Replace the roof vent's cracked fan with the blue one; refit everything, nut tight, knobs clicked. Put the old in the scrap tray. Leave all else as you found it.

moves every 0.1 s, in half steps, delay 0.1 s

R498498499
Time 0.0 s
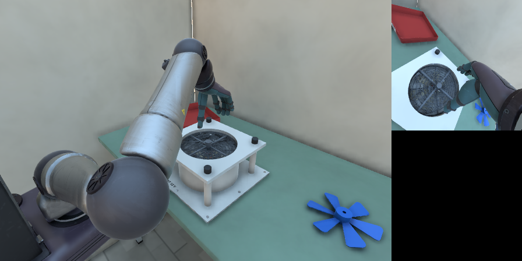C529 R512572407500600500560500580096t515488623i521606624m504606625r487607622l472604602e479548301

Rm500498500
Ri498500500m500481499r500489501l500498501
Ri496500500m500456485r500458494l502476507
Ri495500500m502444462r502436467l506446496
Rm502457456r503448447l507438468
Ri498500500m502481467r502476454l504461454
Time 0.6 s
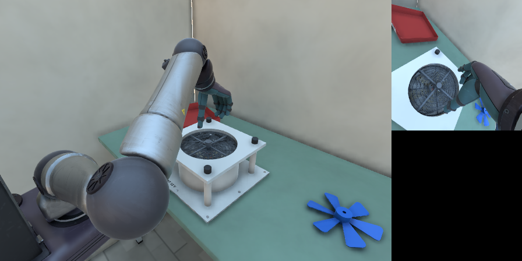C529 R512572406500600500560500580073t515488623i516605624m505548592r489544592l477552599e479548301

Rr501496475l502487462
Rm500499493l500501484
Rt500501500i499499500m500500496r500500496l501500495
R504500500500506500500t500511501i499489501l501500497
R515500500500514500500t500512501
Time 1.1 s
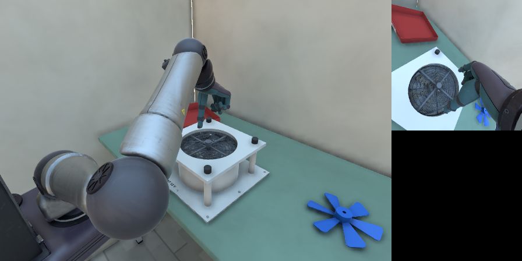C529 R512572407500600500560500580067t515491624i515602625m506544575r490540566l479539561e479548301

R530500502500524500500t500515501i500485501l500500499
R545500503500534500500t500513500i500487500
R553502504500542500500t500508501i501491501m500500499
R557502504501546498500t501527497i502474497m500500497r500500498l500500498e497460527
R556502503501546498500t500510500i501491500m500500499r500500499l500500499e499462532
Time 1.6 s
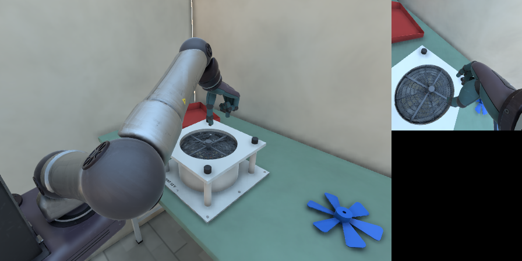C529 R521573407499600500578501563035t515511625i516580626m506544574r490540565l478539559e478541305

R558502502501546498500t501526495i502477495m500500498r500500498l500500498e501464536
R558502502499546497500t500488501i499513501m500500502r500500502l501500501e503464541
R558504502499546497500
R556506503500546500500t499483502r500500502
R556508501500546500500
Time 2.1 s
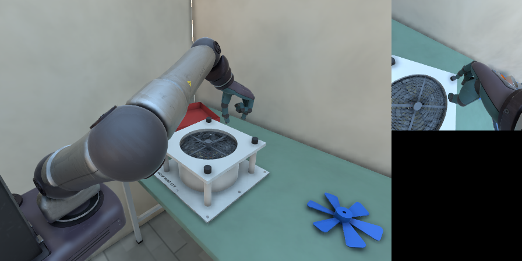C529 R534574408500600500594500533036t515512625i515582625m506544574r490540566l479539560e479533313

R556512503500546500500
R554516502499544497500e518486552
R545524503501536498500
R530530501501526498500
R516530498
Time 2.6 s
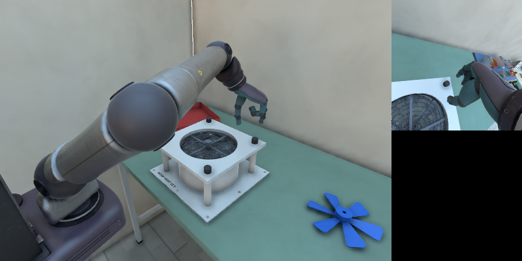C529 R545578408500600500600500504038t515510625i515583625m506544575r490540566l479539560e483531323

hold
hold
hold
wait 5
R496496498
hold
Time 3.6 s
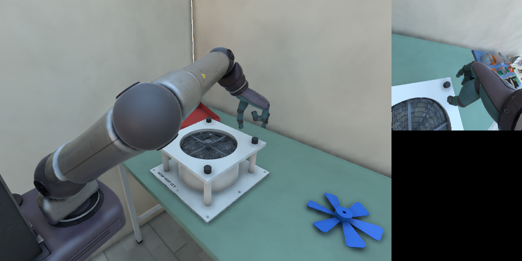C529 R546580408500600500600500502038t515510625i515583625m506544575r490540566l479539560e483531323

hold
R496498500
hold
hold
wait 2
Re477466512
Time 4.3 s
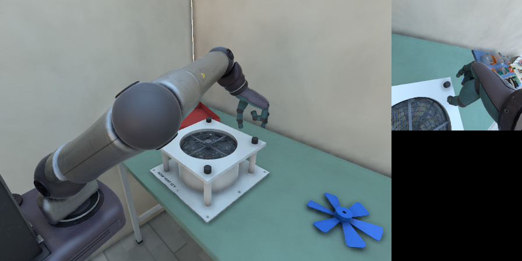C529 R546580408500600500600500502038t515510625i515583625m506544575r490540566l479539560e483531323

Re454436523
Re437416537
R496498498e434418545
Re434426549
Re436434554
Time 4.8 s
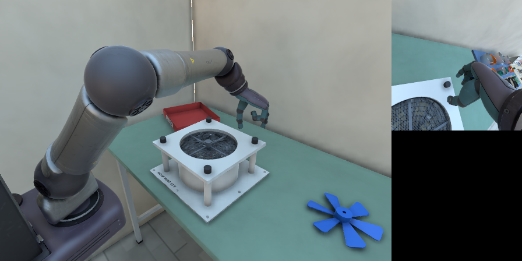C529 R546581408500600500600500502038t515510625i515583625m506544575r490540566l479539560e471516330

Re439442558
Re442448560
Re447456559
Re452462557
Re455470556
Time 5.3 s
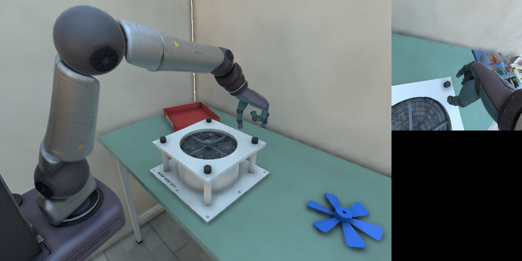C529 R546581408500600500600500502038t515510625i515583625m506544575r490540566l479539560e459505342

Re460474554
Re463480553
Re466484551
Re470486548
Re471490544
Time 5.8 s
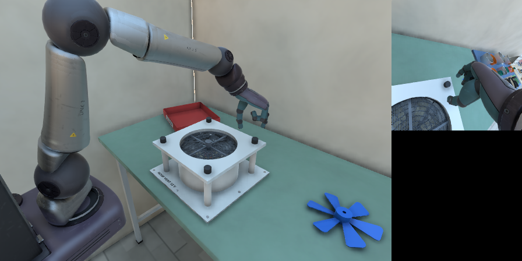C529 R546580408500600500600500502038t515510625i515583625m506544575r490540566l479539560e451501353

Re476492539
R499498497
hold
hold
hold
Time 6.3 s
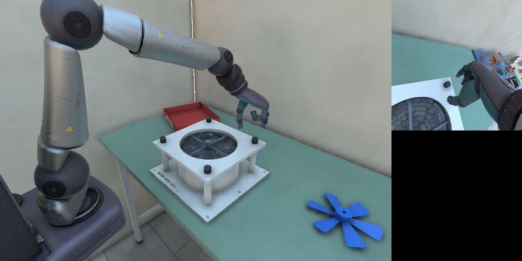C529 R546580408500600500600500502038t515510625i515583625m506544575r490540566l479539560e448500358

hold
R506514501t500507500i500495500
R513530501
R521542503i500495500
R522544501t500504500i500495500
R514540502t500503500i500495500
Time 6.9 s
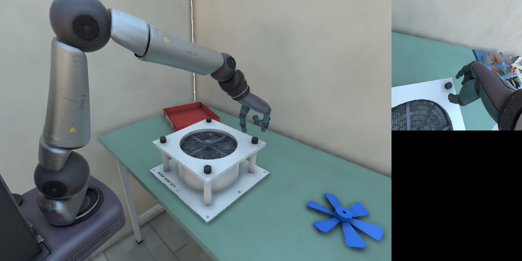C529 R549586409500600500600500502028t515517625i515577626m506544575r490540566l479539560e452501360

R504536500t500504500i500495500
R498532499t500505500i500495500
R499530497t500505500i500495500
R498528499t500505500i500495500
R498524499t500505500i499495500
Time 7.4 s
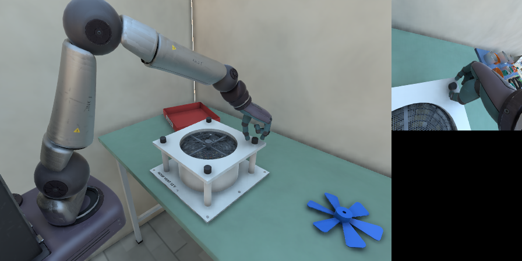C529 R550594409500600500600500502018t515524625i516570626m506544575r490540566l479539560e455503361

R498514499t500505500i499495500
Rt500506500i500494500
Ri500494500
Rt500507500i500494500
Rt500507499i500499499
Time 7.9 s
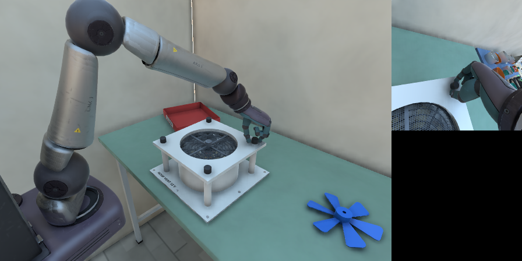C529 R550595409500600500600500502010t515529625i515564626m506544575r490540566l479539560e456503362

Rt500507499
Rt501509497i502490497m500500499
Rt502522492i504476492m500500497r500500497l500500498
Rt504534485i507464484l500500497
Rt505537482i508462480m500500497r500500497
Ri507463481m500500497r500500497l501500497
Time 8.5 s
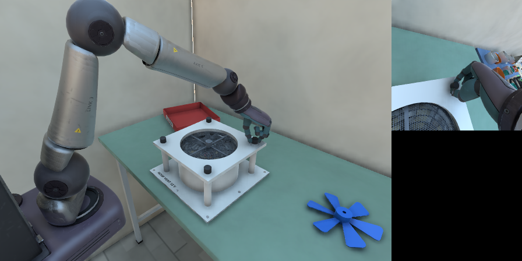C529 R550595409500600500600500502005t515532624i515561625m506544571r490540563l479539557e456503362

Rm500500497r500500497
Rt505537482m500500497l501501498
Ri507464481m500500497r500500497l500500498
R499500497
R499492497m500500497r500501497l500500498
R499486497
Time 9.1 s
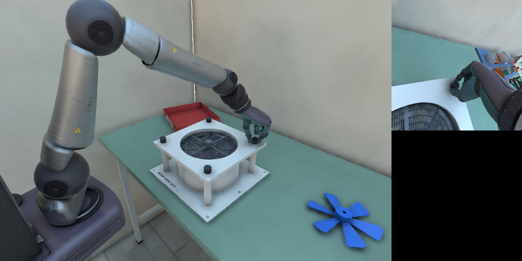C529 R550595409500600500600500502005t515532624i516561625m506544567r490540559l479539553e456503362

R499484497m500500497l500501498
R499482497
R499480497m500501498r500501499l500501499
R496484498
R498494499
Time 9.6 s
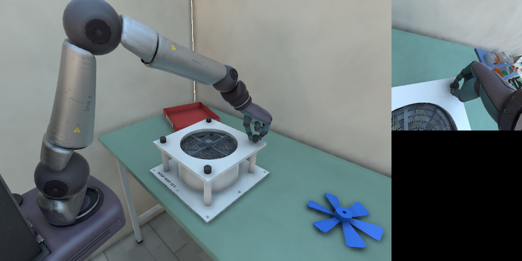C529 R550592409501600500600499502006t515532624i516561626m506545563r490541557l478541551e455503361

R498494499t506537482m500500499r499501499l500501499
R498494499
R498494499
R498496499
hold
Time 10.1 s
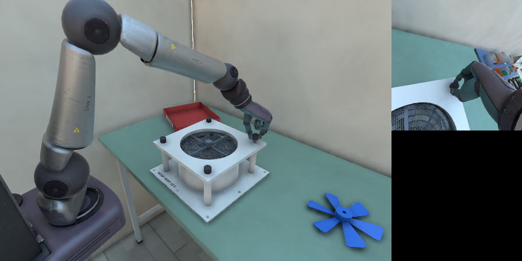C529 R550591409500600500600500502006t516532624i516561625m506545562r490542556l478542551e455502361

hold
R500484500500504500500t504531486i506469485r500501500
R505472504500506500500t503527489i505473488
R516472514500518500500t502524491i504476490
R527484523500528500500t502521493i504478492
R536502532498538499500t502520493i501480492
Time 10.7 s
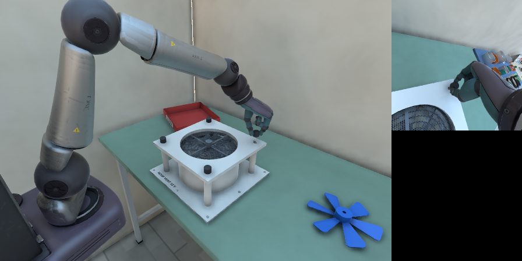C529 R551587410500600500600500496006t514532624i522561626m506545562r490543556l478542551e456503363

R542514539498542499500t506517494
R544528539500546500500t508517495i499482493
R544540539500546500500t506517495i502483494
R544556538500546500500t502517495
R544572538500544500500
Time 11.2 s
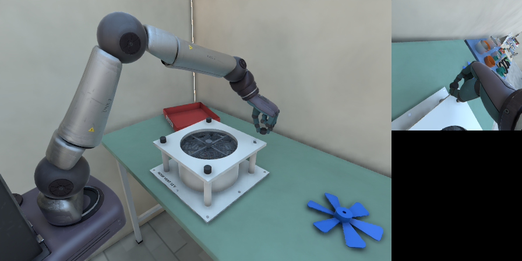C529 R561592418500600500594500465007t518531625i516561626m506545562r490543556l478542551e467513377

R541594536500542500500t499517495i502484495e567586570
R534610531500538500500e563590564
R525618522498528499500t500516495e554586555
R518616515499520497500e541576545
R509596509
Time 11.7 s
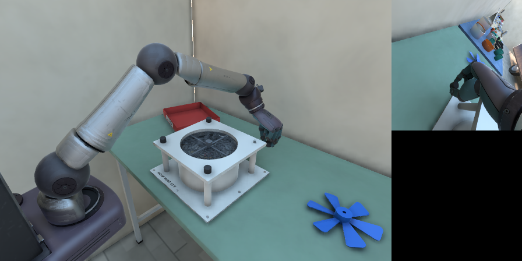C529 R568614425499600499580500440007t517532625i515562626m506545562r490543556l478542551e480531390

R503574503501506498500t500515495
R500552500
R498540499
R498524499
hold
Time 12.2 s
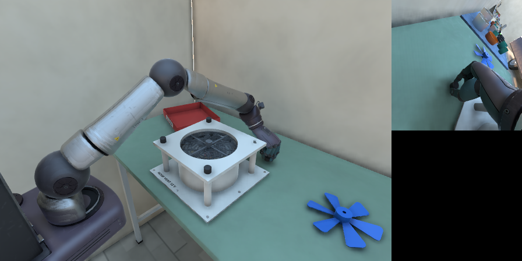C529 R569628426500600500578500437007t516532625i515562626m506545562r490543556l478542551e483537394

hold
Rt500512497i502488496
R498498499t500504499i501496499
R498496499t500499500i500501500
R498488499t500497500i499503500
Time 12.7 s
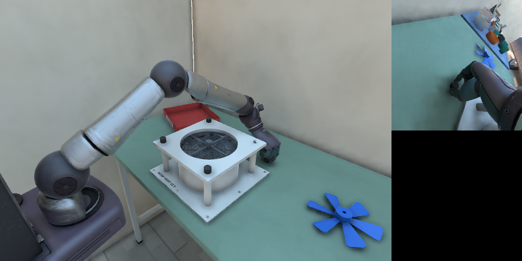C529 R569629426500600499578500437009t516530625i515562626m506545562r490543556l478542551e483537394

R499468497t500495500i499505500
R499442497t500484499i500517499m500499505r500498503l500499504
R494410493t499487499i500514499m500499504r500497504l500499503
R486386487500502500500t499492499i500509499m500499508r500498506l501498506
R473374477500504500500t499498500m500499507l501499503
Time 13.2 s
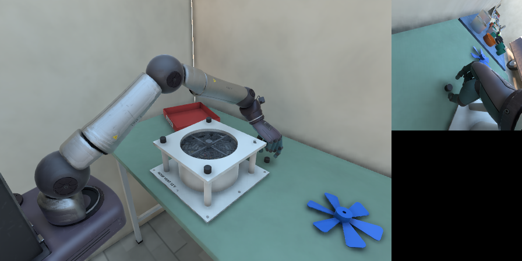C529 R569616426500600500578500437030t516516624i515578625m506544567r490540560l478540554e479531391

R462374467500506500500m500500506e456430461
R448384455502510501500m500500504r500500502l500500502
R437394445502512501500r500500502
R425406433499514502500r500500502
R417418427499514502500r500500502l500500502
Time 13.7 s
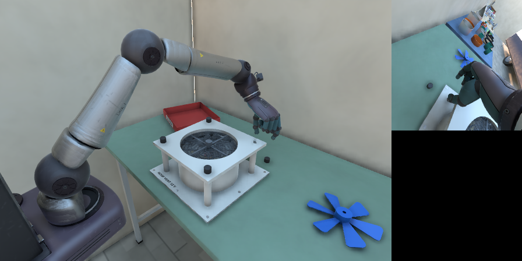C529 R558592416500600500573500432030t515516624i515578625m506543574r490540564l478540558e467514382

R411432420499516502500r500500502
R406444416500518500500l501500501
R403458414500520500500
R399468413499520502500
R398478410499518502500
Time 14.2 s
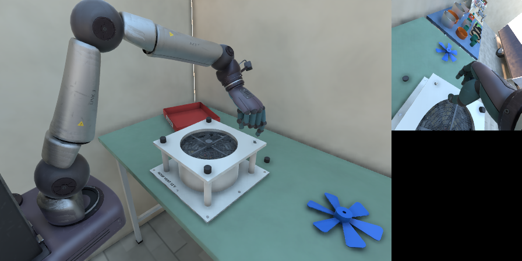C529 R538580399500600501564500423030t515516624i515578625m506543574r490540566l479540559e448501370

R397486407499518502500
R396496409500518500500
R398504410499520502500
R401518414499520502500
R411528420499518502500
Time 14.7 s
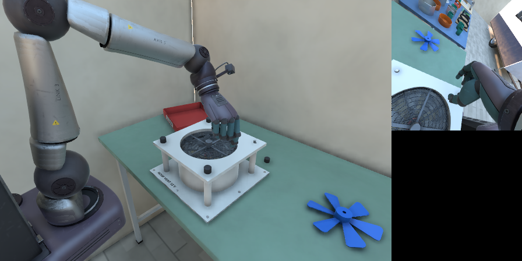C529 R516579380500600500553500415030t515516624i515578625m506543574r490540566l479540559e429495359

R434540442499512502500
R460544462
R481534483500504500500
hold
hold
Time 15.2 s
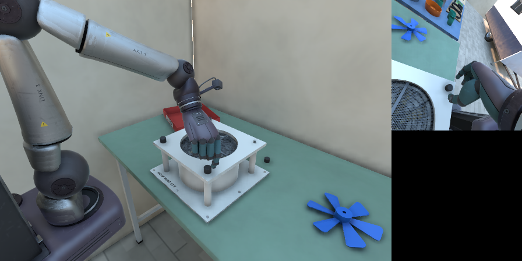C529 R507587372500600500547500412030t515516624i515578625m506543574r490540566l479540559e423495356

hold
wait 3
R503500499
hold
hold
R501500498
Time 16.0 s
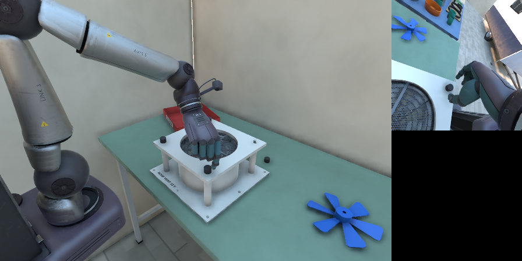C529 R508587372500600500547500412030t515516624i515578625m506543574r490540566l479540559e424495356

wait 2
R500522500t500505500i500496500
R499540502
R499550502t500505500i500496500
R500540500t500504500i500496500
R499524497t500504500i500496500
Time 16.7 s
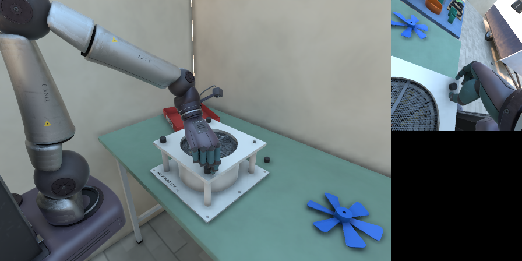C529 R508594372500600500547500412022t515521624i515573625m506543574r490540566l479540559e427495358

Rt500504500i500496500
Rt500504500i500496500
Rt500504500i500496500
Rt500505500i500496500
Rt500505500i500496500
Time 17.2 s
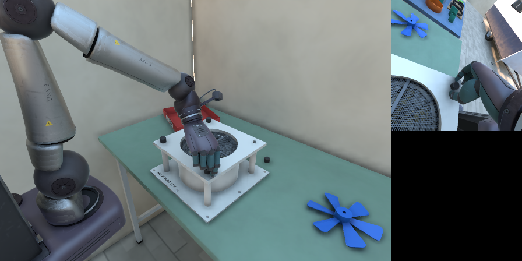C529 R508595372500600500547500412016t515525625i515569625m506543574r490540566l479540559e427495359

Rt499505500i500495500
Rt499506500i500495500
Ri501495500
Rt500506499i501495500
Rt500507499i500499500
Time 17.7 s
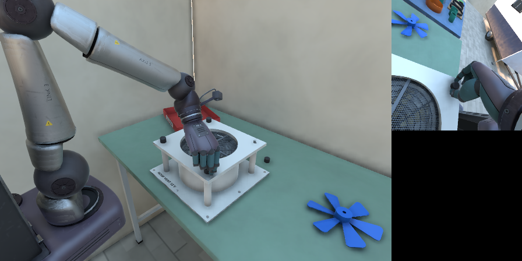C529 R508595372500600501547500412009t515530625i515564626m506543574r490540566l479540559e427495359

Rt500503499i500498499
Rt501516495i502485495m500500499r500500499l500500499
Rt503529488i505472488m500500497r500500497l500500497
Rt505537482i507464482
Rm500500497r500500497
Rm500500497r500500497l501501498
Rm500500497l501501498
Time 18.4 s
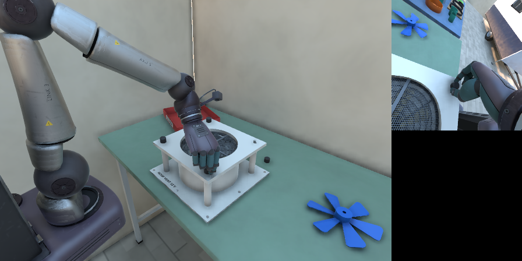C529 R508595372500600500547500412005t515533624i515562625m507544570r490540562l479540556e428495359

Rm500500497r500500497l501501498
Rm500500497r500501497l500500498
hold
Rm500500497r500501497l500500498
hold
Rm500500497r500501498l500501498
hold
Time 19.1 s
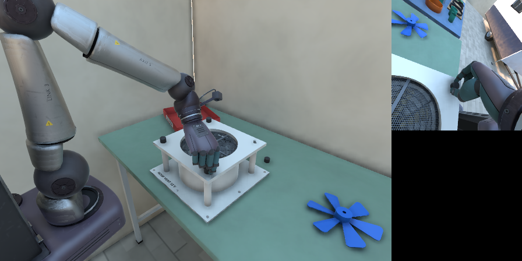C529 R508595372500600500547500412005t515533624i515562625m507544564r490542557l478541552e428495359

R501496498
R501488498m500501499r499501499
R501486498
R501484498500500500500
R498486499
R498492499
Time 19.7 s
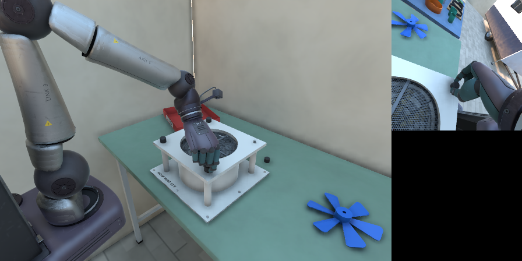C529 R508593372500600500547500412005t515533624i516562625m507545563r489543556l478542551e427495358

R500494500
R500494500
R501492498
R499492497
hold
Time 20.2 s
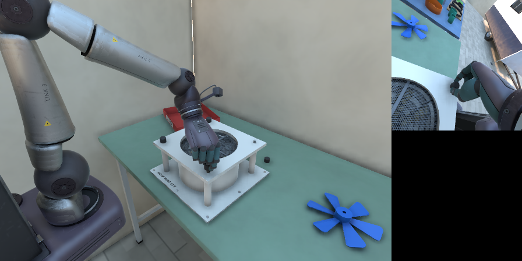C529 R508591372500600500547500412005t515533624i516562625m507545563r489543556l478542551e426495358

hold
hold
R502484496t503532485i506468484
R509472491t502527489i505473488
R531476470500498500500t502523491i504476490
R555494446500496500500t502520493i503479492
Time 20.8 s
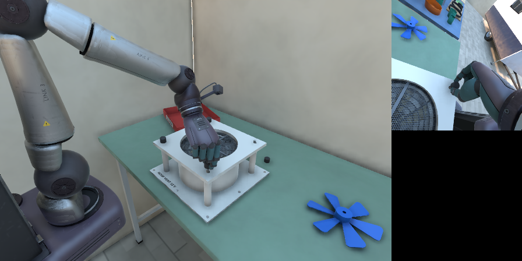C529 R509588372500600500547500412005t514533624i515562625m507545563r489543556l478542551e425495357

R575522426t502519493i503481493
R585544418500496500500t502518494i503482494e565510512
R585564418500496500500t503517494i503484494
R582578421498494499500t503516495i503484495
R572592427i503485495
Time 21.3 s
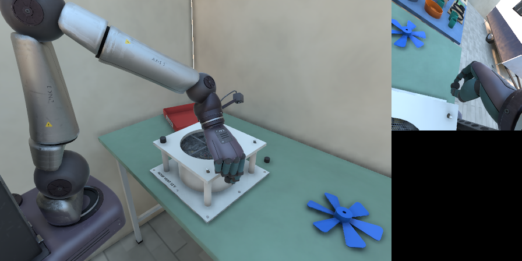C529 R525595357499600500550500413006t514532624i515563625m507545563r489543556l478542551e438497360

R564602437499496497500t502515496i502485495
R552612449t502514496
R540614461501498498500
R524602476
R510582487
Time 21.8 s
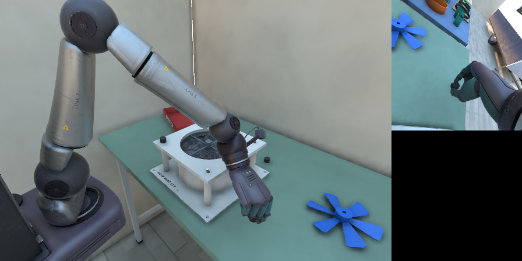C529 R537618345499600500552500415007t514532624i515563625m507545563r489543556l478542551e459505364

R502560495e543526511
R499544497i502486495
R498528499
hold
hold
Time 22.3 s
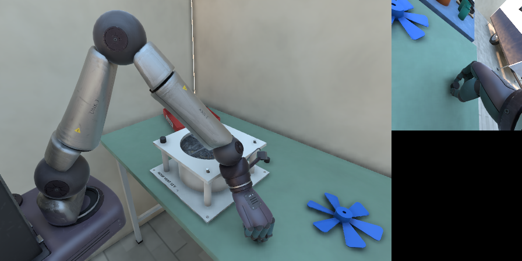C529 R538629344500600500552500415006t514532624i515563625m507545563r489543556l478542551e465509366

R498502499
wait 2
R498500499t501507498i501493498
Rt500501500i500500501
R498496499t500498500i500502500
R498490499t500496500i500504500
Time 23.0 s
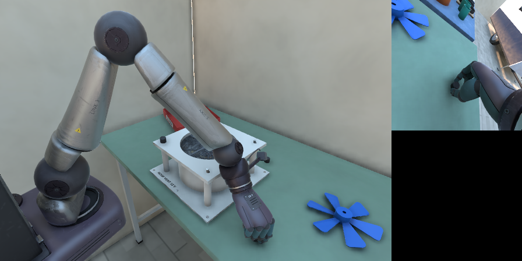C529 R538629344500600500552500415009t514531625i515564626m507545563r489543556l478542551e465509366

R498470499t501488499i500511499m500500502r500499502l500499501
R497442501t501485500i500514500m500497504r501497503l500499504
R496410509500498500500t501488500i500510500m500499508r500498506l500499503
R490388522500496500500t500495500i500504500m500499507r500499504l501499505
R484378541500494500500t500499500m499500506
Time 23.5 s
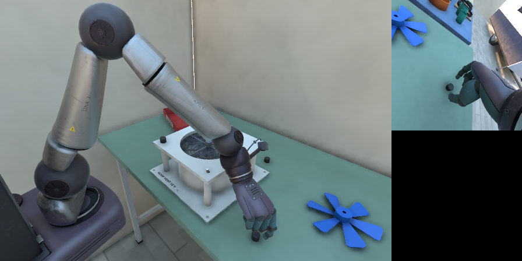C529 R538616345500600499553500415029t515516624i515578625m507543570r490540561l478540555e456503363

R476380559500492500500m499500504r500500502l500500503
R465392577500488500500r500500502l500500502
R458406589500486500500
R447420597502484501500r500500502
R439432602502484501500r500500502l501500501
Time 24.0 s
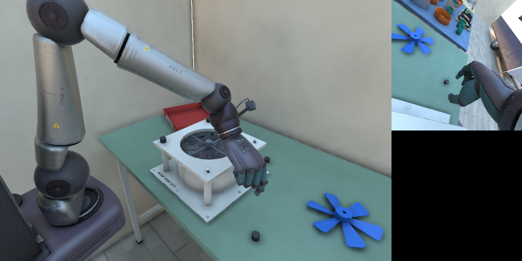C529 R531593361500600500560499420029t515516624i515577625m506543574r490540564l478540558e438497361

R430444602502484501500r500500502
R421454603499484502500
R414464599499484502500r500500501l500499501
R408472597500484500500
R403478592500484500500
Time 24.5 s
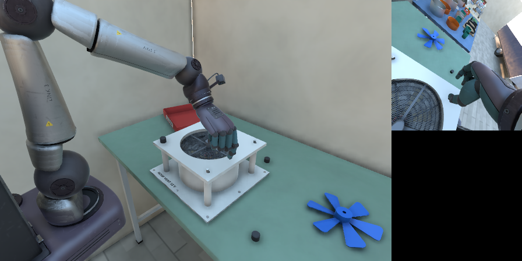C529 R514584383500600499569499428029t515516624i515577625m506543574r490540566l479539560e425495358

R398484590502484501500
R395488587501486503500
R390494582501486503500
R388498577500486500500
R386502573500486500500
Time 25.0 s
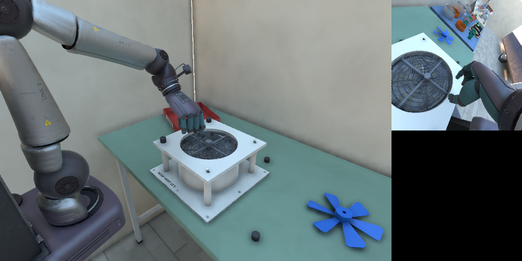C529 R491581402500600500576499435029t515516624i515577625m506543574r490540566l478539560e419495354

R388508568500486500500
R396516561501488503500
R422528542501492503500
R450534523501494503500
R478526510
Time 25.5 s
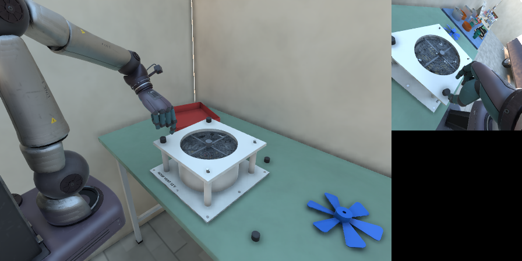C529 R472585413500600500581499442029t515516624i515577625m506543574r490540566l478539560e419495354

hold
hold
hold
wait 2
R500520500t500505500i500496500
R499540502
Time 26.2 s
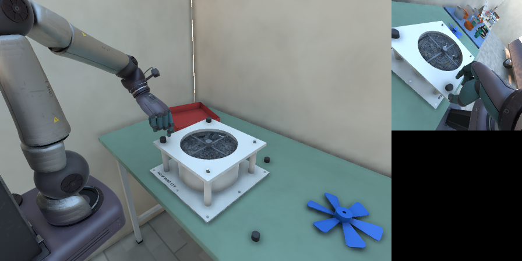C529 R471588414500600500582500442028t515517624i515577625m506543574r490540566l478539560e420495355

R499548502t500505500i500496500
R500540500t500504500i500496500
R501524498t500504500i500496500
Rt500504500i500496500
Rt500504500i500496500
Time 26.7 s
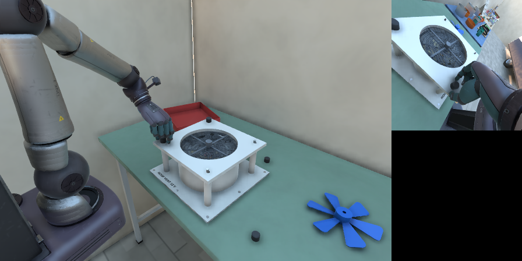C529 R471595414500600500582500442018t515524624i515571625m506543574r490540566l478539560e423495358

Rt500504500i500496500
Rt500500499i500495500
Rt500499500i500495500
Ri500495500
R498504499i500495500
Ri500495500
Ri500494500
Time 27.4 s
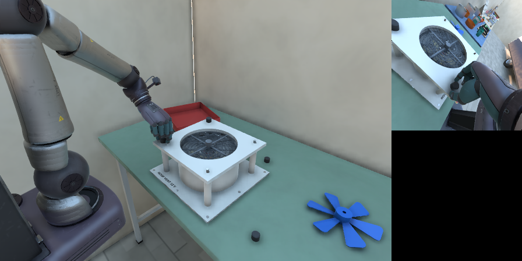C529 R471595414500600500582500442016t515524624i515567626m506543574r490540566l478539560e423495358

Ri500494500
Ri500493500
Ri501492499
Rt501509499i502489497l500500499
Rt502523493i504477490m500500498r500500498l501501498
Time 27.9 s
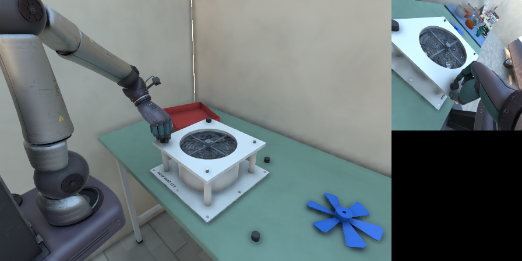C529 R471595414501600500582499442014t515524625i515563627m506543574r490540566l478539560e423495358

Rt504535487i507466482m500500497r500500497l501500497
Rt504533485i508464480l501501497
Ri508464480m500500497r500500497
Rm500500497r500500497l501500498
Rm500500497l500500498
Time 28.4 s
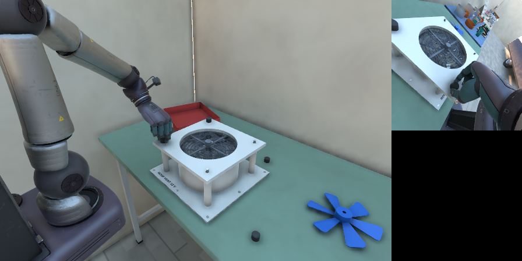C529 R471595414501600500582499442006t515531623i516560625m506543570r490540562l479540556e423495358

Rm500500497r500500497l500500498
hold
Rm500500497r500501497l500501498
hold
Rm500500497r500501498l500501498
R497502501
R497496501
R497490501m500501498r500501499l500501499
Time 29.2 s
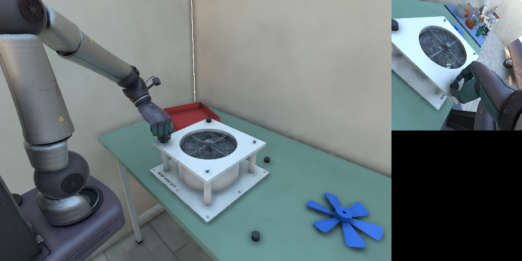C529 R471595414500600499582499442006t515531623i516560625m506544564r490541557l478541552e423495358

R497486501
R497484501
R497484501r499501499
R497482501
R497490501
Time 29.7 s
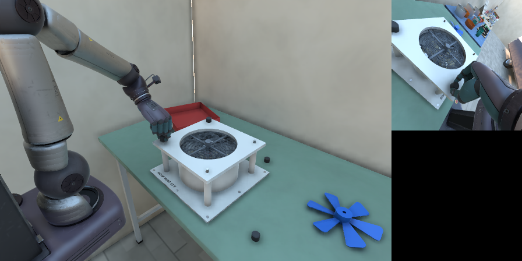C529 R471593414500600500582500442006t515531623i516560625m506545562r490542556l478542551e422495357

R497492501
R498492499
R501492498
hold
hold
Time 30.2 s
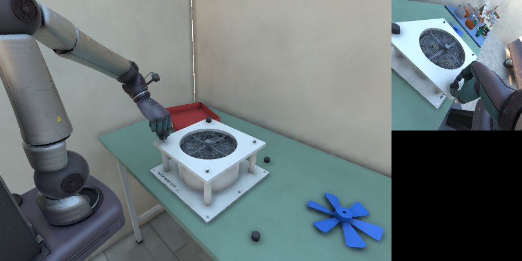C529 R470591415500600500582500442006t515531623i516560625m506545562r489542556l478542551e421495357

hold
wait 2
R502482501t503527489i506470485r500501500
R506466511t502522492i505474489
R518456539500502500500t502519494i504477491
R530458570t502517495i504479492
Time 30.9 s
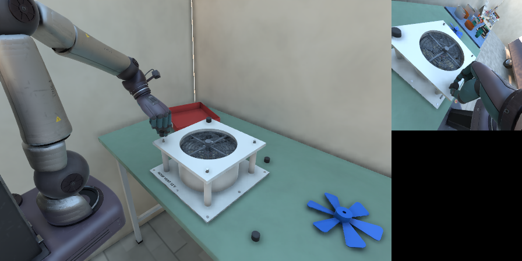C529 R471587417500600500581500442007t515530623i516560626m506545562r490543556l478542551e421495357

R542470600500504500500t502515495i503480492e574512575
R550484617t503515495i500482493
R554504623500504500500t503514496i500484494
R554520623500504500500i501485494
R549540619t502514497
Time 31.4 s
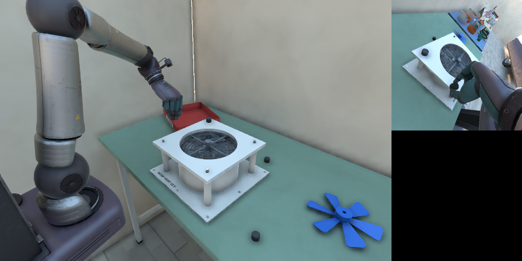C529 R482584441499600499580500440008t516529624i516559625m506545562r490543556l478542551e438500376

R546556613501504498500t501513496i502486495
R542576602
R537592589
R531608571503502499500t501514496e546572587
R524620555e542572576
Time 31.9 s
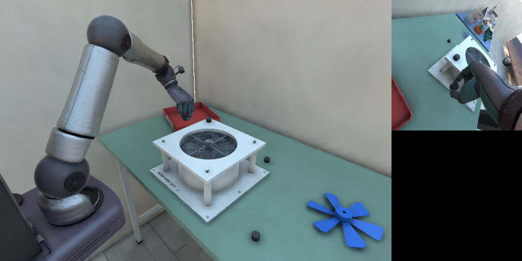C529 R490601463500600499579499438008t516528624i516559625m506545562r490543556l478542551e450514399

R516622538i502487496e537568565
R511618525
R506596511
R503572503
R501550498
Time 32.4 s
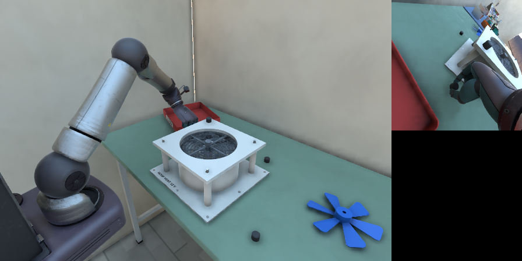C529 R493624469500600500578500438008t516529624i516559626m506545562r490543556l478542551e456526410

R501540498
R501524498
R499512497
hold
hold
Rt500507499i501493498
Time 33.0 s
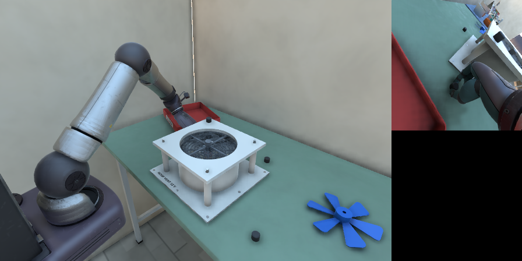C529 R493629469501600500578499438008t516529624i516559626m506545562r490543556l478542551e456528411

R499500497t500501500i500499500
R499498497t500498500i500502500
R499490497t500496500i499505500
R502468496t500490500i499515500m500500502r500499502l500499501
R502440496t500485500i500518499m500499507r500500504l501498505
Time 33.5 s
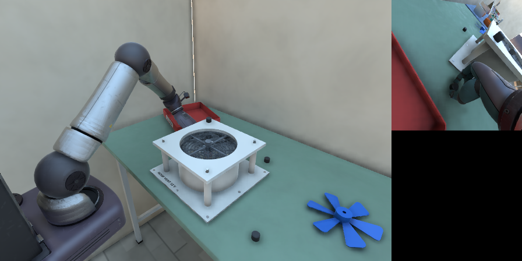C529 R493628469500600500578500438013t516525624i515563626m506545562r490543556l478542551e456527411

R502408495500498500500t499492500i500513499m500499505r500499504l500499503e492464468
R506384492500494500500t499498500i500505500m500500506r500498506l501499506e489454456
R513370486500486500500m500500506r500498505l501499504e488446444
R522366479500480500500m500500506r500499504
R533374471500470500500r500500502
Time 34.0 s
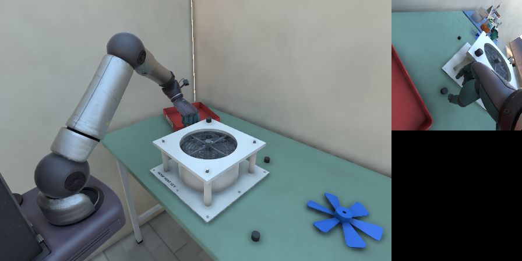C529 R494607467500600500581500442029t515516624i515577626m506544572r490540564l479539558e453517401

R541386463500462500500r500500502l500500501
R546408457500456500500l500500501
R548428456500454500500
R549450454500452500500
R548466456500452500500
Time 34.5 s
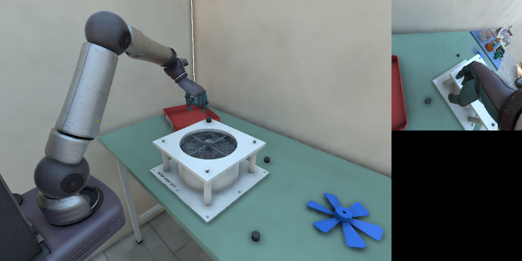C529 R503586460500600500595500467029t515516624i515577626m506544574r490540566l478539559e450506384

R546482457500454500500
R542496460500458500500
R534514469500468500500
R521526479501478498500e510498478
R509524489e511502490
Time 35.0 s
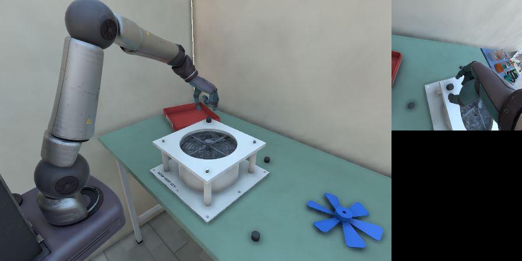C529 R512585452500600500600500497029t515516624i515577626m506544574r490540566l478539559e449502375

Re508502497
hold
hold
hold
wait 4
R499520497t500505500i500494500
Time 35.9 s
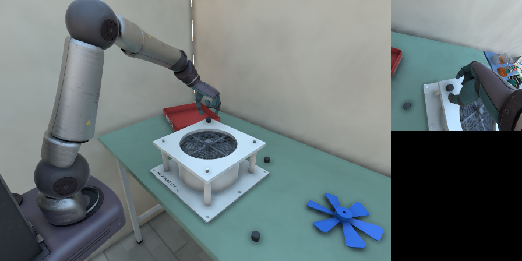C529 R513587451501600500600499500029t515516624i515577626m506544574r490540566l478539559e449502374

R497538497
R497548497i500494500
R499538497t500504500i500493500
R499524497t500504500i500493500
Ri500493499
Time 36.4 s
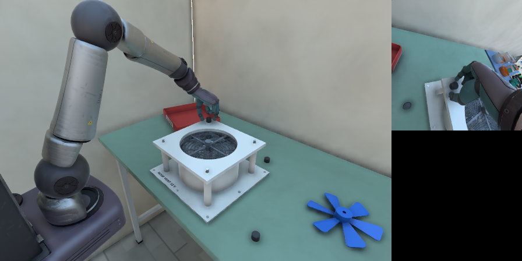C529 R513595451501600500600499500018t515523624i515568626m506544574r490540566l478539559e451504376

Rt500504500i501493500
Rt500504500i501493500
Rt500504500
Rt500505500i500499499
Rt500505500
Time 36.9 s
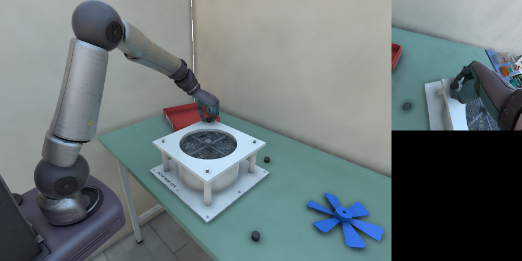C529 R513595451501600500600499500010t515528624i516563626m506544574r490540566l478539559e451504376

Rt500505500
Rt500505499i501492498
Rt502518494i504477492m500500498r500500498l501500498
Rt504530487i507466484m500500497r500500497
Rt505534484i507463481m500500497l501500497
Rt504534483m500500497r500500497
Rm500500497r500500497l501500497
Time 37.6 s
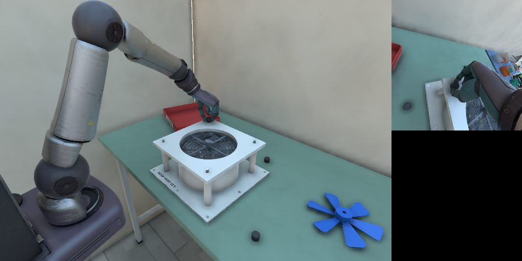C529 R513595451501600500600499500005t515532624i515561625m506544570r490540562l479539556e451504376

Rt505534484m500500497
R497502497499500502500m500500497r500500497l500500498
Rm500500497l500500498
hold
Rm500500497r500501497l500501498
R497498497
R497490497
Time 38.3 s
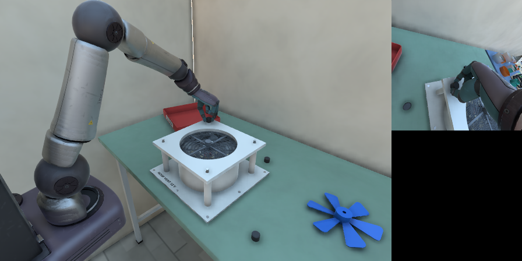C529 R513595451501600500600499501006t515532624i515561625m507544565r490541557l479540552e451504376

R497486497m500501498r500501499l500501499
R497484497
R499482497
R499482497r499501499l500501499
R498488499
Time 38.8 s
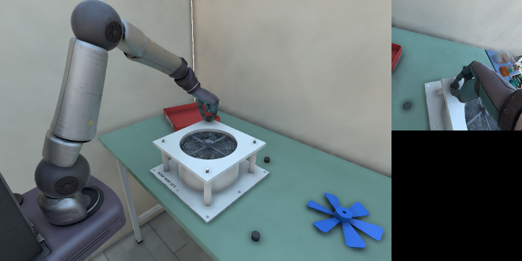C529 R513593451500600500600500500006t515532624i515561625m507545563r490542556l478541551e450503375

R498494499
R500492500
R499492497
R499492497
hold
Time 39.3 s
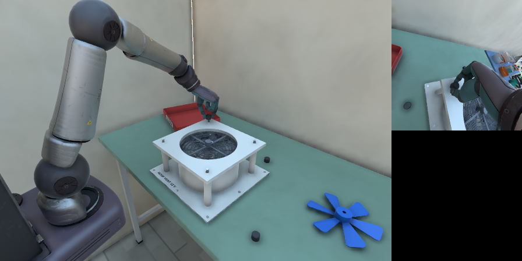C529 R513591451500600500600500501006t515532624i515561625m507545563r489542556l478542551e450503375

hold
hold
R500484500t504531486i507468484r500501500
R504472506t503526490i505472488
R510472531500506500500t503522492i505476490
R518488558500510500500t502520493i504478492
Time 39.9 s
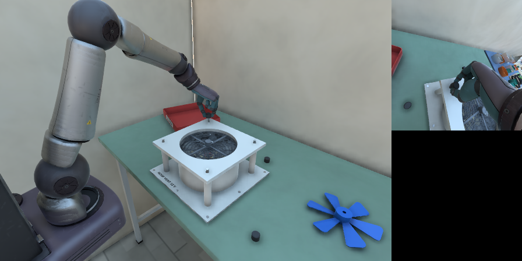C529 R513588452500600500600500500006t515532624i516561625m507545563r490543556l478542551e450503375

R522522582500514500500t502518494i504480493
R525550590500516500500t501516494i503482493
R523576585501514498500t501515495i502482493e551570591
R520592573501512498500i501483494e545574584
R515606555503510499500t502515496i503485495e539572575
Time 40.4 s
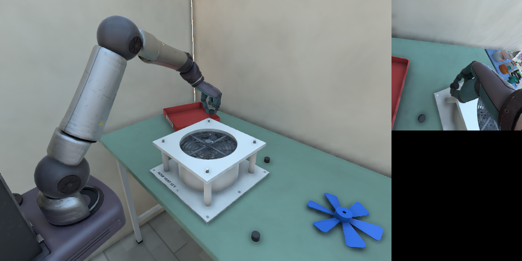C529 R518596469500600499600500490007t515530624i515561625m507545563r490543556l478542550e460516393

R512614543502508501500e531568567
R507614527t501514496e525562557
R505606518501504498500e521554547
R503586508501502498500
R501564503i501486495
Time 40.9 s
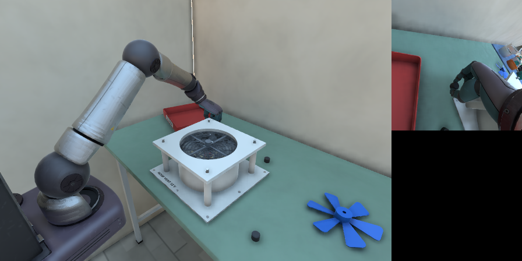C529 R520620477500600500599500485007t515530624i517561626m507545563r490543556l478542550e466528405

R500546500
R499536497t502514496
R499522497
hold
hold
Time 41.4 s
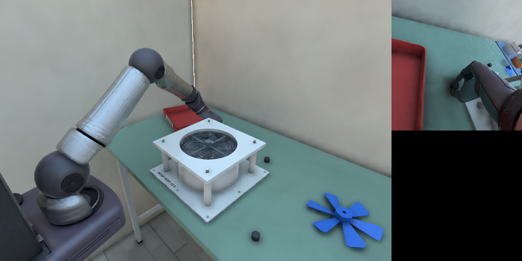C529 R520629478500600500599500485007t516530624i515561625m507545563r490543556l478542550e466531407

Rt501511497i502489497
R499498497t500504499i500496499
R499496497t500499500i500501500
R501492498t500497500i500503500
R501480498t500495500i500505500
R501466498t500484500i500517500m500498503r500498504l501498504
R499454497t500488500i500515500m500499503r500499503l500499503
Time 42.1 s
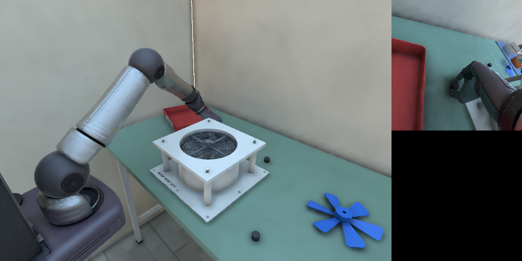C529 R520627478500600500599500485014t516526624i515565626m507545563r490543556l478542551e466530406

R499452497i500510500m500499509r500498507l501498506
R501464498m500500508r500500504l500499502
R501480498r500500504l501498503
Rt499500500m500500503r500500502l501499503
Rr500500502
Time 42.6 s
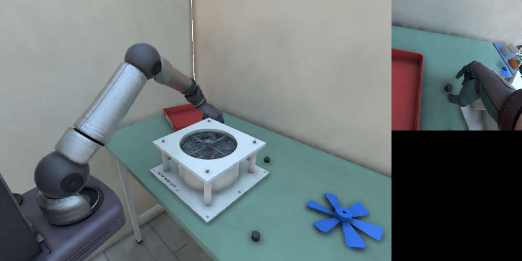C529 R520620478500600500599500485031t516515624i515578626m507544573r490541563l478539556e465527405

Rm500500501r500500502
Rl500500501
Ri500501500m500500501
Rt500494501i501508501m499501512
Rt500484501i504517501m498513534r500499500
Rt500477500i506521500m499544548r500499501
Rt500479498i506520498m500558539
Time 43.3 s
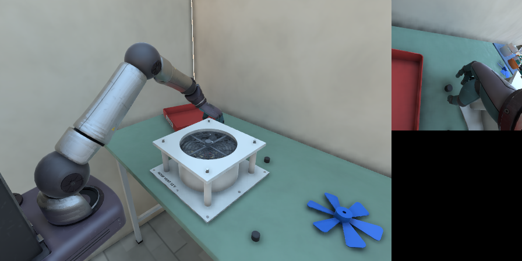C529 R520620478500600500599500485048t515505625i517590627m505548597r490541565l479538559e465527405

Ri505512497m502549518
Rt500494498m502527502
Rm501510499
hold
hold
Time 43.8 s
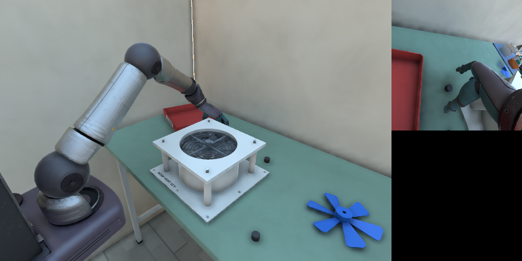C529 R520620478500600500599500485096t515488623i523602625m507606626r490540566l479538559e465527405

hold
R500474496t500514502i500494500m500492500
R500448491t500518502i500490500m500488500
R496414479t500517501m500489500e490462463
R495396463t500512500i501491499m500489500
R491390441t500512500i500490500m500488500
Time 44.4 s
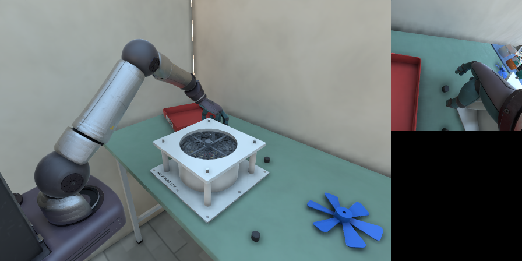C529 R520611476500600500599500485073t515505624i523592626m507595626r490540566l479538559e463522399

R489394423i500489500m500488500
R485406408i500488500m500488500
R483418396t500503500i500496500m500493500
R484432385t500502500i500495500m500495500
R483444378t500503500i500497500m500496500
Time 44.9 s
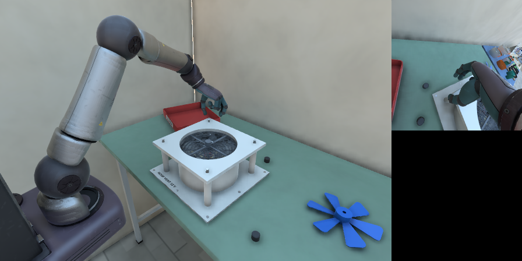C529 R517590458500600500599500485048t515516625i524578626m506579626r490540566l479538559e453506381

R481456373t500501500i500498500m500498500l500501500
R480468370t501506499i500496499m500495499r500500498l500501499
R480478368t500503500i500498500m500498500r500500499l500501500
R480490368t500501500i500499500m500499500r500500501l501500501
R481506371t500498500i500501500m500502500r500500501
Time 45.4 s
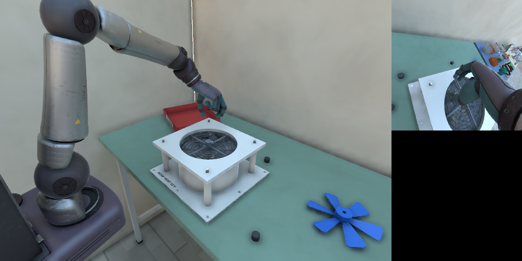C529 R513583432500600500599500485038t515521624i524574625m506574625r490540565l478539559e436497363

R481522382i500501500
R487538413t500499500m500501500
R491544448
R497536477
hold
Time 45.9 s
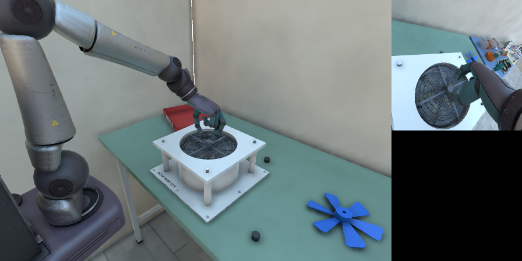C529 R510589412500600500599500485041t515519624i524575625m506575625r490540566l479539560e428495358

hold
hold
hold
R498518499t500505500i500495500m500495500
R496536498
R496544498t500505500i500495500m500495500
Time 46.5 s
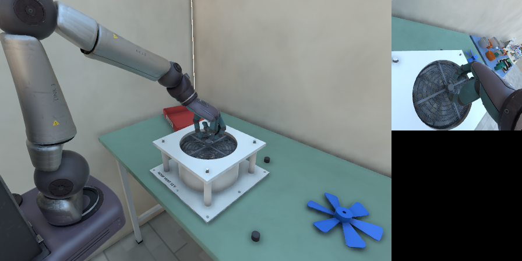C529 R510592412500600500599500485037t515521624i524573625m506573625r490540566l479539560e429495359

R498536499t500504500i500495500m500495500
Rt500504500i500495500m500495500
R499508497t500504500i500495500m500495500
Rt500504500i500495500m500495500
R499500497t500504500i500495500m500495500
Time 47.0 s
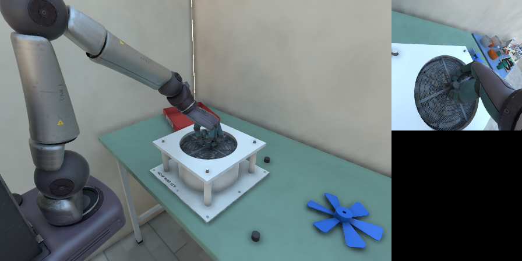C529 R510598412500600500599500485023t515527624i524565625m506565625r490540566l479539560e432496360

Rt500504500i500495500m500495500
Rt500504500i500500499m500499500
Rt500504500i500501500
Rt500506498i499496499m500496498r500500499l500500499
Rt501512496i499491498m499492497r500500497l500500497
Rt501517494i498488497m499489496
Rr500500497
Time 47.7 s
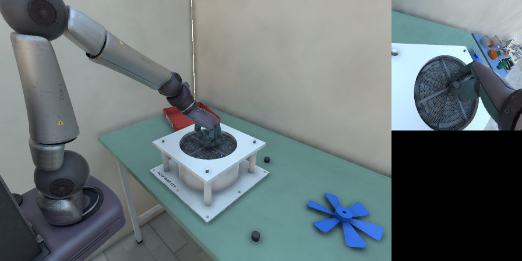C529 R510598412500600500599500485014t515532624i524561625m506561625r490540564l479539557e432496360

Rm500490496r500500497l501501497
hold
Rr500500497
Rt501517494r500500497l500500498
hold
Rr500501497l500500498
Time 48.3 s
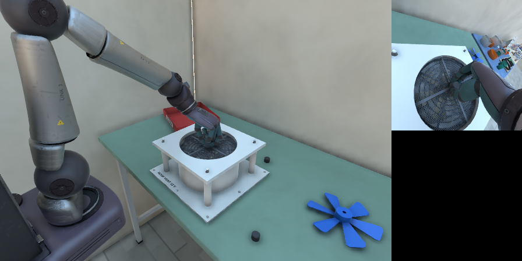C529 R510598412500600500599500485014t515532624i523561626m506561625r490540559l479540553e432496360

hold
R499498497
R499496497r500501499l500501499
R499490497501500498500
R499484497499500497500
R499478497500500496500r499501499l500501499
R499474497
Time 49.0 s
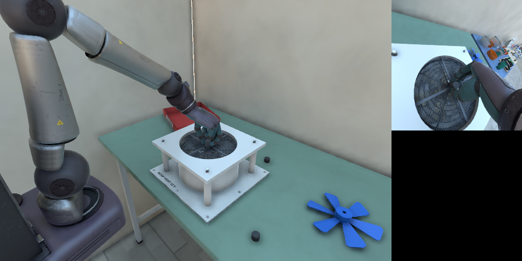C529 R510596412501600500599499485014t515532624i524561626m506561625r490542557l478541551e431495359

R498472499
R498468499
R498466499
R499466497
R499470497
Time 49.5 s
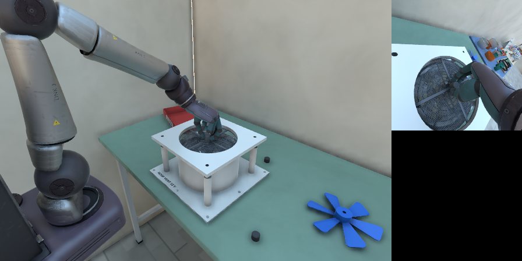C529 R510590412502600500599498485014t515532624i523561626m506561625r490542556l478542551e427495358

R499470497
R501470498
R501470498
R499476497
R499484497
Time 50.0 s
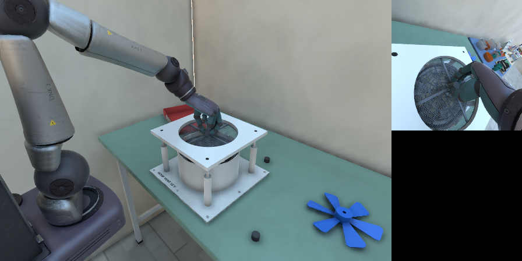C529 R510585412502600500599498485014t515532624i523561626m506561625r490542556l478542551e425495356

hold
hold
hold
R488480508
R472464518
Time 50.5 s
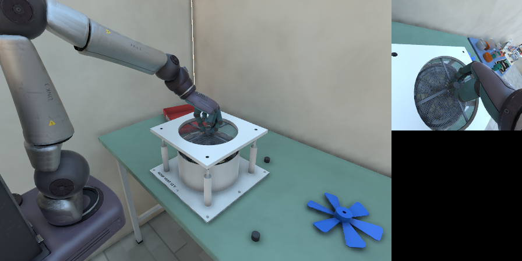C529 R510584412502600500599498485014t515532624i523561626m506561625r490542556l478542551e424495356

R444452536
R421454550
R404464562
R397474568
R397484568
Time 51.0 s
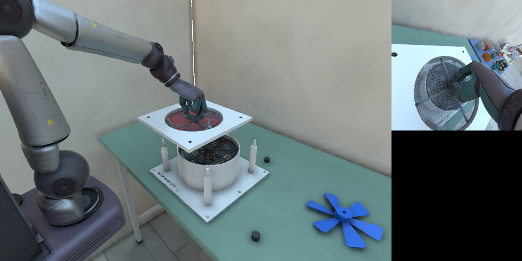C529 R494576423503600500599497485014t515532624i523561626m506561625r490542556l478542551e419495354

R396492569
R397502568
R396510569
R398520566e548504539
R400530567e556508551
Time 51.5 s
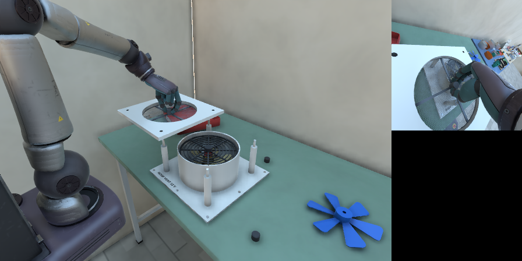C529 R471577438503600500599497485014t515532624i523561626m506561625r490542556l478542551e424495358

R405540565
R408550562
R413564557
R420574552
R427588544
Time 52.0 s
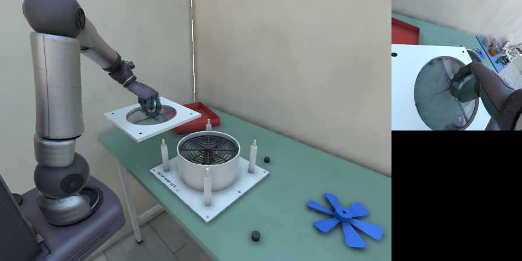C529 R452589451503600500599497485014t515532624i523561626m506561625r490542556l478542551e436499375

R439596538
R451606531
R461610522e523550594
R474608514
R481600507
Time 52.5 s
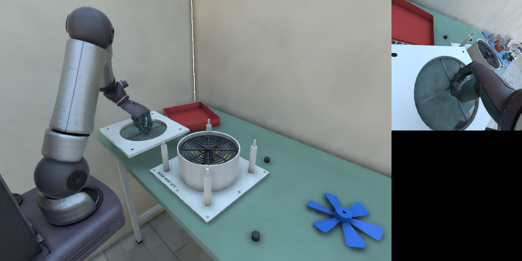C529 R442612458502600500599498485014t515532624i523561626m506561625r490542556l478542551e441508395

R492578503
R496558498
R499542497
R500534496
R501522498
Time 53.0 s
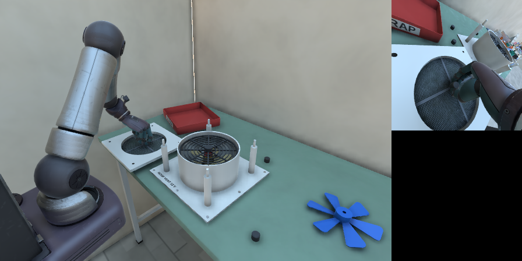C529 R440626459502600500599498485014t515532624i523561626m506561625r490542556l478542551e442514404

R501508498
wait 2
Rt501509498i499495498m500495498
Rt500501500i500499500m500499500
R499494497t500498500i500502500m500502500
R499490497t500496500i500504500m500504500
R499480497t500490499i500512499m500512499r500499502l500499501e505494489
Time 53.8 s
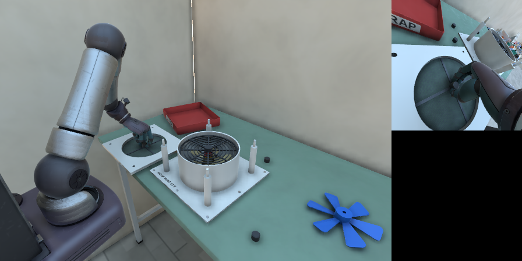C529 R440627459502600500599498485019t515529624i524563626m506563626r490542556l478542551e442515405

R501468498t500484500i500518499m500517499r501497503l501497503
R501458498t500489500i500513500m500513500r500499506l500499504
R502454496i500506500m500506500r500499504l501499503
R502464496r500500503l500501504
Rr500500502l501499504
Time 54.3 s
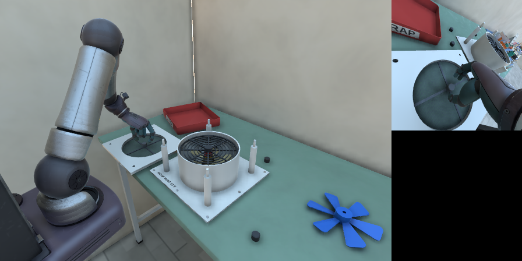C529 R441619459502600500599498485047t515516624i524578625m506578625r490540562l478540555e442511400

Rr500500502l501499504
Rr500500502
R499498497r500500502
Rr500500502l500500501
Rt500499500i500501500m500499500
Rt500494501i498508501m499490497
Rt500484501i495518501m499472478
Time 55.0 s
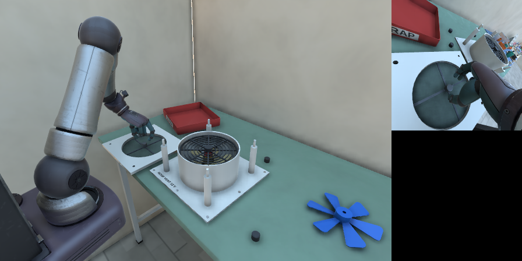C529 R440619459502600500599498485048t515514624i523580625m506576625r490540566l479539560e442511400

Rt500476499i494523499m499470463
Rt500478498i493519497m500477459
Ri496511498m500493474
Ri497505499m501497485
Rm501499493
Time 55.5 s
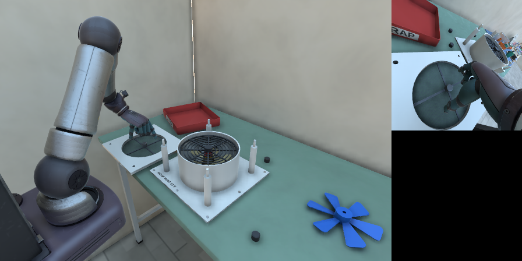C529 R440619459502600500599498485072t515488623i516606624m506545579r490540566l479539560e442511400

hold
R507486494t500511502i500489502m500500498
R517464488i500482502
R536442474t500514501
R562430455t500510500i500489500
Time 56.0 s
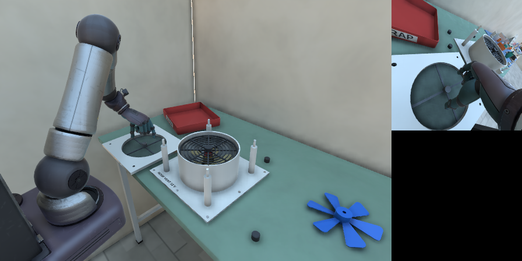C529 R443614458502600500599498485053t515499625i515590626m506544574r490540566l479539560e441508395

R584428439501500503500t500509500i500489500e497450395
R600434429500500504500t500510500i500490500e492452387
R609442424t500510500i500496500
R612452423t500499500i500499500
R612456423t500505499i500492499m500500499r500501499l500500499
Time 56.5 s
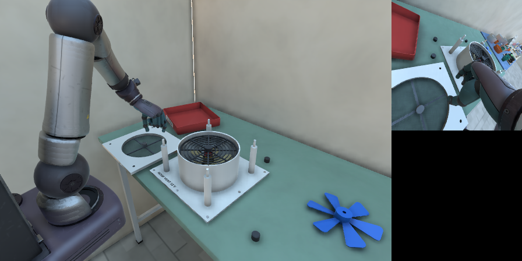C529 R463601444500600500599500485034t515512625i515580626m506544574r490540566l479539560e438499373

R612462421t500502500i500498500m501500500r500500501l501500500
R613464419t500503500m500500501r500500501
R615468420t500502500m500500501r500500501
R615472420t500502500
R616478418
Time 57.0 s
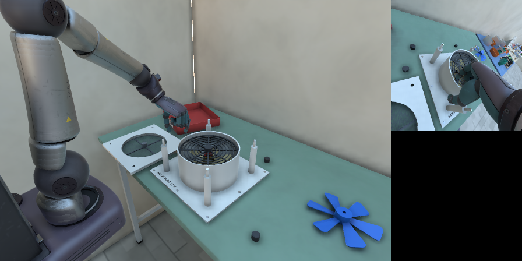C529 R487594427500600500599500485031t515515625i515577626m506544575r490540566l479539560e429495360

R615486420
R610494422
R591508436
R562524455
R532528477500500500500
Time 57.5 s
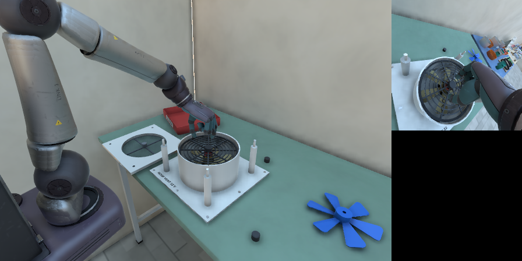C529 R509594413500600500599500486030t515516625i515577626m506544575r490540566l479539560e431495358

R513520491
hold
hold
hold
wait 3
R499514497t500505500i500495500
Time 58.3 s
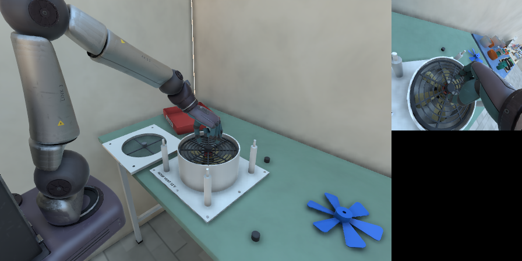C529 R510596412500600500599500485030t515516625i515577626m506544575r490540566l479539560e433496359

R497530497
R497538497t500505500i500494500e526506505
R498530499t500505500i500494500
R500516500t500505500i500494500
Rt500505500i500494500
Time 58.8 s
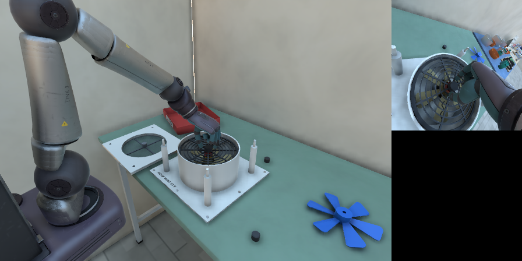C529 R510602412500600500599500485018t515523625i515569626m506544575r490540566l479539560e437496360

R499502497t500505500i500494500
Rt500505500i500494500
Rt500506500i500498500
Rt500508498i501492498m500500499r500500499l500500499
Rt501515496i502485495m500500497r500500497l500500498
Rt502520493i504478492l500500497
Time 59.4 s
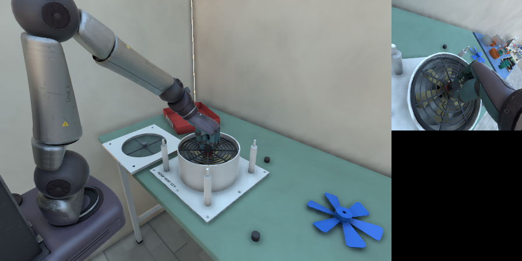C529 R510602412500600500599500485011t515527625i515564626m506544573r490540564l479539558e437496360

Rm500500497r500500497
Rt502521493i503478492m500500497r500500497l501500497
Rm500500497r500500497
Rm500500497r500500497l501501498
R500496500i504479493m500500497r500500497l500500498
R500492500
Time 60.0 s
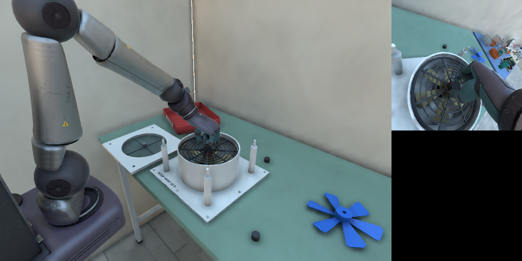C529 R510602412500600500599500485011t516528624i515564625m506544568r490540560l480540555e437497360

R500486500m500500497r500501497l500500498
R499480497
R499472497m500500497l500501498
R499464497
R498456499m500501498r499501499l500501499
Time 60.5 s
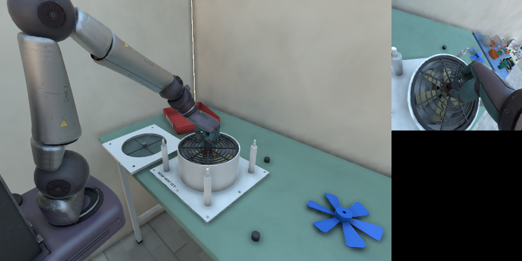C529 R510599412500600500599500485011t516528624i517564626m506544564r491541557l479540552e434496359

R496452500
R480448511
R457444527r500502499l500501499
R430446548
R409454560
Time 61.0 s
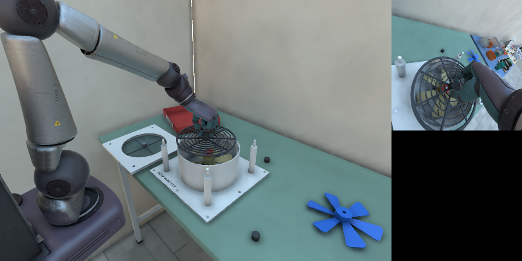C529 R506588415500600500599500485011t516528624i517564626m506545563r490542556l478541551e426495356

R396466569
R391478571
R390488573
R388498572
R390508573
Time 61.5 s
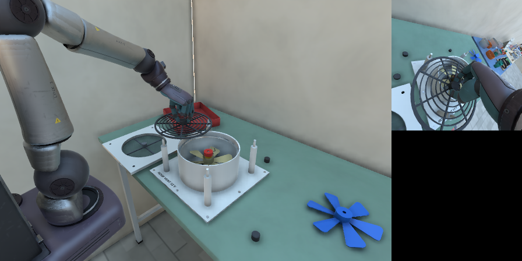C529 R484583430500600500599500485011t516528624i517564626m506545563r490543556l478542550e424495357

R390516573
R393526572e556512556
R394536570e561518569
R397548568t503521493
R403560564
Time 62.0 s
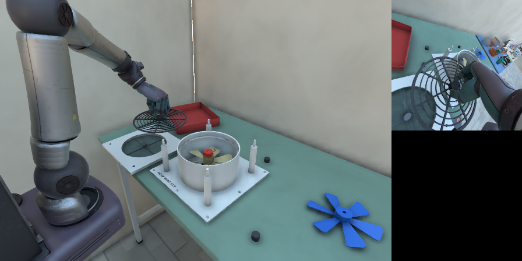C529 R461588446500600500599500485011t516528624i517564626m506545563r490543556l478542550e435498369

R410576558
R422590551
R436602539
R455608528e524552597
R471598515e519546579
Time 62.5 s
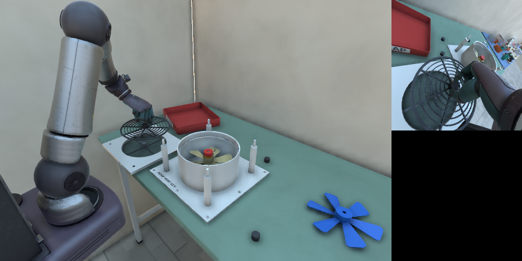C529 R443606457500600499599500485011t516528624i517564626m506545563r490543556l478542550e442507392

R486578507e516538558
R494556499
R497544497
R500530496
R501518498
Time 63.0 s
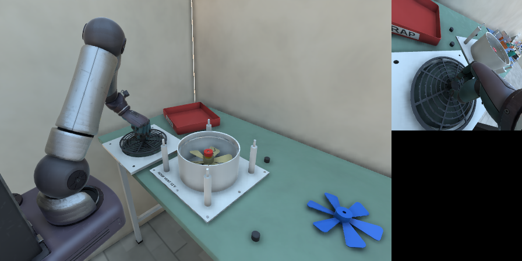C529 R441621459500600500599500485011t516528624i517564626m506545563r490543556l478542550e444513401

hold
hold
hold
R501498498t501510498i500489497
Rt501500500i500499500
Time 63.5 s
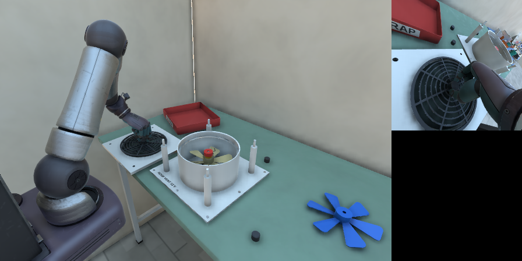C529 R441622459500600500599500485011t516528624i516564626m506545563r490543556l478542550e444513402

R501494498t500498500i500502500
R502488496t500496500i501504500
R502468496t499491499i500511499m500499503r500499502l500499501
R508446493500504500500t499485499i500516499m500499506r500496503l501498505
R527424479500512500500t499489500i499512500r500499505l500499504e498466446
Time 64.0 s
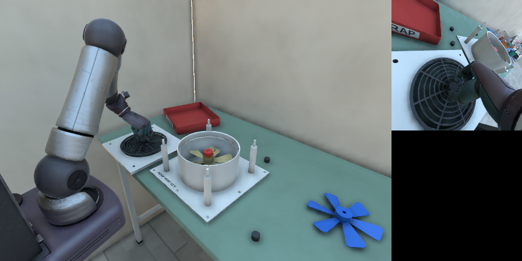C529 R441618459500600500599500485026t516519624i516575625m506544566r490542557l478541552e444511399

R550414463500522500500t499495500m500500506r500499504l501498504e499460429
R574418448500530500500i499500500m500500506r500502505l500499504e499460420
R588428437500536500500r500499505l501499504e495464423
R599444431500540500500r500499505l500501503e496472430
R603454428500544500500l501500502e497478439
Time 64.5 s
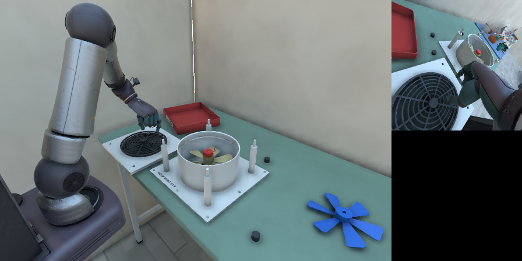C529 R456602449500600500593500464033t515513624i515580625m506544574r490540565l479539558e443503383

R606464425500546500500l500500501e499484449
R609470424500546500500e502488457
R609476424500546500500e505492465
R610482422500546500500e511496472
R610486422499546497500e516500479
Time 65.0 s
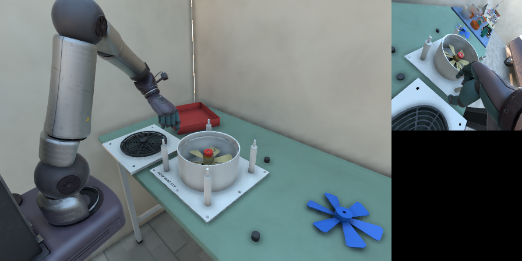C529 R479596434499600500576501435033t515513624i515580625m506544574r490540566l478539559e444500373

R610490422499546497500
R609494424498544499500
R608500426500544500500
R601508427500542500500
R591518436500538500500
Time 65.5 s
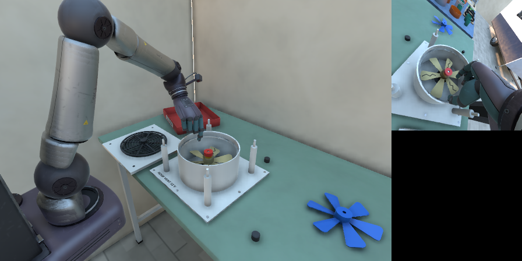C529 R502595418500600500551500414033t515513624i515580625m506544574r490540566l478539559e449502371

R563528454501526498500
R534536474501516498500e535516505
R512528488
hold
hold
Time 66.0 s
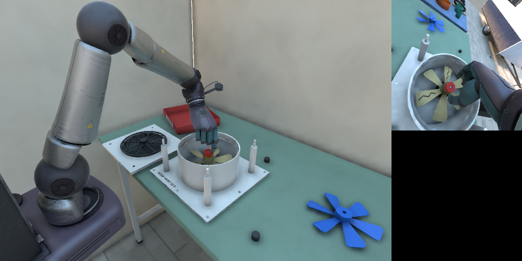C529 R510601412500600500540500408033t515513624i515580625m506544574r490540566l478539559e455505372

hold
hold
R498518499t500505500i500495500
R499534497
R499542497i500495500
R499534497t500504500i500495500
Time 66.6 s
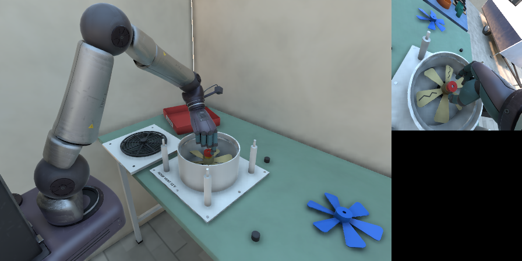C529 R510606412500600500540500408027t515518624i515575625m506544574r490540566l478539559e457506373

R497520497500500500500i500495500
Rt500503500i500495500
R498502499t500503500i500495500
Rt500504500i500495500
Ri500495500
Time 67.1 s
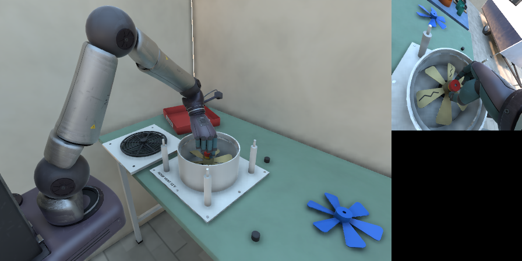C529 R510608412500600500540500408019t515522624i515569626m506544574r490540566l478539559e458506374

Rt500504500i500499500
Rt500504500
Rt500504500
Rt500501500
Rt501518495i503478493m500500499r500500498l501500499
Rt504536485i507461482m500500497r500500497l501500497
Rt506549472i510450468
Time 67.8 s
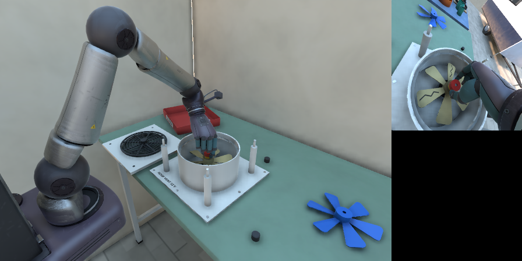C529 R510608412500600500540500408013t515527624i515567625m507544573r490540565l479539559e458507374

Ri510452469m500500497r500500497l501500497
Rt507548472i511451469m500500497r500500497l501500497
Rt507546473m500500497r500500497
Rt507545474i511449469m500500497r500500497l500500498
Ri511448468m500500497r500500497l500500498
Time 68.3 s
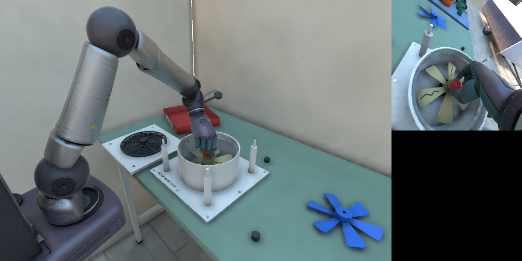C529 R510609412500600500540500408010t515531623i515569625m507544569r491540561l480539554e458507374

hold
R501496494500488500500t506544474m500500497r500501498l500501498
R501496494500468500500
R501496494500448500500
R502496495500434500500m500501498r499501499l500501499
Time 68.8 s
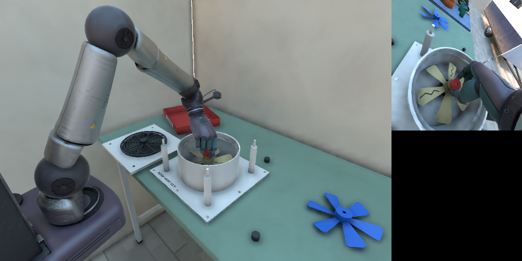C529 R510609412500600500549500413011t517531623i515569625m507544564r491540558l479540552e456505373

R504496495500422500500
R506496496501414498500e456474452
R505496498501400498500t498544475r500501499l500501500
R507496499501386498500
R504496500501398498500
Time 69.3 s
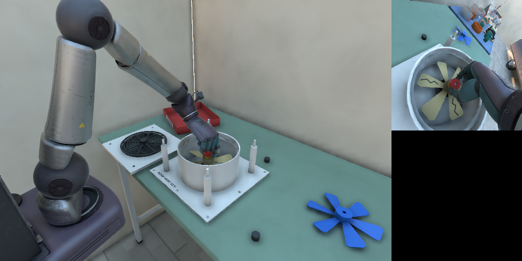C529 R509608412499600500590501455011t520531623i515569624m507545563r490541557l478541551e446499363

R503496497501434498500r500502499
R503498497501470498500
hold
hold
hold
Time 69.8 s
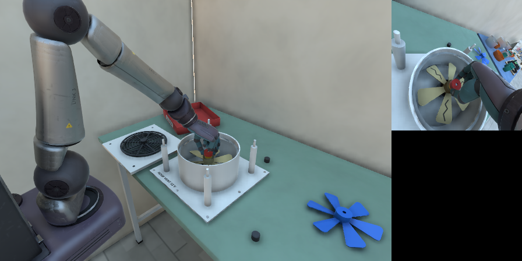C529 R509608412500600500600500492011t515531623i515569624m507545563r490543556l478542551e441498360

R501500498
hold
hold
hold
R501500498
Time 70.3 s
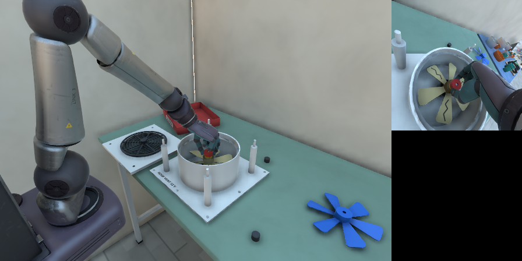C529 R509609412500600500600500492011t514531623i515569624m507545563r490543556l478542551e441498360

hold
hold
hold
Rt504533485i507460482
Rt501510497i502487497
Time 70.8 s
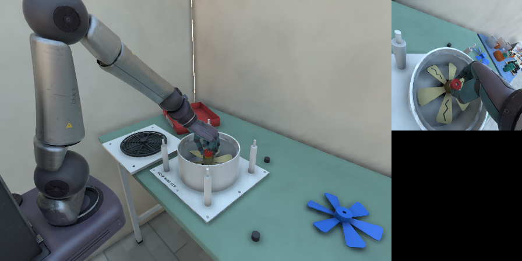C529 R509609412500600500600500492011t513531623i515569625m507545563r490543556l478542551e441498360

Rt500499500i500501500
Rt500497500i499504500
Rt500495500i499506500m500500501
Rt501490500i500508500m500499505r500499502l500498504
Rt502491501i500505501m500498507r500498506l500499503
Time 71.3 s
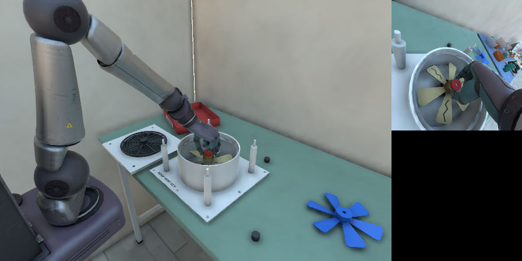C529 R510609412500600500600500492020t513524623i514575625m507545564r490543556l478541552e441498360

Rt501495501i500499501m500498508r500498504l501498506
Rt501499501m500500506r500498506l501499504
R505496498m500501504r500499505l501499504
R507496499r500499505
R507496499m499500502r500500502l500500502
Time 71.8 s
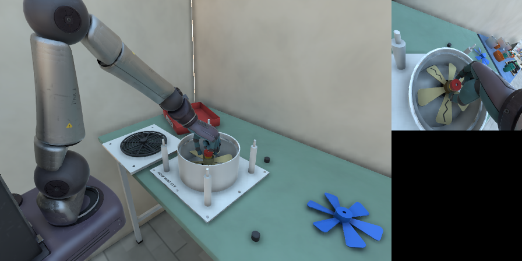C529 R510608412500600500600500492025t515519624i515574626m507544573r490540565l479539558e441498360

Rr500500501
hold
hold
R483498512
R464498526
R442498526
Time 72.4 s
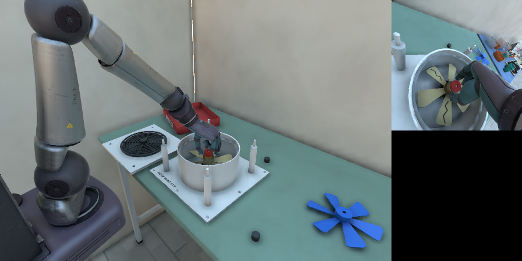C529 R509608414500600500600500492025t515519625i515575626m506543574r490540566l479539560e441498360

R428500514
R428500489i501494499
R439502466i500487499
R469500442i499487498
R504500438i498494499
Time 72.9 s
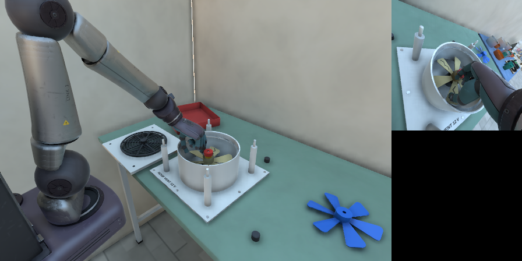C529 R496608412501600500600499492023t515519625i516573625m506543574r490540566l479539560e432496358

R541500457499500502500i499500500
R565500481i499503501
R567500513
R552498535
R522498549i500503500
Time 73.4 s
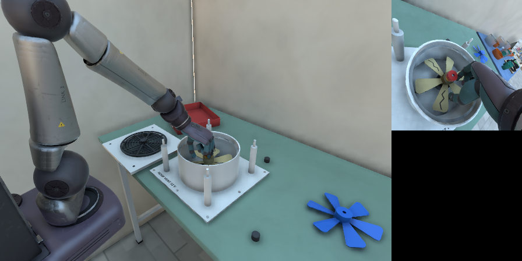C529 R507608408500600500600500492024t515520625i514574626m506543574r490540566l479539560e437497359

R491498553i501501500
R459498538
R436498520i501495500
R431498493i501491499
R438500468i500485499
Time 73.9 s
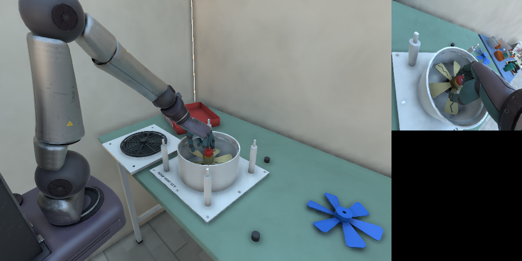C529 R501608417500600500600500493029t515520625i518584626m506543574r490540566l479539560e436496360

R466500443i498485498
R501500439i499493499
R540500459i499501500
R565500483i499504501
R567500513e558510508
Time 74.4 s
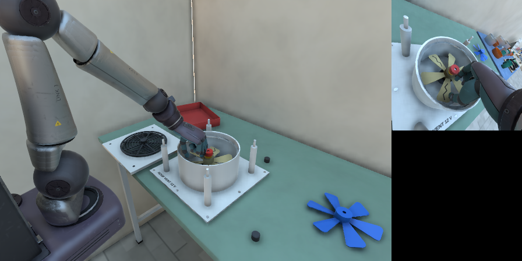C529 R501608407500600500600500492022t515520625i515570625m506543574r490540566l479539560e432496358

R553500533
R523498550i500504501
R491498555i501502500
R458498540
R436498520i501496500
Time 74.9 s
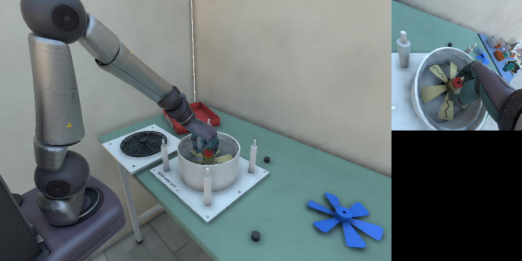C529 R506608415500600500600500492028t515520625i515582626m506543574r490540566l479539560e440497360

R431498493i501492499
R438500468i500486499
R466500443i499484499
R501500439i498492499
R540500459i499499500
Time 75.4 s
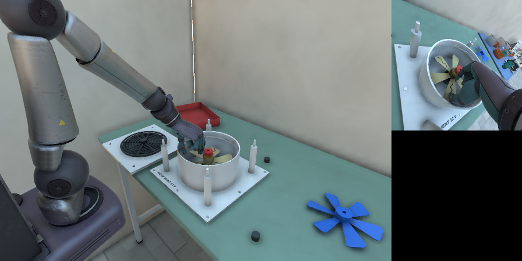C529 R497608409500600500600500493022t515519625i516570625m506543574r490540566l479539560e430495357

R565500483i498503500
R567500513i499504501
R552500535i499505501
R522498549i500505501
R491498553i501502500
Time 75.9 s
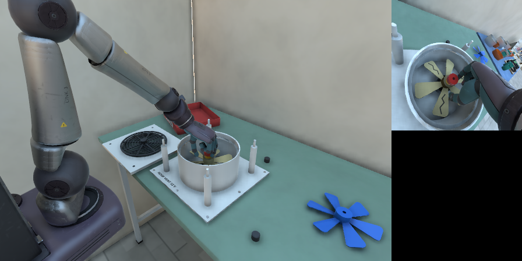C529 R508608411500600500600500492025t515520625i514576626m506543574r490540566l479539560e438497360

R458498540
R436498521i502496499
R430498495i501492499
R438500468i500486499
R468500444i498486499
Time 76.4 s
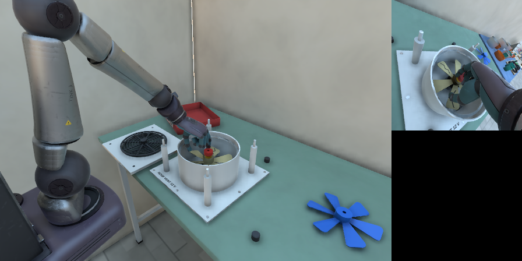C529 R498608415500600500600500493025t515519625i517575625m506543574r490540566l479539560e433496360

R502500437i499493499
R541500457i499500500
R567500482i499503501
R575498514i499504501e564512509
R568498535
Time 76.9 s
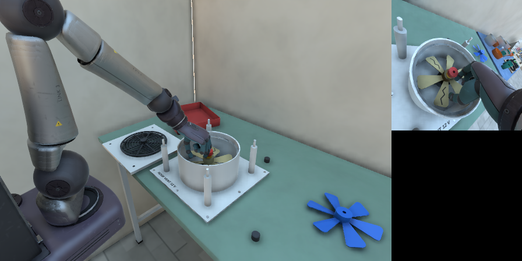C529 R505608407500600500600500492023t515520625i515571625m506543574r490540566l479539560e434496358

R545498536i500504500
hold
Ri500501500
Ri500499500
R498500499
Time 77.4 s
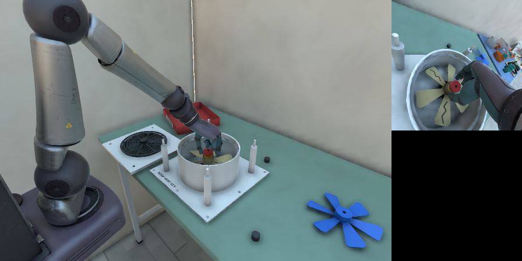C529 R511608412500600500600500492024t515520625i515575625m506543574r490540566l479539560e441497360

hold
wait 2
R483498512
R464498526
R439498527
R428498514
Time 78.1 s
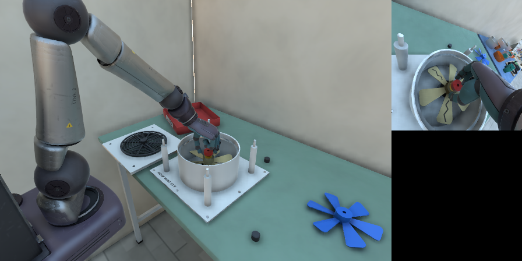C529 R508608415500600500600500492025t515520625i515576626m506543574r490540566l479539560e440497360

R427500491
R439502466i499489499
R471500443i498490499
R506498439
R541498457i499500500
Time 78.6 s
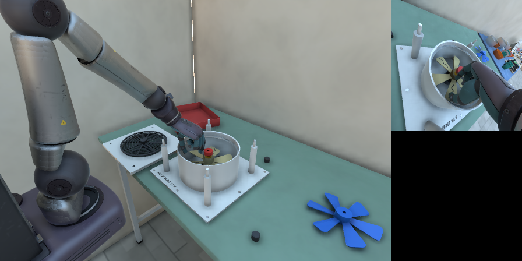C529 R496607411500600500600500493023t515519625i515572625m506543574r490540566l479539560e430495357

R565500483i500502500
R567500513
R552500535i500503501
R523500550i500504501
R491498553i501501500
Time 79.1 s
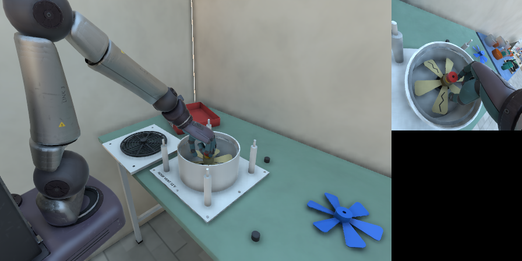C529 R507607410500600500600500492025t515520625i514576626m506543574r490540566l479539560e438497360

R459498538
R436498520i502495500
R431498493i501491500
R440500468i500485499
R468500444i499485498
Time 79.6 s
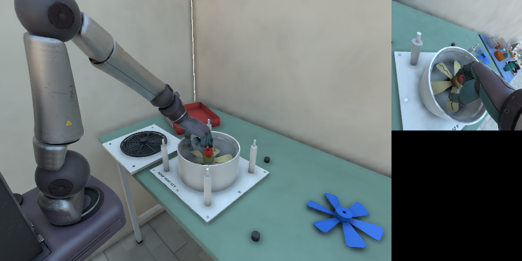C529 R499607416500600500600500493026t515519625i518579626m506543574r490540566l479539560e433496359

R503500440i499493499
R540500459i499501500
R563500482i498504501
R565500512
R552500535i499505501e560512514
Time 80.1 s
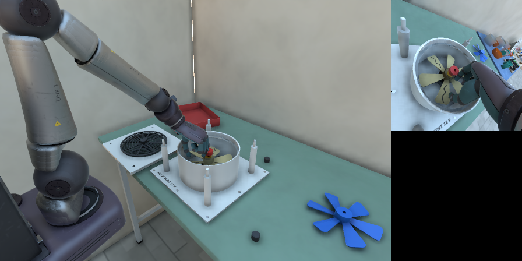C529 R503607407500600500600500492022t515520625i515570625m506543574r490540566l479539560e433496358

R523498550i500505500
R492498556i501502500
R458498540
R437498518i501497500
R432498489i500494500
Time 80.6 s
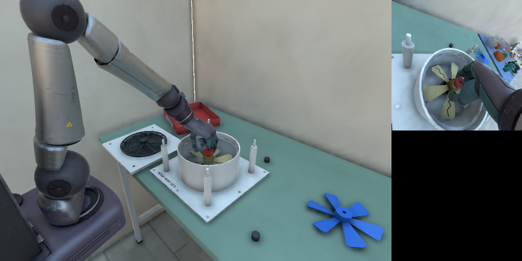C529 R505607416500600500600500492027t515520625i516581626m506543574r490540566l479539560e438497361

R442500463i499492499
R472500446i498496499
R503500444i499499499
R540500459i499501500
R563498482
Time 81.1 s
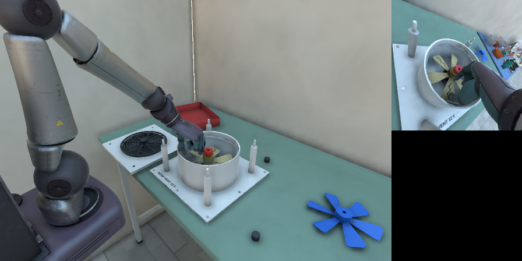C529 R497607409500600500600500492023t515519625i515572625m506543574r490540566l479539560e429495357

R567500513
R551500534i500501500
R521500547
R489498550i501498500
R458498536
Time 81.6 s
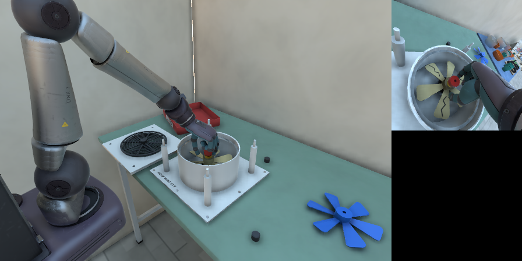C529 R508607412500600500600500492026t515520625i515577625m506543574r490540566l479539560e438497360

R437498518i501495500
R432500489i500493500
R441500465i499492499
R471500447i498497500
R502500446i499499500
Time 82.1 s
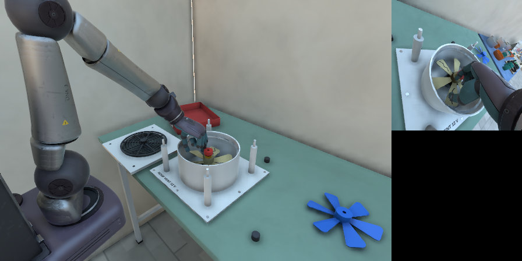C529 R497607413500600500600500492023t515519625i516572625m506543574r490540566l479539560e430495358

R540500459i499502500
R567498482i500502500
R576498512i500502500e563510511
R568500533
R543500535
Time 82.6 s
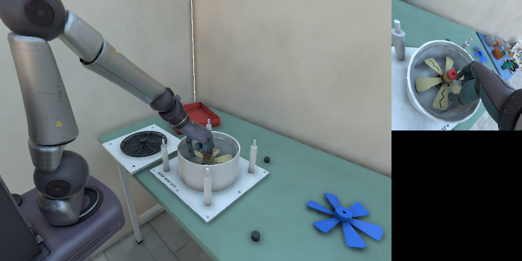C529 R507607408500600500600500492024t515520625i515575626m506543574r490540566l479539560e437496359

hold
hold
hold
R499498497
hold
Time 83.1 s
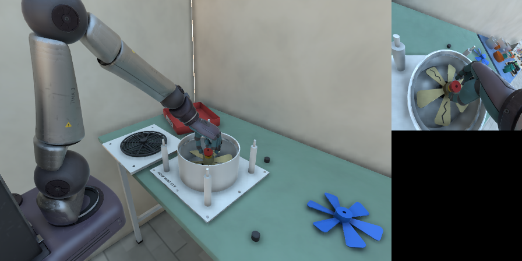C529 R511607412500600500600500492024t515520625i515574626m506543574r490540566l479539560e440497360

Rt500506500i500495500
hold
Ri500494500
Rt500500499i500494500
Rt500499500i500494500
Ri500494500
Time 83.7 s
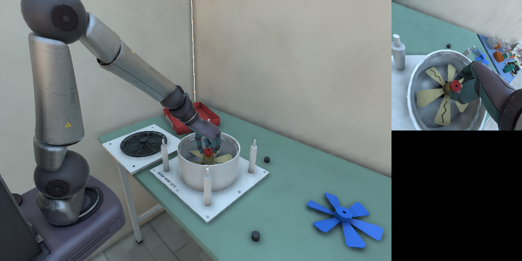C529 R511607412500600500600500492017t515523624i515568626m506543574r490540566l479539560e440497360

Rt500506499i500496499m500500499
Rt501510498i501495498m500500497r500500497l500500498
Rl501500497
Rt501509498i501493498m500500497
Rm500500497r500500497l501501497
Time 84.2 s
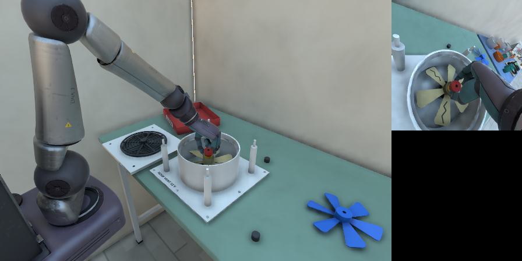C529 R511607412500600500600500492015t515525624i516567625m506543572r490540563l479539557e440497360

Ri500491498m500500497
Rt500509499m500500497r500500497l500500498
Rm500500497r500500497l500500498
Ri501491498m500500497l500500498
R499498497t500510498m500500497l500501498
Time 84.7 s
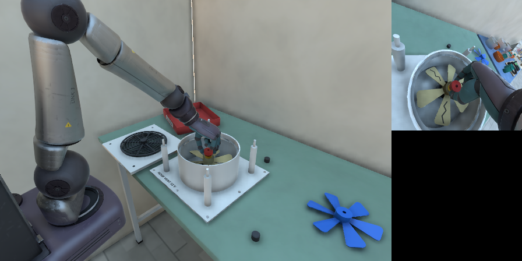C529 R511607412500600500600500492015t515525625i515566625m506544567r491540559l479540554e440497360

R499496497i501490498m500500497r499501498l500501498
R499492497t501511498m500501498
R501492498m500501498
Ri502489497r500501499l500501499
Rt500511497
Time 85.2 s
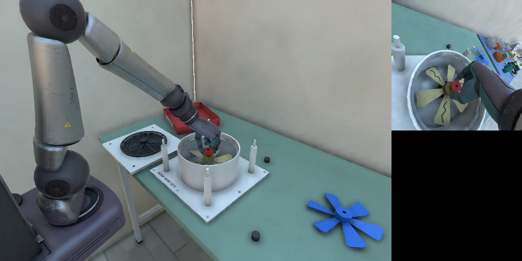C529 R511606412500600500600500492015t515525625i515566626m506544563r490541557l478541552e439497360

R499498497t500512497r500502499
hold
Ri501489497
Rt500513497
R498496499i501488497
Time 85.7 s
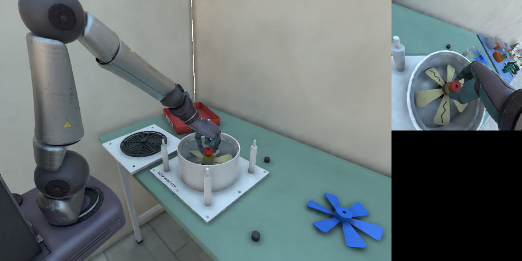C529 R511606412500600500600500492015t515525625i515566625m506545563r490543556l478542551e439497360

R498492499i502488497
R501486498t500514497i502487497
R501480498t501514497
R501470498
R498458499i502486496
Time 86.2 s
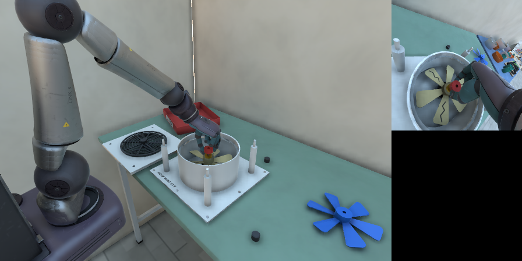C529 R511604412500600500600500492015t514526624i515566626m506544563r490543556l478542551e437497359

R514448498
R537442495500502500500i502485495
R570444494500504500500t501515496
R595448493500506500500t502515496
R614458490500506500500
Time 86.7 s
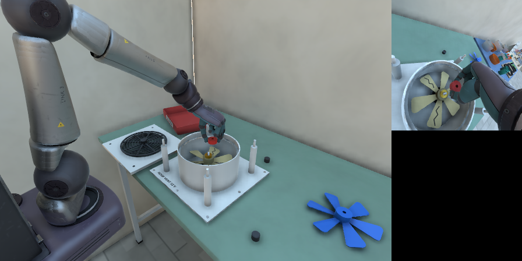C529 R518593412500600500600500491014t514525625i515566625m506544563r490543556l478542551e437496358

R621466489500506500500
R623478490501506498500
R619488490501506498500e585532506
R598504492501506498500e577532504
R567520493
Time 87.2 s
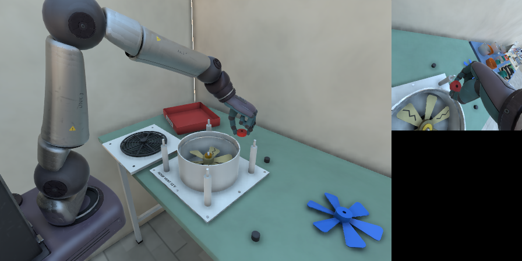C529 R544587410500600500599500486014t515526624i515566625m506544563r490543556l478542551e454502359

R535526496
hold
hold
hold
hold
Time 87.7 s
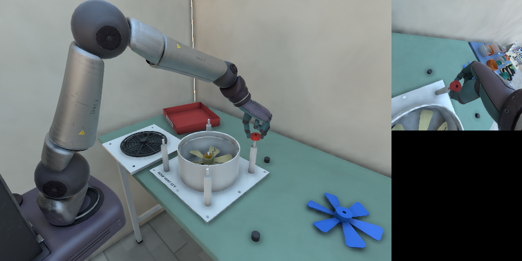C529 R550591410500600500599500485014t515526624i515566625m506544563r490543556l478542551e458504360

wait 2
R497498501
R497502503
R497506501
R498510499
R498512499
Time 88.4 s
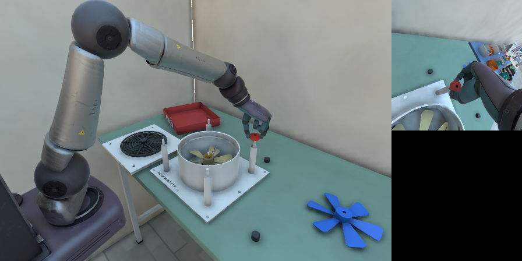C529 R550592410500600500599500485014t515526624i515566625m506544563r490543556l478542551e459504360

R498514499
R498514499
R498514499
R498514499
R498512499
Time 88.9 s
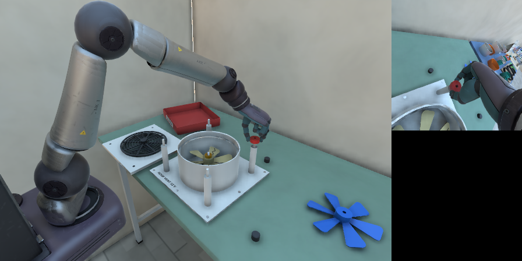C529 R550595410500600500599500485014t515526624i515566625m506544563r490543556l478542551e460505361

R498512499
R498512499
R498514499
R498514499
R498512499
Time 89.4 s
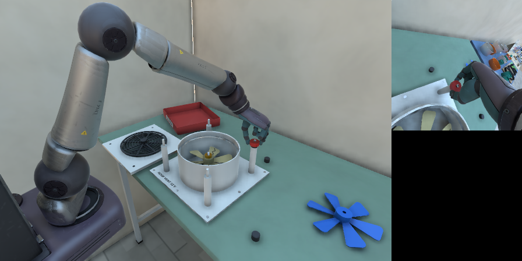C529 R550598410500600500599500485014t515526624i515566625m506544563r490543556l478542551e461506362

R498510499
hold
hold
hold
Rt500512497i502489497
R498498499t500504499i501496499
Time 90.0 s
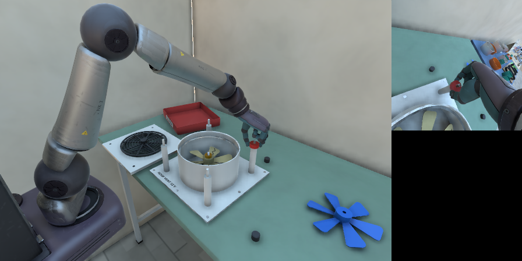C529 R550600410500600500599500485014t515526624i515566625m506544563r490543556l478542551e461506362

R498494499t500499500i500501500
R498488499t501497500i500503500
R498470499t501495500i500504500
R496452498t501489500i500511500m500499505r500500503l501498502
R486444498t500492500i500509500m500500506r500499504l501497503
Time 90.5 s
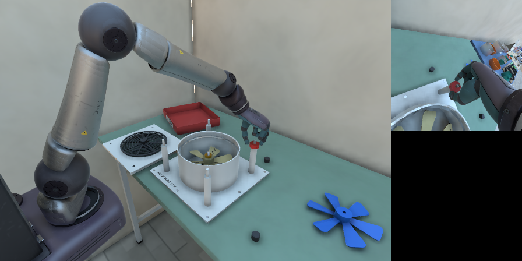C529 R550596410500600500599500485023t515520624i515572626m506544564r490543557l478541551e459505361

R466448498t500496500i500506500m500501507r500497505l500499504
R433464503i500501500m500500506r500498506l500499503
R402482504m500499505l500500502
R379500505r500500504l500500502
R373514504m500500502
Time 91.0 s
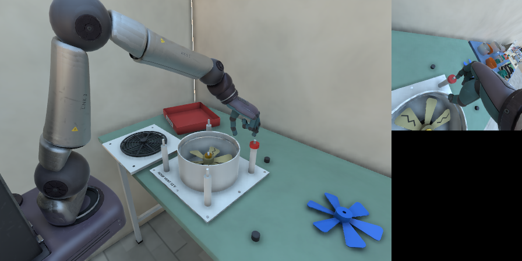C529 R535589411501600500599499485029t515516624i515578626m506543573r490540564l478539556e447499360

R373526504r500500502l501500502
R380536503
R403546502l500500502
R429554501l500500502e492498499
R461558500
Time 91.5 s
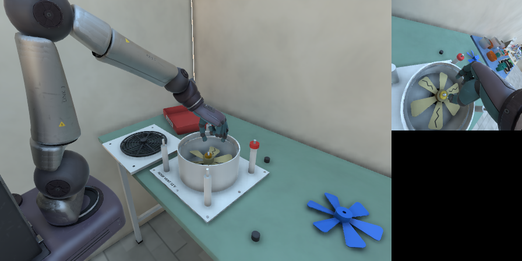C529 R512597412501600500599499485030t515516624i515578626m506544574r490540566l478539559e434496359

R483556499
R496540500
hold
hold
R499500497
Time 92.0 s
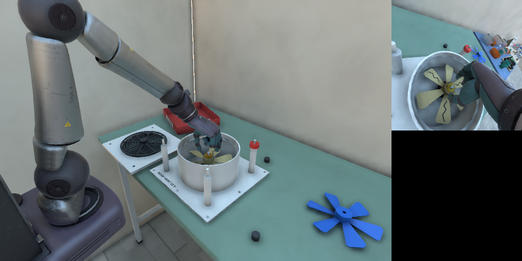C529 R510605412500600500599500485030t515516624i515578626m506544574r490540566l479539560e439497360

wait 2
R499514497t500505500i500495500
R499528497
R498534499t500505500i500495500
R498528499t500504500i500494500
R498518499t500504500i500494500
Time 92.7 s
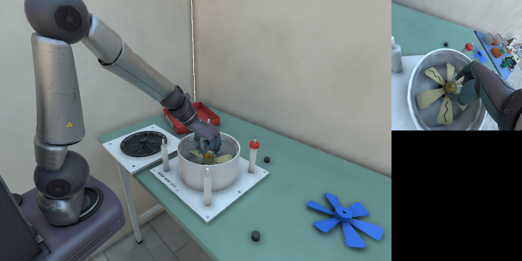C529 R510609412500600500599500485022t515521624i515573626m506544574r490540566l479539560e442498362

Rt500504500i500494500
Rt500504500i500494500
Rt500504500i500494500
Rt500505500i500493500
Rt500505500i501492500
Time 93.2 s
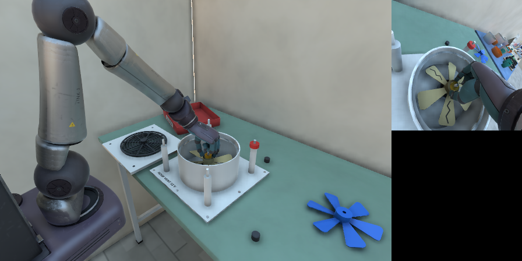C529 R510610412500600500599500485014t515526625i515566626m506544574r490540566l479539560e443498362

Rt500505500i500497499
Rt500504499i501492498
Rt501509497i502487496m500500498r500500498l500500498
Rt501514495i503482494m500500497r500500497l501500497
R498500499t501514496i503482494
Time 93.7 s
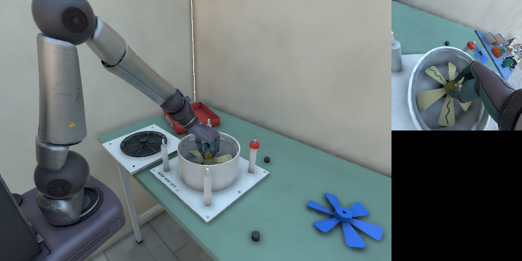C529 R510610412501600500599499485011t515528624i515565626m506544573r490540565l479539558e443498362

R496496498i503482494m500500497r500500497l501501497
R496492498m500500497r500500497
R496484498m500500497l500500498
R498474499t501514496m500500497r500500497l500500498
R498462499
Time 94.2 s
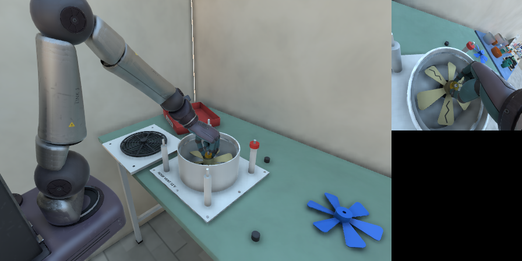C529 R510608412500600500599500485010t515529624i516564626m506544568r490540561l479540555e441498361

R498450499t500510498i501487497m500500497r500501497l500501498
R498438499t500506499i500491498m500500497l500501498
R512432497m500500497
R537432495t501508498i501492498r499502499
R570440495
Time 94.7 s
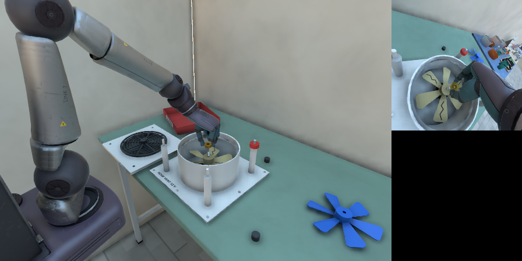C529 R512596412500600500599500485011t515527625i515563626m506544564r490541558l478541552e434496358

R598448492
R616458491
R623466490e576522501
R623476490
R620488491
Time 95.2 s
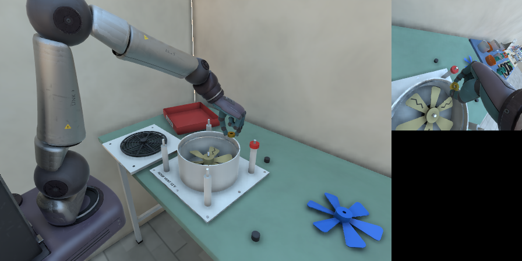C529 R535587411500600500599500485011t515528625i515563626m506544564r490542557l478541552e447499359

R598504492t501509498m500500501l500500501
R569520494
R535524496t501510497i502490497l501500500
R512518497t501509498i501491498m500501499r500500499l500500499
Rt501508498i501492498
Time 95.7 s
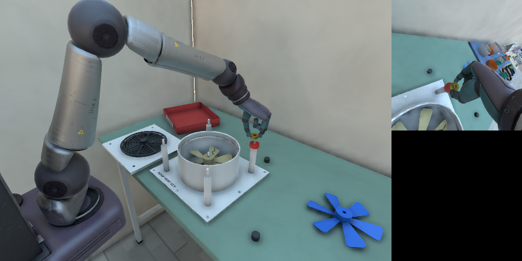C529 R550590409500600500599500485011t515528624i516563626m506544565r490542557l478541552e458504360

Rm500501500r501500500
Rm500500501r500500501l501500501
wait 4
R497498501
hold
hold
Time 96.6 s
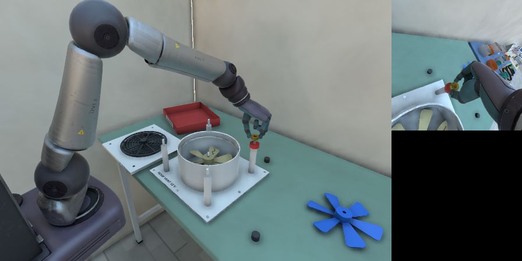C529 R550591410500600500599500485011t515528624i515564626m507545565r490542558l479541553e458504360

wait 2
R498502499
R500506500
R500510500
R500510500
R498510499
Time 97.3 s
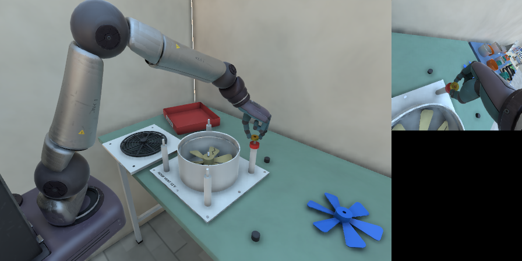C529 R550592410500600500599500485011t515528624i515564626m507545565r490542558l479541553e458504361

R496510498
R496510498
R498512499
R499512497t500508498i501489497
R498510499t500509498i502488496m500500499r500500499l500500499
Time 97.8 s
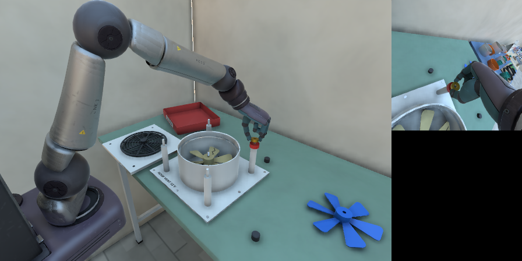C529 R550594410500600500599500485010t515529624i515564626m507545565r490542558l479541553e459505361

R498506499t500506499i501491498
hold
Ri501492498m500500501
Rr500500501l500500501
Rt501509498i502490497
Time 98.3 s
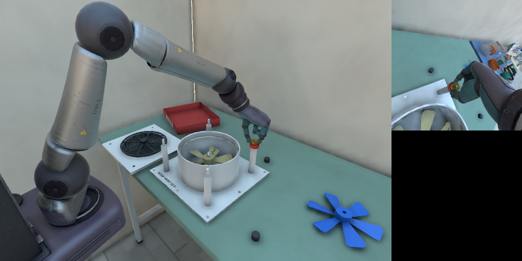C529 R550596410500600500599500485011t515528624i515563626m507545564r490542557l478541552e459505362

Rt501507498i501492497m500500499r500501500
Rt500503499i500496499m500500499r500500499l500500499
R498498499t500499500i499500500m500500499l500500499
R498496499t500498500i500502500m500500501
R499492497t500496500i500504500m500500501
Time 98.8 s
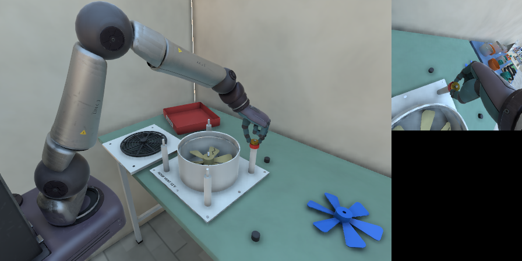C529 R550596410500600500599500485012t515528624i515564626m507545564r490542557l478541552e459505362

R496482498t500490500i500512499m500500502r500500502l500500501
R495468498t500480500i500521499m500500502r500499504l500500503
R478460499t500485500i500517499m500498505l501499503
R450464499i500509500m500499507r500497504
R418478502m500499507r500498504l501498504
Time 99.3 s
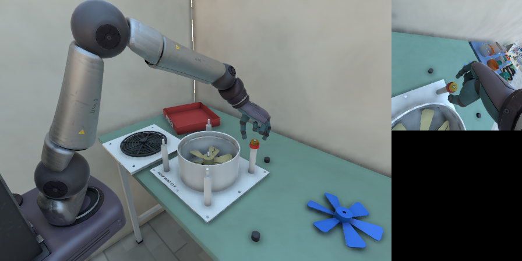C529 R548591410500600500599500485039t514510624i515584625m507544568r490541561l478540554e455503361

R393492504
R381506506r500500502e424472488
R377516506r500501502l500500502
R379528505
R386538504499500502500
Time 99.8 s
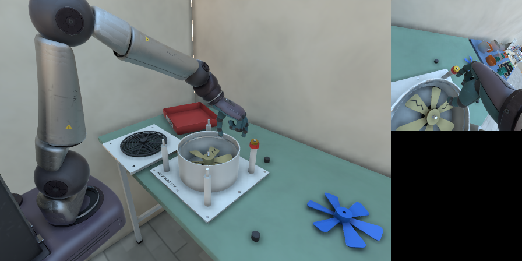C529 R525591411501600500599499485040t515509624i515585626m507543574r490540565l478539558e439497358

R409548503
R440558501
R470564499
R490562498
R496548498
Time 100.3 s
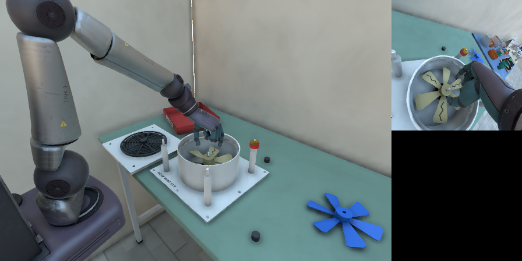C529 R510602412500600500599500485040t515509624i515585626m507543574r490540566l478539559e438497360

R498528499
hold
hold
hold
hold
hold
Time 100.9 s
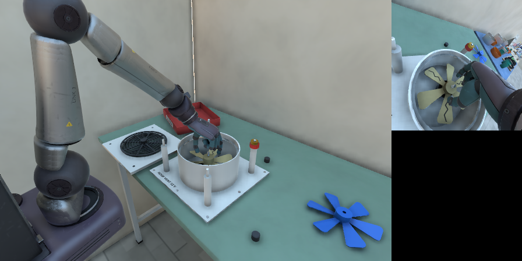C529 R510607412500600500599500485040t515509624i515585626m507543574r490540566l478539559e440497361

hold
R502498496
hold
hold
R501500498
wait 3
R498518499t500505500i500495500
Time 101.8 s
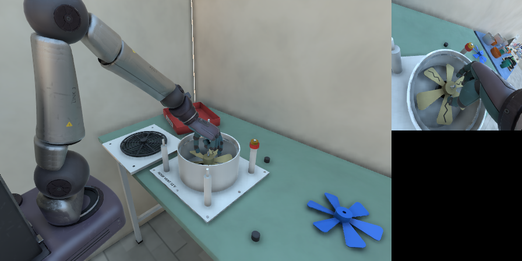C529 R510607412500600500599500485040t515509624i515585626m507543574r490540566l478539559e440497361

R498534499
R498542499
R498534499t500504500i500495500
R498520499i500495500
Rt500503500i500495500
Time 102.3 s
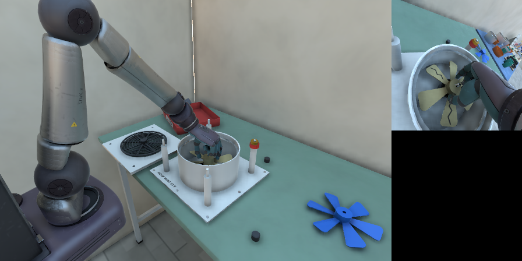C529 R510614412500600500599500485030t514515624i515577626m507543574r490540566l478539559e445499364

Rt500504500i500495500
Ri500494500
Rt501504500i500494500
Rt500504500i500494500
Rt500504500i500499500
Ri501494499
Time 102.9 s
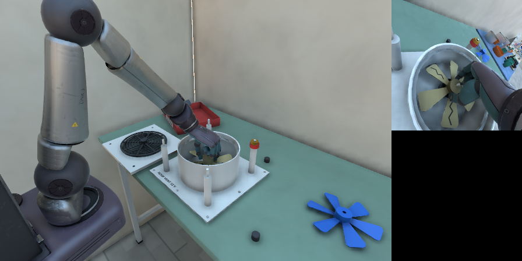C529 R510614412500600500599500485022t515520625i515571626m507543574r490540566l478539559e445499364

Rt501511498i502487497m500500498r500500498l501500499
R499500497t502518496i503479494m500500497r500500497l501501497
Rt502520495i503478493m500500497
Rt502520495i503478493m500500497r500500497
R499496497m500500497r500500497l500500498
R499494497m500500497l500500498
R498486499m500500497r500500497l500501498
R498476499
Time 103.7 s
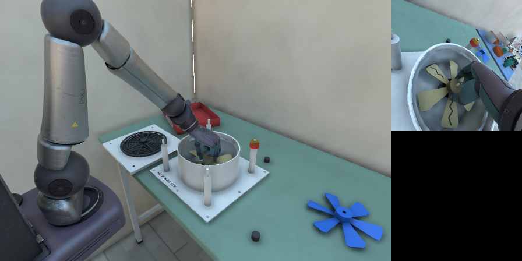C529 R510614412500600500599500485020t515521624i516569625m507543568r490540561l479540555e444499364

R498462499m500500497r500501497l500501498
R499452497
R499442497m500500497r500501498l500501498
R498434499
R498430499
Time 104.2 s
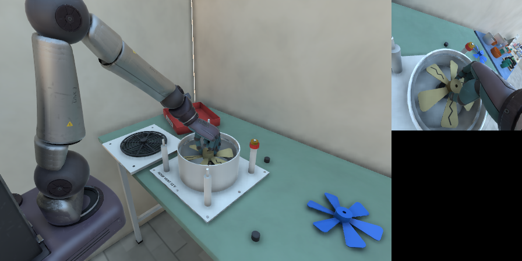C529 R510605412500600500599500485020t515521624i516569625m507543564r490541557l478542552e438497360

R498430499t502520495i502479494m500501499r499501499l500500499
R498428510
R494422532500498500500
R489426563500494500500
R481436595500490500500e524504511
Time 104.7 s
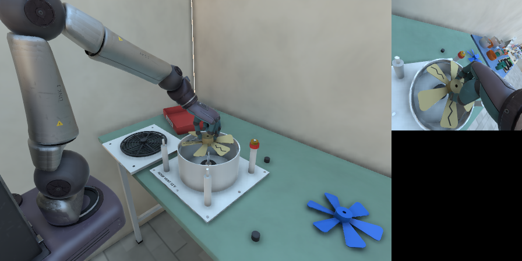C529 R510590415500600500599500486021t515521624i515569625m507544563r490542556l478542551e430495358

R478456617500488500500e550510525
R477470630500488500500
R475482633500488500500
R475490633500488500500
R475498633500486500500
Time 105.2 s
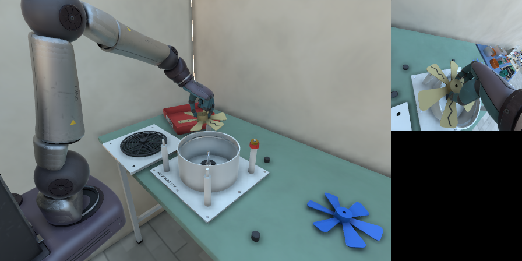C529 R505582441500600499600500494021t516521624i515569625m507544563r490542556l478542551e443499366

R475504633502486501500
R475508633502486501500
R473512633503488499500e549550590
R475518633501488498500
R474522631501488498500
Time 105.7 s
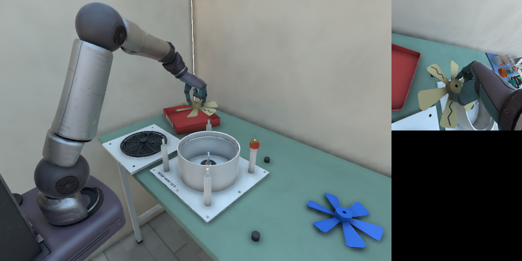C529 R500583470500600500600500504021t516521624i515569625m507544563r490542556l478542551e454508385

R476528632502486501500
R475534629502486501500
R476542625502488501500
R477550624501488498500
R478560617501490498500e496598601
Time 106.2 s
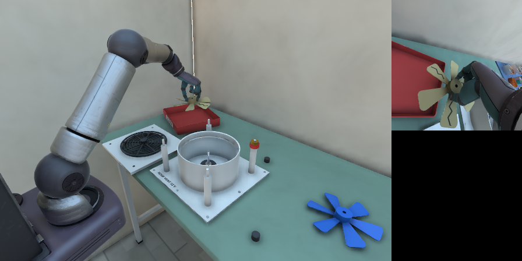C529 R495590498499600499599501513021t516521624i515569625m507544563r490542556l478542551e457524407

R480574607501490498500
R484586585503492499500
R490590557503494499500
R495572531
R500542511502498501500
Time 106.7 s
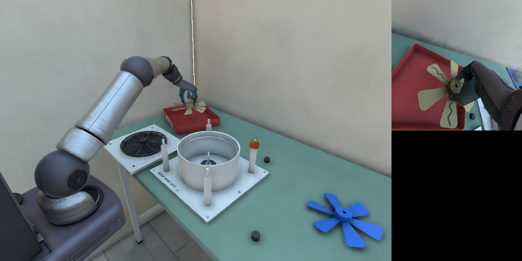C529 R491607518500600499598500519021t516521624i515569625m507544563r490542556l478542551e455542423

hold
hold
hold
hold
R498520495
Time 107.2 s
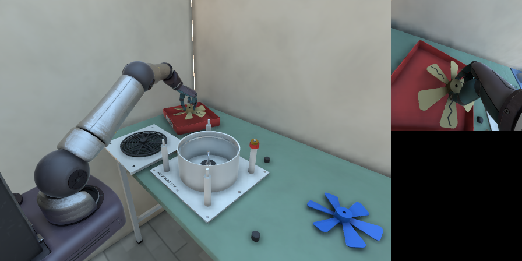C529 R491611519500600500598500520021t516521624i515569625m507544563r490542556l478542551e455543423

R498542495
R498558495
R499556497
R499544497
R499534497
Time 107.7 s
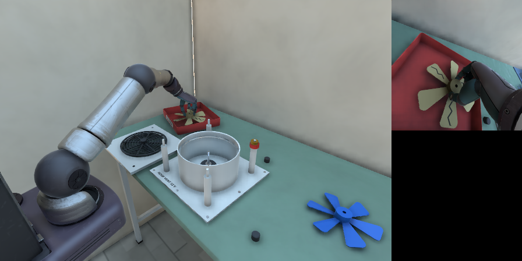C529 R491621519500600500598500520021t516521624i515569625m507544563r490542556l478542551e456546425

R500522496
hold
hold
hold
Rt500520495m500501500r500501499
hold
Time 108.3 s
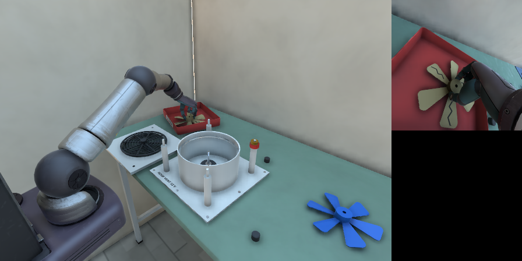C529 R491624518500600500598500520021t516521624i515569625m507545563r490542556l478542551e456547425

hold
R501496498t501515497i502484496
R501494498t501505499i501494499
R501492498t501499500i500501500
R499488497t500497500i500503500
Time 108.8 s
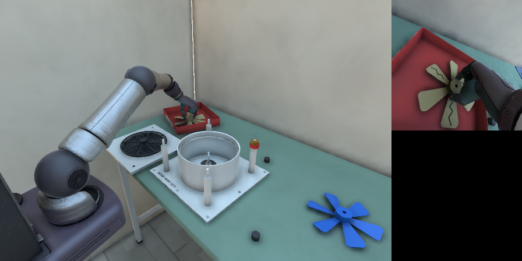C529 R491624519500600500598500520023t515520624i516570626m507545563r490543556l478542551e456547425

R499468497t500495500i500505500e502496496
R502450495t500487500i500515500m500499505r500497503l501498504e502486490
R514436480500502500500t500490500i500513500m500498507r500498506l500499503e509472480
R525436459500504500500t500494500i500509500m500498507r500499505l501498506e515456467
R544440432500508500500i500502499m499500506r500500503e526442448
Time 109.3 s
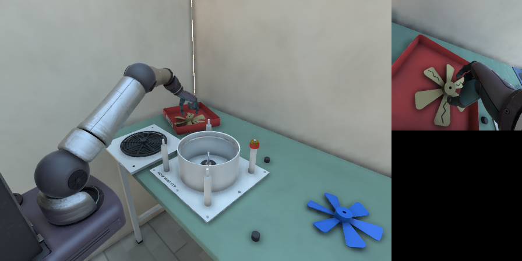C529 R492614516500600500598500519040t515508624i515585626m507543569r490540560l478540554e457542422

R560446411500512500500m499500505r500501504l500500503e532434433
R569452395500514500500l500500502e534432425
R574456391500514500500m500500502e531436422
R574462389500514500500r500500502l501500501
R575464387500514500500l501500501
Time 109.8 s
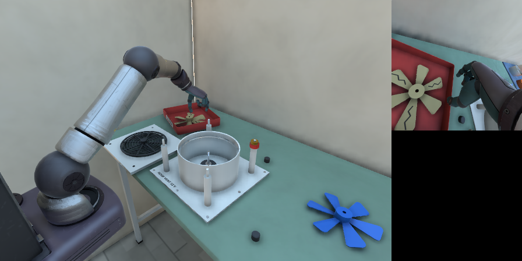C529 R506604496500600500600500510040t515509624i515585625m506543574r490541564l478540558e463528406

R575468387500514500500
R576470385500514500500r500499501
R576472385500514500500e515464428
R578474386498514499500e514468430
R576476385499514502500e513472433
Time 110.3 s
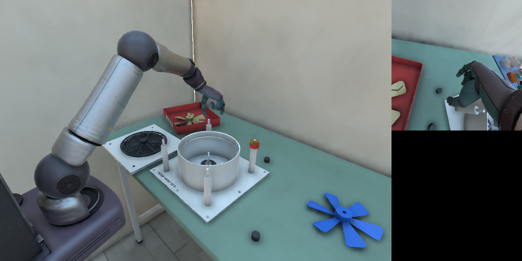C529 R523598472501600501600499499041t515509624i515585625m506543574r490540566l479540559e466518390

R575478387499514502500e508474438
R576480385500514500500e506478439
R575480387500514500500e504482443
R576482385498514499500e505484445
R576482385500514500500e506488448
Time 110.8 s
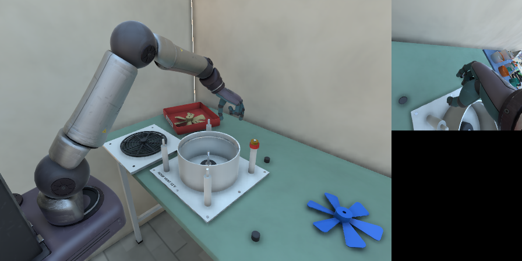C529 R539594448500600500599500489041t515509624i515585625m506543574r490540566l479540559e467513377

R576486385500514500500e507492450
R576488385500514500500e508496453
R578490386500514500500e511498457
R578490386500514500500e514500458
R576492385500514500500e515504461
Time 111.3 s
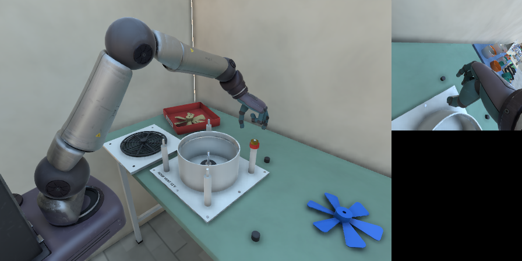C529 R556592424500600500598500479041t515509624i515585625m506543574r490540566l479540559e469512366

R576496385498514499500e519508463
R576498385498514499500e523514464
R576500385501514498500e527518464
R576504385501514498500e529522465
R573506386501514498500e533524466
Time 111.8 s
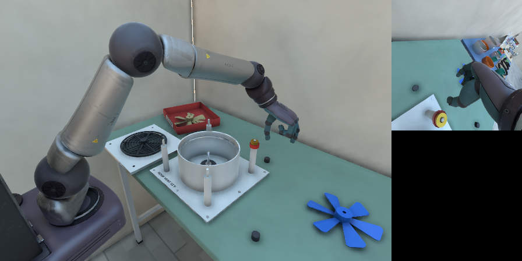C529 R572592400500600500595500469041t515509624i515585625m506543574r490540566l479540559e474514358

R575512387500514500500e536530468
R575516387500514500500e541536468
R575524387500514500500e543542469
R572532390498514499500e544548470
R570544393499514497500
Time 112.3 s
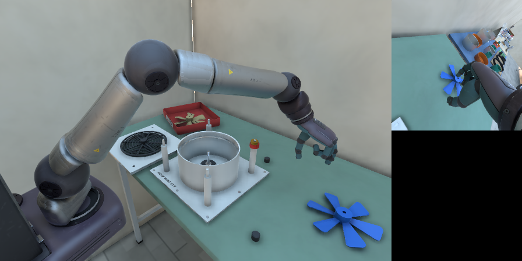C529 R589596376500600500591500459041t515509624i515585625m506543574r490540566l479540559e483522351

R565556400499512497500
R557574414501510498500
R542588431500508500500
R526586457
R512572479
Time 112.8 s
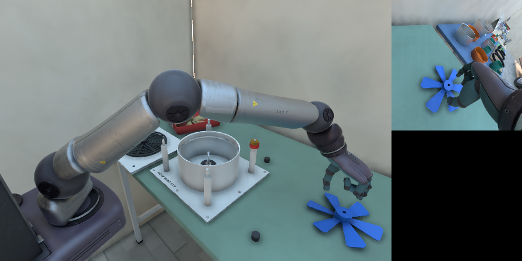C529 R600612358499600500588501453041t515509624i515585625m506544574r490540566l479540559e492535347

R503544493499502497500
hold
hold
hold
hold
hold
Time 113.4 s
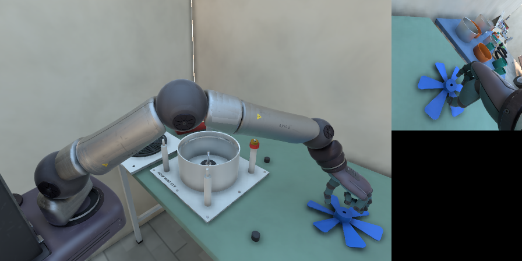C529 R601618357500600500588499452041t515509624i515585625m506544574r490540566l479540559e494537348

hold
R495496502
hold
R495496502
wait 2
R503518497t500505500i500494500e510518493
R511534494
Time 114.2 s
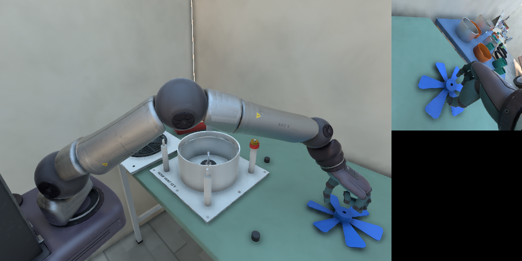C529 R601618358500600500588499452040t515509624i515585625m506543574r490540566l479540559e494537348

R511542494i500494500
R508534497t500504500i500495500
R500520500i500496500
Rt500503500i500496500
Rt500504500i500496500
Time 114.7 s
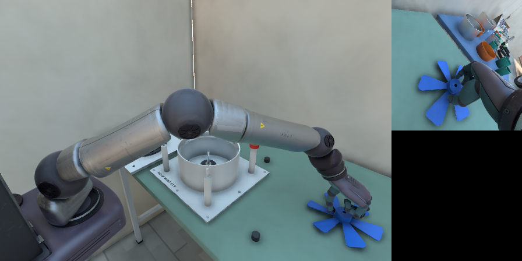C529 R603625357500600500588500452030t515515624i515576625m506543574r490540566l479540559e496542348

Rt500504500i500496500
Rt500504500
Rt500504500i500496500
Rt500504500
Rt500504500i499500500
Rt500504499i500497499
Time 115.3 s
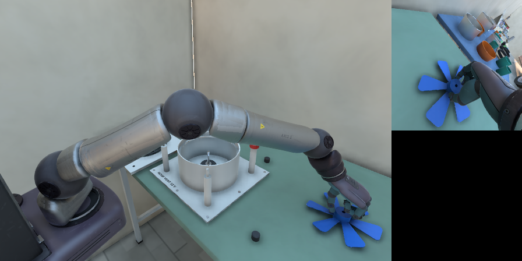C529 R603625357500600500588499452022t515520624i515572625m506543574r490540566l479540559e496542348

Rt501511498i501489498m500500497r500500497l500500498
Rt501518496i502481496
Rt501518495i502481495m500500497r500500497l501500497
R498494499t501520495i502480495m500500497r500500497
R498492499m500500497r500500497l501501498
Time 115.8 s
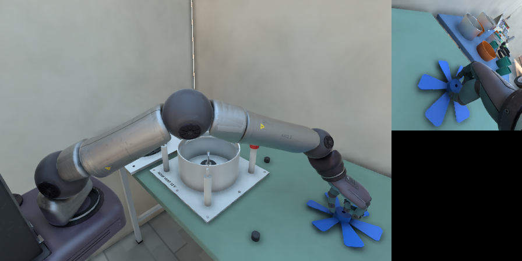C529 R603625357500600500588499452019t515522624i515570625m506544571r490540563l479540557e496542348

R498480499m500500497l500500498
R496466500m500500497r500500497l500500498
R493444501
R487424505500498500500m500500497r500501497l500501498
R475404513
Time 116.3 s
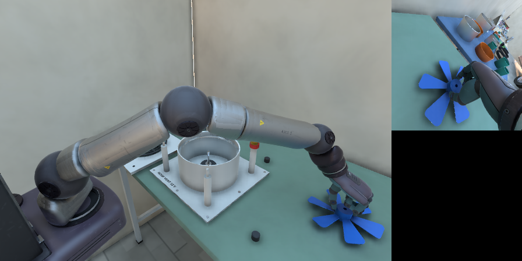C529 R602619357500600500588499452019t515522624i514570625m506544567r490540559l479540554e494538348

R456392524502496501500m500500497r500501498l500501498
R435390537502494501500e442420493
R418394546500490500500e430414495
R404408553499490502500m500501499r500501499l500501499e422414498
R394422560499488502500e415418503
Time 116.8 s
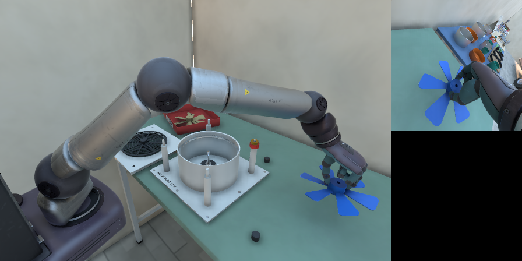C529 R591598364501600500590500456019t515522624i514570625m506544563r490541557l478541551e481521347

R388436564500488500500e413422507
R384446568500488500500t500520495r499502499
R381456569500488500500
R378464570501486503500
R377472569501486503500
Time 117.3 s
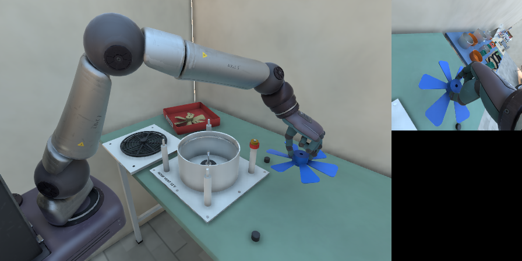C529 R568585378501600500593499464020t514522624i514570625m506545563r490543556l478542551e462506349

R377478569501486503500
R376484571500486500500e414464511
R375492573500486500500e417470509
R376498571500488500500
R376506571499488502500
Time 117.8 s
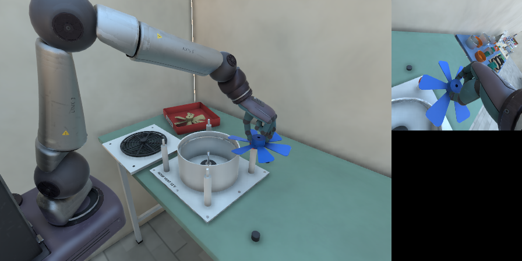C529 R541582393501600500597499474020t514522624i514570625m506545563r490543556l478542551e443498352

R378514570499488502500
R378524570499486502500
R389538562502488501500
R406558552502490501500
R435570537502492501500
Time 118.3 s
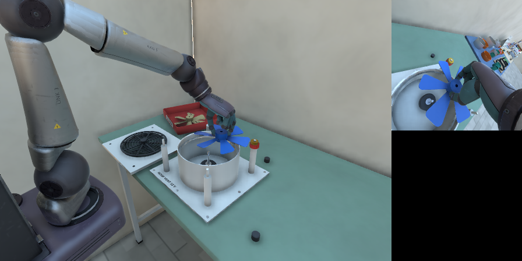C529 R516587408501600500598499483020t514522624i514570625m506545563r490543556l478542551e431495355

R465574519
R486560507
hold
hold
hold
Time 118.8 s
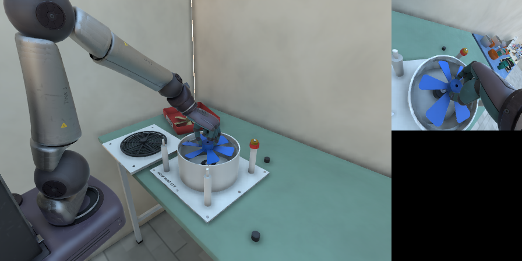C529 R510599412500600500599500486020t514522624i514570625m506545563r490543556l478542551e437496357

hold
R501500498
hold
R503502497
R503506497
R503518497e522506499
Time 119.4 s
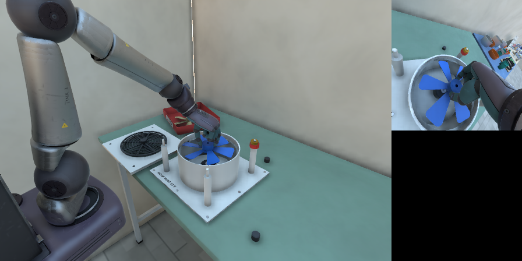C529 R510599412500600500599500486020t514522624i514570625m506545563r490543556l478542551e437496357

R501528498
R501536498
R498540499
R498542499
R499542497
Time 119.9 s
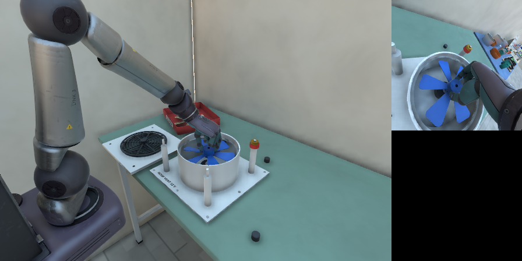C529 R510606412500600500599500486020t514522624i514570625m506545563r490543556l478542551e444498358

R499540497
R499538497
R499526497
hold
hold
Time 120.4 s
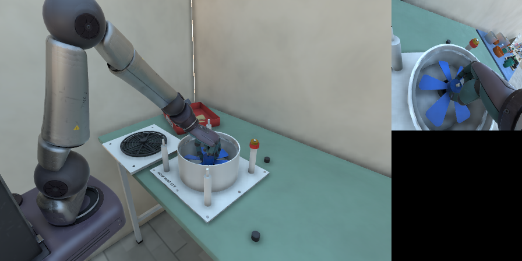C529 R511614412500600500599500486020t514522624i514570625m506545563r490543556l478542551e449500360

hold
Rt500515497i503485496
R501498498t500505499i501495499
R501496498t500499500i500501500
R501490498t500497500i499503500
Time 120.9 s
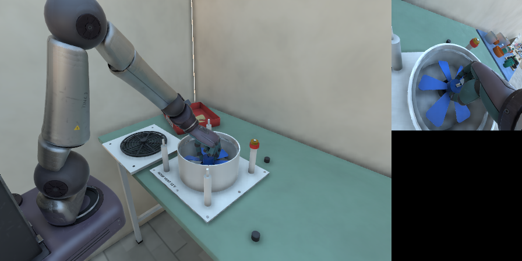C529 R511614412500600500599500486022t514521624i515571625m506545563r490543556l478542551e449500360

R498470499t500496500i499505500
R498446499t500495500i500507500m500499505r500498504l500498503
R498422499t501496500i501505500m500498507l500499503
R503410497t501498500m500499509r500498507l501498506
R524412495m500500506r500500504l501499503
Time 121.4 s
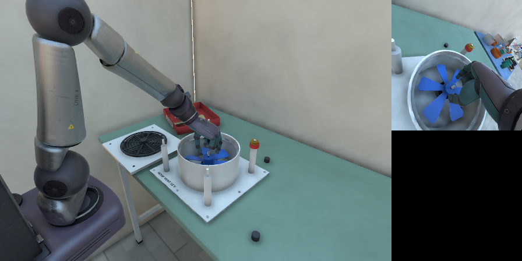C529 R511603412500600500599500485030t515515624i515578625m506543570r490541560l478541554e440497357

R551422494497500501500m500501504r500500503
R582436493r500500502l500500502e527506488
R607446491m500500502r500500502
R621456489m500500501r500500502
R628466488r500500502l501500502
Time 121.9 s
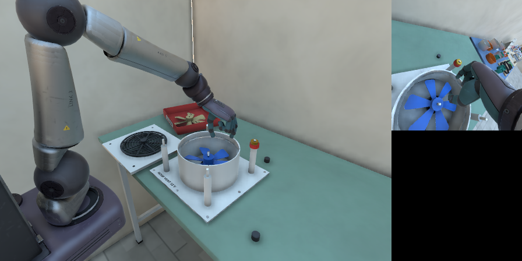C529 R528589411499600499599500486030t515515624i515578625m506543574r490541564l478540558e445498355

R624478488
R614492490r500499501
R582512493l500499501
R548526495
R519524497e526514501
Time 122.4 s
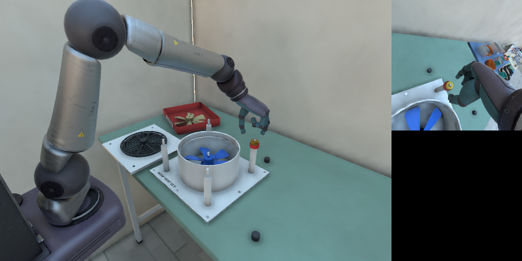C529 R549588409499600499599501486030t515515624i515578625m506543574r490540566l479539560e460505356

R505512498501502498500
hold
hold
hold
R496514498t500505500i500495500
R496528500
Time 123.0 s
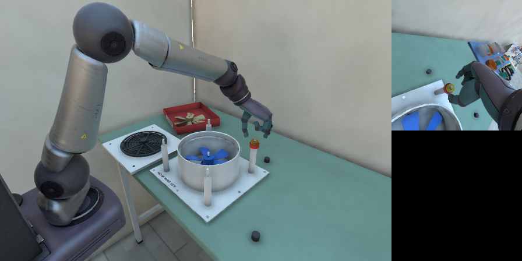C529 R550590409500600499599500485030t515515624i515578625m506543574r490540566l478539560e461505356

R496534500t500505500
R498528499t500504500i500495500
R497516497t500504500
Ri500496500
R498500499t500504500i500495500
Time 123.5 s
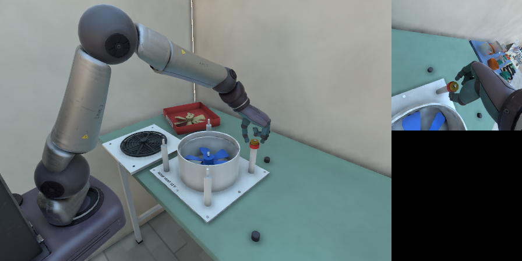C529 R550596409500600499599500485019t515522624i515570625m506543574r490540566l478539560e463506357

Rt500504500
Rt500504500i500495500
Rt500504500i500495500
Rt500504500i500495500
Rt500501500i500499500
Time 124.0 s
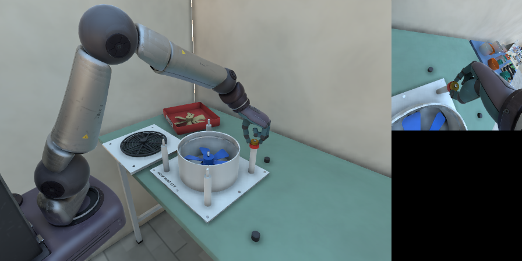C529 R550596409500600499599500485012t515527625i515565626m506543574r490540566l478539560e463506357

Rt500505499i500494498m500500499l501501499
Rt500509498i501490497m500500497r500500497l501500497
Rt501513497i502487496
Rt501513496m500500497r500500497l501500497
Rt501514496i502486496m500500497r500500497l501500497
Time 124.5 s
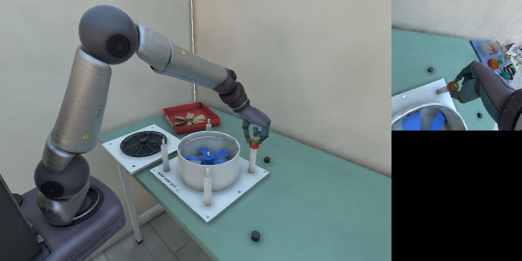C529 R550596409500600499599500485010t515529624i515564625m506544571r490540563l479539557e463506357

Rm500500497
R499500497m500500497r500500497l500500498
Rm500500497r500501497l500500498
hold
Rm500500497r500501497l500501498
hold
Rm500500497r500501498
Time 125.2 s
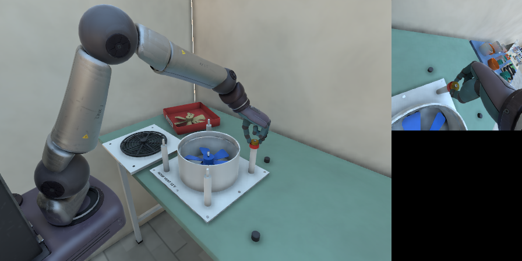C529 R550596409500600499599500485010t516529624i515564625m507544565r490541557l479540552e463506357

Rt500514496i502485495m500501498l500501499
Rm500501498r500501499
R499496497r500501499l500501499
R497490497
R497482497
R495472498
R490462498
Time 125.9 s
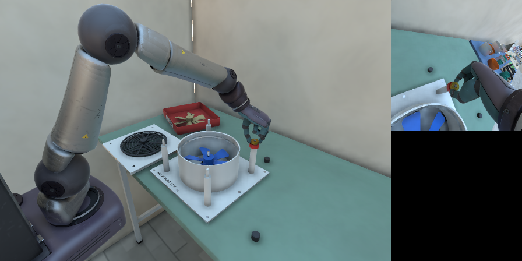C529 R550595409500600499599500485010t516529624i515564625m507545563r490542556l478541551e462506357

R466462498
R430470504
R398486507e429468492
R378502508
R370516507
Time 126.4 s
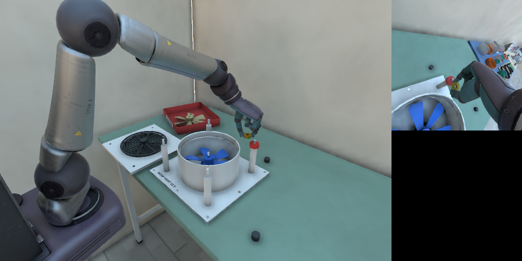C529 R538589410500600500599500485010t515529624i515563625m507545563r490542556l478541551e450500355

R370528507
R380538507
R404548505
R433556503
R465560500
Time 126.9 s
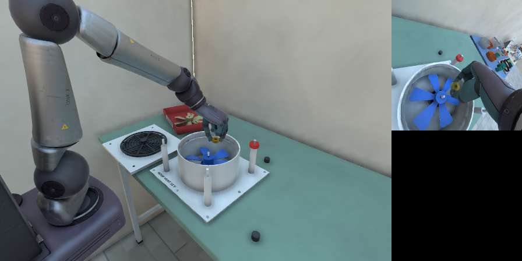C529 R513596411500600499599500485010t515529624i515563625m507545563r490542556l478541551e438497356

R487550501
R496530498
hold
hold
hold
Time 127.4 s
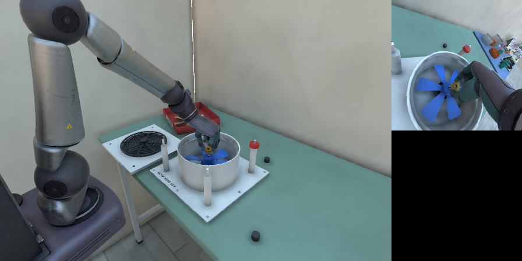C529 R510604412500600499599500485010t515529624i515563625m507545563r490542556l478541551e441497358

hold
hold
hold
R501498498
R503498499
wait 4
R498500499
R499500502
R499504502
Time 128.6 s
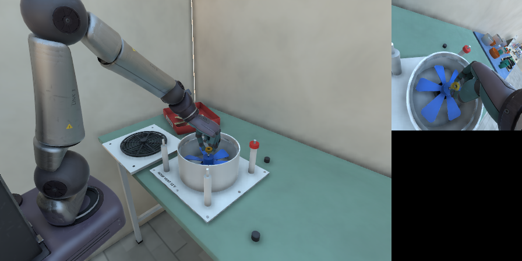C529 R511604412500600499599500485010t515529624i515563625m507545563r490542556l478541551e441498358

R500508500
R501510498
R499512497
R499512497
R499512497
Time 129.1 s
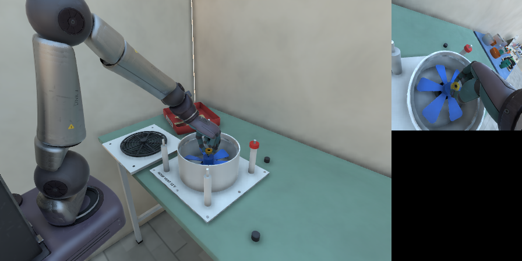C529 R511606412500600499599500485010t515529624i515563625m507545563r490542556l478541551e443498359

R501514498t502514496i502486496r499501500l500501500e514504498
R501512498e514504498
R501512498
R501512498
R499512497
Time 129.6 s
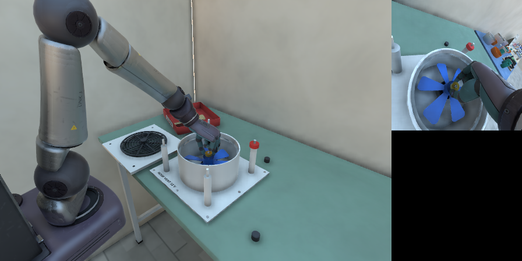C529 R511609412500600499599500485010t515528624i515563625m507545563r490543556l478542551e446499359

R499512497
hold
R499498497
hold
hold
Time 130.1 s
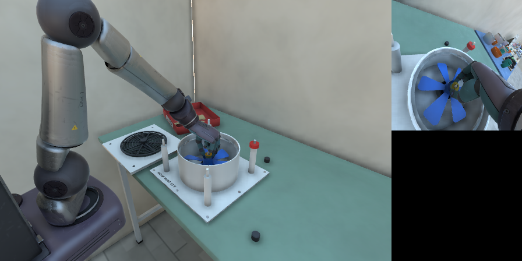C529 R511610412500600499599500485010t516528624i515563625m507545563r490543556l478542551e446499359

hold
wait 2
Rt501514496i502488496
R500496500t500506499i501495499
R500494500t500499500i500501500
R500488500t500497500i500503500
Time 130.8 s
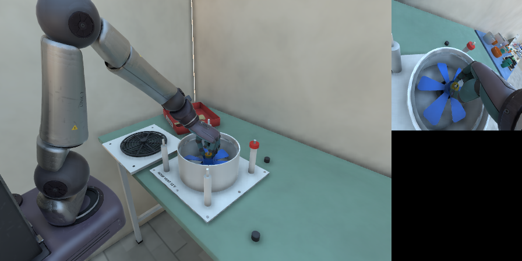C529 R511610412500600499599500485012t515527624i515564625m507545563r490543556l478542551e446499359

R499472497t500496500i500504500
R499452497t500488500i500514500m500500502r500498502l500499501
R502434496t500487500i500515500m500498507r500499504l501498505
R508428497t500490500i500511500m500499509r501497505l500498503
R535430496502500501500m500499507r500499506l501498505
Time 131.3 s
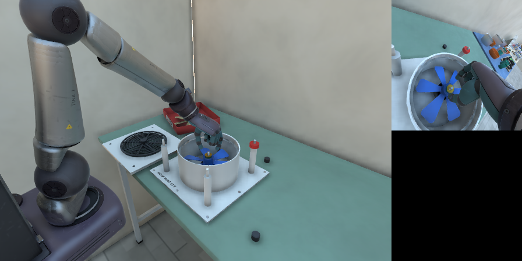C529 R511600412500600499599500485032t515514624i515579625m507543569r490541560l478540554e439497357

R563438496503498499500m500500505l500500503
R593450494r500501503
R610460490r500500502l500500502
R619470490m500501501r500500502e575522494
R621476489e584528494
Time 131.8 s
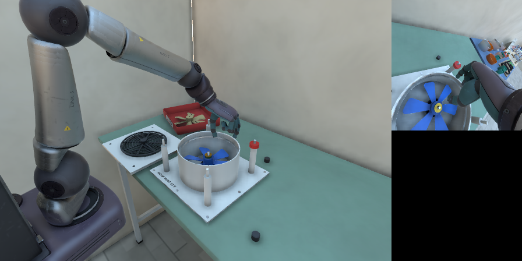C529 R530589411500600500599500485033t515513624i515580626m507543574r490540565l478540558e445499356

R614488490r500500501l501500501
R603502490
R572518491
R542528495
R516524498
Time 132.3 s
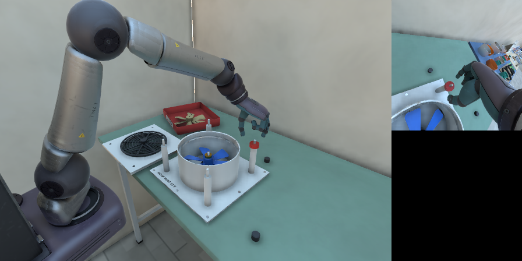C529 R549590409500600500599500486034t515513624i515580626m507544574r490540566l479539559e460505356

hold
hold
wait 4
R496498498
hold
hold
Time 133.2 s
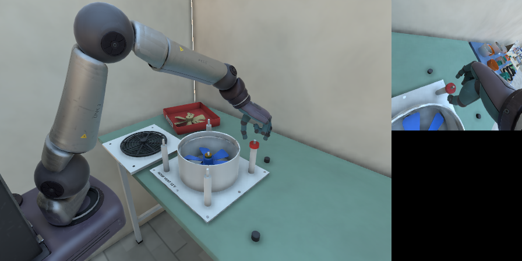C529 R550592410500600500599500485034t515513624i515580626m507544574r490540566l479539559e461505356

hold
R496516498t500505500i500495500
R495532498
R493538497t500505500i500495500
R495532498t500504500i500495500
R496518498t500504500i500495500
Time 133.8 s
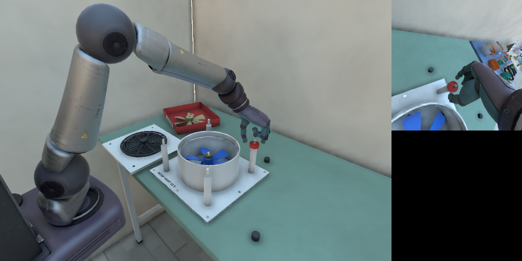C529 R549597409500600500599500486027t515518625i515575626m507544574r490540566l479539559e462506357

Rt500504500i500495500
Rt500504500i500494500
Rt500505500i500499500
Rt500505500
Rt500505500
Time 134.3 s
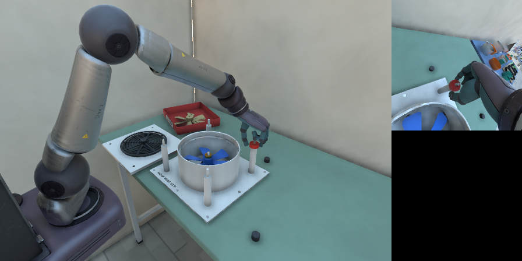C529 R549599409500600500599500485018t515524625i515570626m507544574r490540566l479539559e463506357

Rt500505500
Rt500502500
Rt500504499i501493499
Rt500508498i501488498m500500497r500500497l500500498
Rt500510497i501487497
Rt500511497i501487497m500500497r500500497l501500497
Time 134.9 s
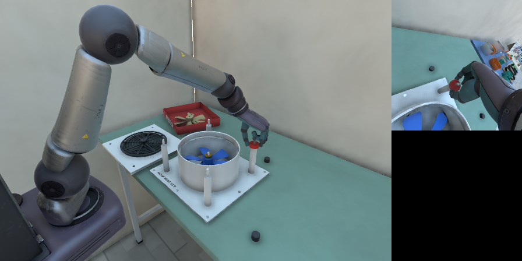C529 R549599409500600501599500485014t515527625i515569626m507544573r490540564l479540558e463506357

Rm500500497r500500497
Rt501511497m500500497l501501498
Rm500500497r500500497l500500498
hold
Rm500500497r500501497l500500498
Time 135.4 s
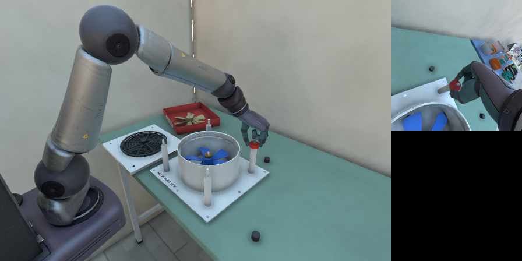C529 R549599409500600501599500486014t516528624i515569626m507544568r490540560l479540555e463506357

hold
hold
R498496499m500500497r500501498l500501498
R498492499
R498484499
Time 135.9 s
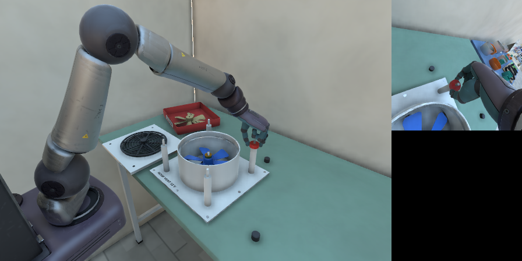C529 R549599409500600501599500485014t516528624i515569626m507544564r490542557l478541552e463506357

R499476497t500511497m500501499r499501499l500501499
R499468497
R496460498e490494489
R485456500
R470456499500498500500
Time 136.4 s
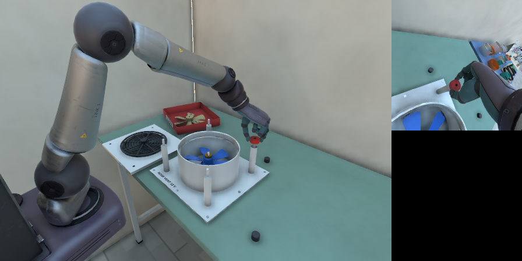C529 R549592409500600501599500485014t516528624i515569626m507545563r490542556l478542551e460505356

R437468504499494502500i502486496r500501499
R407484506499492502500t500507499i501491498
R385500507499492502500t500506499i501492498m500500501r500500501
R374512507500492500500i501493499l501499501
R374524507500492500500m500499502
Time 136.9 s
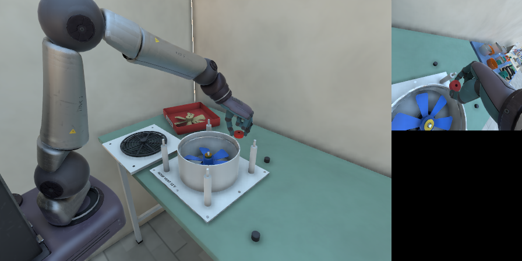C529 R530589411500600500600500490015t515526624i515568625m507545563r490543557l478542551e445499355

R379534507500490500500r500500501
R399544505499492502500t501509498
R422552502499494502500
R455556502
R480554500i501492498e529506504
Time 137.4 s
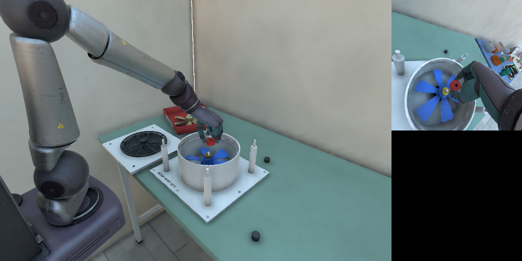C529 R510598412500600500600500495014t515527624i515569626m507544565r490542558l479541552e435496356

R494538499e530506501
hold
hold
hold
hold
hold
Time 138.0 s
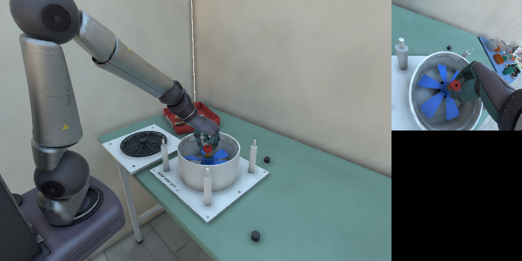C529 R509603412500600500600500496014t515527624i515569625m507544565r490542558l479541552e439497356

hold
R503500499
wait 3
R499498497
hold
hold
R499502497
R501506498
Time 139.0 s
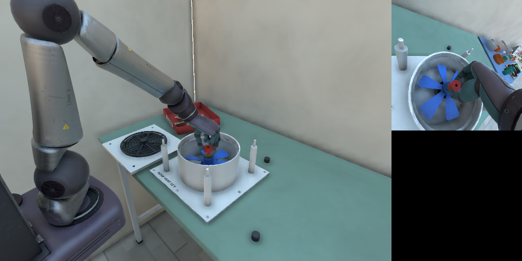C529 R510603412500600500600500495014t515527624i515569625m507544565r490542558l479541552e439497356

R501510498
R501512498
R499512497
R499512497
R498508499
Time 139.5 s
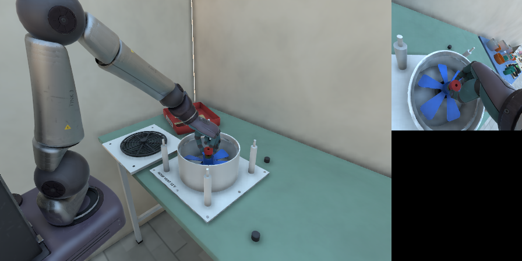C529 R510606412499600500600500496014t515527624i515569625m507544565r490542558l479541552e441497356

hold
Rm500501499r500500499
R499500497
Rl500501500
hold
Rt500507499i500494499
Rt500502500i500498500l500499500
Rt500499500i500501500
Rt500497500i500503500
Rt500495500i500505500
Rt500493500i500505500m500499505r500500502l501500502
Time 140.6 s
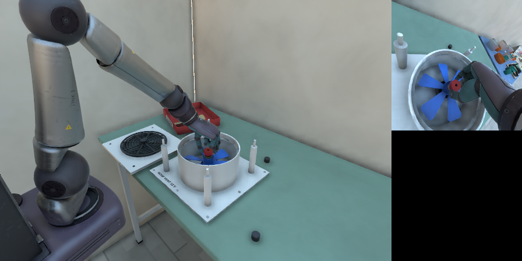C529 R510607412500600500600500495018t516525625i515571626m507545564r490542557l478541552e442498357

Rt500495500i500502500m500498507r500498506l501499505
Rm500498508l501499505
Rm499500506r500500504l500499503
R501500498r500500503l500500502
Rl500500502
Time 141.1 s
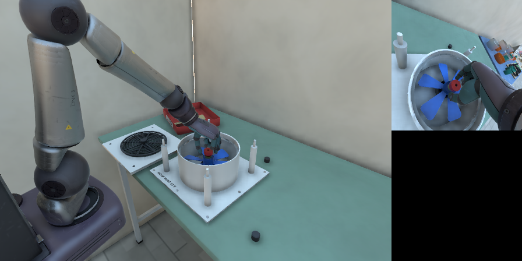C529 R510607412500600500600500495024t515519625i515574626m506543573r490541563l478539557e442498357

Rm500500501r500499503
R501500498
Rl501500501
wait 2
R481500485
R461500476
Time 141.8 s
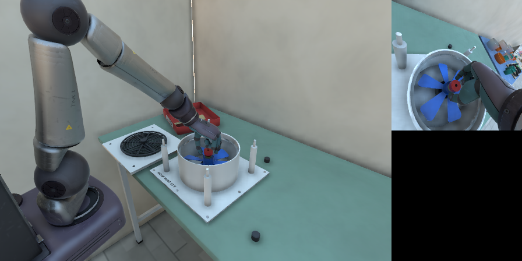C529 R510607412500600500600500496025t515519625i515574626m506543574r490540566l479539559e441498357

R437498478
R425498492
R427500515i501492499
R443500540i503486499
R475500561i503484499
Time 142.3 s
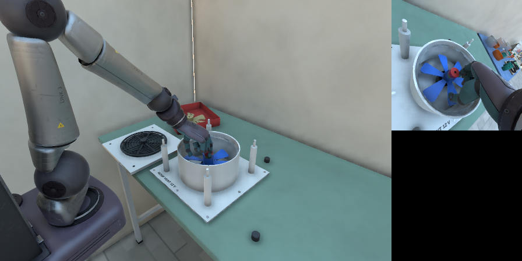C529 R498607409500600500600500494028t515519625i513580625m506543574r490540566l479539559e432495356

R510502560i502494500
R544500533i500500501
R566500505i500503501
R564498476i499503500
R548498458
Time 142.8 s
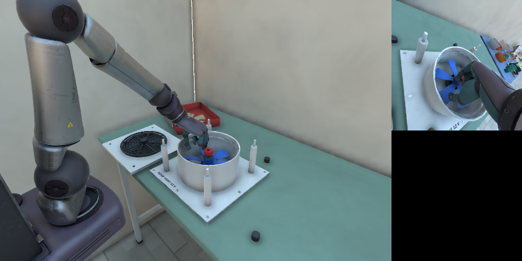C529 R503607418499600500600501495024t515519625i516573626m506543574r490540566l479539559e441498359

R515498447
R485500445i498502500
R454500462
R434500486
R432500515i501490500
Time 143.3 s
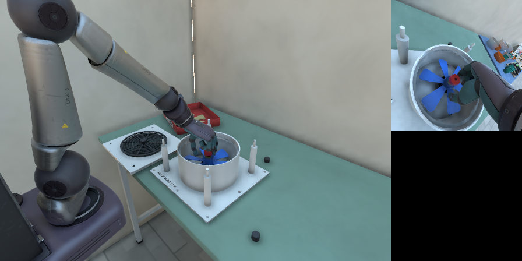C529 R504607409500600500600500495029t515519625i513584626m506543574r490540566l479539559e434496356

R443500540i503485500
R472500562i503483499e532506508
R508502561i502492499e558512513
R544502533i500501500e560514507
R563500506i500504501e549512504
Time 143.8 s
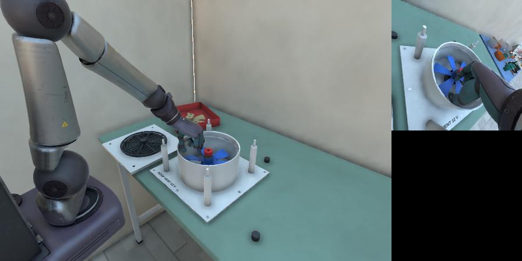C529 R497607417500600500600500495022t515519625i516569625m506543574r490540566l479539559e439497358

R562498475e525506494
R546498457i500502500
R515498447i499502500
R487500446
R455500460
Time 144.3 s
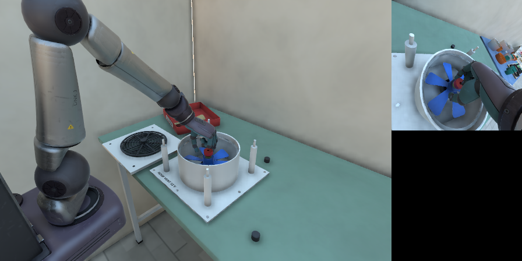C529 R507607412499600500600501496027t515519625i516579626m506543574r490540566l479539559e439497356

R434500486i499494499
R432500515i500489499
R443500540i502485499
R470500561i503483499
R506500560i502492499
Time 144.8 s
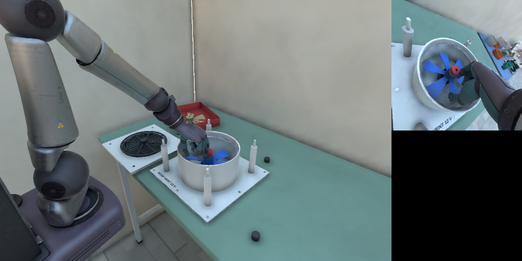C529 R496607412500600500600500495024t515519625i514573625m506543574r490540566l479539559e434496356

R543502535i501500501
R565500507i500504501
R564500476
R546498457
R515498447
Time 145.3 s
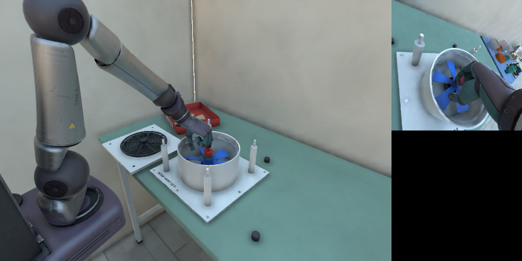C529 R506608416499600500600501496023t515519625i516572625m506543574r490540566l479539559e442498358

R485498445i498502500
R455500460
R432500485i499494499
R432500515i500489499
R443500540i502485500e497500503
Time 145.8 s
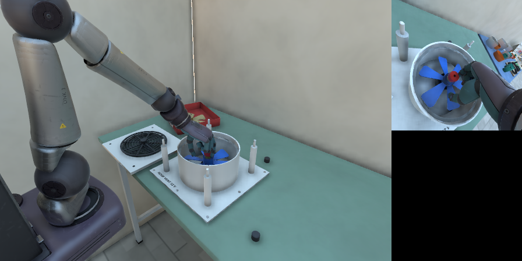C529 R501607408500600500600500494030t515519625i512585625m506543574r490540566l479539559e433496356

R473500560i503484499e533506508
R509502559
R546502534i501501500
R567500506i500504501
R571498473
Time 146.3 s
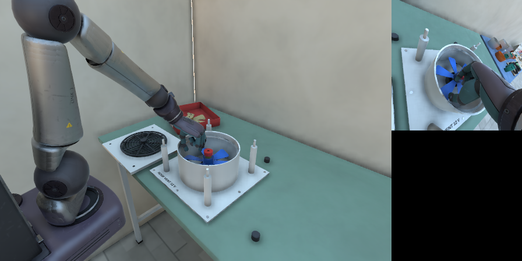C529 R500608418500600500600500496023t515519625i516571625m506543574r490540566l479539559e442498358

R560498455i499502500
R538498460i499502500
R519498471501500498500
hold
hold
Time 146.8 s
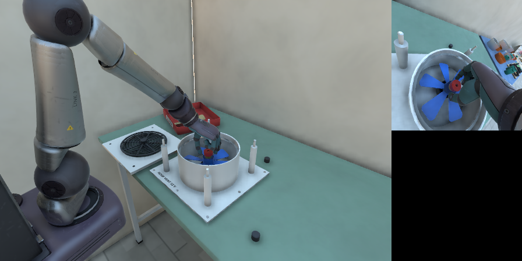C529 R510608412500600500600500496025t515519625i515574625m506543574r490540566l479539559e443498356

hold
R480500486
R461500476
R436500478
R425500490i500498500
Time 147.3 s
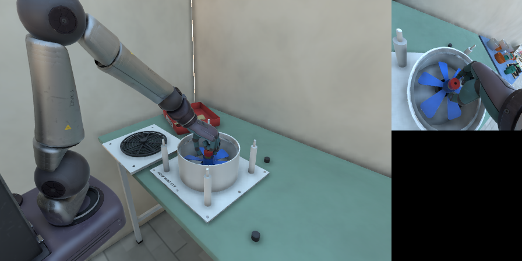C529 R507608410500600500600500496026t515519625i514578626m506543574r490540566l479539559e437496356

R429500516i501492500
R443500540i503487500
R476500559i503488499e535506509
R509500559i502495499
R543500535i500501500
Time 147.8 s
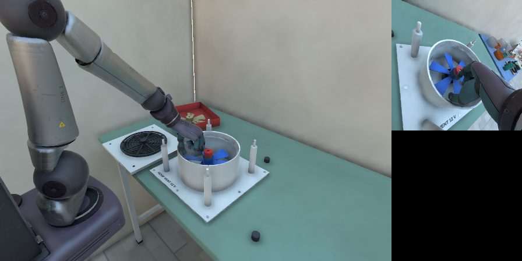C529 R496608415500600500600500496023t515519625i515572625m506543574r490540566l479539559e437497357

R565500507
R564500476
R548500458
R515498447
R485500445i498502500
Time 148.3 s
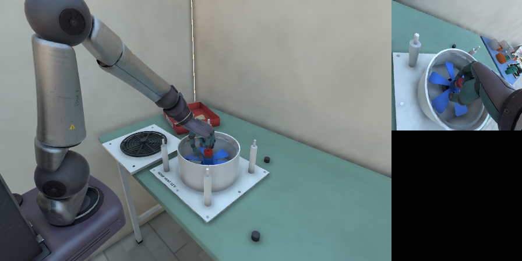C529 R507608415500600500600500496025t515519625i517574626m506543574r490540566l479539559e442498356

R455500460
R435500484i499493499
R432500515i500488499
R443500540i502485499
R472500562i503483499
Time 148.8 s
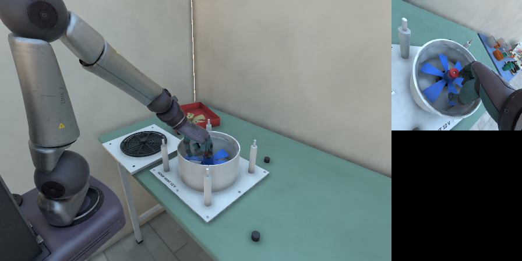C529 R498608409500600500600500494027t515519625i513579625m506543574r490540566l479539559e433496356

R509500559i502493500e558512513
R546502534i501501501
R568500504i500504501
R571500473
R562498455i499502500
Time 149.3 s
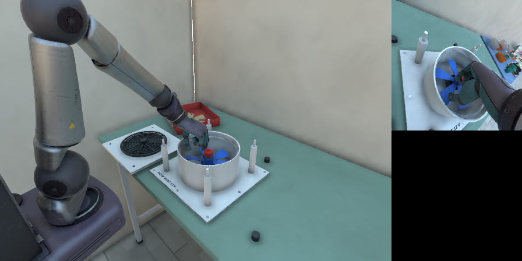C529 R504608418500600500600500496024t516519625i516572626m506543574r490540566l479539559e444498357

R538498460
R519498471i499502500
hold
hold
hold
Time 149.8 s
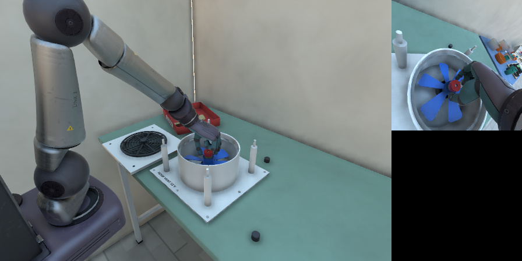C529 R510608412500600500600500496024t516519625i515574626m506543574r490540566l479539559e443498356

R481500485
R460500471
R436498471
R425498486
R428500514i501494500
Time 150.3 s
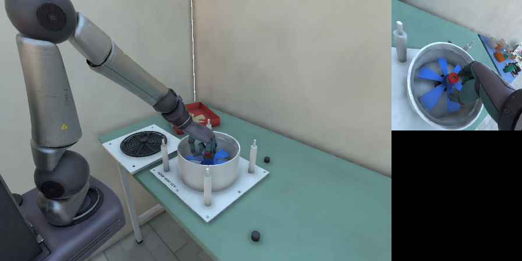C529 R502608407500600500600500495028t516519625i513582626m506543574r490540566l479539559e434496355

R444500536i502490500
R480500550i502492499
R516502547e558512508
R548500530i500501500
R568500511
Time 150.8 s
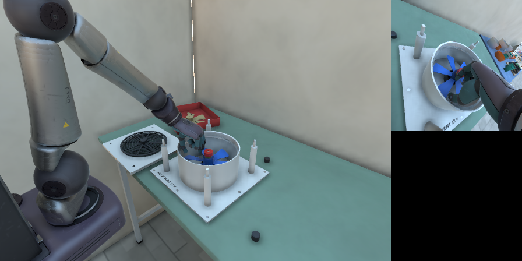C529 R499608416500600500600500496023t515519625i516572625m506543574r490540566l479539559e439497357

R568498485
R562500464i499505501
R541500462i498508501
Ri497508501
R506498487i498504500
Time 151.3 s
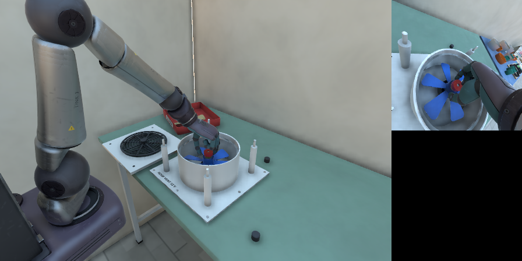C529 R510608412500600500600500496025t516519625i515575626m506543574r490540566l479539559e444498356

Ri500500499
Ri500498500
Ri500498500
hold
Rt499506500i500493500
hold
Ri500493500
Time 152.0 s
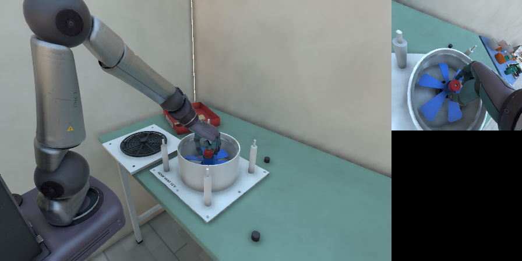C529 R510608412500600500600500496019t515523625i515570626m506543574r490540566l479539559e444498356

Rt500505500i500493500
Rt500505500i500498500
Rt500502500i500498499
Rt502520494i504477493m500500499r500500499l500500499
Rt505538483i508459481m500500497r500500497l500500497
Rt507550470i511449467
Rm500500497r500500497
Rt507550471m500500497r500500497l501501498
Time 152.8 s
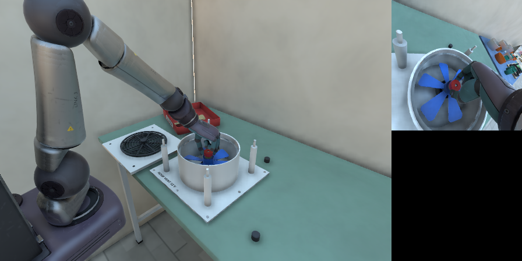C529 R510608412500600500600500496011t515530624i515568625m506544571r490540563l479540556e444498356

Rt507547472i512448467m500500497l501501498
Rt507546473m500500497r500500497l501501498
Rm500500497r500500497l500500498
hold
Rm500500497r500501497l500500498
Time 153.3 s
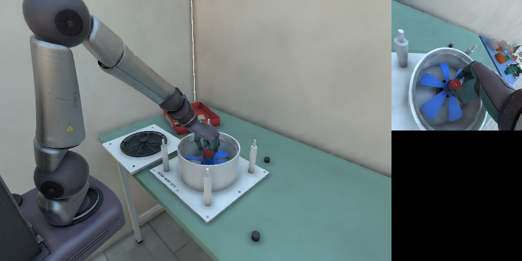C529 R509608412500600500600500496010t515531624i515569625m506544566r490540559l479540553e443498356

hold
hold
R505498498500524500500m500501498r500501499l500501499
R505498498500546500500
R505498498500560500500
R504498495500558500500t510546473r499501499e539514524
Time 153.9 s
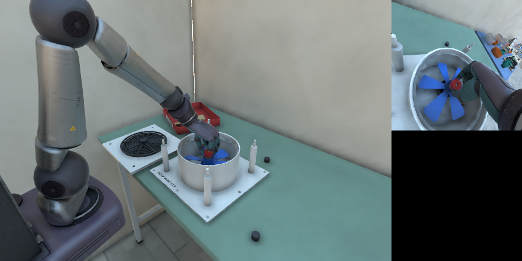C529 R510608412500600500597500477011t510531623i515569625m506545563r490541557l478542551e447499358

R502498495500548500500
R503496493500538500500
R503496493498530499500
R501496492498528499500t516545473r500501499
R501498492499522502500
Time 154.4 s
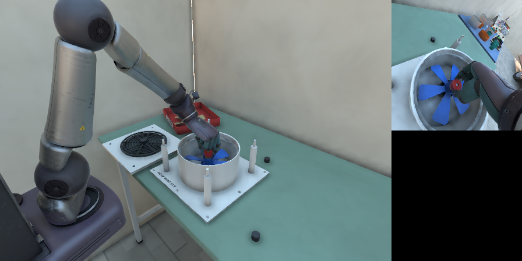C529 R510608413500600500588500452010t507531623i516568625m506545563r490542556l478542551e452501362

R501498492499518502500
R501496492499514502500t518546472
R501496492500512500500
R501496492500510500500
R501498492500510500500
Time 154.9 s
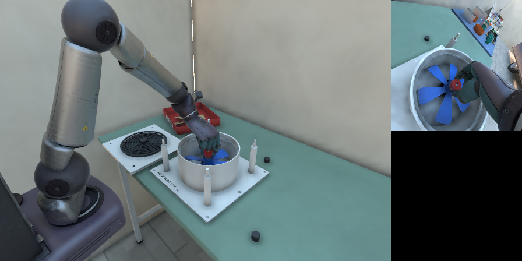C529 R510608413500600501583500444010t508531623i517568625m506545563r490543556l478542551e453502363

R501498494500512500500t518546472i511448468
R501498494500512500500
R501498494499512502500t519546471
R501498494499512502500
R501498494499512502500
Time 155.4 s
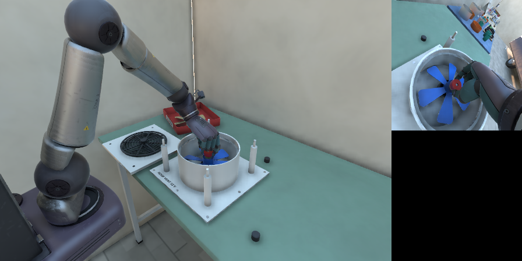C529 R510608413500600501579500439010t510531623i516569625m506545563r490543556l478542551e454503364

R501496494498512499500
R499498497500500500500
hold
Rt519546471
hold
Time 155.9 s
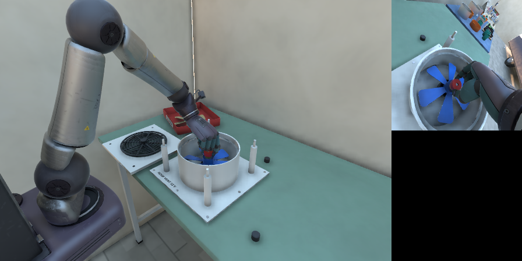C529 R510608413500600501579500439010t510532623i516569625m506545563r490543556l478542551e454503364

hold
Rt518541477i510451474
R501496498t508519494i502478494
R501494498t500499500i500501500
R499488497t500498500i500503500
R498466499t501497499i500506500
R496444498t503485500i499513500m500499504r500499504l500499502
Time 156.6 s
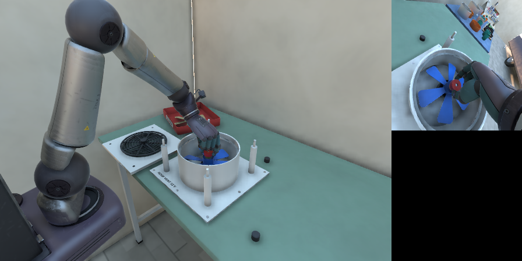C529 R510607412500600500579500438016t510528623i516572625m506545563r490543556l478542551e453502364

R489434506500498500500t505483500m500498507r500499503l500498505
R476440513500494500500t504489501i499505500m500499509r500498507l500499504
R447454535500488500500t503498501i500497500r500499504
R419470553500484500500i500495500m500501504l500500502e471490502
R395484567498480499500r500500502e478494510
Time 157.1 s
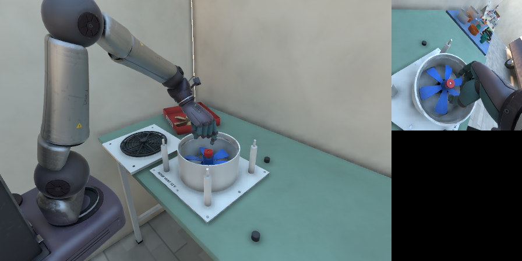C529 R503595418500600500582500443031t515515624i515579625m506543572r490541562l478540556e445499362

R386496573500476500500m500500502r500500502e486498516
R383504574499476502500r500500502l501500502
R383510574499476502500r500500502
R385514575499476502500r500500502
R385516575500476500500l500500501
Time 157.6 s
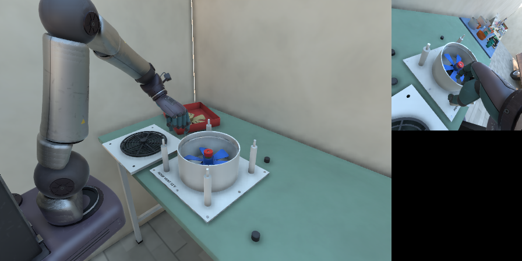C529 R478596434500600499591500458030t515515625i515578625m506543574r490541565l479540558e444499368

R385520575502476501500l500499501e520518557
R386526573502476501500e522524567
R387534574502476501500e523530576
R389542571500476500500e516536586
R394552569500478500500e510542594
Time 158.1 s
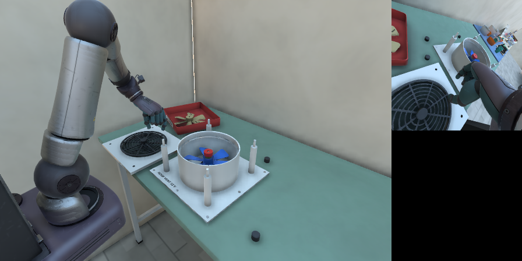C529 R454602450500600500597500474030t515516625i515578625m506543574r490541566l478539559e448504383

R407562561500480500500e507548595
R433568542502486501500
R461564522
R484542506
hold
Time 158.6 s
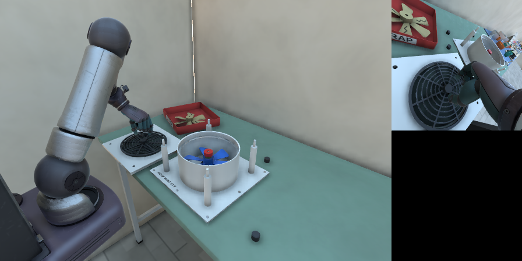C529 R441615459500600500599500484030t515516625i515578625m506543574r490541566l478539559e448513398

R501504498
R501500498
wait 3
R500514500t500505500i500495500
R500528500
R500536500t500505500i500495500
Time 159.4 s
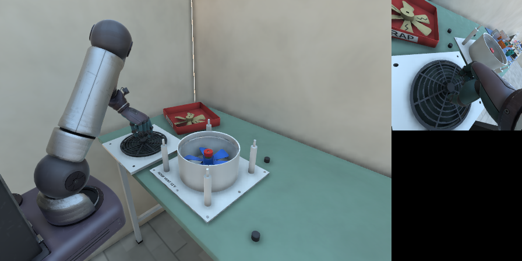C529 R440617459500600500599500484027t515517625i515575625m506543574r490541566l478539559e449514400

R501530498t500505500i500495500
R501516498t500504500
Rt500504500i500495500
Rt500505500i500495500
Rt500505500i500495500
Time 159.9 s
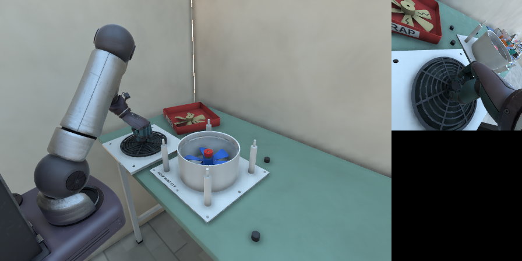C529 R440622460500600500599500484017t515524625i515569625m506543574r490541566l478539559e449516402

Rt500505500i500495500
Rt500501500i500499500
Rt501508498i501492498m500500499r500500499l501500499
Rt501516495i502485495m500500497r500500497l501500497
Rt502521493i503480493
Rm500500497r500500497
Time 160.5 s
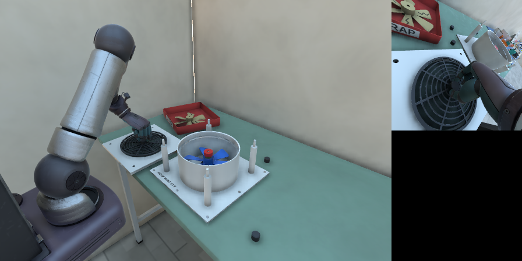C529 R440622460500600500599500484011t515528624i515565625m506543573r490540564l479539558e449516402

Ri503480493m500500497r500500497l501501498
Rt501519494m500500497l501501498
Rm500500497r500500497l501501498
R501494498m500500497r500500497l500500498
R501482498
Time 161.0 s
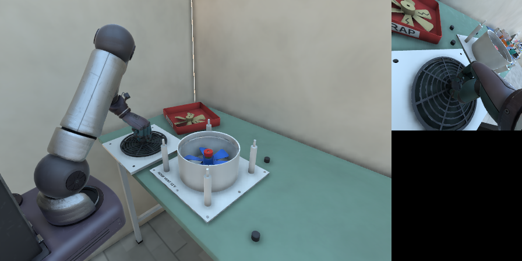C529 R440622460500600500599500484010t515529624i516565625m507543568r490540560l479540554e449516402

R501468498m500500497r500501497l500500498e503488484
R502448495
R506430492
R517410486m500501498r499501499l500501499
R530394476e488452420
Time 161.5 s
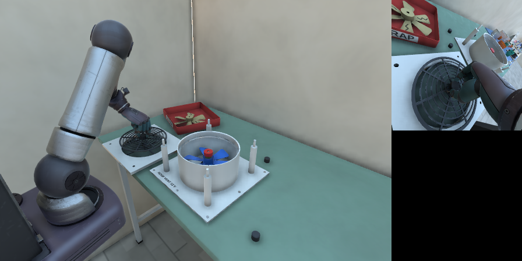C529 R441613459500600500599500484010t515529624i516565625m507544565r490541557l479540552e448510395

R551390464499500502500
R568394452m500501499r500501499l500501499
R584408441
R593424435
R601440427
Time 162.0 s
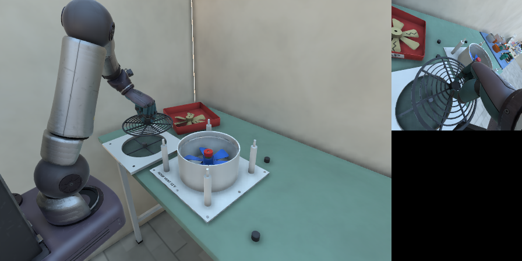C529 R454591451499600500599501484011t515529624i516565625m507545563r490542556l478542551e442500373

R606454425499498497500
R610466422
R611478420
R613488419500500500500
R613496419
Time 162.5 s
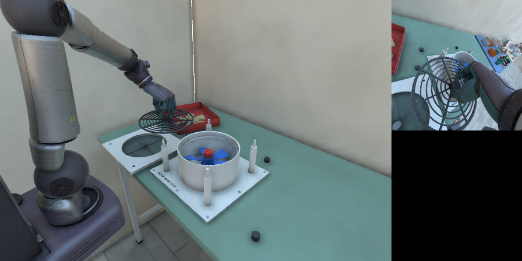C529 R476583435500600500599500485011t515529624i516565625m507545563r490542556l478542551e428495358

R613506419
R613514419
R610528422
R604542426e537504495
R584552439e550506496
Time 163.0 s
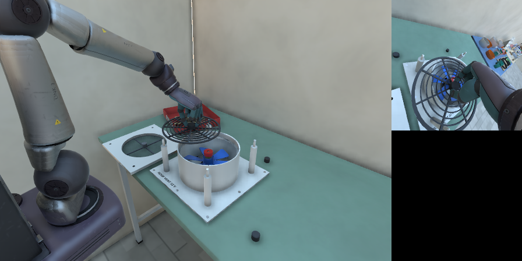C529 R500586419499600500599501485011t515529624i516565625m507545563r490542556l478542551e428495356

R556556457e552508497
R528546477501498498500
R510528492
hold
hold
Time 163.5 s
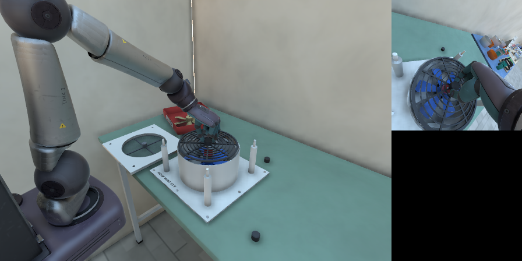C529 R510596412500600500599500486011t515529624i516565625m507545563r490542556l478542551e436496355

R499500497
hold
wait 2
R500500500
R500506500
R500526500
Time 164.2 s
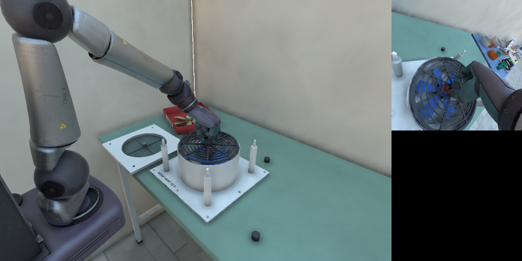C529 R510596412500600500599500486011t515529624i516565625m507545563r490542556l478542551e436496355

R501542498
R499538497
hold
R498506499
hold
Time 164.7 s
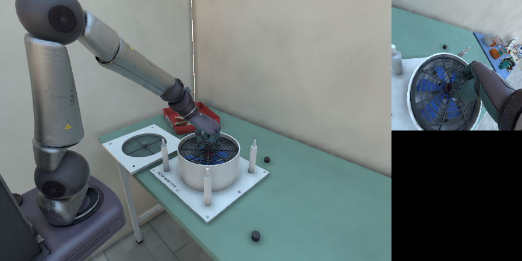C529 R510602412500600500599500486011t515529624i516565625m507545563r490542556l478542551e440497357

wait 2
Rt501510497i501490497
R501496498t499500500i500499500
R501494498t500498500i500502500
R499490497t500496500i500504500
R499480497t500490500i500511500m500499503r500499502l500499501
R499468497t500489500i500512500m500499506r500497503l501497503
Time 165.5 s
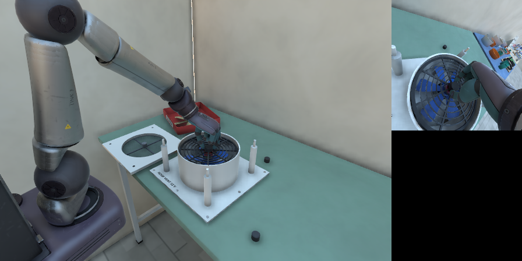C529 R510602412500600500599500486016t515525624i515568625m507545563r490542556l478542551e439497356

R499458497t500492500i500508500r500498506l500499504
R500454500m500500506r500499504l500499503
R500464500m500500505r500500503l500500506
Rm500499505r500500502
Rr500500502
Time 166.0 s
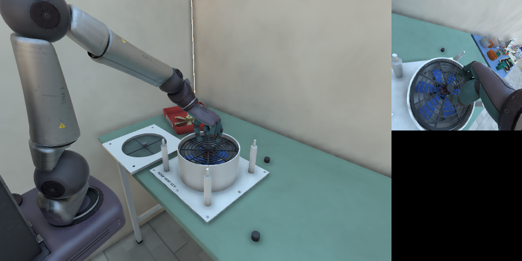C529 R510594412500600500599500486030t515516624i515578625m507544572r490540562l478539557e434496355

Rr500500502
Rr500500502
Rr500500502
Ri500501500m500500501
Rt500494501i501508501m499501512
Rt500484501i504516501m498512533
Rt500476499i507524499m499542547r500500501
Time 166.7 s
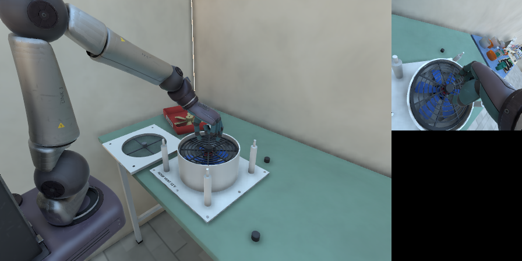C529 R511593412500600500599500486035t515512625i516582626m506543581r490540565l478540559e434496355

Rt500478498i506517499m500555539
Ri505512498m502551519
Rm501529503
Rm501512499
hold
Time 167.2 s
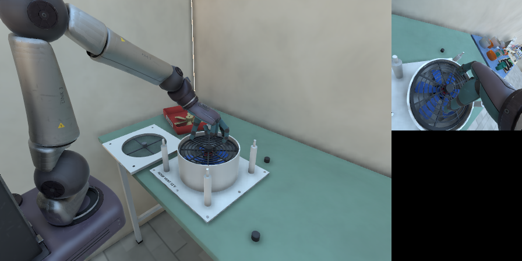C529 R511593412500600500599500486096t515488623i523605625m506604626r490540566l478540559e434496355

hold
R480492511t500516502i500488501m500488500
R458486525
R426488548t500515501i500488500m500488500
R404498562t500509500i500490500m500488500
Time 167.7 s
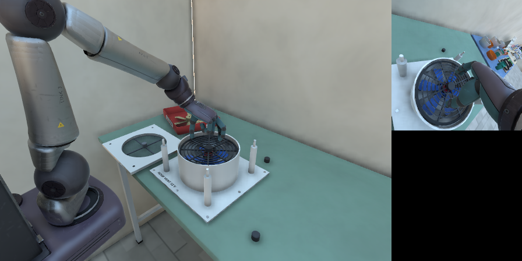C529 R505592416500600500599500485075t515503625i523593626m506594625r490540566l478540559e431495356

R391508571t500509500i500489500m500488500
R386516573t500511500i500488500m500488500e522504519
R385520575t500510500i500489500m500489500
R387524574t500507500i500495500m500495500
R387528574t500501500i500496500m500495500
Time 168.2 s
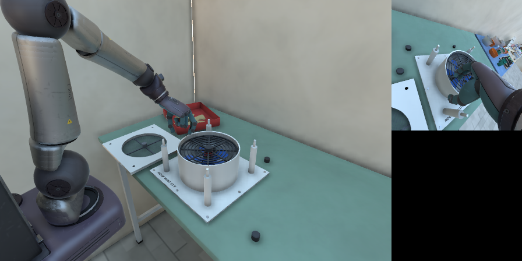C529 R481595432500600500599500486046t515517625i523577626m506578625r490540566l478540559e435496360

R388532572i500499500m500499500
R388536572t501504499i500496499m500496499r500500499l501500500
R390540573t500501500i500499500m500499500r500501500e553534592
R391546571t501508498i500496499m500496499r500500499l501500499e545542604
R394552569t499500500i500501500m500501500r500500501l500499500e533548611
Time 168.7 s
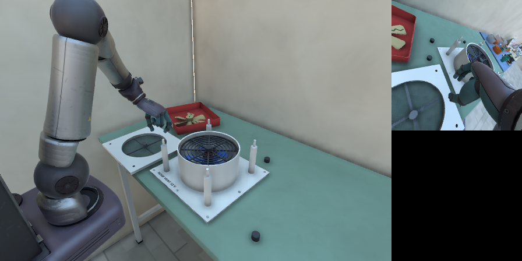C529 R458603448500600500599500486040t515519624i523574625m506574625r490540566l479540559e446502378

R401562565t500499500e521554615
R411572556
R436572539
R462566520
R487542505
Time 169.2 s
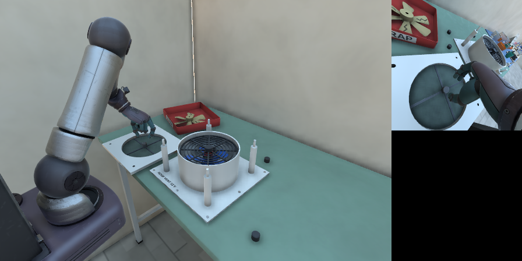C529 R441618459500600499599500485042t515518624i523575625m506575625r490540566l479539559e448513399

hold
hold
hold
hold
R498518499t500505500i500496500m500496500
R498536499
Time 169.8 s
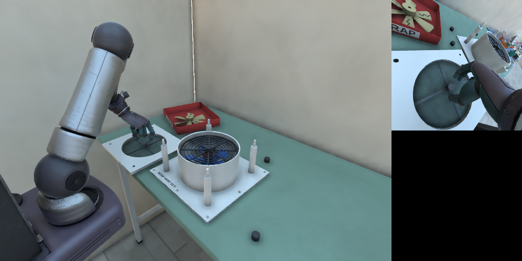C529 R440621459500600500599500486041t515519624i523574625m506575625r490540566l479539559e449515401

R498544499t500505500i500496500m500496500e509526528
R501536498t500504500i500496500m500496500
R501520498t500504500i500496500m500496500
Rt500504500i500496500m500496500
Rt500504500i500496500m500496500
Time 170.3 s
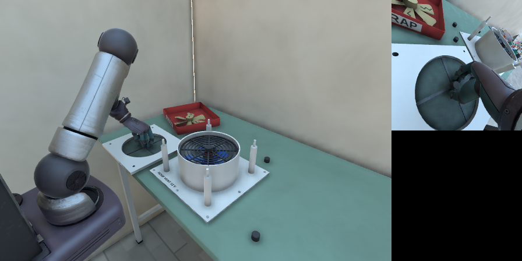C529 R440628459500600500599500486027t515526624i523568625m506568625r490540566l479539559e450518406

Rt500504500i500496500m500496500
Rt500504500i500496500m500496500
Rt500504500i500496500m500496500
Rt500504500i500496500m500501500
Rt500505500i500496500
Rt500504498i500499499m500498499r500500499
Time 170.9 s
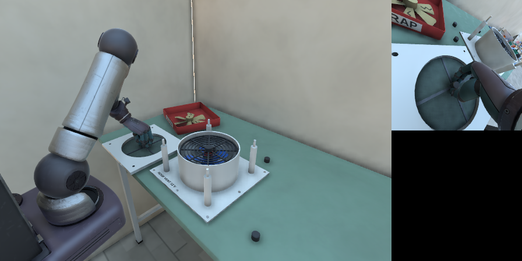C529 R440628459500600500599500486017t515532625i524562626m506565625r490540566l479539559e450518406

Rt501512496i499495498m500493498r500500497l500501498
Rl501500497
Rt501513496i499494498m500494498r500500497l501501497
Rt501513496i499494498m500494498r500500497l501501497
Rt501514496r500500497
Ri499494498m499493498l501498498
hold
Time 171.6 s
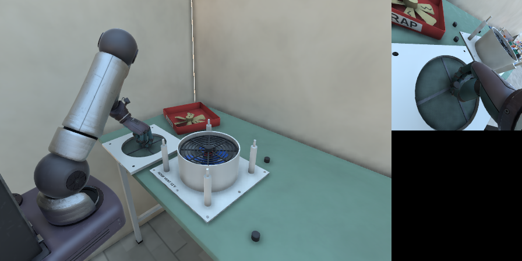C529 R440628459500600500599500486014t516533624i524562625m506563625r490540561l479540555e450518406

hold
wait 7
R502496496
R501494498
R501488498
R501482498
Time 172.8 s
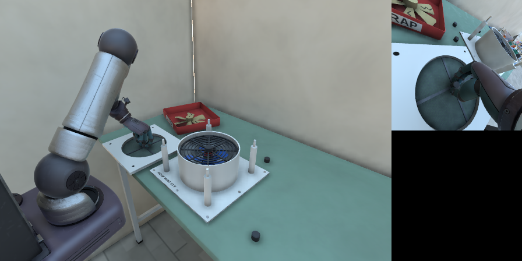C529 R440628459500600500599500486014t515533624i524562625m506563625r490540561l480538554e450518405

R501470498
R502460496
R502444496
R502432495e495472463
R508412493501500498500e492464450
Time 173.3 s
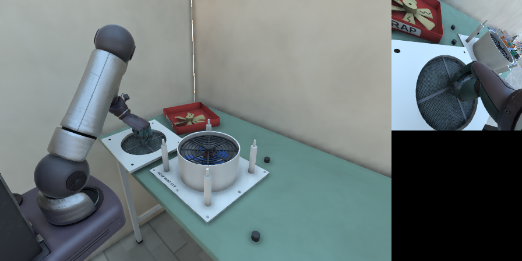C529 R440620459500600500599500486014t515533624i524562625m506563625r490540561l480538554e448514400

R515394487500500496500e487456437
R527382479e481450421
R537380471
R552386462
R562394455
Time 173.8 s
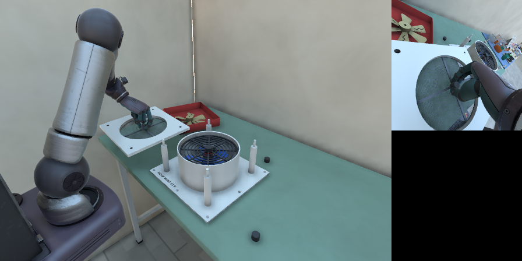C529 R445598456502600500599498485014t515533624i524562625m506563625r490540561l480538554e444504383

R574408448
R584422441
R593436435
R597448430
R601460427
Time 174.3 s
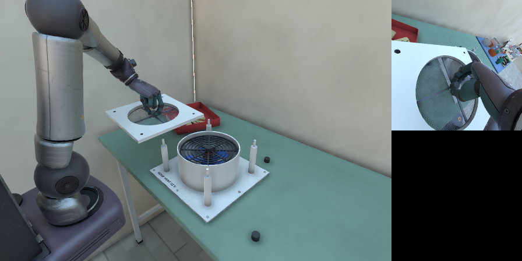C529 R462581445502600500599498486014t515533624i524562625m506563625r490540561l480538554e432496362

R604472426
R604482426
R605492427
R606500425
R606508425
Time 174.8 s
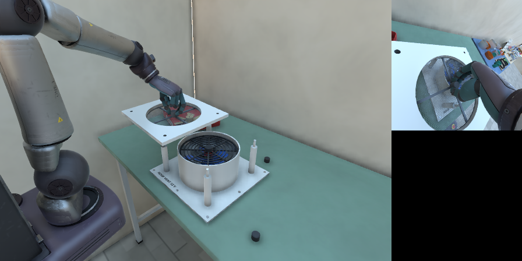C529 R484577430501600500599499486014t515533624i524562625m506563625r490540561l480538554e421495355

R604516426
R600524429
R590532437
R575536446
R547538464
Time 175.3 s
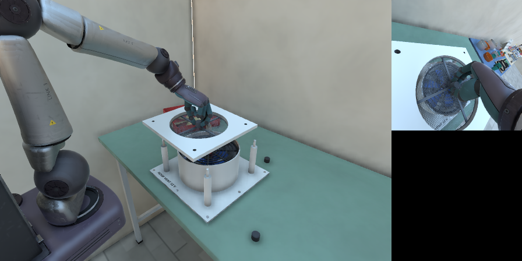C529 R505583415501600500599499486014t515533624i524562625m506563626r490540561l480538554e425495355

R522534479e533502500
R505522494e523502497
Re514502498
R498500499
hold
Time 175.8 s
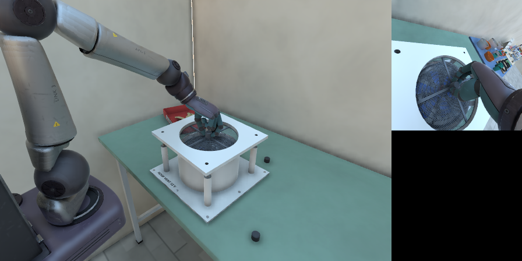C529 R510589412502600500599498485014t515533624i524562625m506563626r490540561l480538554e429495355

hold
hold
hold
R501498498500496500500
R501500498
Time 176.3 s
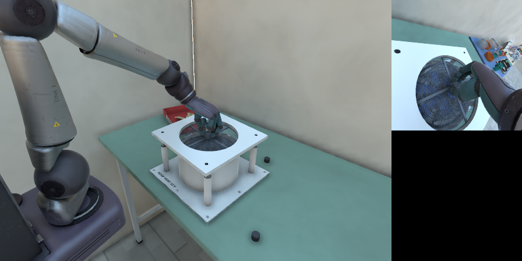C529 R510589412502600500599498486014t515533624i524562625m506563626r490540561l480538554e429495355

R499504497
R499508497
R498510499
R498510499
R498508499
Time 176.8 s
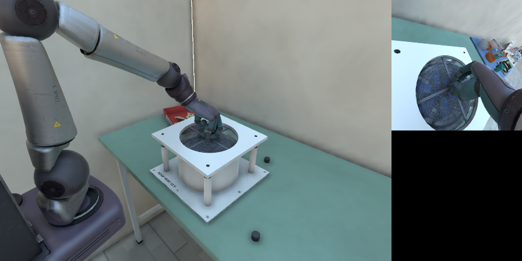C529 R510591412502600500599498487014t515533624i524562625m506563626r490540561l480538554e431495355

R499508497
R501510498
R499510497
R499510497
R499510497
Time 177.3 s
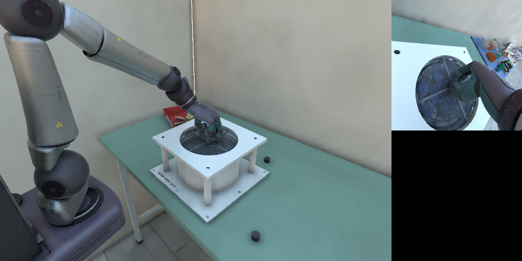C529 R510593412502600500599498487014t515533624i524562625m506563626r490540561l480538554e432495355

R499510497
R499510497
R499508497
R501508498
R500510500
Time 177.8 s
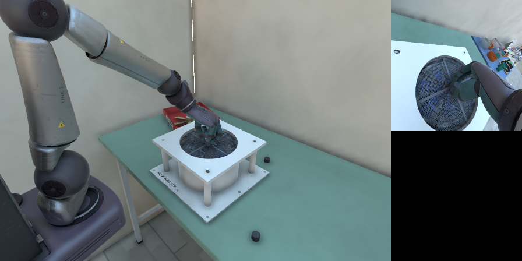C529 R510596412502600500599498487014t515533624i524562625m506563626r490540561l480538554e434496356

R498508499
hold
hold
R499496497
hold
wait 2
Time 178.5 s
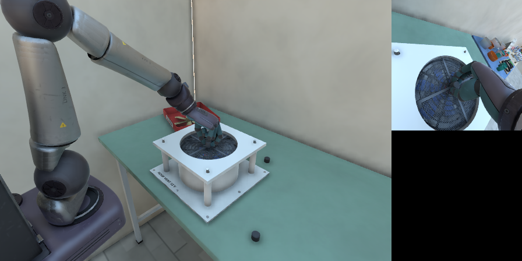C529 R510598412502600500599498487014t515533624i524562625m506563626r490540561l479538554e435496356

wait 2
R499498497t501509498i499496499m500495499l499500500
R499496497t500502500i500499500m500499500l499500500
R499494497t500499500i500502500m500502500l501500500
R498490499t500497500i500504500m500504500l501500500
R498480499t500492500i500507500m500507500r500500501l501500501
R498468499t500483499i500515500m500514499r500500502l500501503
R501458498t500486499i500512500m500511499r500501503l500500503
R501454498r500501503
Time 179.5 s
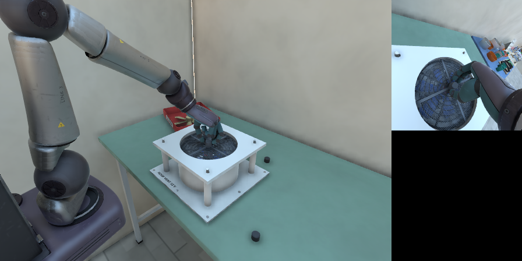C529 R510594412502600500599498487037t515521624i524573625m506574625r490540562l479538556e432495356

R499466497t500497500m501501500r500500502l500500502
R499482497r500500502
hold
R501498498l500501501
Rr500500501
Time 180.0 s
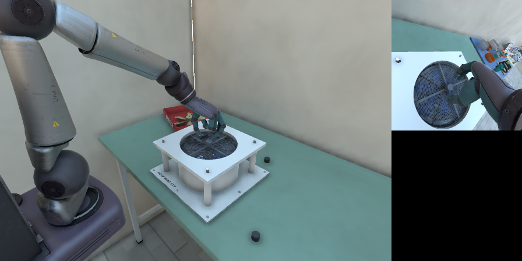C529 R510588412502600500599498487047t515515624i524578625m507577625r490540565l479539559e429495355

Rl500501501
Ri500502501
Rt499494501i498508502m499491497
Rt499484501i495518501m498474480
Rt500476500i494523499m499468460
Rt501478498i494519497m501478460
Ri496511497m501491473
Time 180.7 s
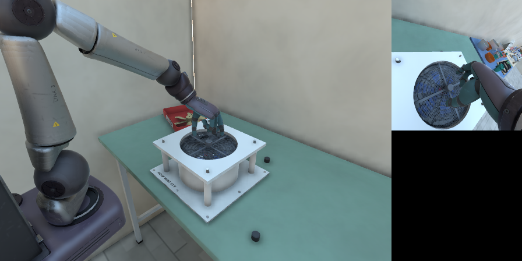C529 R510589412502600500599498487066t515493625i518602625m505545589r490540566l479539560e429495355

Rm501498486
Rm500499493
hold
R504498486500504500500t499511501i499489501
R514496465500512500500i499488501
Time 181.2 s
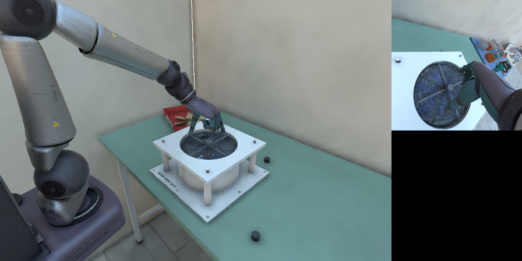C529 R510589412502600500599498487068t515490624i515602625m506544575r490540566l479539560e429495355

R526494433500524500500t500514501i500488501
R538492405500534500500t500512500i500490500
R547494387500542500500t500512500i500489500
R551496378501544503500t500513500i500490500
R552502374501546503500t500511500i500490500
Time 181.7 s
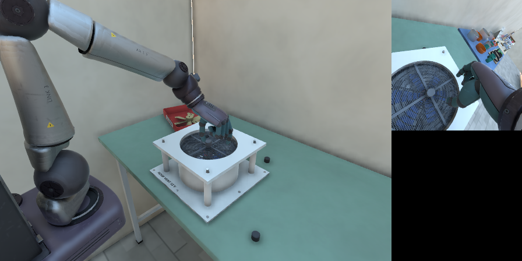C529 R518587393501600499593499464037t515510624i515582626m506544575r490540566l479539560e427495354

R550508374501548503500t500505500i500497500m500500499
R550516375499548502500i500496500
R550524375500546500500t500502500
R551536378500546500500t501505500i501491499r500500499e559510485
R549546382498544499500t500502500i500499500r499500500e570514481
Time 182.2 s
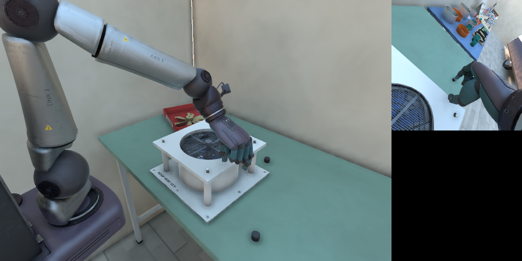C529 R529591367500600500575500434027t515517624i515575626m506543574r490540566l479539560e435496353

R546562389498542499500
R539576399498538499500i499503500
R533594416500532500500
R524608436500524500500
R516606459500516500500
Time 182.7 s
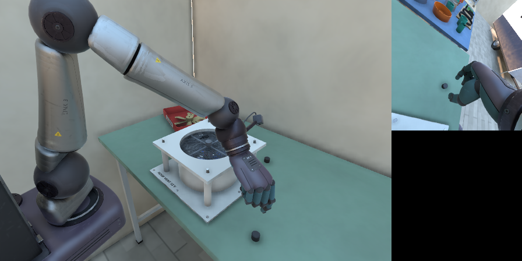C529 R537608346499600500555501417026t515518624i515575625m506543574r490540566l478539560e453501349

R507590479e565532497
R501562492
R499532497
R498512499
hold
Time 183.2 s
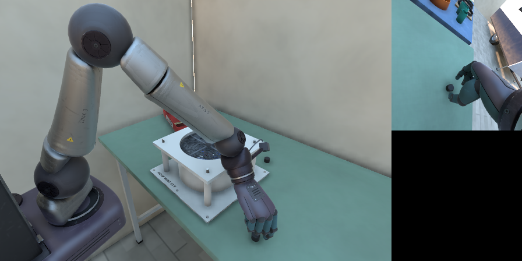C529 R538621344499600500552501415026t515518624i515575625m506543574r490540566l478539560e463506349

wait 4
R496498500
hold
hold
R498498499
hold
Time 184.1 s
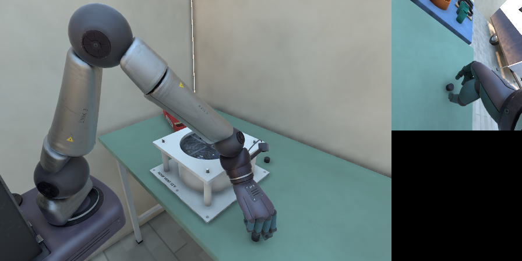C529 R538621344499600500552500415026t515518624i515575625m506543574r490540566l478539560e462506349

hold
R498518499t500506500i500495500
R498536499
R498544499i500495500
R500536500t500505500i500495500
Rt500504500i500495500
R498508499t500504500i500494500
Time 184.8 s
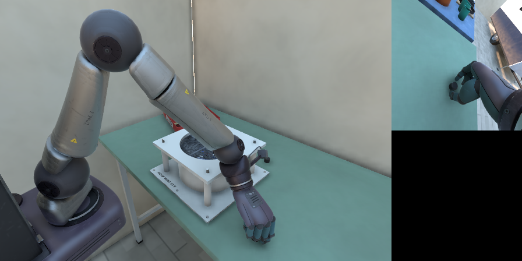C529 R538628344499600500552501415016t515525625i515569626m506543574r490540566l478539560e467509350

R498502499t500504500i500494500
Rt500505500i500494500
Rt500505500i500494500
R497500501t500505500i501493500
Rt500503499i501494498
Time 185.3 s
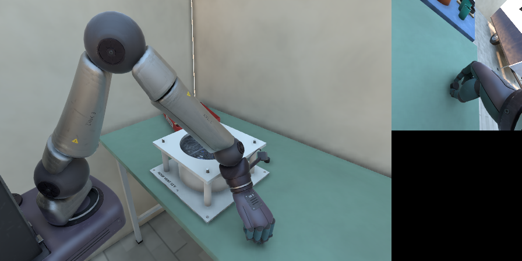C529 R538629344499600500552500415008t515530625i515563626m506543574r490540566l478539560e467509350

Rt501509497i502489496m500500498r500500498l500500498
Rt501514495i502485494m500500497r500500497l501500497
Rt502516495i502487495
R498496499i502486495m500500497r500500497l501501497
R498494499i502486496m500500497r500500497
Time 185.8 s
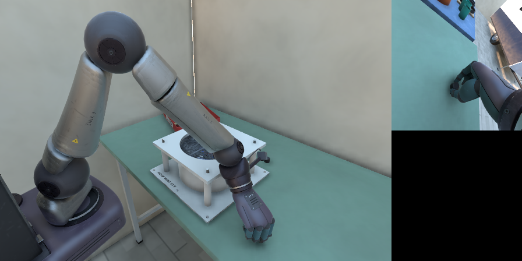C529 R538629344499600500552500415007t515530624i516561625m506544571r490540563l479539557e467509350

R498482499m500500497l500500498
R498466499m500500497r500501497l500500498
R494442504
R486416511m500500497r500501497l500501498e439466494
R471398524e419458499
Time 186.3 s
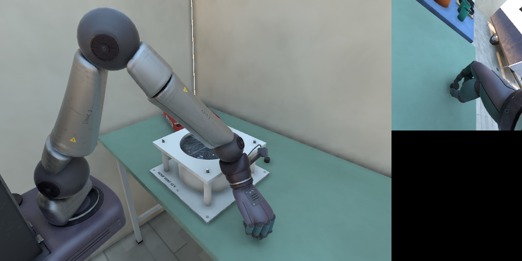C529 R538622344499600500552500415007t515531624i515561626m506544567r490541559l478540554e461505350

R457388538499500497500m500500497r500501498l500501498e404456505
R442388551
R433394562
R425404569m500501498r500501499l500501499
R418412575
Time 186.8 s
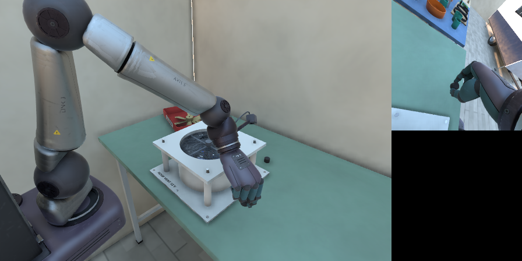C529 R528599354501600499552499415007t515531624i515561626m506544564r490542557l478541552e440497352

R414428580
R411446581
R425474569
R447504549
R471520526
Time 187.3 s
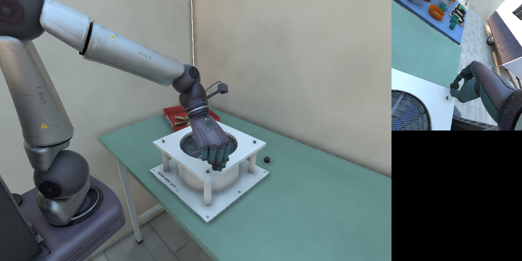C529 R510587370501600499552499415007t515531624i515561626m506545562r490543556l478542551e424495354

R489520510
R497510503
R500502500502500501500
hold
hold
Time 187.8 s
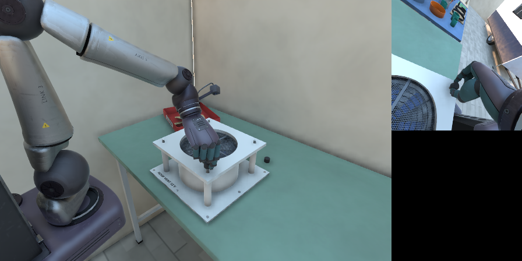C529 R508590372500600500552500415007t515531624i515561626m506545562r490543556l478542551e425495354

hold
hold
hold
R501500498
R501502498
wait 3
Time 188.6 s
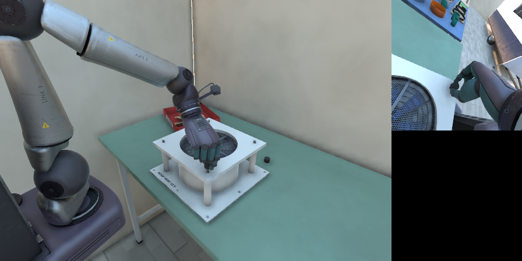C529 R508590372500600500552500415007t515531624i515561626m506545562r490543556l478542551e426495354

R498502499
R498506499
R498518499
R498526499
R500524500
hold
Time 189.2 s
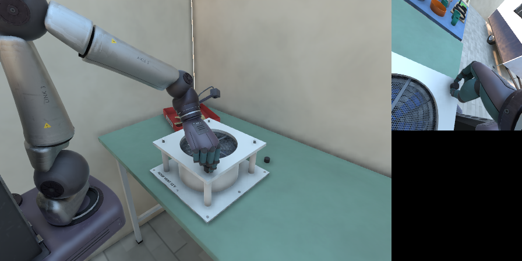C529 R508594372500600500552500415007t515531624i515561626m506545562r490543556l478542551e428495355

hold
hold
Rt501511497i502488496
R498498499t500504499i500496499
R498496499t500499500i500501500
R500490500t500497500i500503500
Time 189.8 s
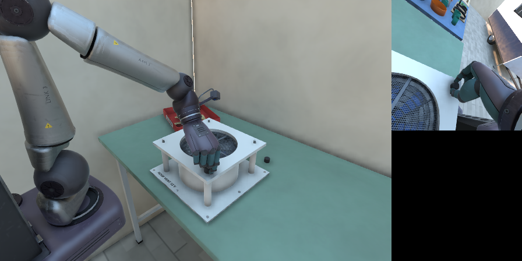C529 R508594372500600500552500415008t515530624i515562626m506545562r490543556l478542551e428495355

R500474500t500495500i499505500
R506456505t500485500i500515499m500499505r500499502l501498502
R526448520500496500500t500489500i500512499m500499504r500498506l501497504
R549450542500492500500t500493500i500508499m500499508r500500505l500498504
R574460564500488500500i500501500m500499507r500499503l500499503e573510504
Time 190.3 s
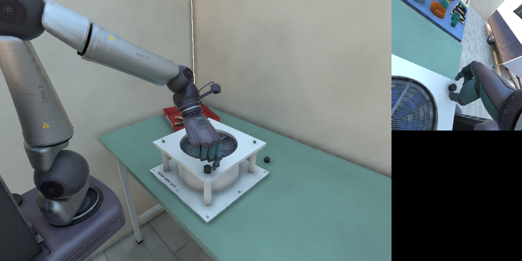C529 R510587374500600500553500415027t515518624i515576625m506544566r490541560l478540554e428495355

R588470577500486500500m500500506r500500502
R596482583500484500500m500500504r500500502l501500502
R599492586500484500500r500500502
R599500586500484500500r500500502
R599506586501484498500r500500502l500500502
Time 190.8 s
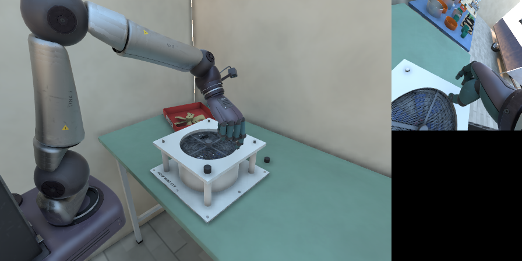C529 R529582391500600500562500422027t515518624i515576625m506543574r490541563l479539557e449500359

R597516586501484498500r500500502e602550537
R596524585501484498500l500500502e599558543
R595534582501484498500r500499501e596566545
R591544581501484498500
R586556576501484498500
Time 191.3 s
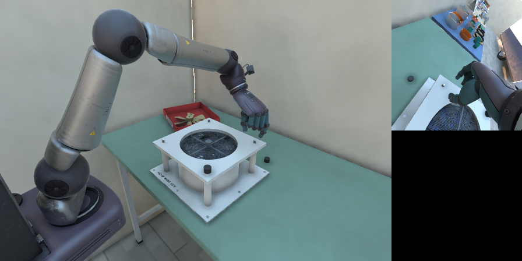C529 R550587410500600499571500429027t515518624i515576625m506543574r490541566l478539559e471513368

R582570572501486498500
R572584563501488498500
R561598554501490498500
R544608539501492498500e551576538
R530612527501494498500
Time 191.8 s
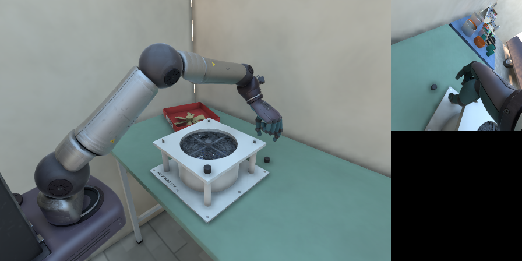C529 R567604424500600499577500436027t515518624i515576625m506543574r490540566l478539559e484530380

R516598514
R506576505
R501544503
hold
R498504499
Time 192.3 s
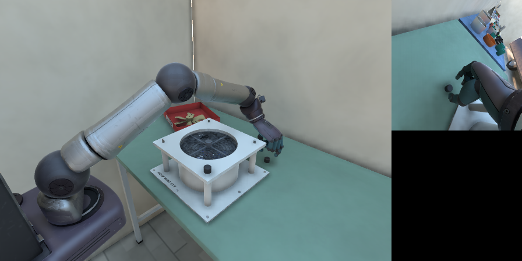C529 R570621427500600499578500438027t515518624i515576625m506543574r490540566l478539559e488537383

hold
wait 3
R498496499
hold
hold
hold
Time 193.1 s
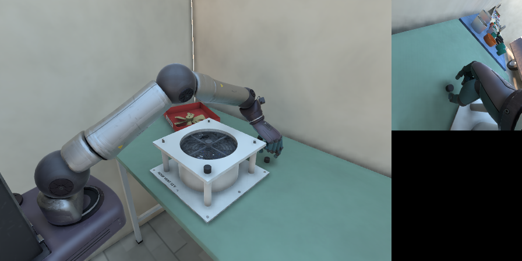C529 R570621427500600500578500438027t515518624i515576625m506543574r490540566l478539559e488537383

R496518500t500505500i500495500
R496536500
R496544500t500505500i500495500
R498536499t500504500i500495500
R498520499t500504500i500495500
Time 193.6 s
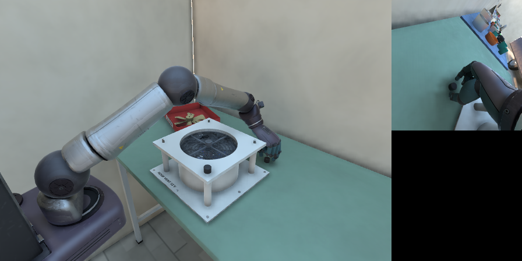C529 R569627427500600500578500438019t515523624i515571625m506543574r490540566l478539559e489539384

Rt500504500i500495500
R498500499t500504500i500495500
Rt500504500i500495500
Rt500504500i500495500
Rt500504500i501494500
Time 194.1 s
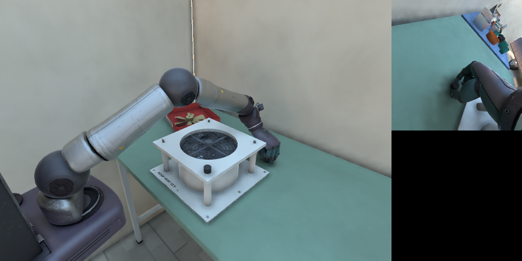C529 R569629427500600500578500438010t515528624i515563626m506543574r490540566l478539559e490540384

Rt500504500i501494500
Rt500504499i501495499
Rt501510497i501490496m500500497r500500497l501500498
Rt501515495i502486494
Ri502487495m500500497r500500497l501500497
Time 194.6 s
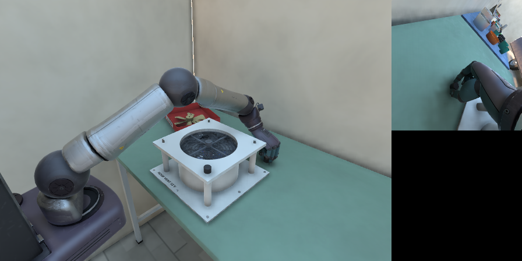C529 R569629427500600500578500438007t515530624i516561625m506544572r490540564l479539558e490540384

Rt501516496i502486496m500500497r500500497
Rm500500497r500500497l500500498
R498492499m500500497r500500497l500500498
R498482499
R498466499t502514496i503485495m500500497r500501497l500501498e498490490
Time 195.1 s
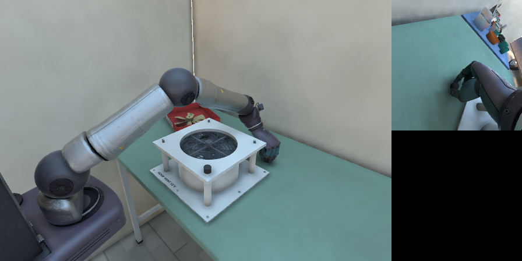C529 R569628427500600500578500438007t515531624i515561626m506544568r490540560l479540555e489540384

R497444497500498500500
R496420494500496500500m500500497l500501498
R489398491502492501500m500500497r499501498l500501498
R479382484502486501500
R468374473500478500500e456420443
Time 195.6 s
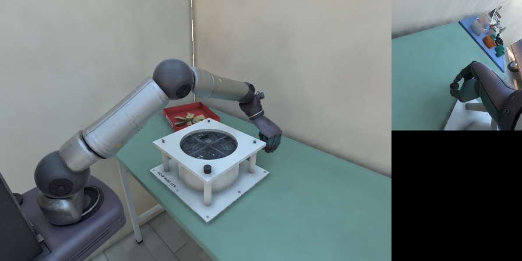C529 R568611426500600500581500441007t515531624i517561626m507544564r490541557l478541552e485531379

R458376461500468500500m500501499r500501499
R449392453500462500500
R441412447500456500500
R439438446500454500500
R439460446500454500500
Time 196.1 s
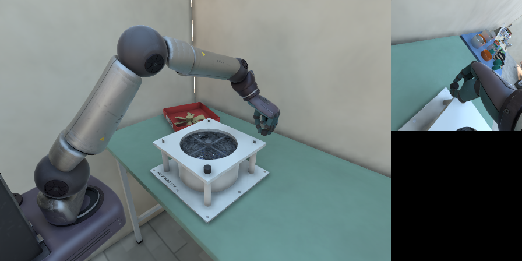C529 R558590416500600500594500465007t515531624i517561626m507545563r490542556l478541551e471512363

R449484453500460500500
R461506465499470502500
R477518479499482502500
hold
R495506496
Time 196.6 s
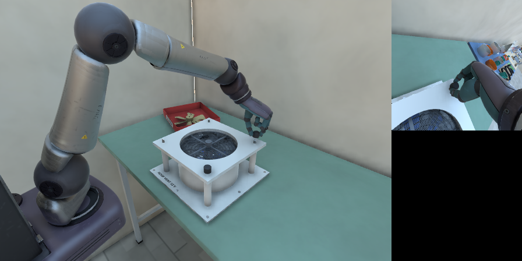C529 R550590410500600500599500485007t515531624i517561626m507545563r490542556l478541551e462506355

hold
Rt503514496r500501500
hold
hold
R496502498
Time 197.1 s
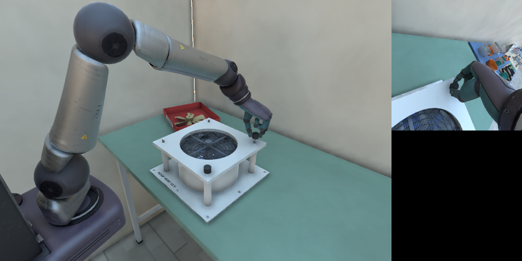C529 R550590409500600500599500485007t516531625i517561626m507545563r490543556l478541551e462505355

R496506498e504504495
R496518498e508506497
R498526499e512508499
R498524499
hold
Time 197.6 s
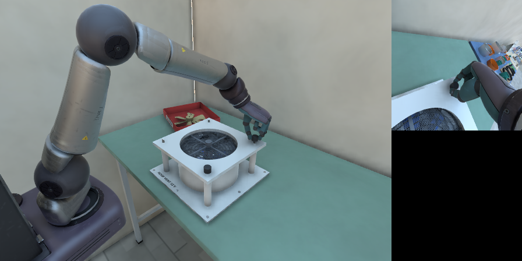C529 R550594409500600500599500485007t516531625i516561626m507545563r490543556l478541551e463507354

hold
hold
Rt502511497i501488496
R498496499t501504499i500496499
R498494499t500499500i500501500
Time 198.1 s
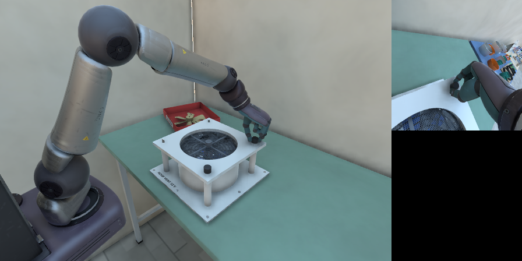C529 R550594409500600500599500485008t516530625i516562626m507545563r490543556l478541551e464507354

R498488499t500497500i500503500
R497474501t500495500i500505500
R495458506t500485500i500515499m500498503r500499502l500499501
R483454532t500489500i500512500m500499508r500498506l501498505
R471458559t499493500m500498508r500499504l500499504
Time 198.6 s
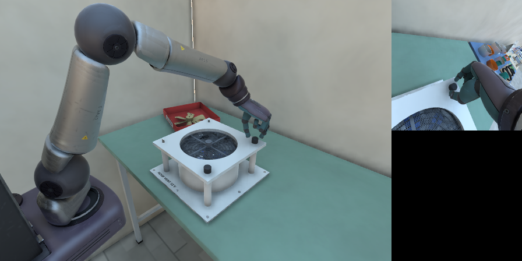C529 R549589411500600500599500485025t516518625i516574626m507543566r490542558l478540553e462506355

R456470592i499501500m500500506r500499503l500499503
R449480609m500501504r500500502l500500502e511508544
R445492618t500501500e518514552
R444502619r500500502l501500502e522520558
R443510621m500500501r500500502e521524566
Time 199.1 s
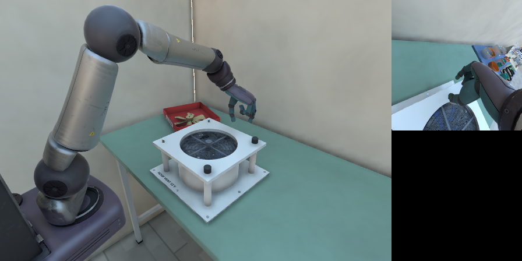C529 R539585433500600500599500485027t515518625i515576626m507544573r490541563l478539557e464507364

R444518619r500500502l500500502e523530572
R445526618r500500502l500500502e522534578
R446536616e520540582
R447548612r500499501e519546583
R450562607r500499501
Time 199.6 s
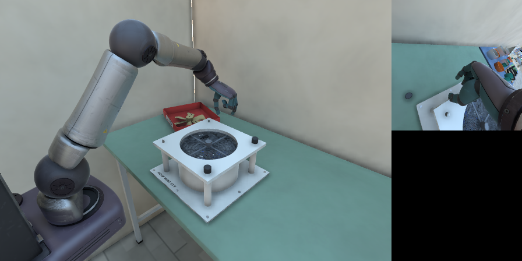C529 R528591459500600500599500485027t515518625i515576626m507544574r490541565l478539559e468515381

R457578595
R462590584503500499500
R469604565
R478608545e518558558
R487598525e519550541
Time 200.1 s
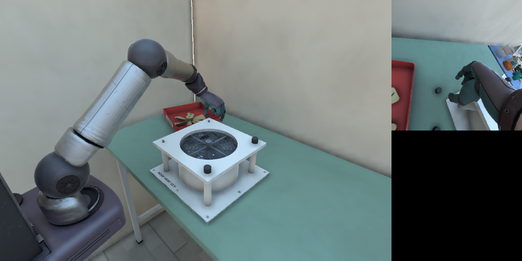C529 R520611476500600500599500485027t515518625i515576626m507544574r490540566l478539560e471526397

R493576510
R497546501
R499520497500500500500
hold
hold
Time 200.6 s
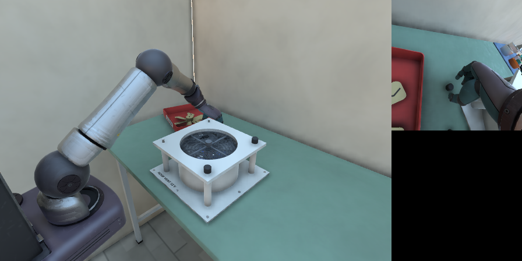C529 R519621478500600500599500485027t515518625i515576626m507544574r490540566l478539560e473531401

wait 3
R501500498
hold
hold
R501518498t500506500i500494500
R500536500
R500544500i500494500
R500536500t500505500i500493500
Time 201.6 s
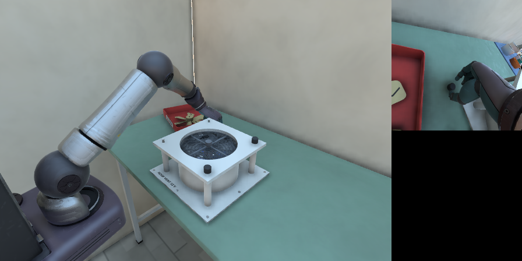C529 R520626478500600500599500485019t515523625i515570626m507544574r490540566l478539560e473533402

Rt500505500i500494500
R499508497t500505500i500493500
Rt500505500i501493500
Rt500505500i501493500
Rt500503500
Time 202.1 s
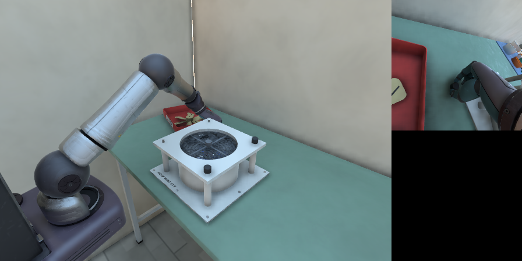C529 R520629478500600500599500485009t515529625i516562626m507544574r490540566l478539560e474534403

Rt500506498i501493498
Rt501511496i502488495m500500497r500500497l501500498
Rt501516495i502485494
Rm500500497r500500497l501500497
Rm500500497r500500497l501500497
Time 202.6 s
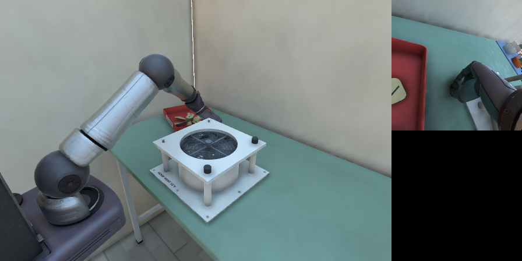C529 R520629478500600500599500485007t515530624i516560625m507544571r490540563l479539557e474535403

R499496497m500500497r500500497
R499494497m500500497r500500497l500500498
R499484497m500500497r500500497l500500498
R501470498
R499450497t502516495m500500497r500501497l500501498
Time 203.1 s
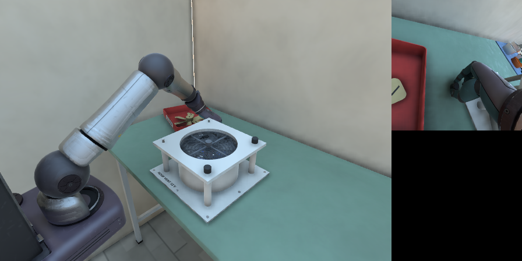C529 R520627478500600500599500485007t515530624i516560625m507544567r491540559l479540554e473533403

R500430496e494474480
R498410490m500500497l500501498e492464470
R496394480e487454461
R492384468t502515496m500501498r499501499l500501499e479444453
R490382454e473438444
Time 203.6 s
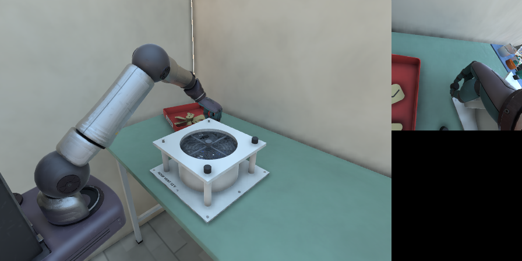C529 R519608476500600500599500485007t515530624i515561625m507544563r490541557l479541552e470525396

R486388439e469434433
R482398424t501515496r500502499e464432424
R479420410
R477444400
R481476410
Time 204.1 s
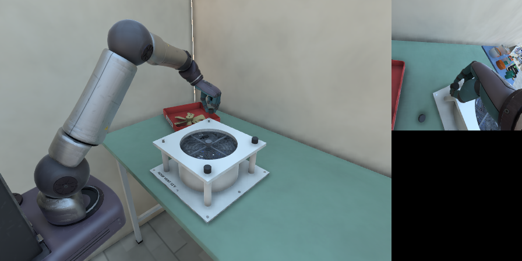C529 R515588460500600500599500485008t516530624i515560625m507545563r490543556l478542551e462510379

R485504436
R492520464
R496518485
hold
hold
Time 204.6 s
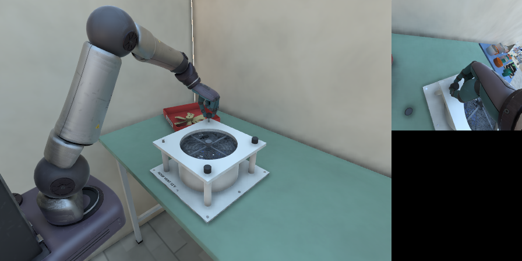C529 R513590451500600500599500485008t516530624i515560625m507545563r490543556l478542551e458506374

hold
R499502497
R499506497
R499518497
R498526499
R498524499
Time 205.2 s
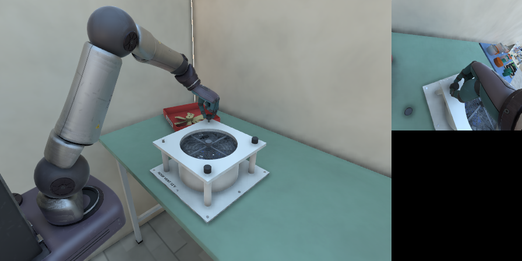C529 R513593451500600500599500485008t516530624i515560625m507545563r490543556l478542551e459507375

hold
hold
hold
R499498497t501511497i502489497
R499496497t500504499i500496499
R499494497t500499500i500501500
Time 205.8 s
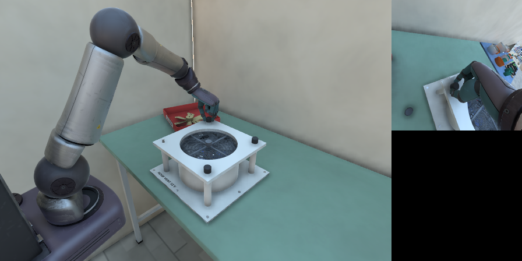C529 R513594451500600500599500485008t516530624i516561626m507545563r490543556l478542551e459507375

R499488497t500497500i500503500
R498470499t500495500i500505500
R494454504500504500500t500486499i500515499m500498503r500498504l500499502e494496493
R479450517500516500500t500490500i500513500m500499503r500499504l500498505
R461460533500528500500t500494500i500508500m499499509r500498507l500499504
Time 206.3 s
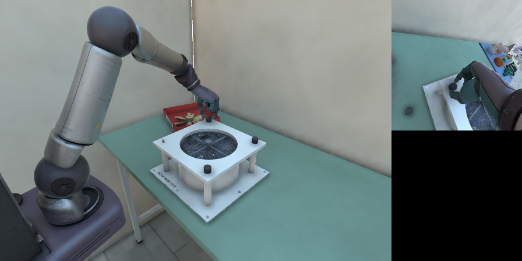C529 R513589452500600500599500484022t515521624i515571625m507544564r490542557l478541552e458506375

R445484545500538500500m499500508
R438508551500544500500r500500504l501499503
R435538552500546500500m500500503r500500502
R437562553500546500500m500500502r500500502l501499503e515554592
R444588547500540500500r500500502e519562590
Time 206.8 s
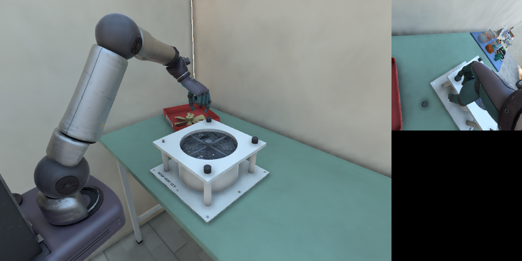C529 R501589462500600500590500456027t515518624i515576626m506543573r490541564l479539558e459513390

R452608538500534500500r500500502e519566583
R467620525500524500500l500500501e518562572
R477622516500516500500e518558558
R489604506e517548545
R495582502500504500500
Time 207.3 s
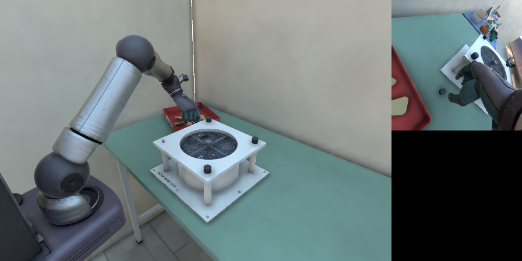C529 R493613469500600500579500439027t515518624i515576626m506543574r490541566l479539560e463525404

R498546499
R499522497
hold
hold
hold
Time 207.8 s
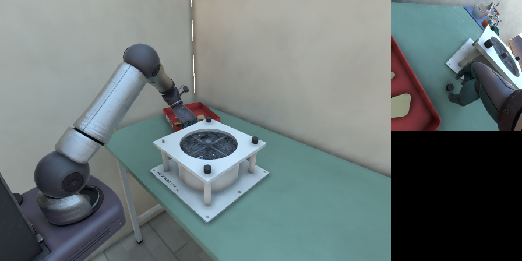C529 R492621469500600500578500438027t515518624i515576626m506543574r490541566l479539560e464528406

hold
R500516500t500505500i500494500
R500534500
R498544499t500505500i500494500
R499536497t500504500i500494500
R499520497t500504500i500494500
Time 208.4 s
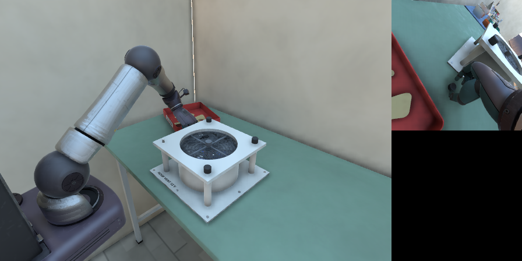C529 R492627470500600500578500438019t515523624i516570626m506543574r490541566l479539560e464531409

Rt500504500i500494500
R501502498t500504500i500494500
Rt499504500i500493500
Rt499505500i500493500
Rt499502500
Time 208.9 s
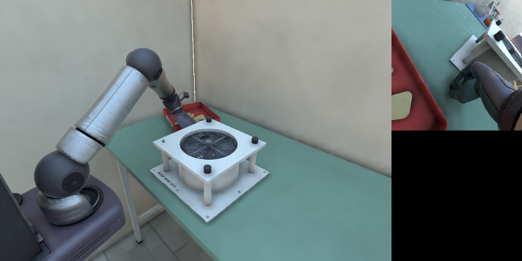C529 R492629469500600500578500438010t515528625i515562626m506543574r490541566l479539560e464531409

Rt501505499i501493498m500500499r500500499
Rt502511497i502488496m500500497r500500497l500500498
Rt502516495i503485494l501500497
Rm500500497r500500497
R499498497t501517495i503484494m500500497r500500497l501501497
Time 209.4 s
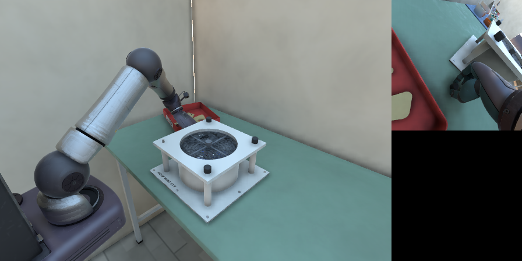C529 R492629469500600500578500438008t515529624i516559626m506544572r490541564l479539557e464531409

R501494498m500500497
R501482498t501516496m500500497r500500497l500500498
R501468498m500500497r500500497l500500498
R498446495e497478481
R498424490t502516495m500500497r500501497l500501498e493468473
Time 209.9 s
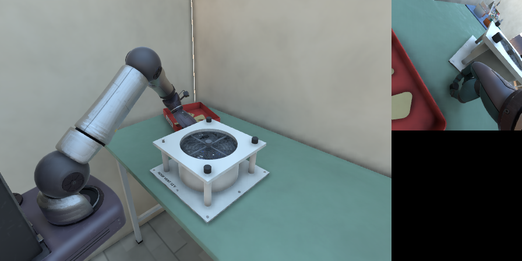C529 R492626470500600500578500438007t515529624i517559626m506544567r490541560l479539554e464529408

R494404480e488454459
R490386469m500500497l500501498e479440449
R482380452t503516496m500501498r499501498e472430435
R477384435e465426423
R470396416e459424411
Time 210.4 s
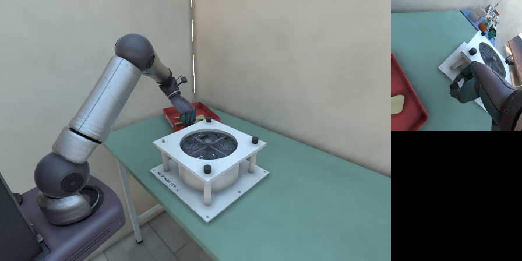C529 R490604464500600500578500438008t516529624i517559626m506544564r490542557l479541551e459516396

R465410403m500500499r500501499l500501499
R460424390
R457440382
R455456376
R452472373
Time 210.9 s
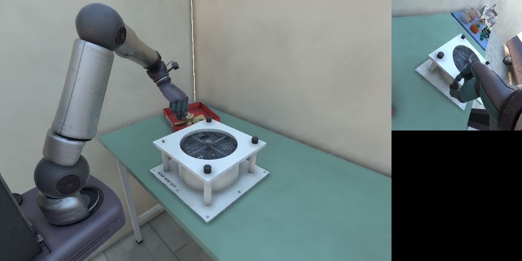C529 R482587442501600500578500438008t516529625i517559626m506545563r490543555l478542550e445501374

R452488373
R454502374
R463518393
R475530425
R486532458
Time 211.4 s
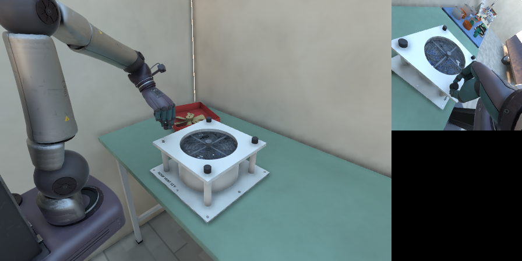C529 R473586417501600500578500438008t516529625i517559626m506545563r490543555l478542550e424494357

R495522482
hold
hold
hold
R499502497
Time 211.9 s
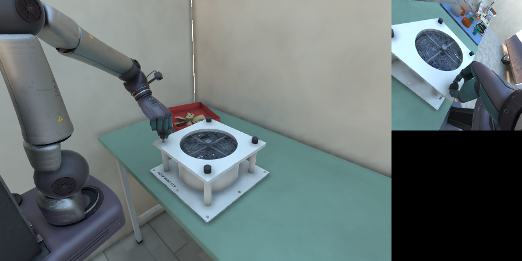C529 R471590414500600500578500438008t516529625i517559626m506545563r490543555l478542550e423494356

R497506497
R497518497
R499526497
R500524500
hold
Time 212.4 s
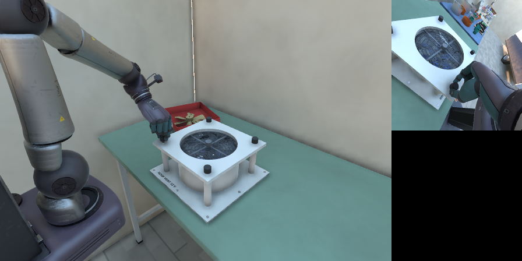C529 R471594414500600500578500438008t516529625i517559626m506545563r490543555l478542550e425495358

R501504498
hold
hold
R501498498t501508498i500492498
R501496498t499500500i500499500
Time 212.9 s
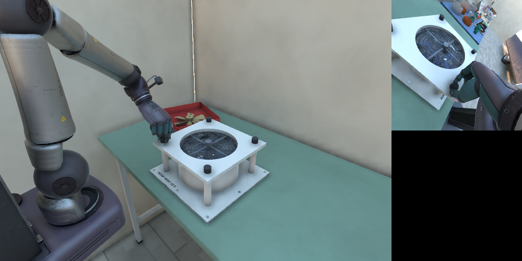C529 R471594414500600500578500438008t516529625i517560626m506545563r490543555l478542550e426495358

R501494498t500498500i500502500
R499490497t500496500i500504500
R499480497t500491499i500512499m500500502r500499502l500499501
R501468498t500485499i500518499m500497504r500498506l501498505
R501458498t499490500i499514499m500499507r500499504l500499504
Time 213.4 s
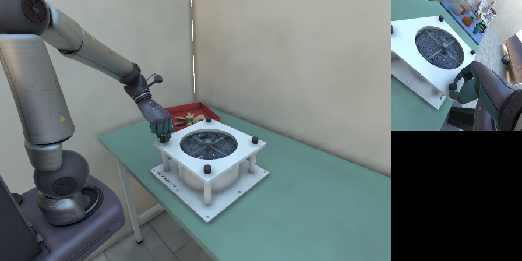C529 R471591414500600500578500438023t516520624i516571626m506544564r490542558l478541552e424494357

R501454498t499496500i499507500m500501507r500497504l501498504
R499466497m500500506r500499505l500499504
Rm500500505l501499504
Rl500500503
Rr500500502
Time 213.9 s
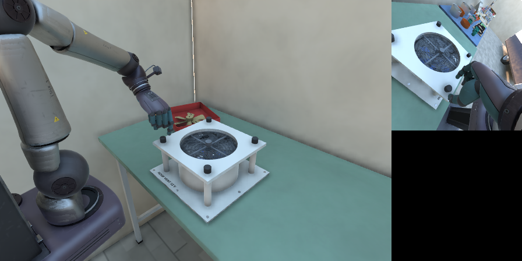C529 R471585414500600500578500438030t515516624i515578626m506543574r490540565l478539559e420494355

Rl500500501
Rr500500501
hold
hold
R501500498
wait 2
Rt504502501i500504500m500500501
Rt529517498i501519498m499499515r500499504l501500502
Rt550539486i505539491m498528545r498509534l500499513
Rt549559468i507551480m497581545r494550554l492522540
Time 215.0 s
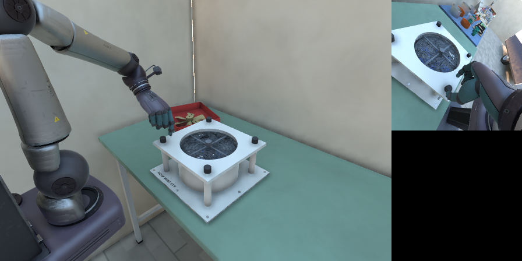C529 R471585414500600500578500438025t542530623i516596624m505544592r490538574l479538563e420494355

Rt522567456i509545475m499602516r493595534l482564537
Rt492555460i507527481m500580488r493596499l478582511
Rt484532477i505511490r498561477l486563488
Rt492510493i501499501m500509494l495526485
Rt498495505i494477518m500479512r501496503l501505496
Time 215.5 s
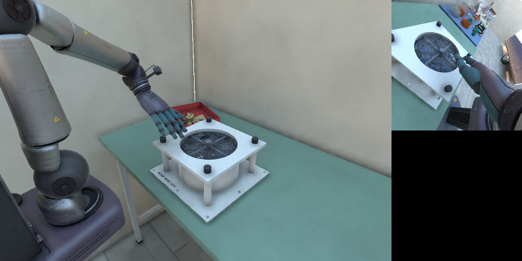C529 R471585414500600500578500438027t559602575i526641600m504647608r482643599l459620588e420494355

Rt494479512i490445529m500431515r503451521l503479513
Rt482465512i493419522m501403482r506408502l512439510
Rt470455502i497429508m502422455r507409463l517423482
Rt472462496i500460498m502463454r505445451l514443461
Rt480476493i500489498
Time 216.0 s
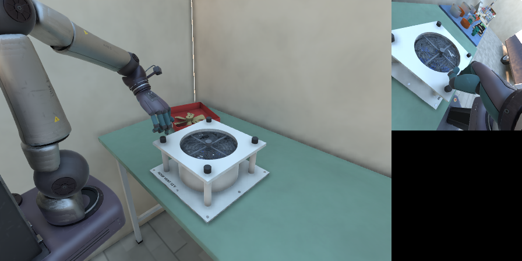C529 R471585414500600500578500438000t533557586i517553626m506545582r490541581l474542579e420494355

Rt490489497i500498499m500499492l504497485
Rt496497498i500497499r500500494l501500494
R498506499t497497498i500495498l501500496
R494516499t498498498i500497499r500501496
R489526500r500500498
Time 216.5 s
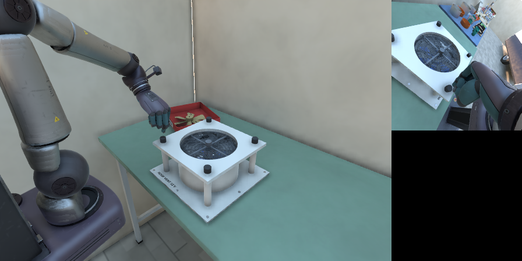C529 R471586414500600500578500438000t521545581i517549624m506544574r490540567l478539560e421494355

R492528499i500499500
R495528498502500501500
R499526497
R499524497
R498528499i500499500
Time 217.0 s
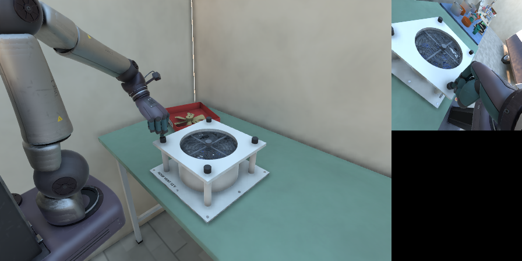C529 R470591414501600501578500438000t521544580i518546624m506544574r490540566l478539560e423494356

R498532499
R497534501i500502501
R497536503498500504500
hold
R496528505
R494516504i499505502
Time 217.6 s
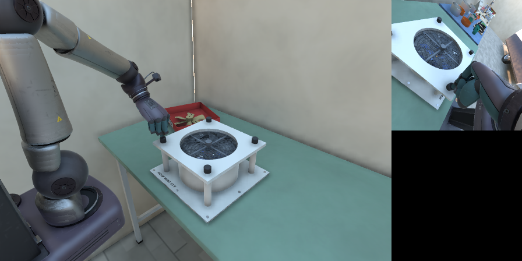C529 R470591413502600501578499437000t521544580i518543623m506544574r490540566l478539560e423494357

R494502504i499506502
R497488503i499506502
R497484501i499506502
R500484500
Ri500501500
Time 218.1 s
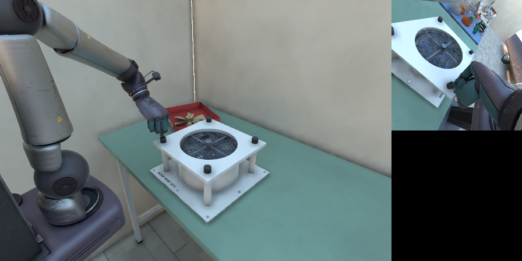C529 R469589414500600500578500438000t521544580i517549625m506544574r490540566l478539560e422495356

Ri500498499
hold
Ri500498500
R503498499i500498499
R520496514500492500500i500498500
R542494534500486500500
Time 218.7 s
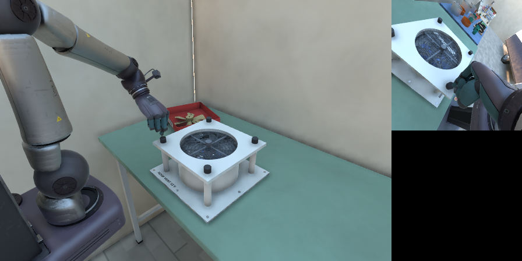C529 R470588414500600500578500438000t521544580i517547624m506544574r490540566l478539560e422494356

R570492558500476500500i500499500e559506529
R591490576500468500500i500501500e576512536
R602488585500464500500e586516539
R607490590501462498500
R607492590503462499500i500499500
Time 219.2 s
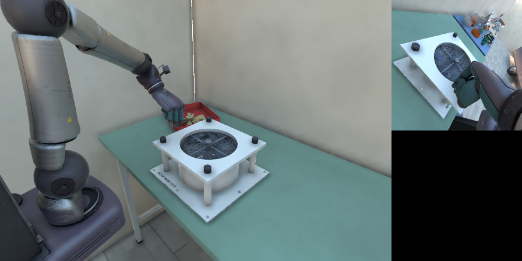C529 R486587428499600499589500455000t521544580i517547624m506544574r490540566l478539560e437497364

R607496590503462499500
R604502586501462498500
R595510580501464498500i500501500
R571522561501474498500e564534533
R544530538503484499500
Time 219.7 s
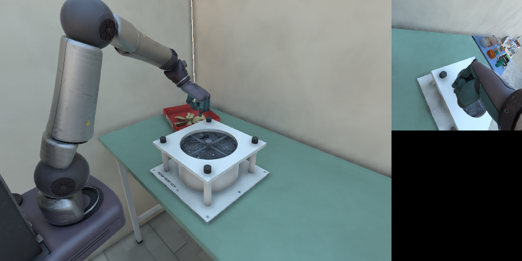C529 R508587447499600499598501480000t521544580i518546624m506544574r490540566l478539560e454504373

R519532517503492499500
R506530505i500502501
R500526500i500502501
R498532499i499505502
R496534500i499504501
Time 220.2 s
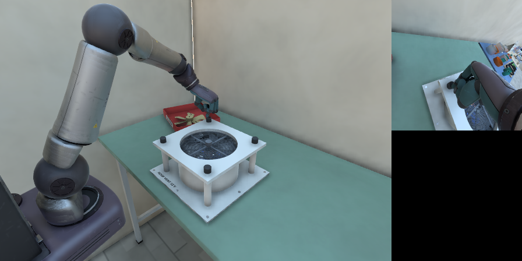C529 R512591450501600501599500485000t521544580i518542622m506544574r490540566l478539560e457506374

R496538500i499506502
Ri498509503
R495534502i498511504
R495522502i498512504
R495508502
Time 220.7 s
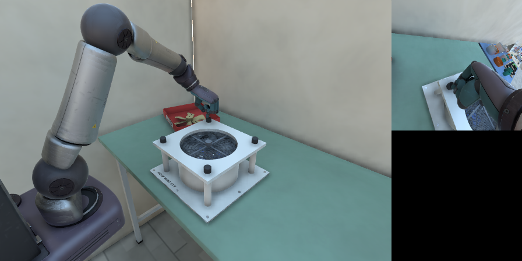C529 R513591450501600502599499485000t521543581i518542622m506544574r490540566l478539560e457506374

R495494502i498513504
R496484500
R498482499
Ri499504501
Ri500499500
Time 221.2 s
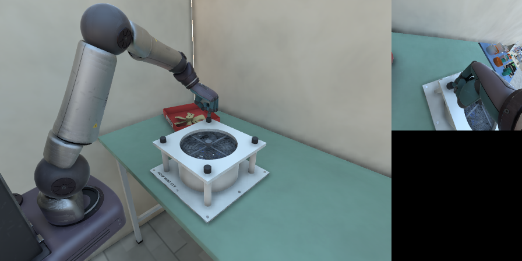C529 R512589451500600500599501485000t521544580i517551625m506544574r490540566l478539560e456505374

Ri500497499
hold
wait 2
R516496479
R537492457
R562490427e501492459
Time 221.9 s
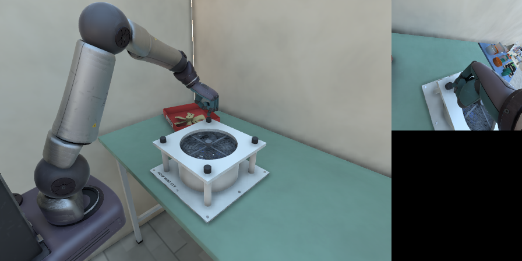C529 R514588448500600500599500485000t521544580i517548624m506544574r490540566l478539560e455504372

R578488410e501490450
R588488397e500492447
R592488392e500492452
R591492390e503496455
R591496392e507500459
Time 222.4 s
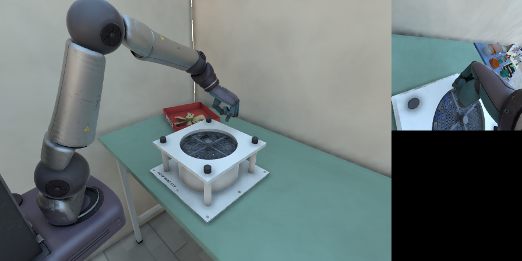C529 R532586427499600500599501485000t521544580i517548624m506544574r490540566l478539560e455503362

R589502395e515504463
R583510404e521508468
R562520427
R537530453
R514532478
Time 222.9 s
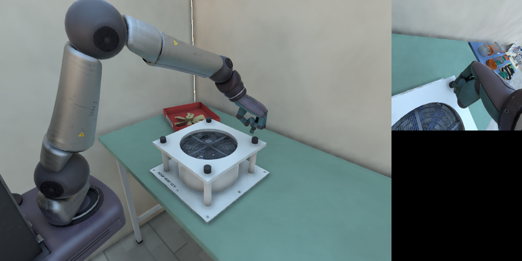C529 R548589409499600500599501485000t521544580i517548624m506544574r490540566l478539560e459504355

R504530491
R499528497i500499500
R496534498
R495536498i499503501
R492538499i499505502
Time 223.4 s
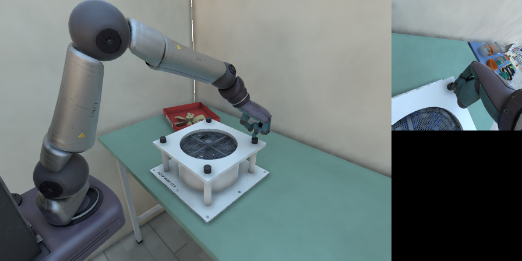C529 R550591408501600501599499485000t521544580i518542622m506544574r490540566l478539560e460504356

R492538499i499505502
R492536499
R492524499i499507502
R491510500i499508503
R492496499i499508503
R494484499i499508503
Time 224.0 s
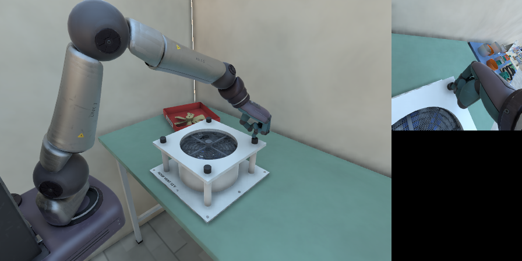C529 R549591409501600501599500485000t521543580i518544623m506544574r490540566l478539560e460504356

R496482498497500501500i498509503
hold
Ri500499500
Ri501495499
hold
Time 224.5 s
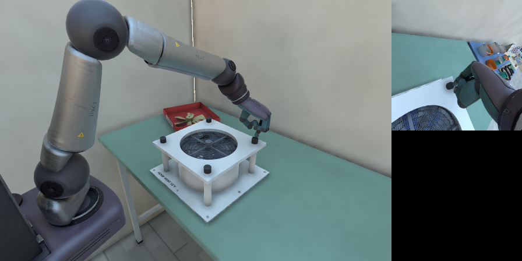C529 R549589408500600500599500485000t521544580i517552626m506544574r490540566l478539560e459504356

hold
hold
hold
R496498498
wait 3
R485498489500508500500
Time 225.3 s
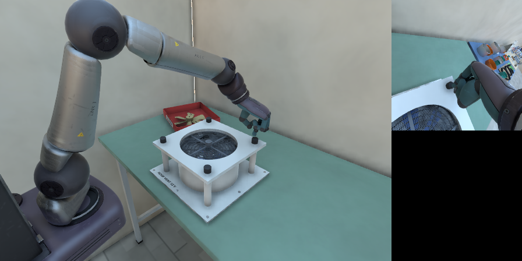C529 R549588408500600500599500485000t521544580i518547624m506544574r490540566l478539560e458504356

R469496475500516500500
R449492457500528500500e457480494
R437490445500536500500
R429490437500542500500
R426490436500544500500
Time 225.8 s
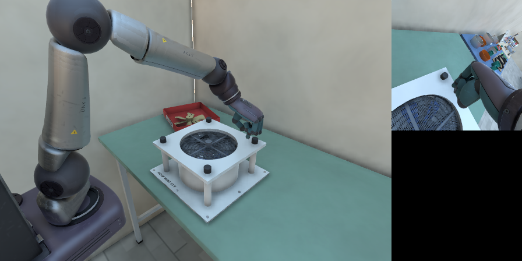C529 R539587400500600500594500466000t521544580i518547624m506544574r490540566l478539560e449500355

R424492435500546500500
R422492434500546500500
R422494434500546500500
R424496435499544502500
R424498435499544502500
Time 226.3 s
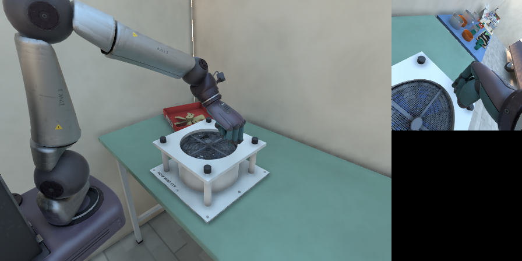C529 R523586386501600501577500437000t521544580i518547624m506544574r490540566l478539560e434496355

R426500436499544502500
R428506437499542502500
R434512442500540500500
R452522456500530500500
R468528473499520502500
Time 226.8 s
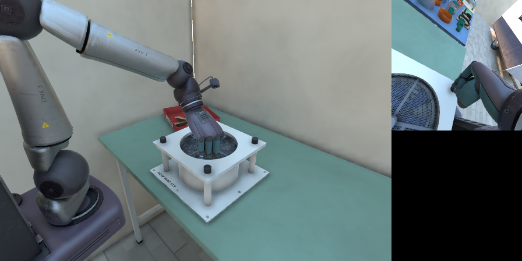C529 R508588374501600501555500417000t521544580i518547624m506544574r490540566l478539560e424494354

R484530486
R494528495
R499526497500500500500
R498530499i499502501
R498532499i499502501
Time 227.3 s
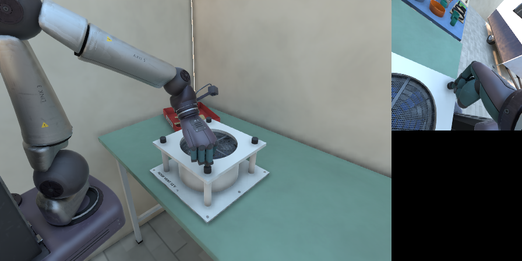C529 R507591372501600500552499414000t521544580i518544623m506544574r490540566l478539560e425494354

R497534501
R496534505i499505502
R496532505i498508503
R496520505i498509503
R496508505i498510503
R496494505i498511503
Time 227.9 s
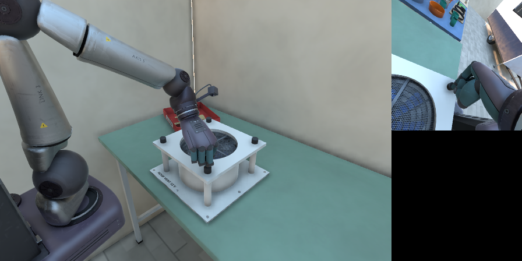C529 R507591372502600501552500414000t521543580i518543623m506544574r490540566l478539560e425494354

R497484501i498510503
R498482499
Ri499503501
Ri500498500
hold
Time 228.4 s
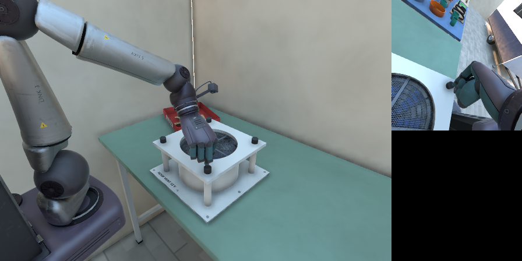C529 R506589372500600500552500415000t521544580i517551625m506544574r490540566l478539560e423494354

hold
Ri500499500
Ri500499500
hold
R503500499
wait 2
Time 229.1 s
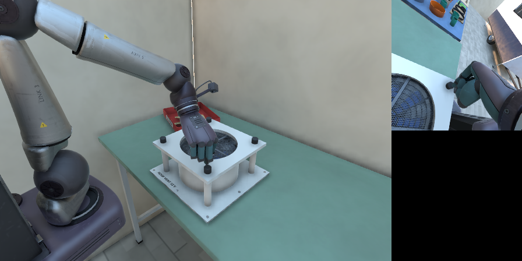C529 R506589372500600500552500415000t521544580i517548624m506544574r490540566l478539560e423494354

hold
R498500499
hold
R498496499
R501480498
R502456496
R510428487
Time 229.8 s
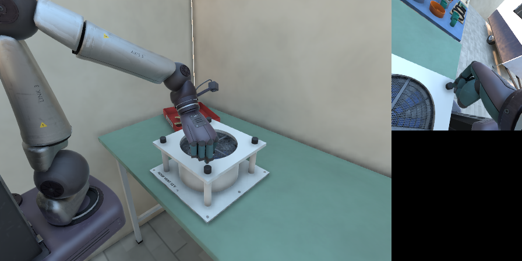C529 R507586372500600500552500415000t521544580i517548624m506544574r490540566l478539560e422494354

R517408477
R529402465
R537410457
R535428457
R529448465
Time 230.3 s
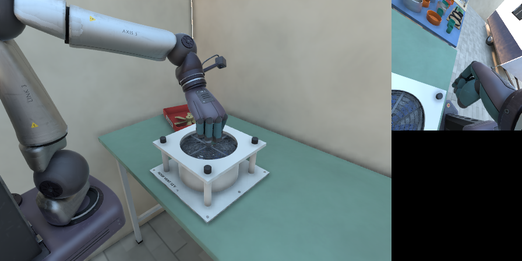C529 R512567366500600500552500415000t521544580i517548624m506544574r490540566l478539560e417494354

R517470477
hold
hold
R501500498
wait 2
Rt500500502i500503501m500500501
Rt499498517i499518504m500501511r500499505l500499501
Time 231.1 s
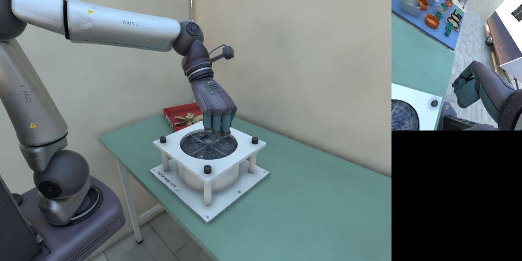C529 R515563363500600500552500415000t521544581i517548625m506544574r490540566l478539560e417494354

Rt497481538i500533505m499513534r499502527l500497514
Rt495454541i502550500m498543548r497529551l498510538
Rt496449526i504538497m498557538r497557550l494543546
Ri504527495m499544517r498559529l493565528
Rt499481498m500527502r500536507l495555506
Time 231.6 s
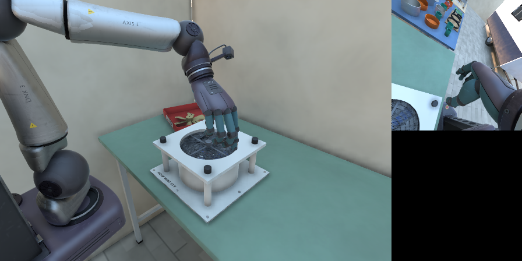C529 R515563363500600500552500415087t516496625i520600626m504595626r487587624l473574609e417494354

Rr500518498l500526495
Rr500510498l501507497
Rl501504498
Rm500501500
hold
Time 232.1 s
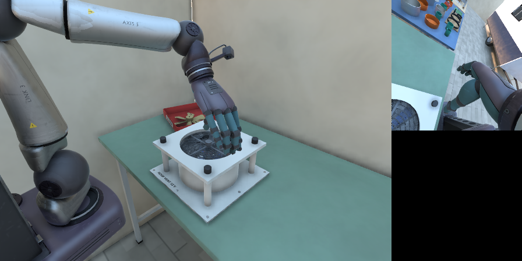C529 R515563363500600500552500415096t515488623i521606624m504606625r487607621l472604603e417494354

hold
hold
hold
hold
hold
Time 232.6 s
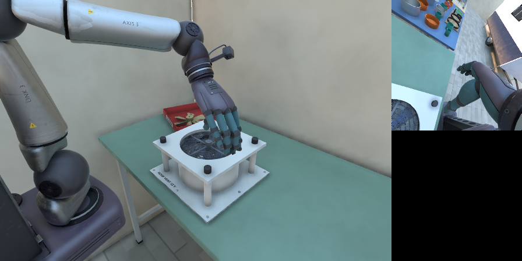C529 R515563363500600500552500415096t515488623i521606624m504606625r487607621l472604602e417494354

hold
hold
hold
hold
hold
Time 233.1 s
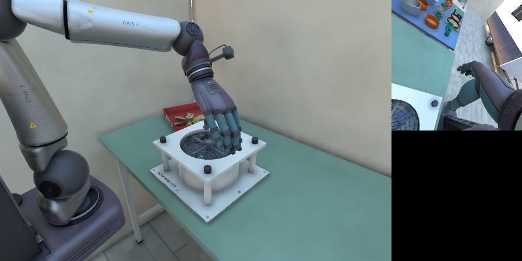C529 R515563363500600500552500415096t515488623i521606624m504606625r487607621l472604602e417494354

done
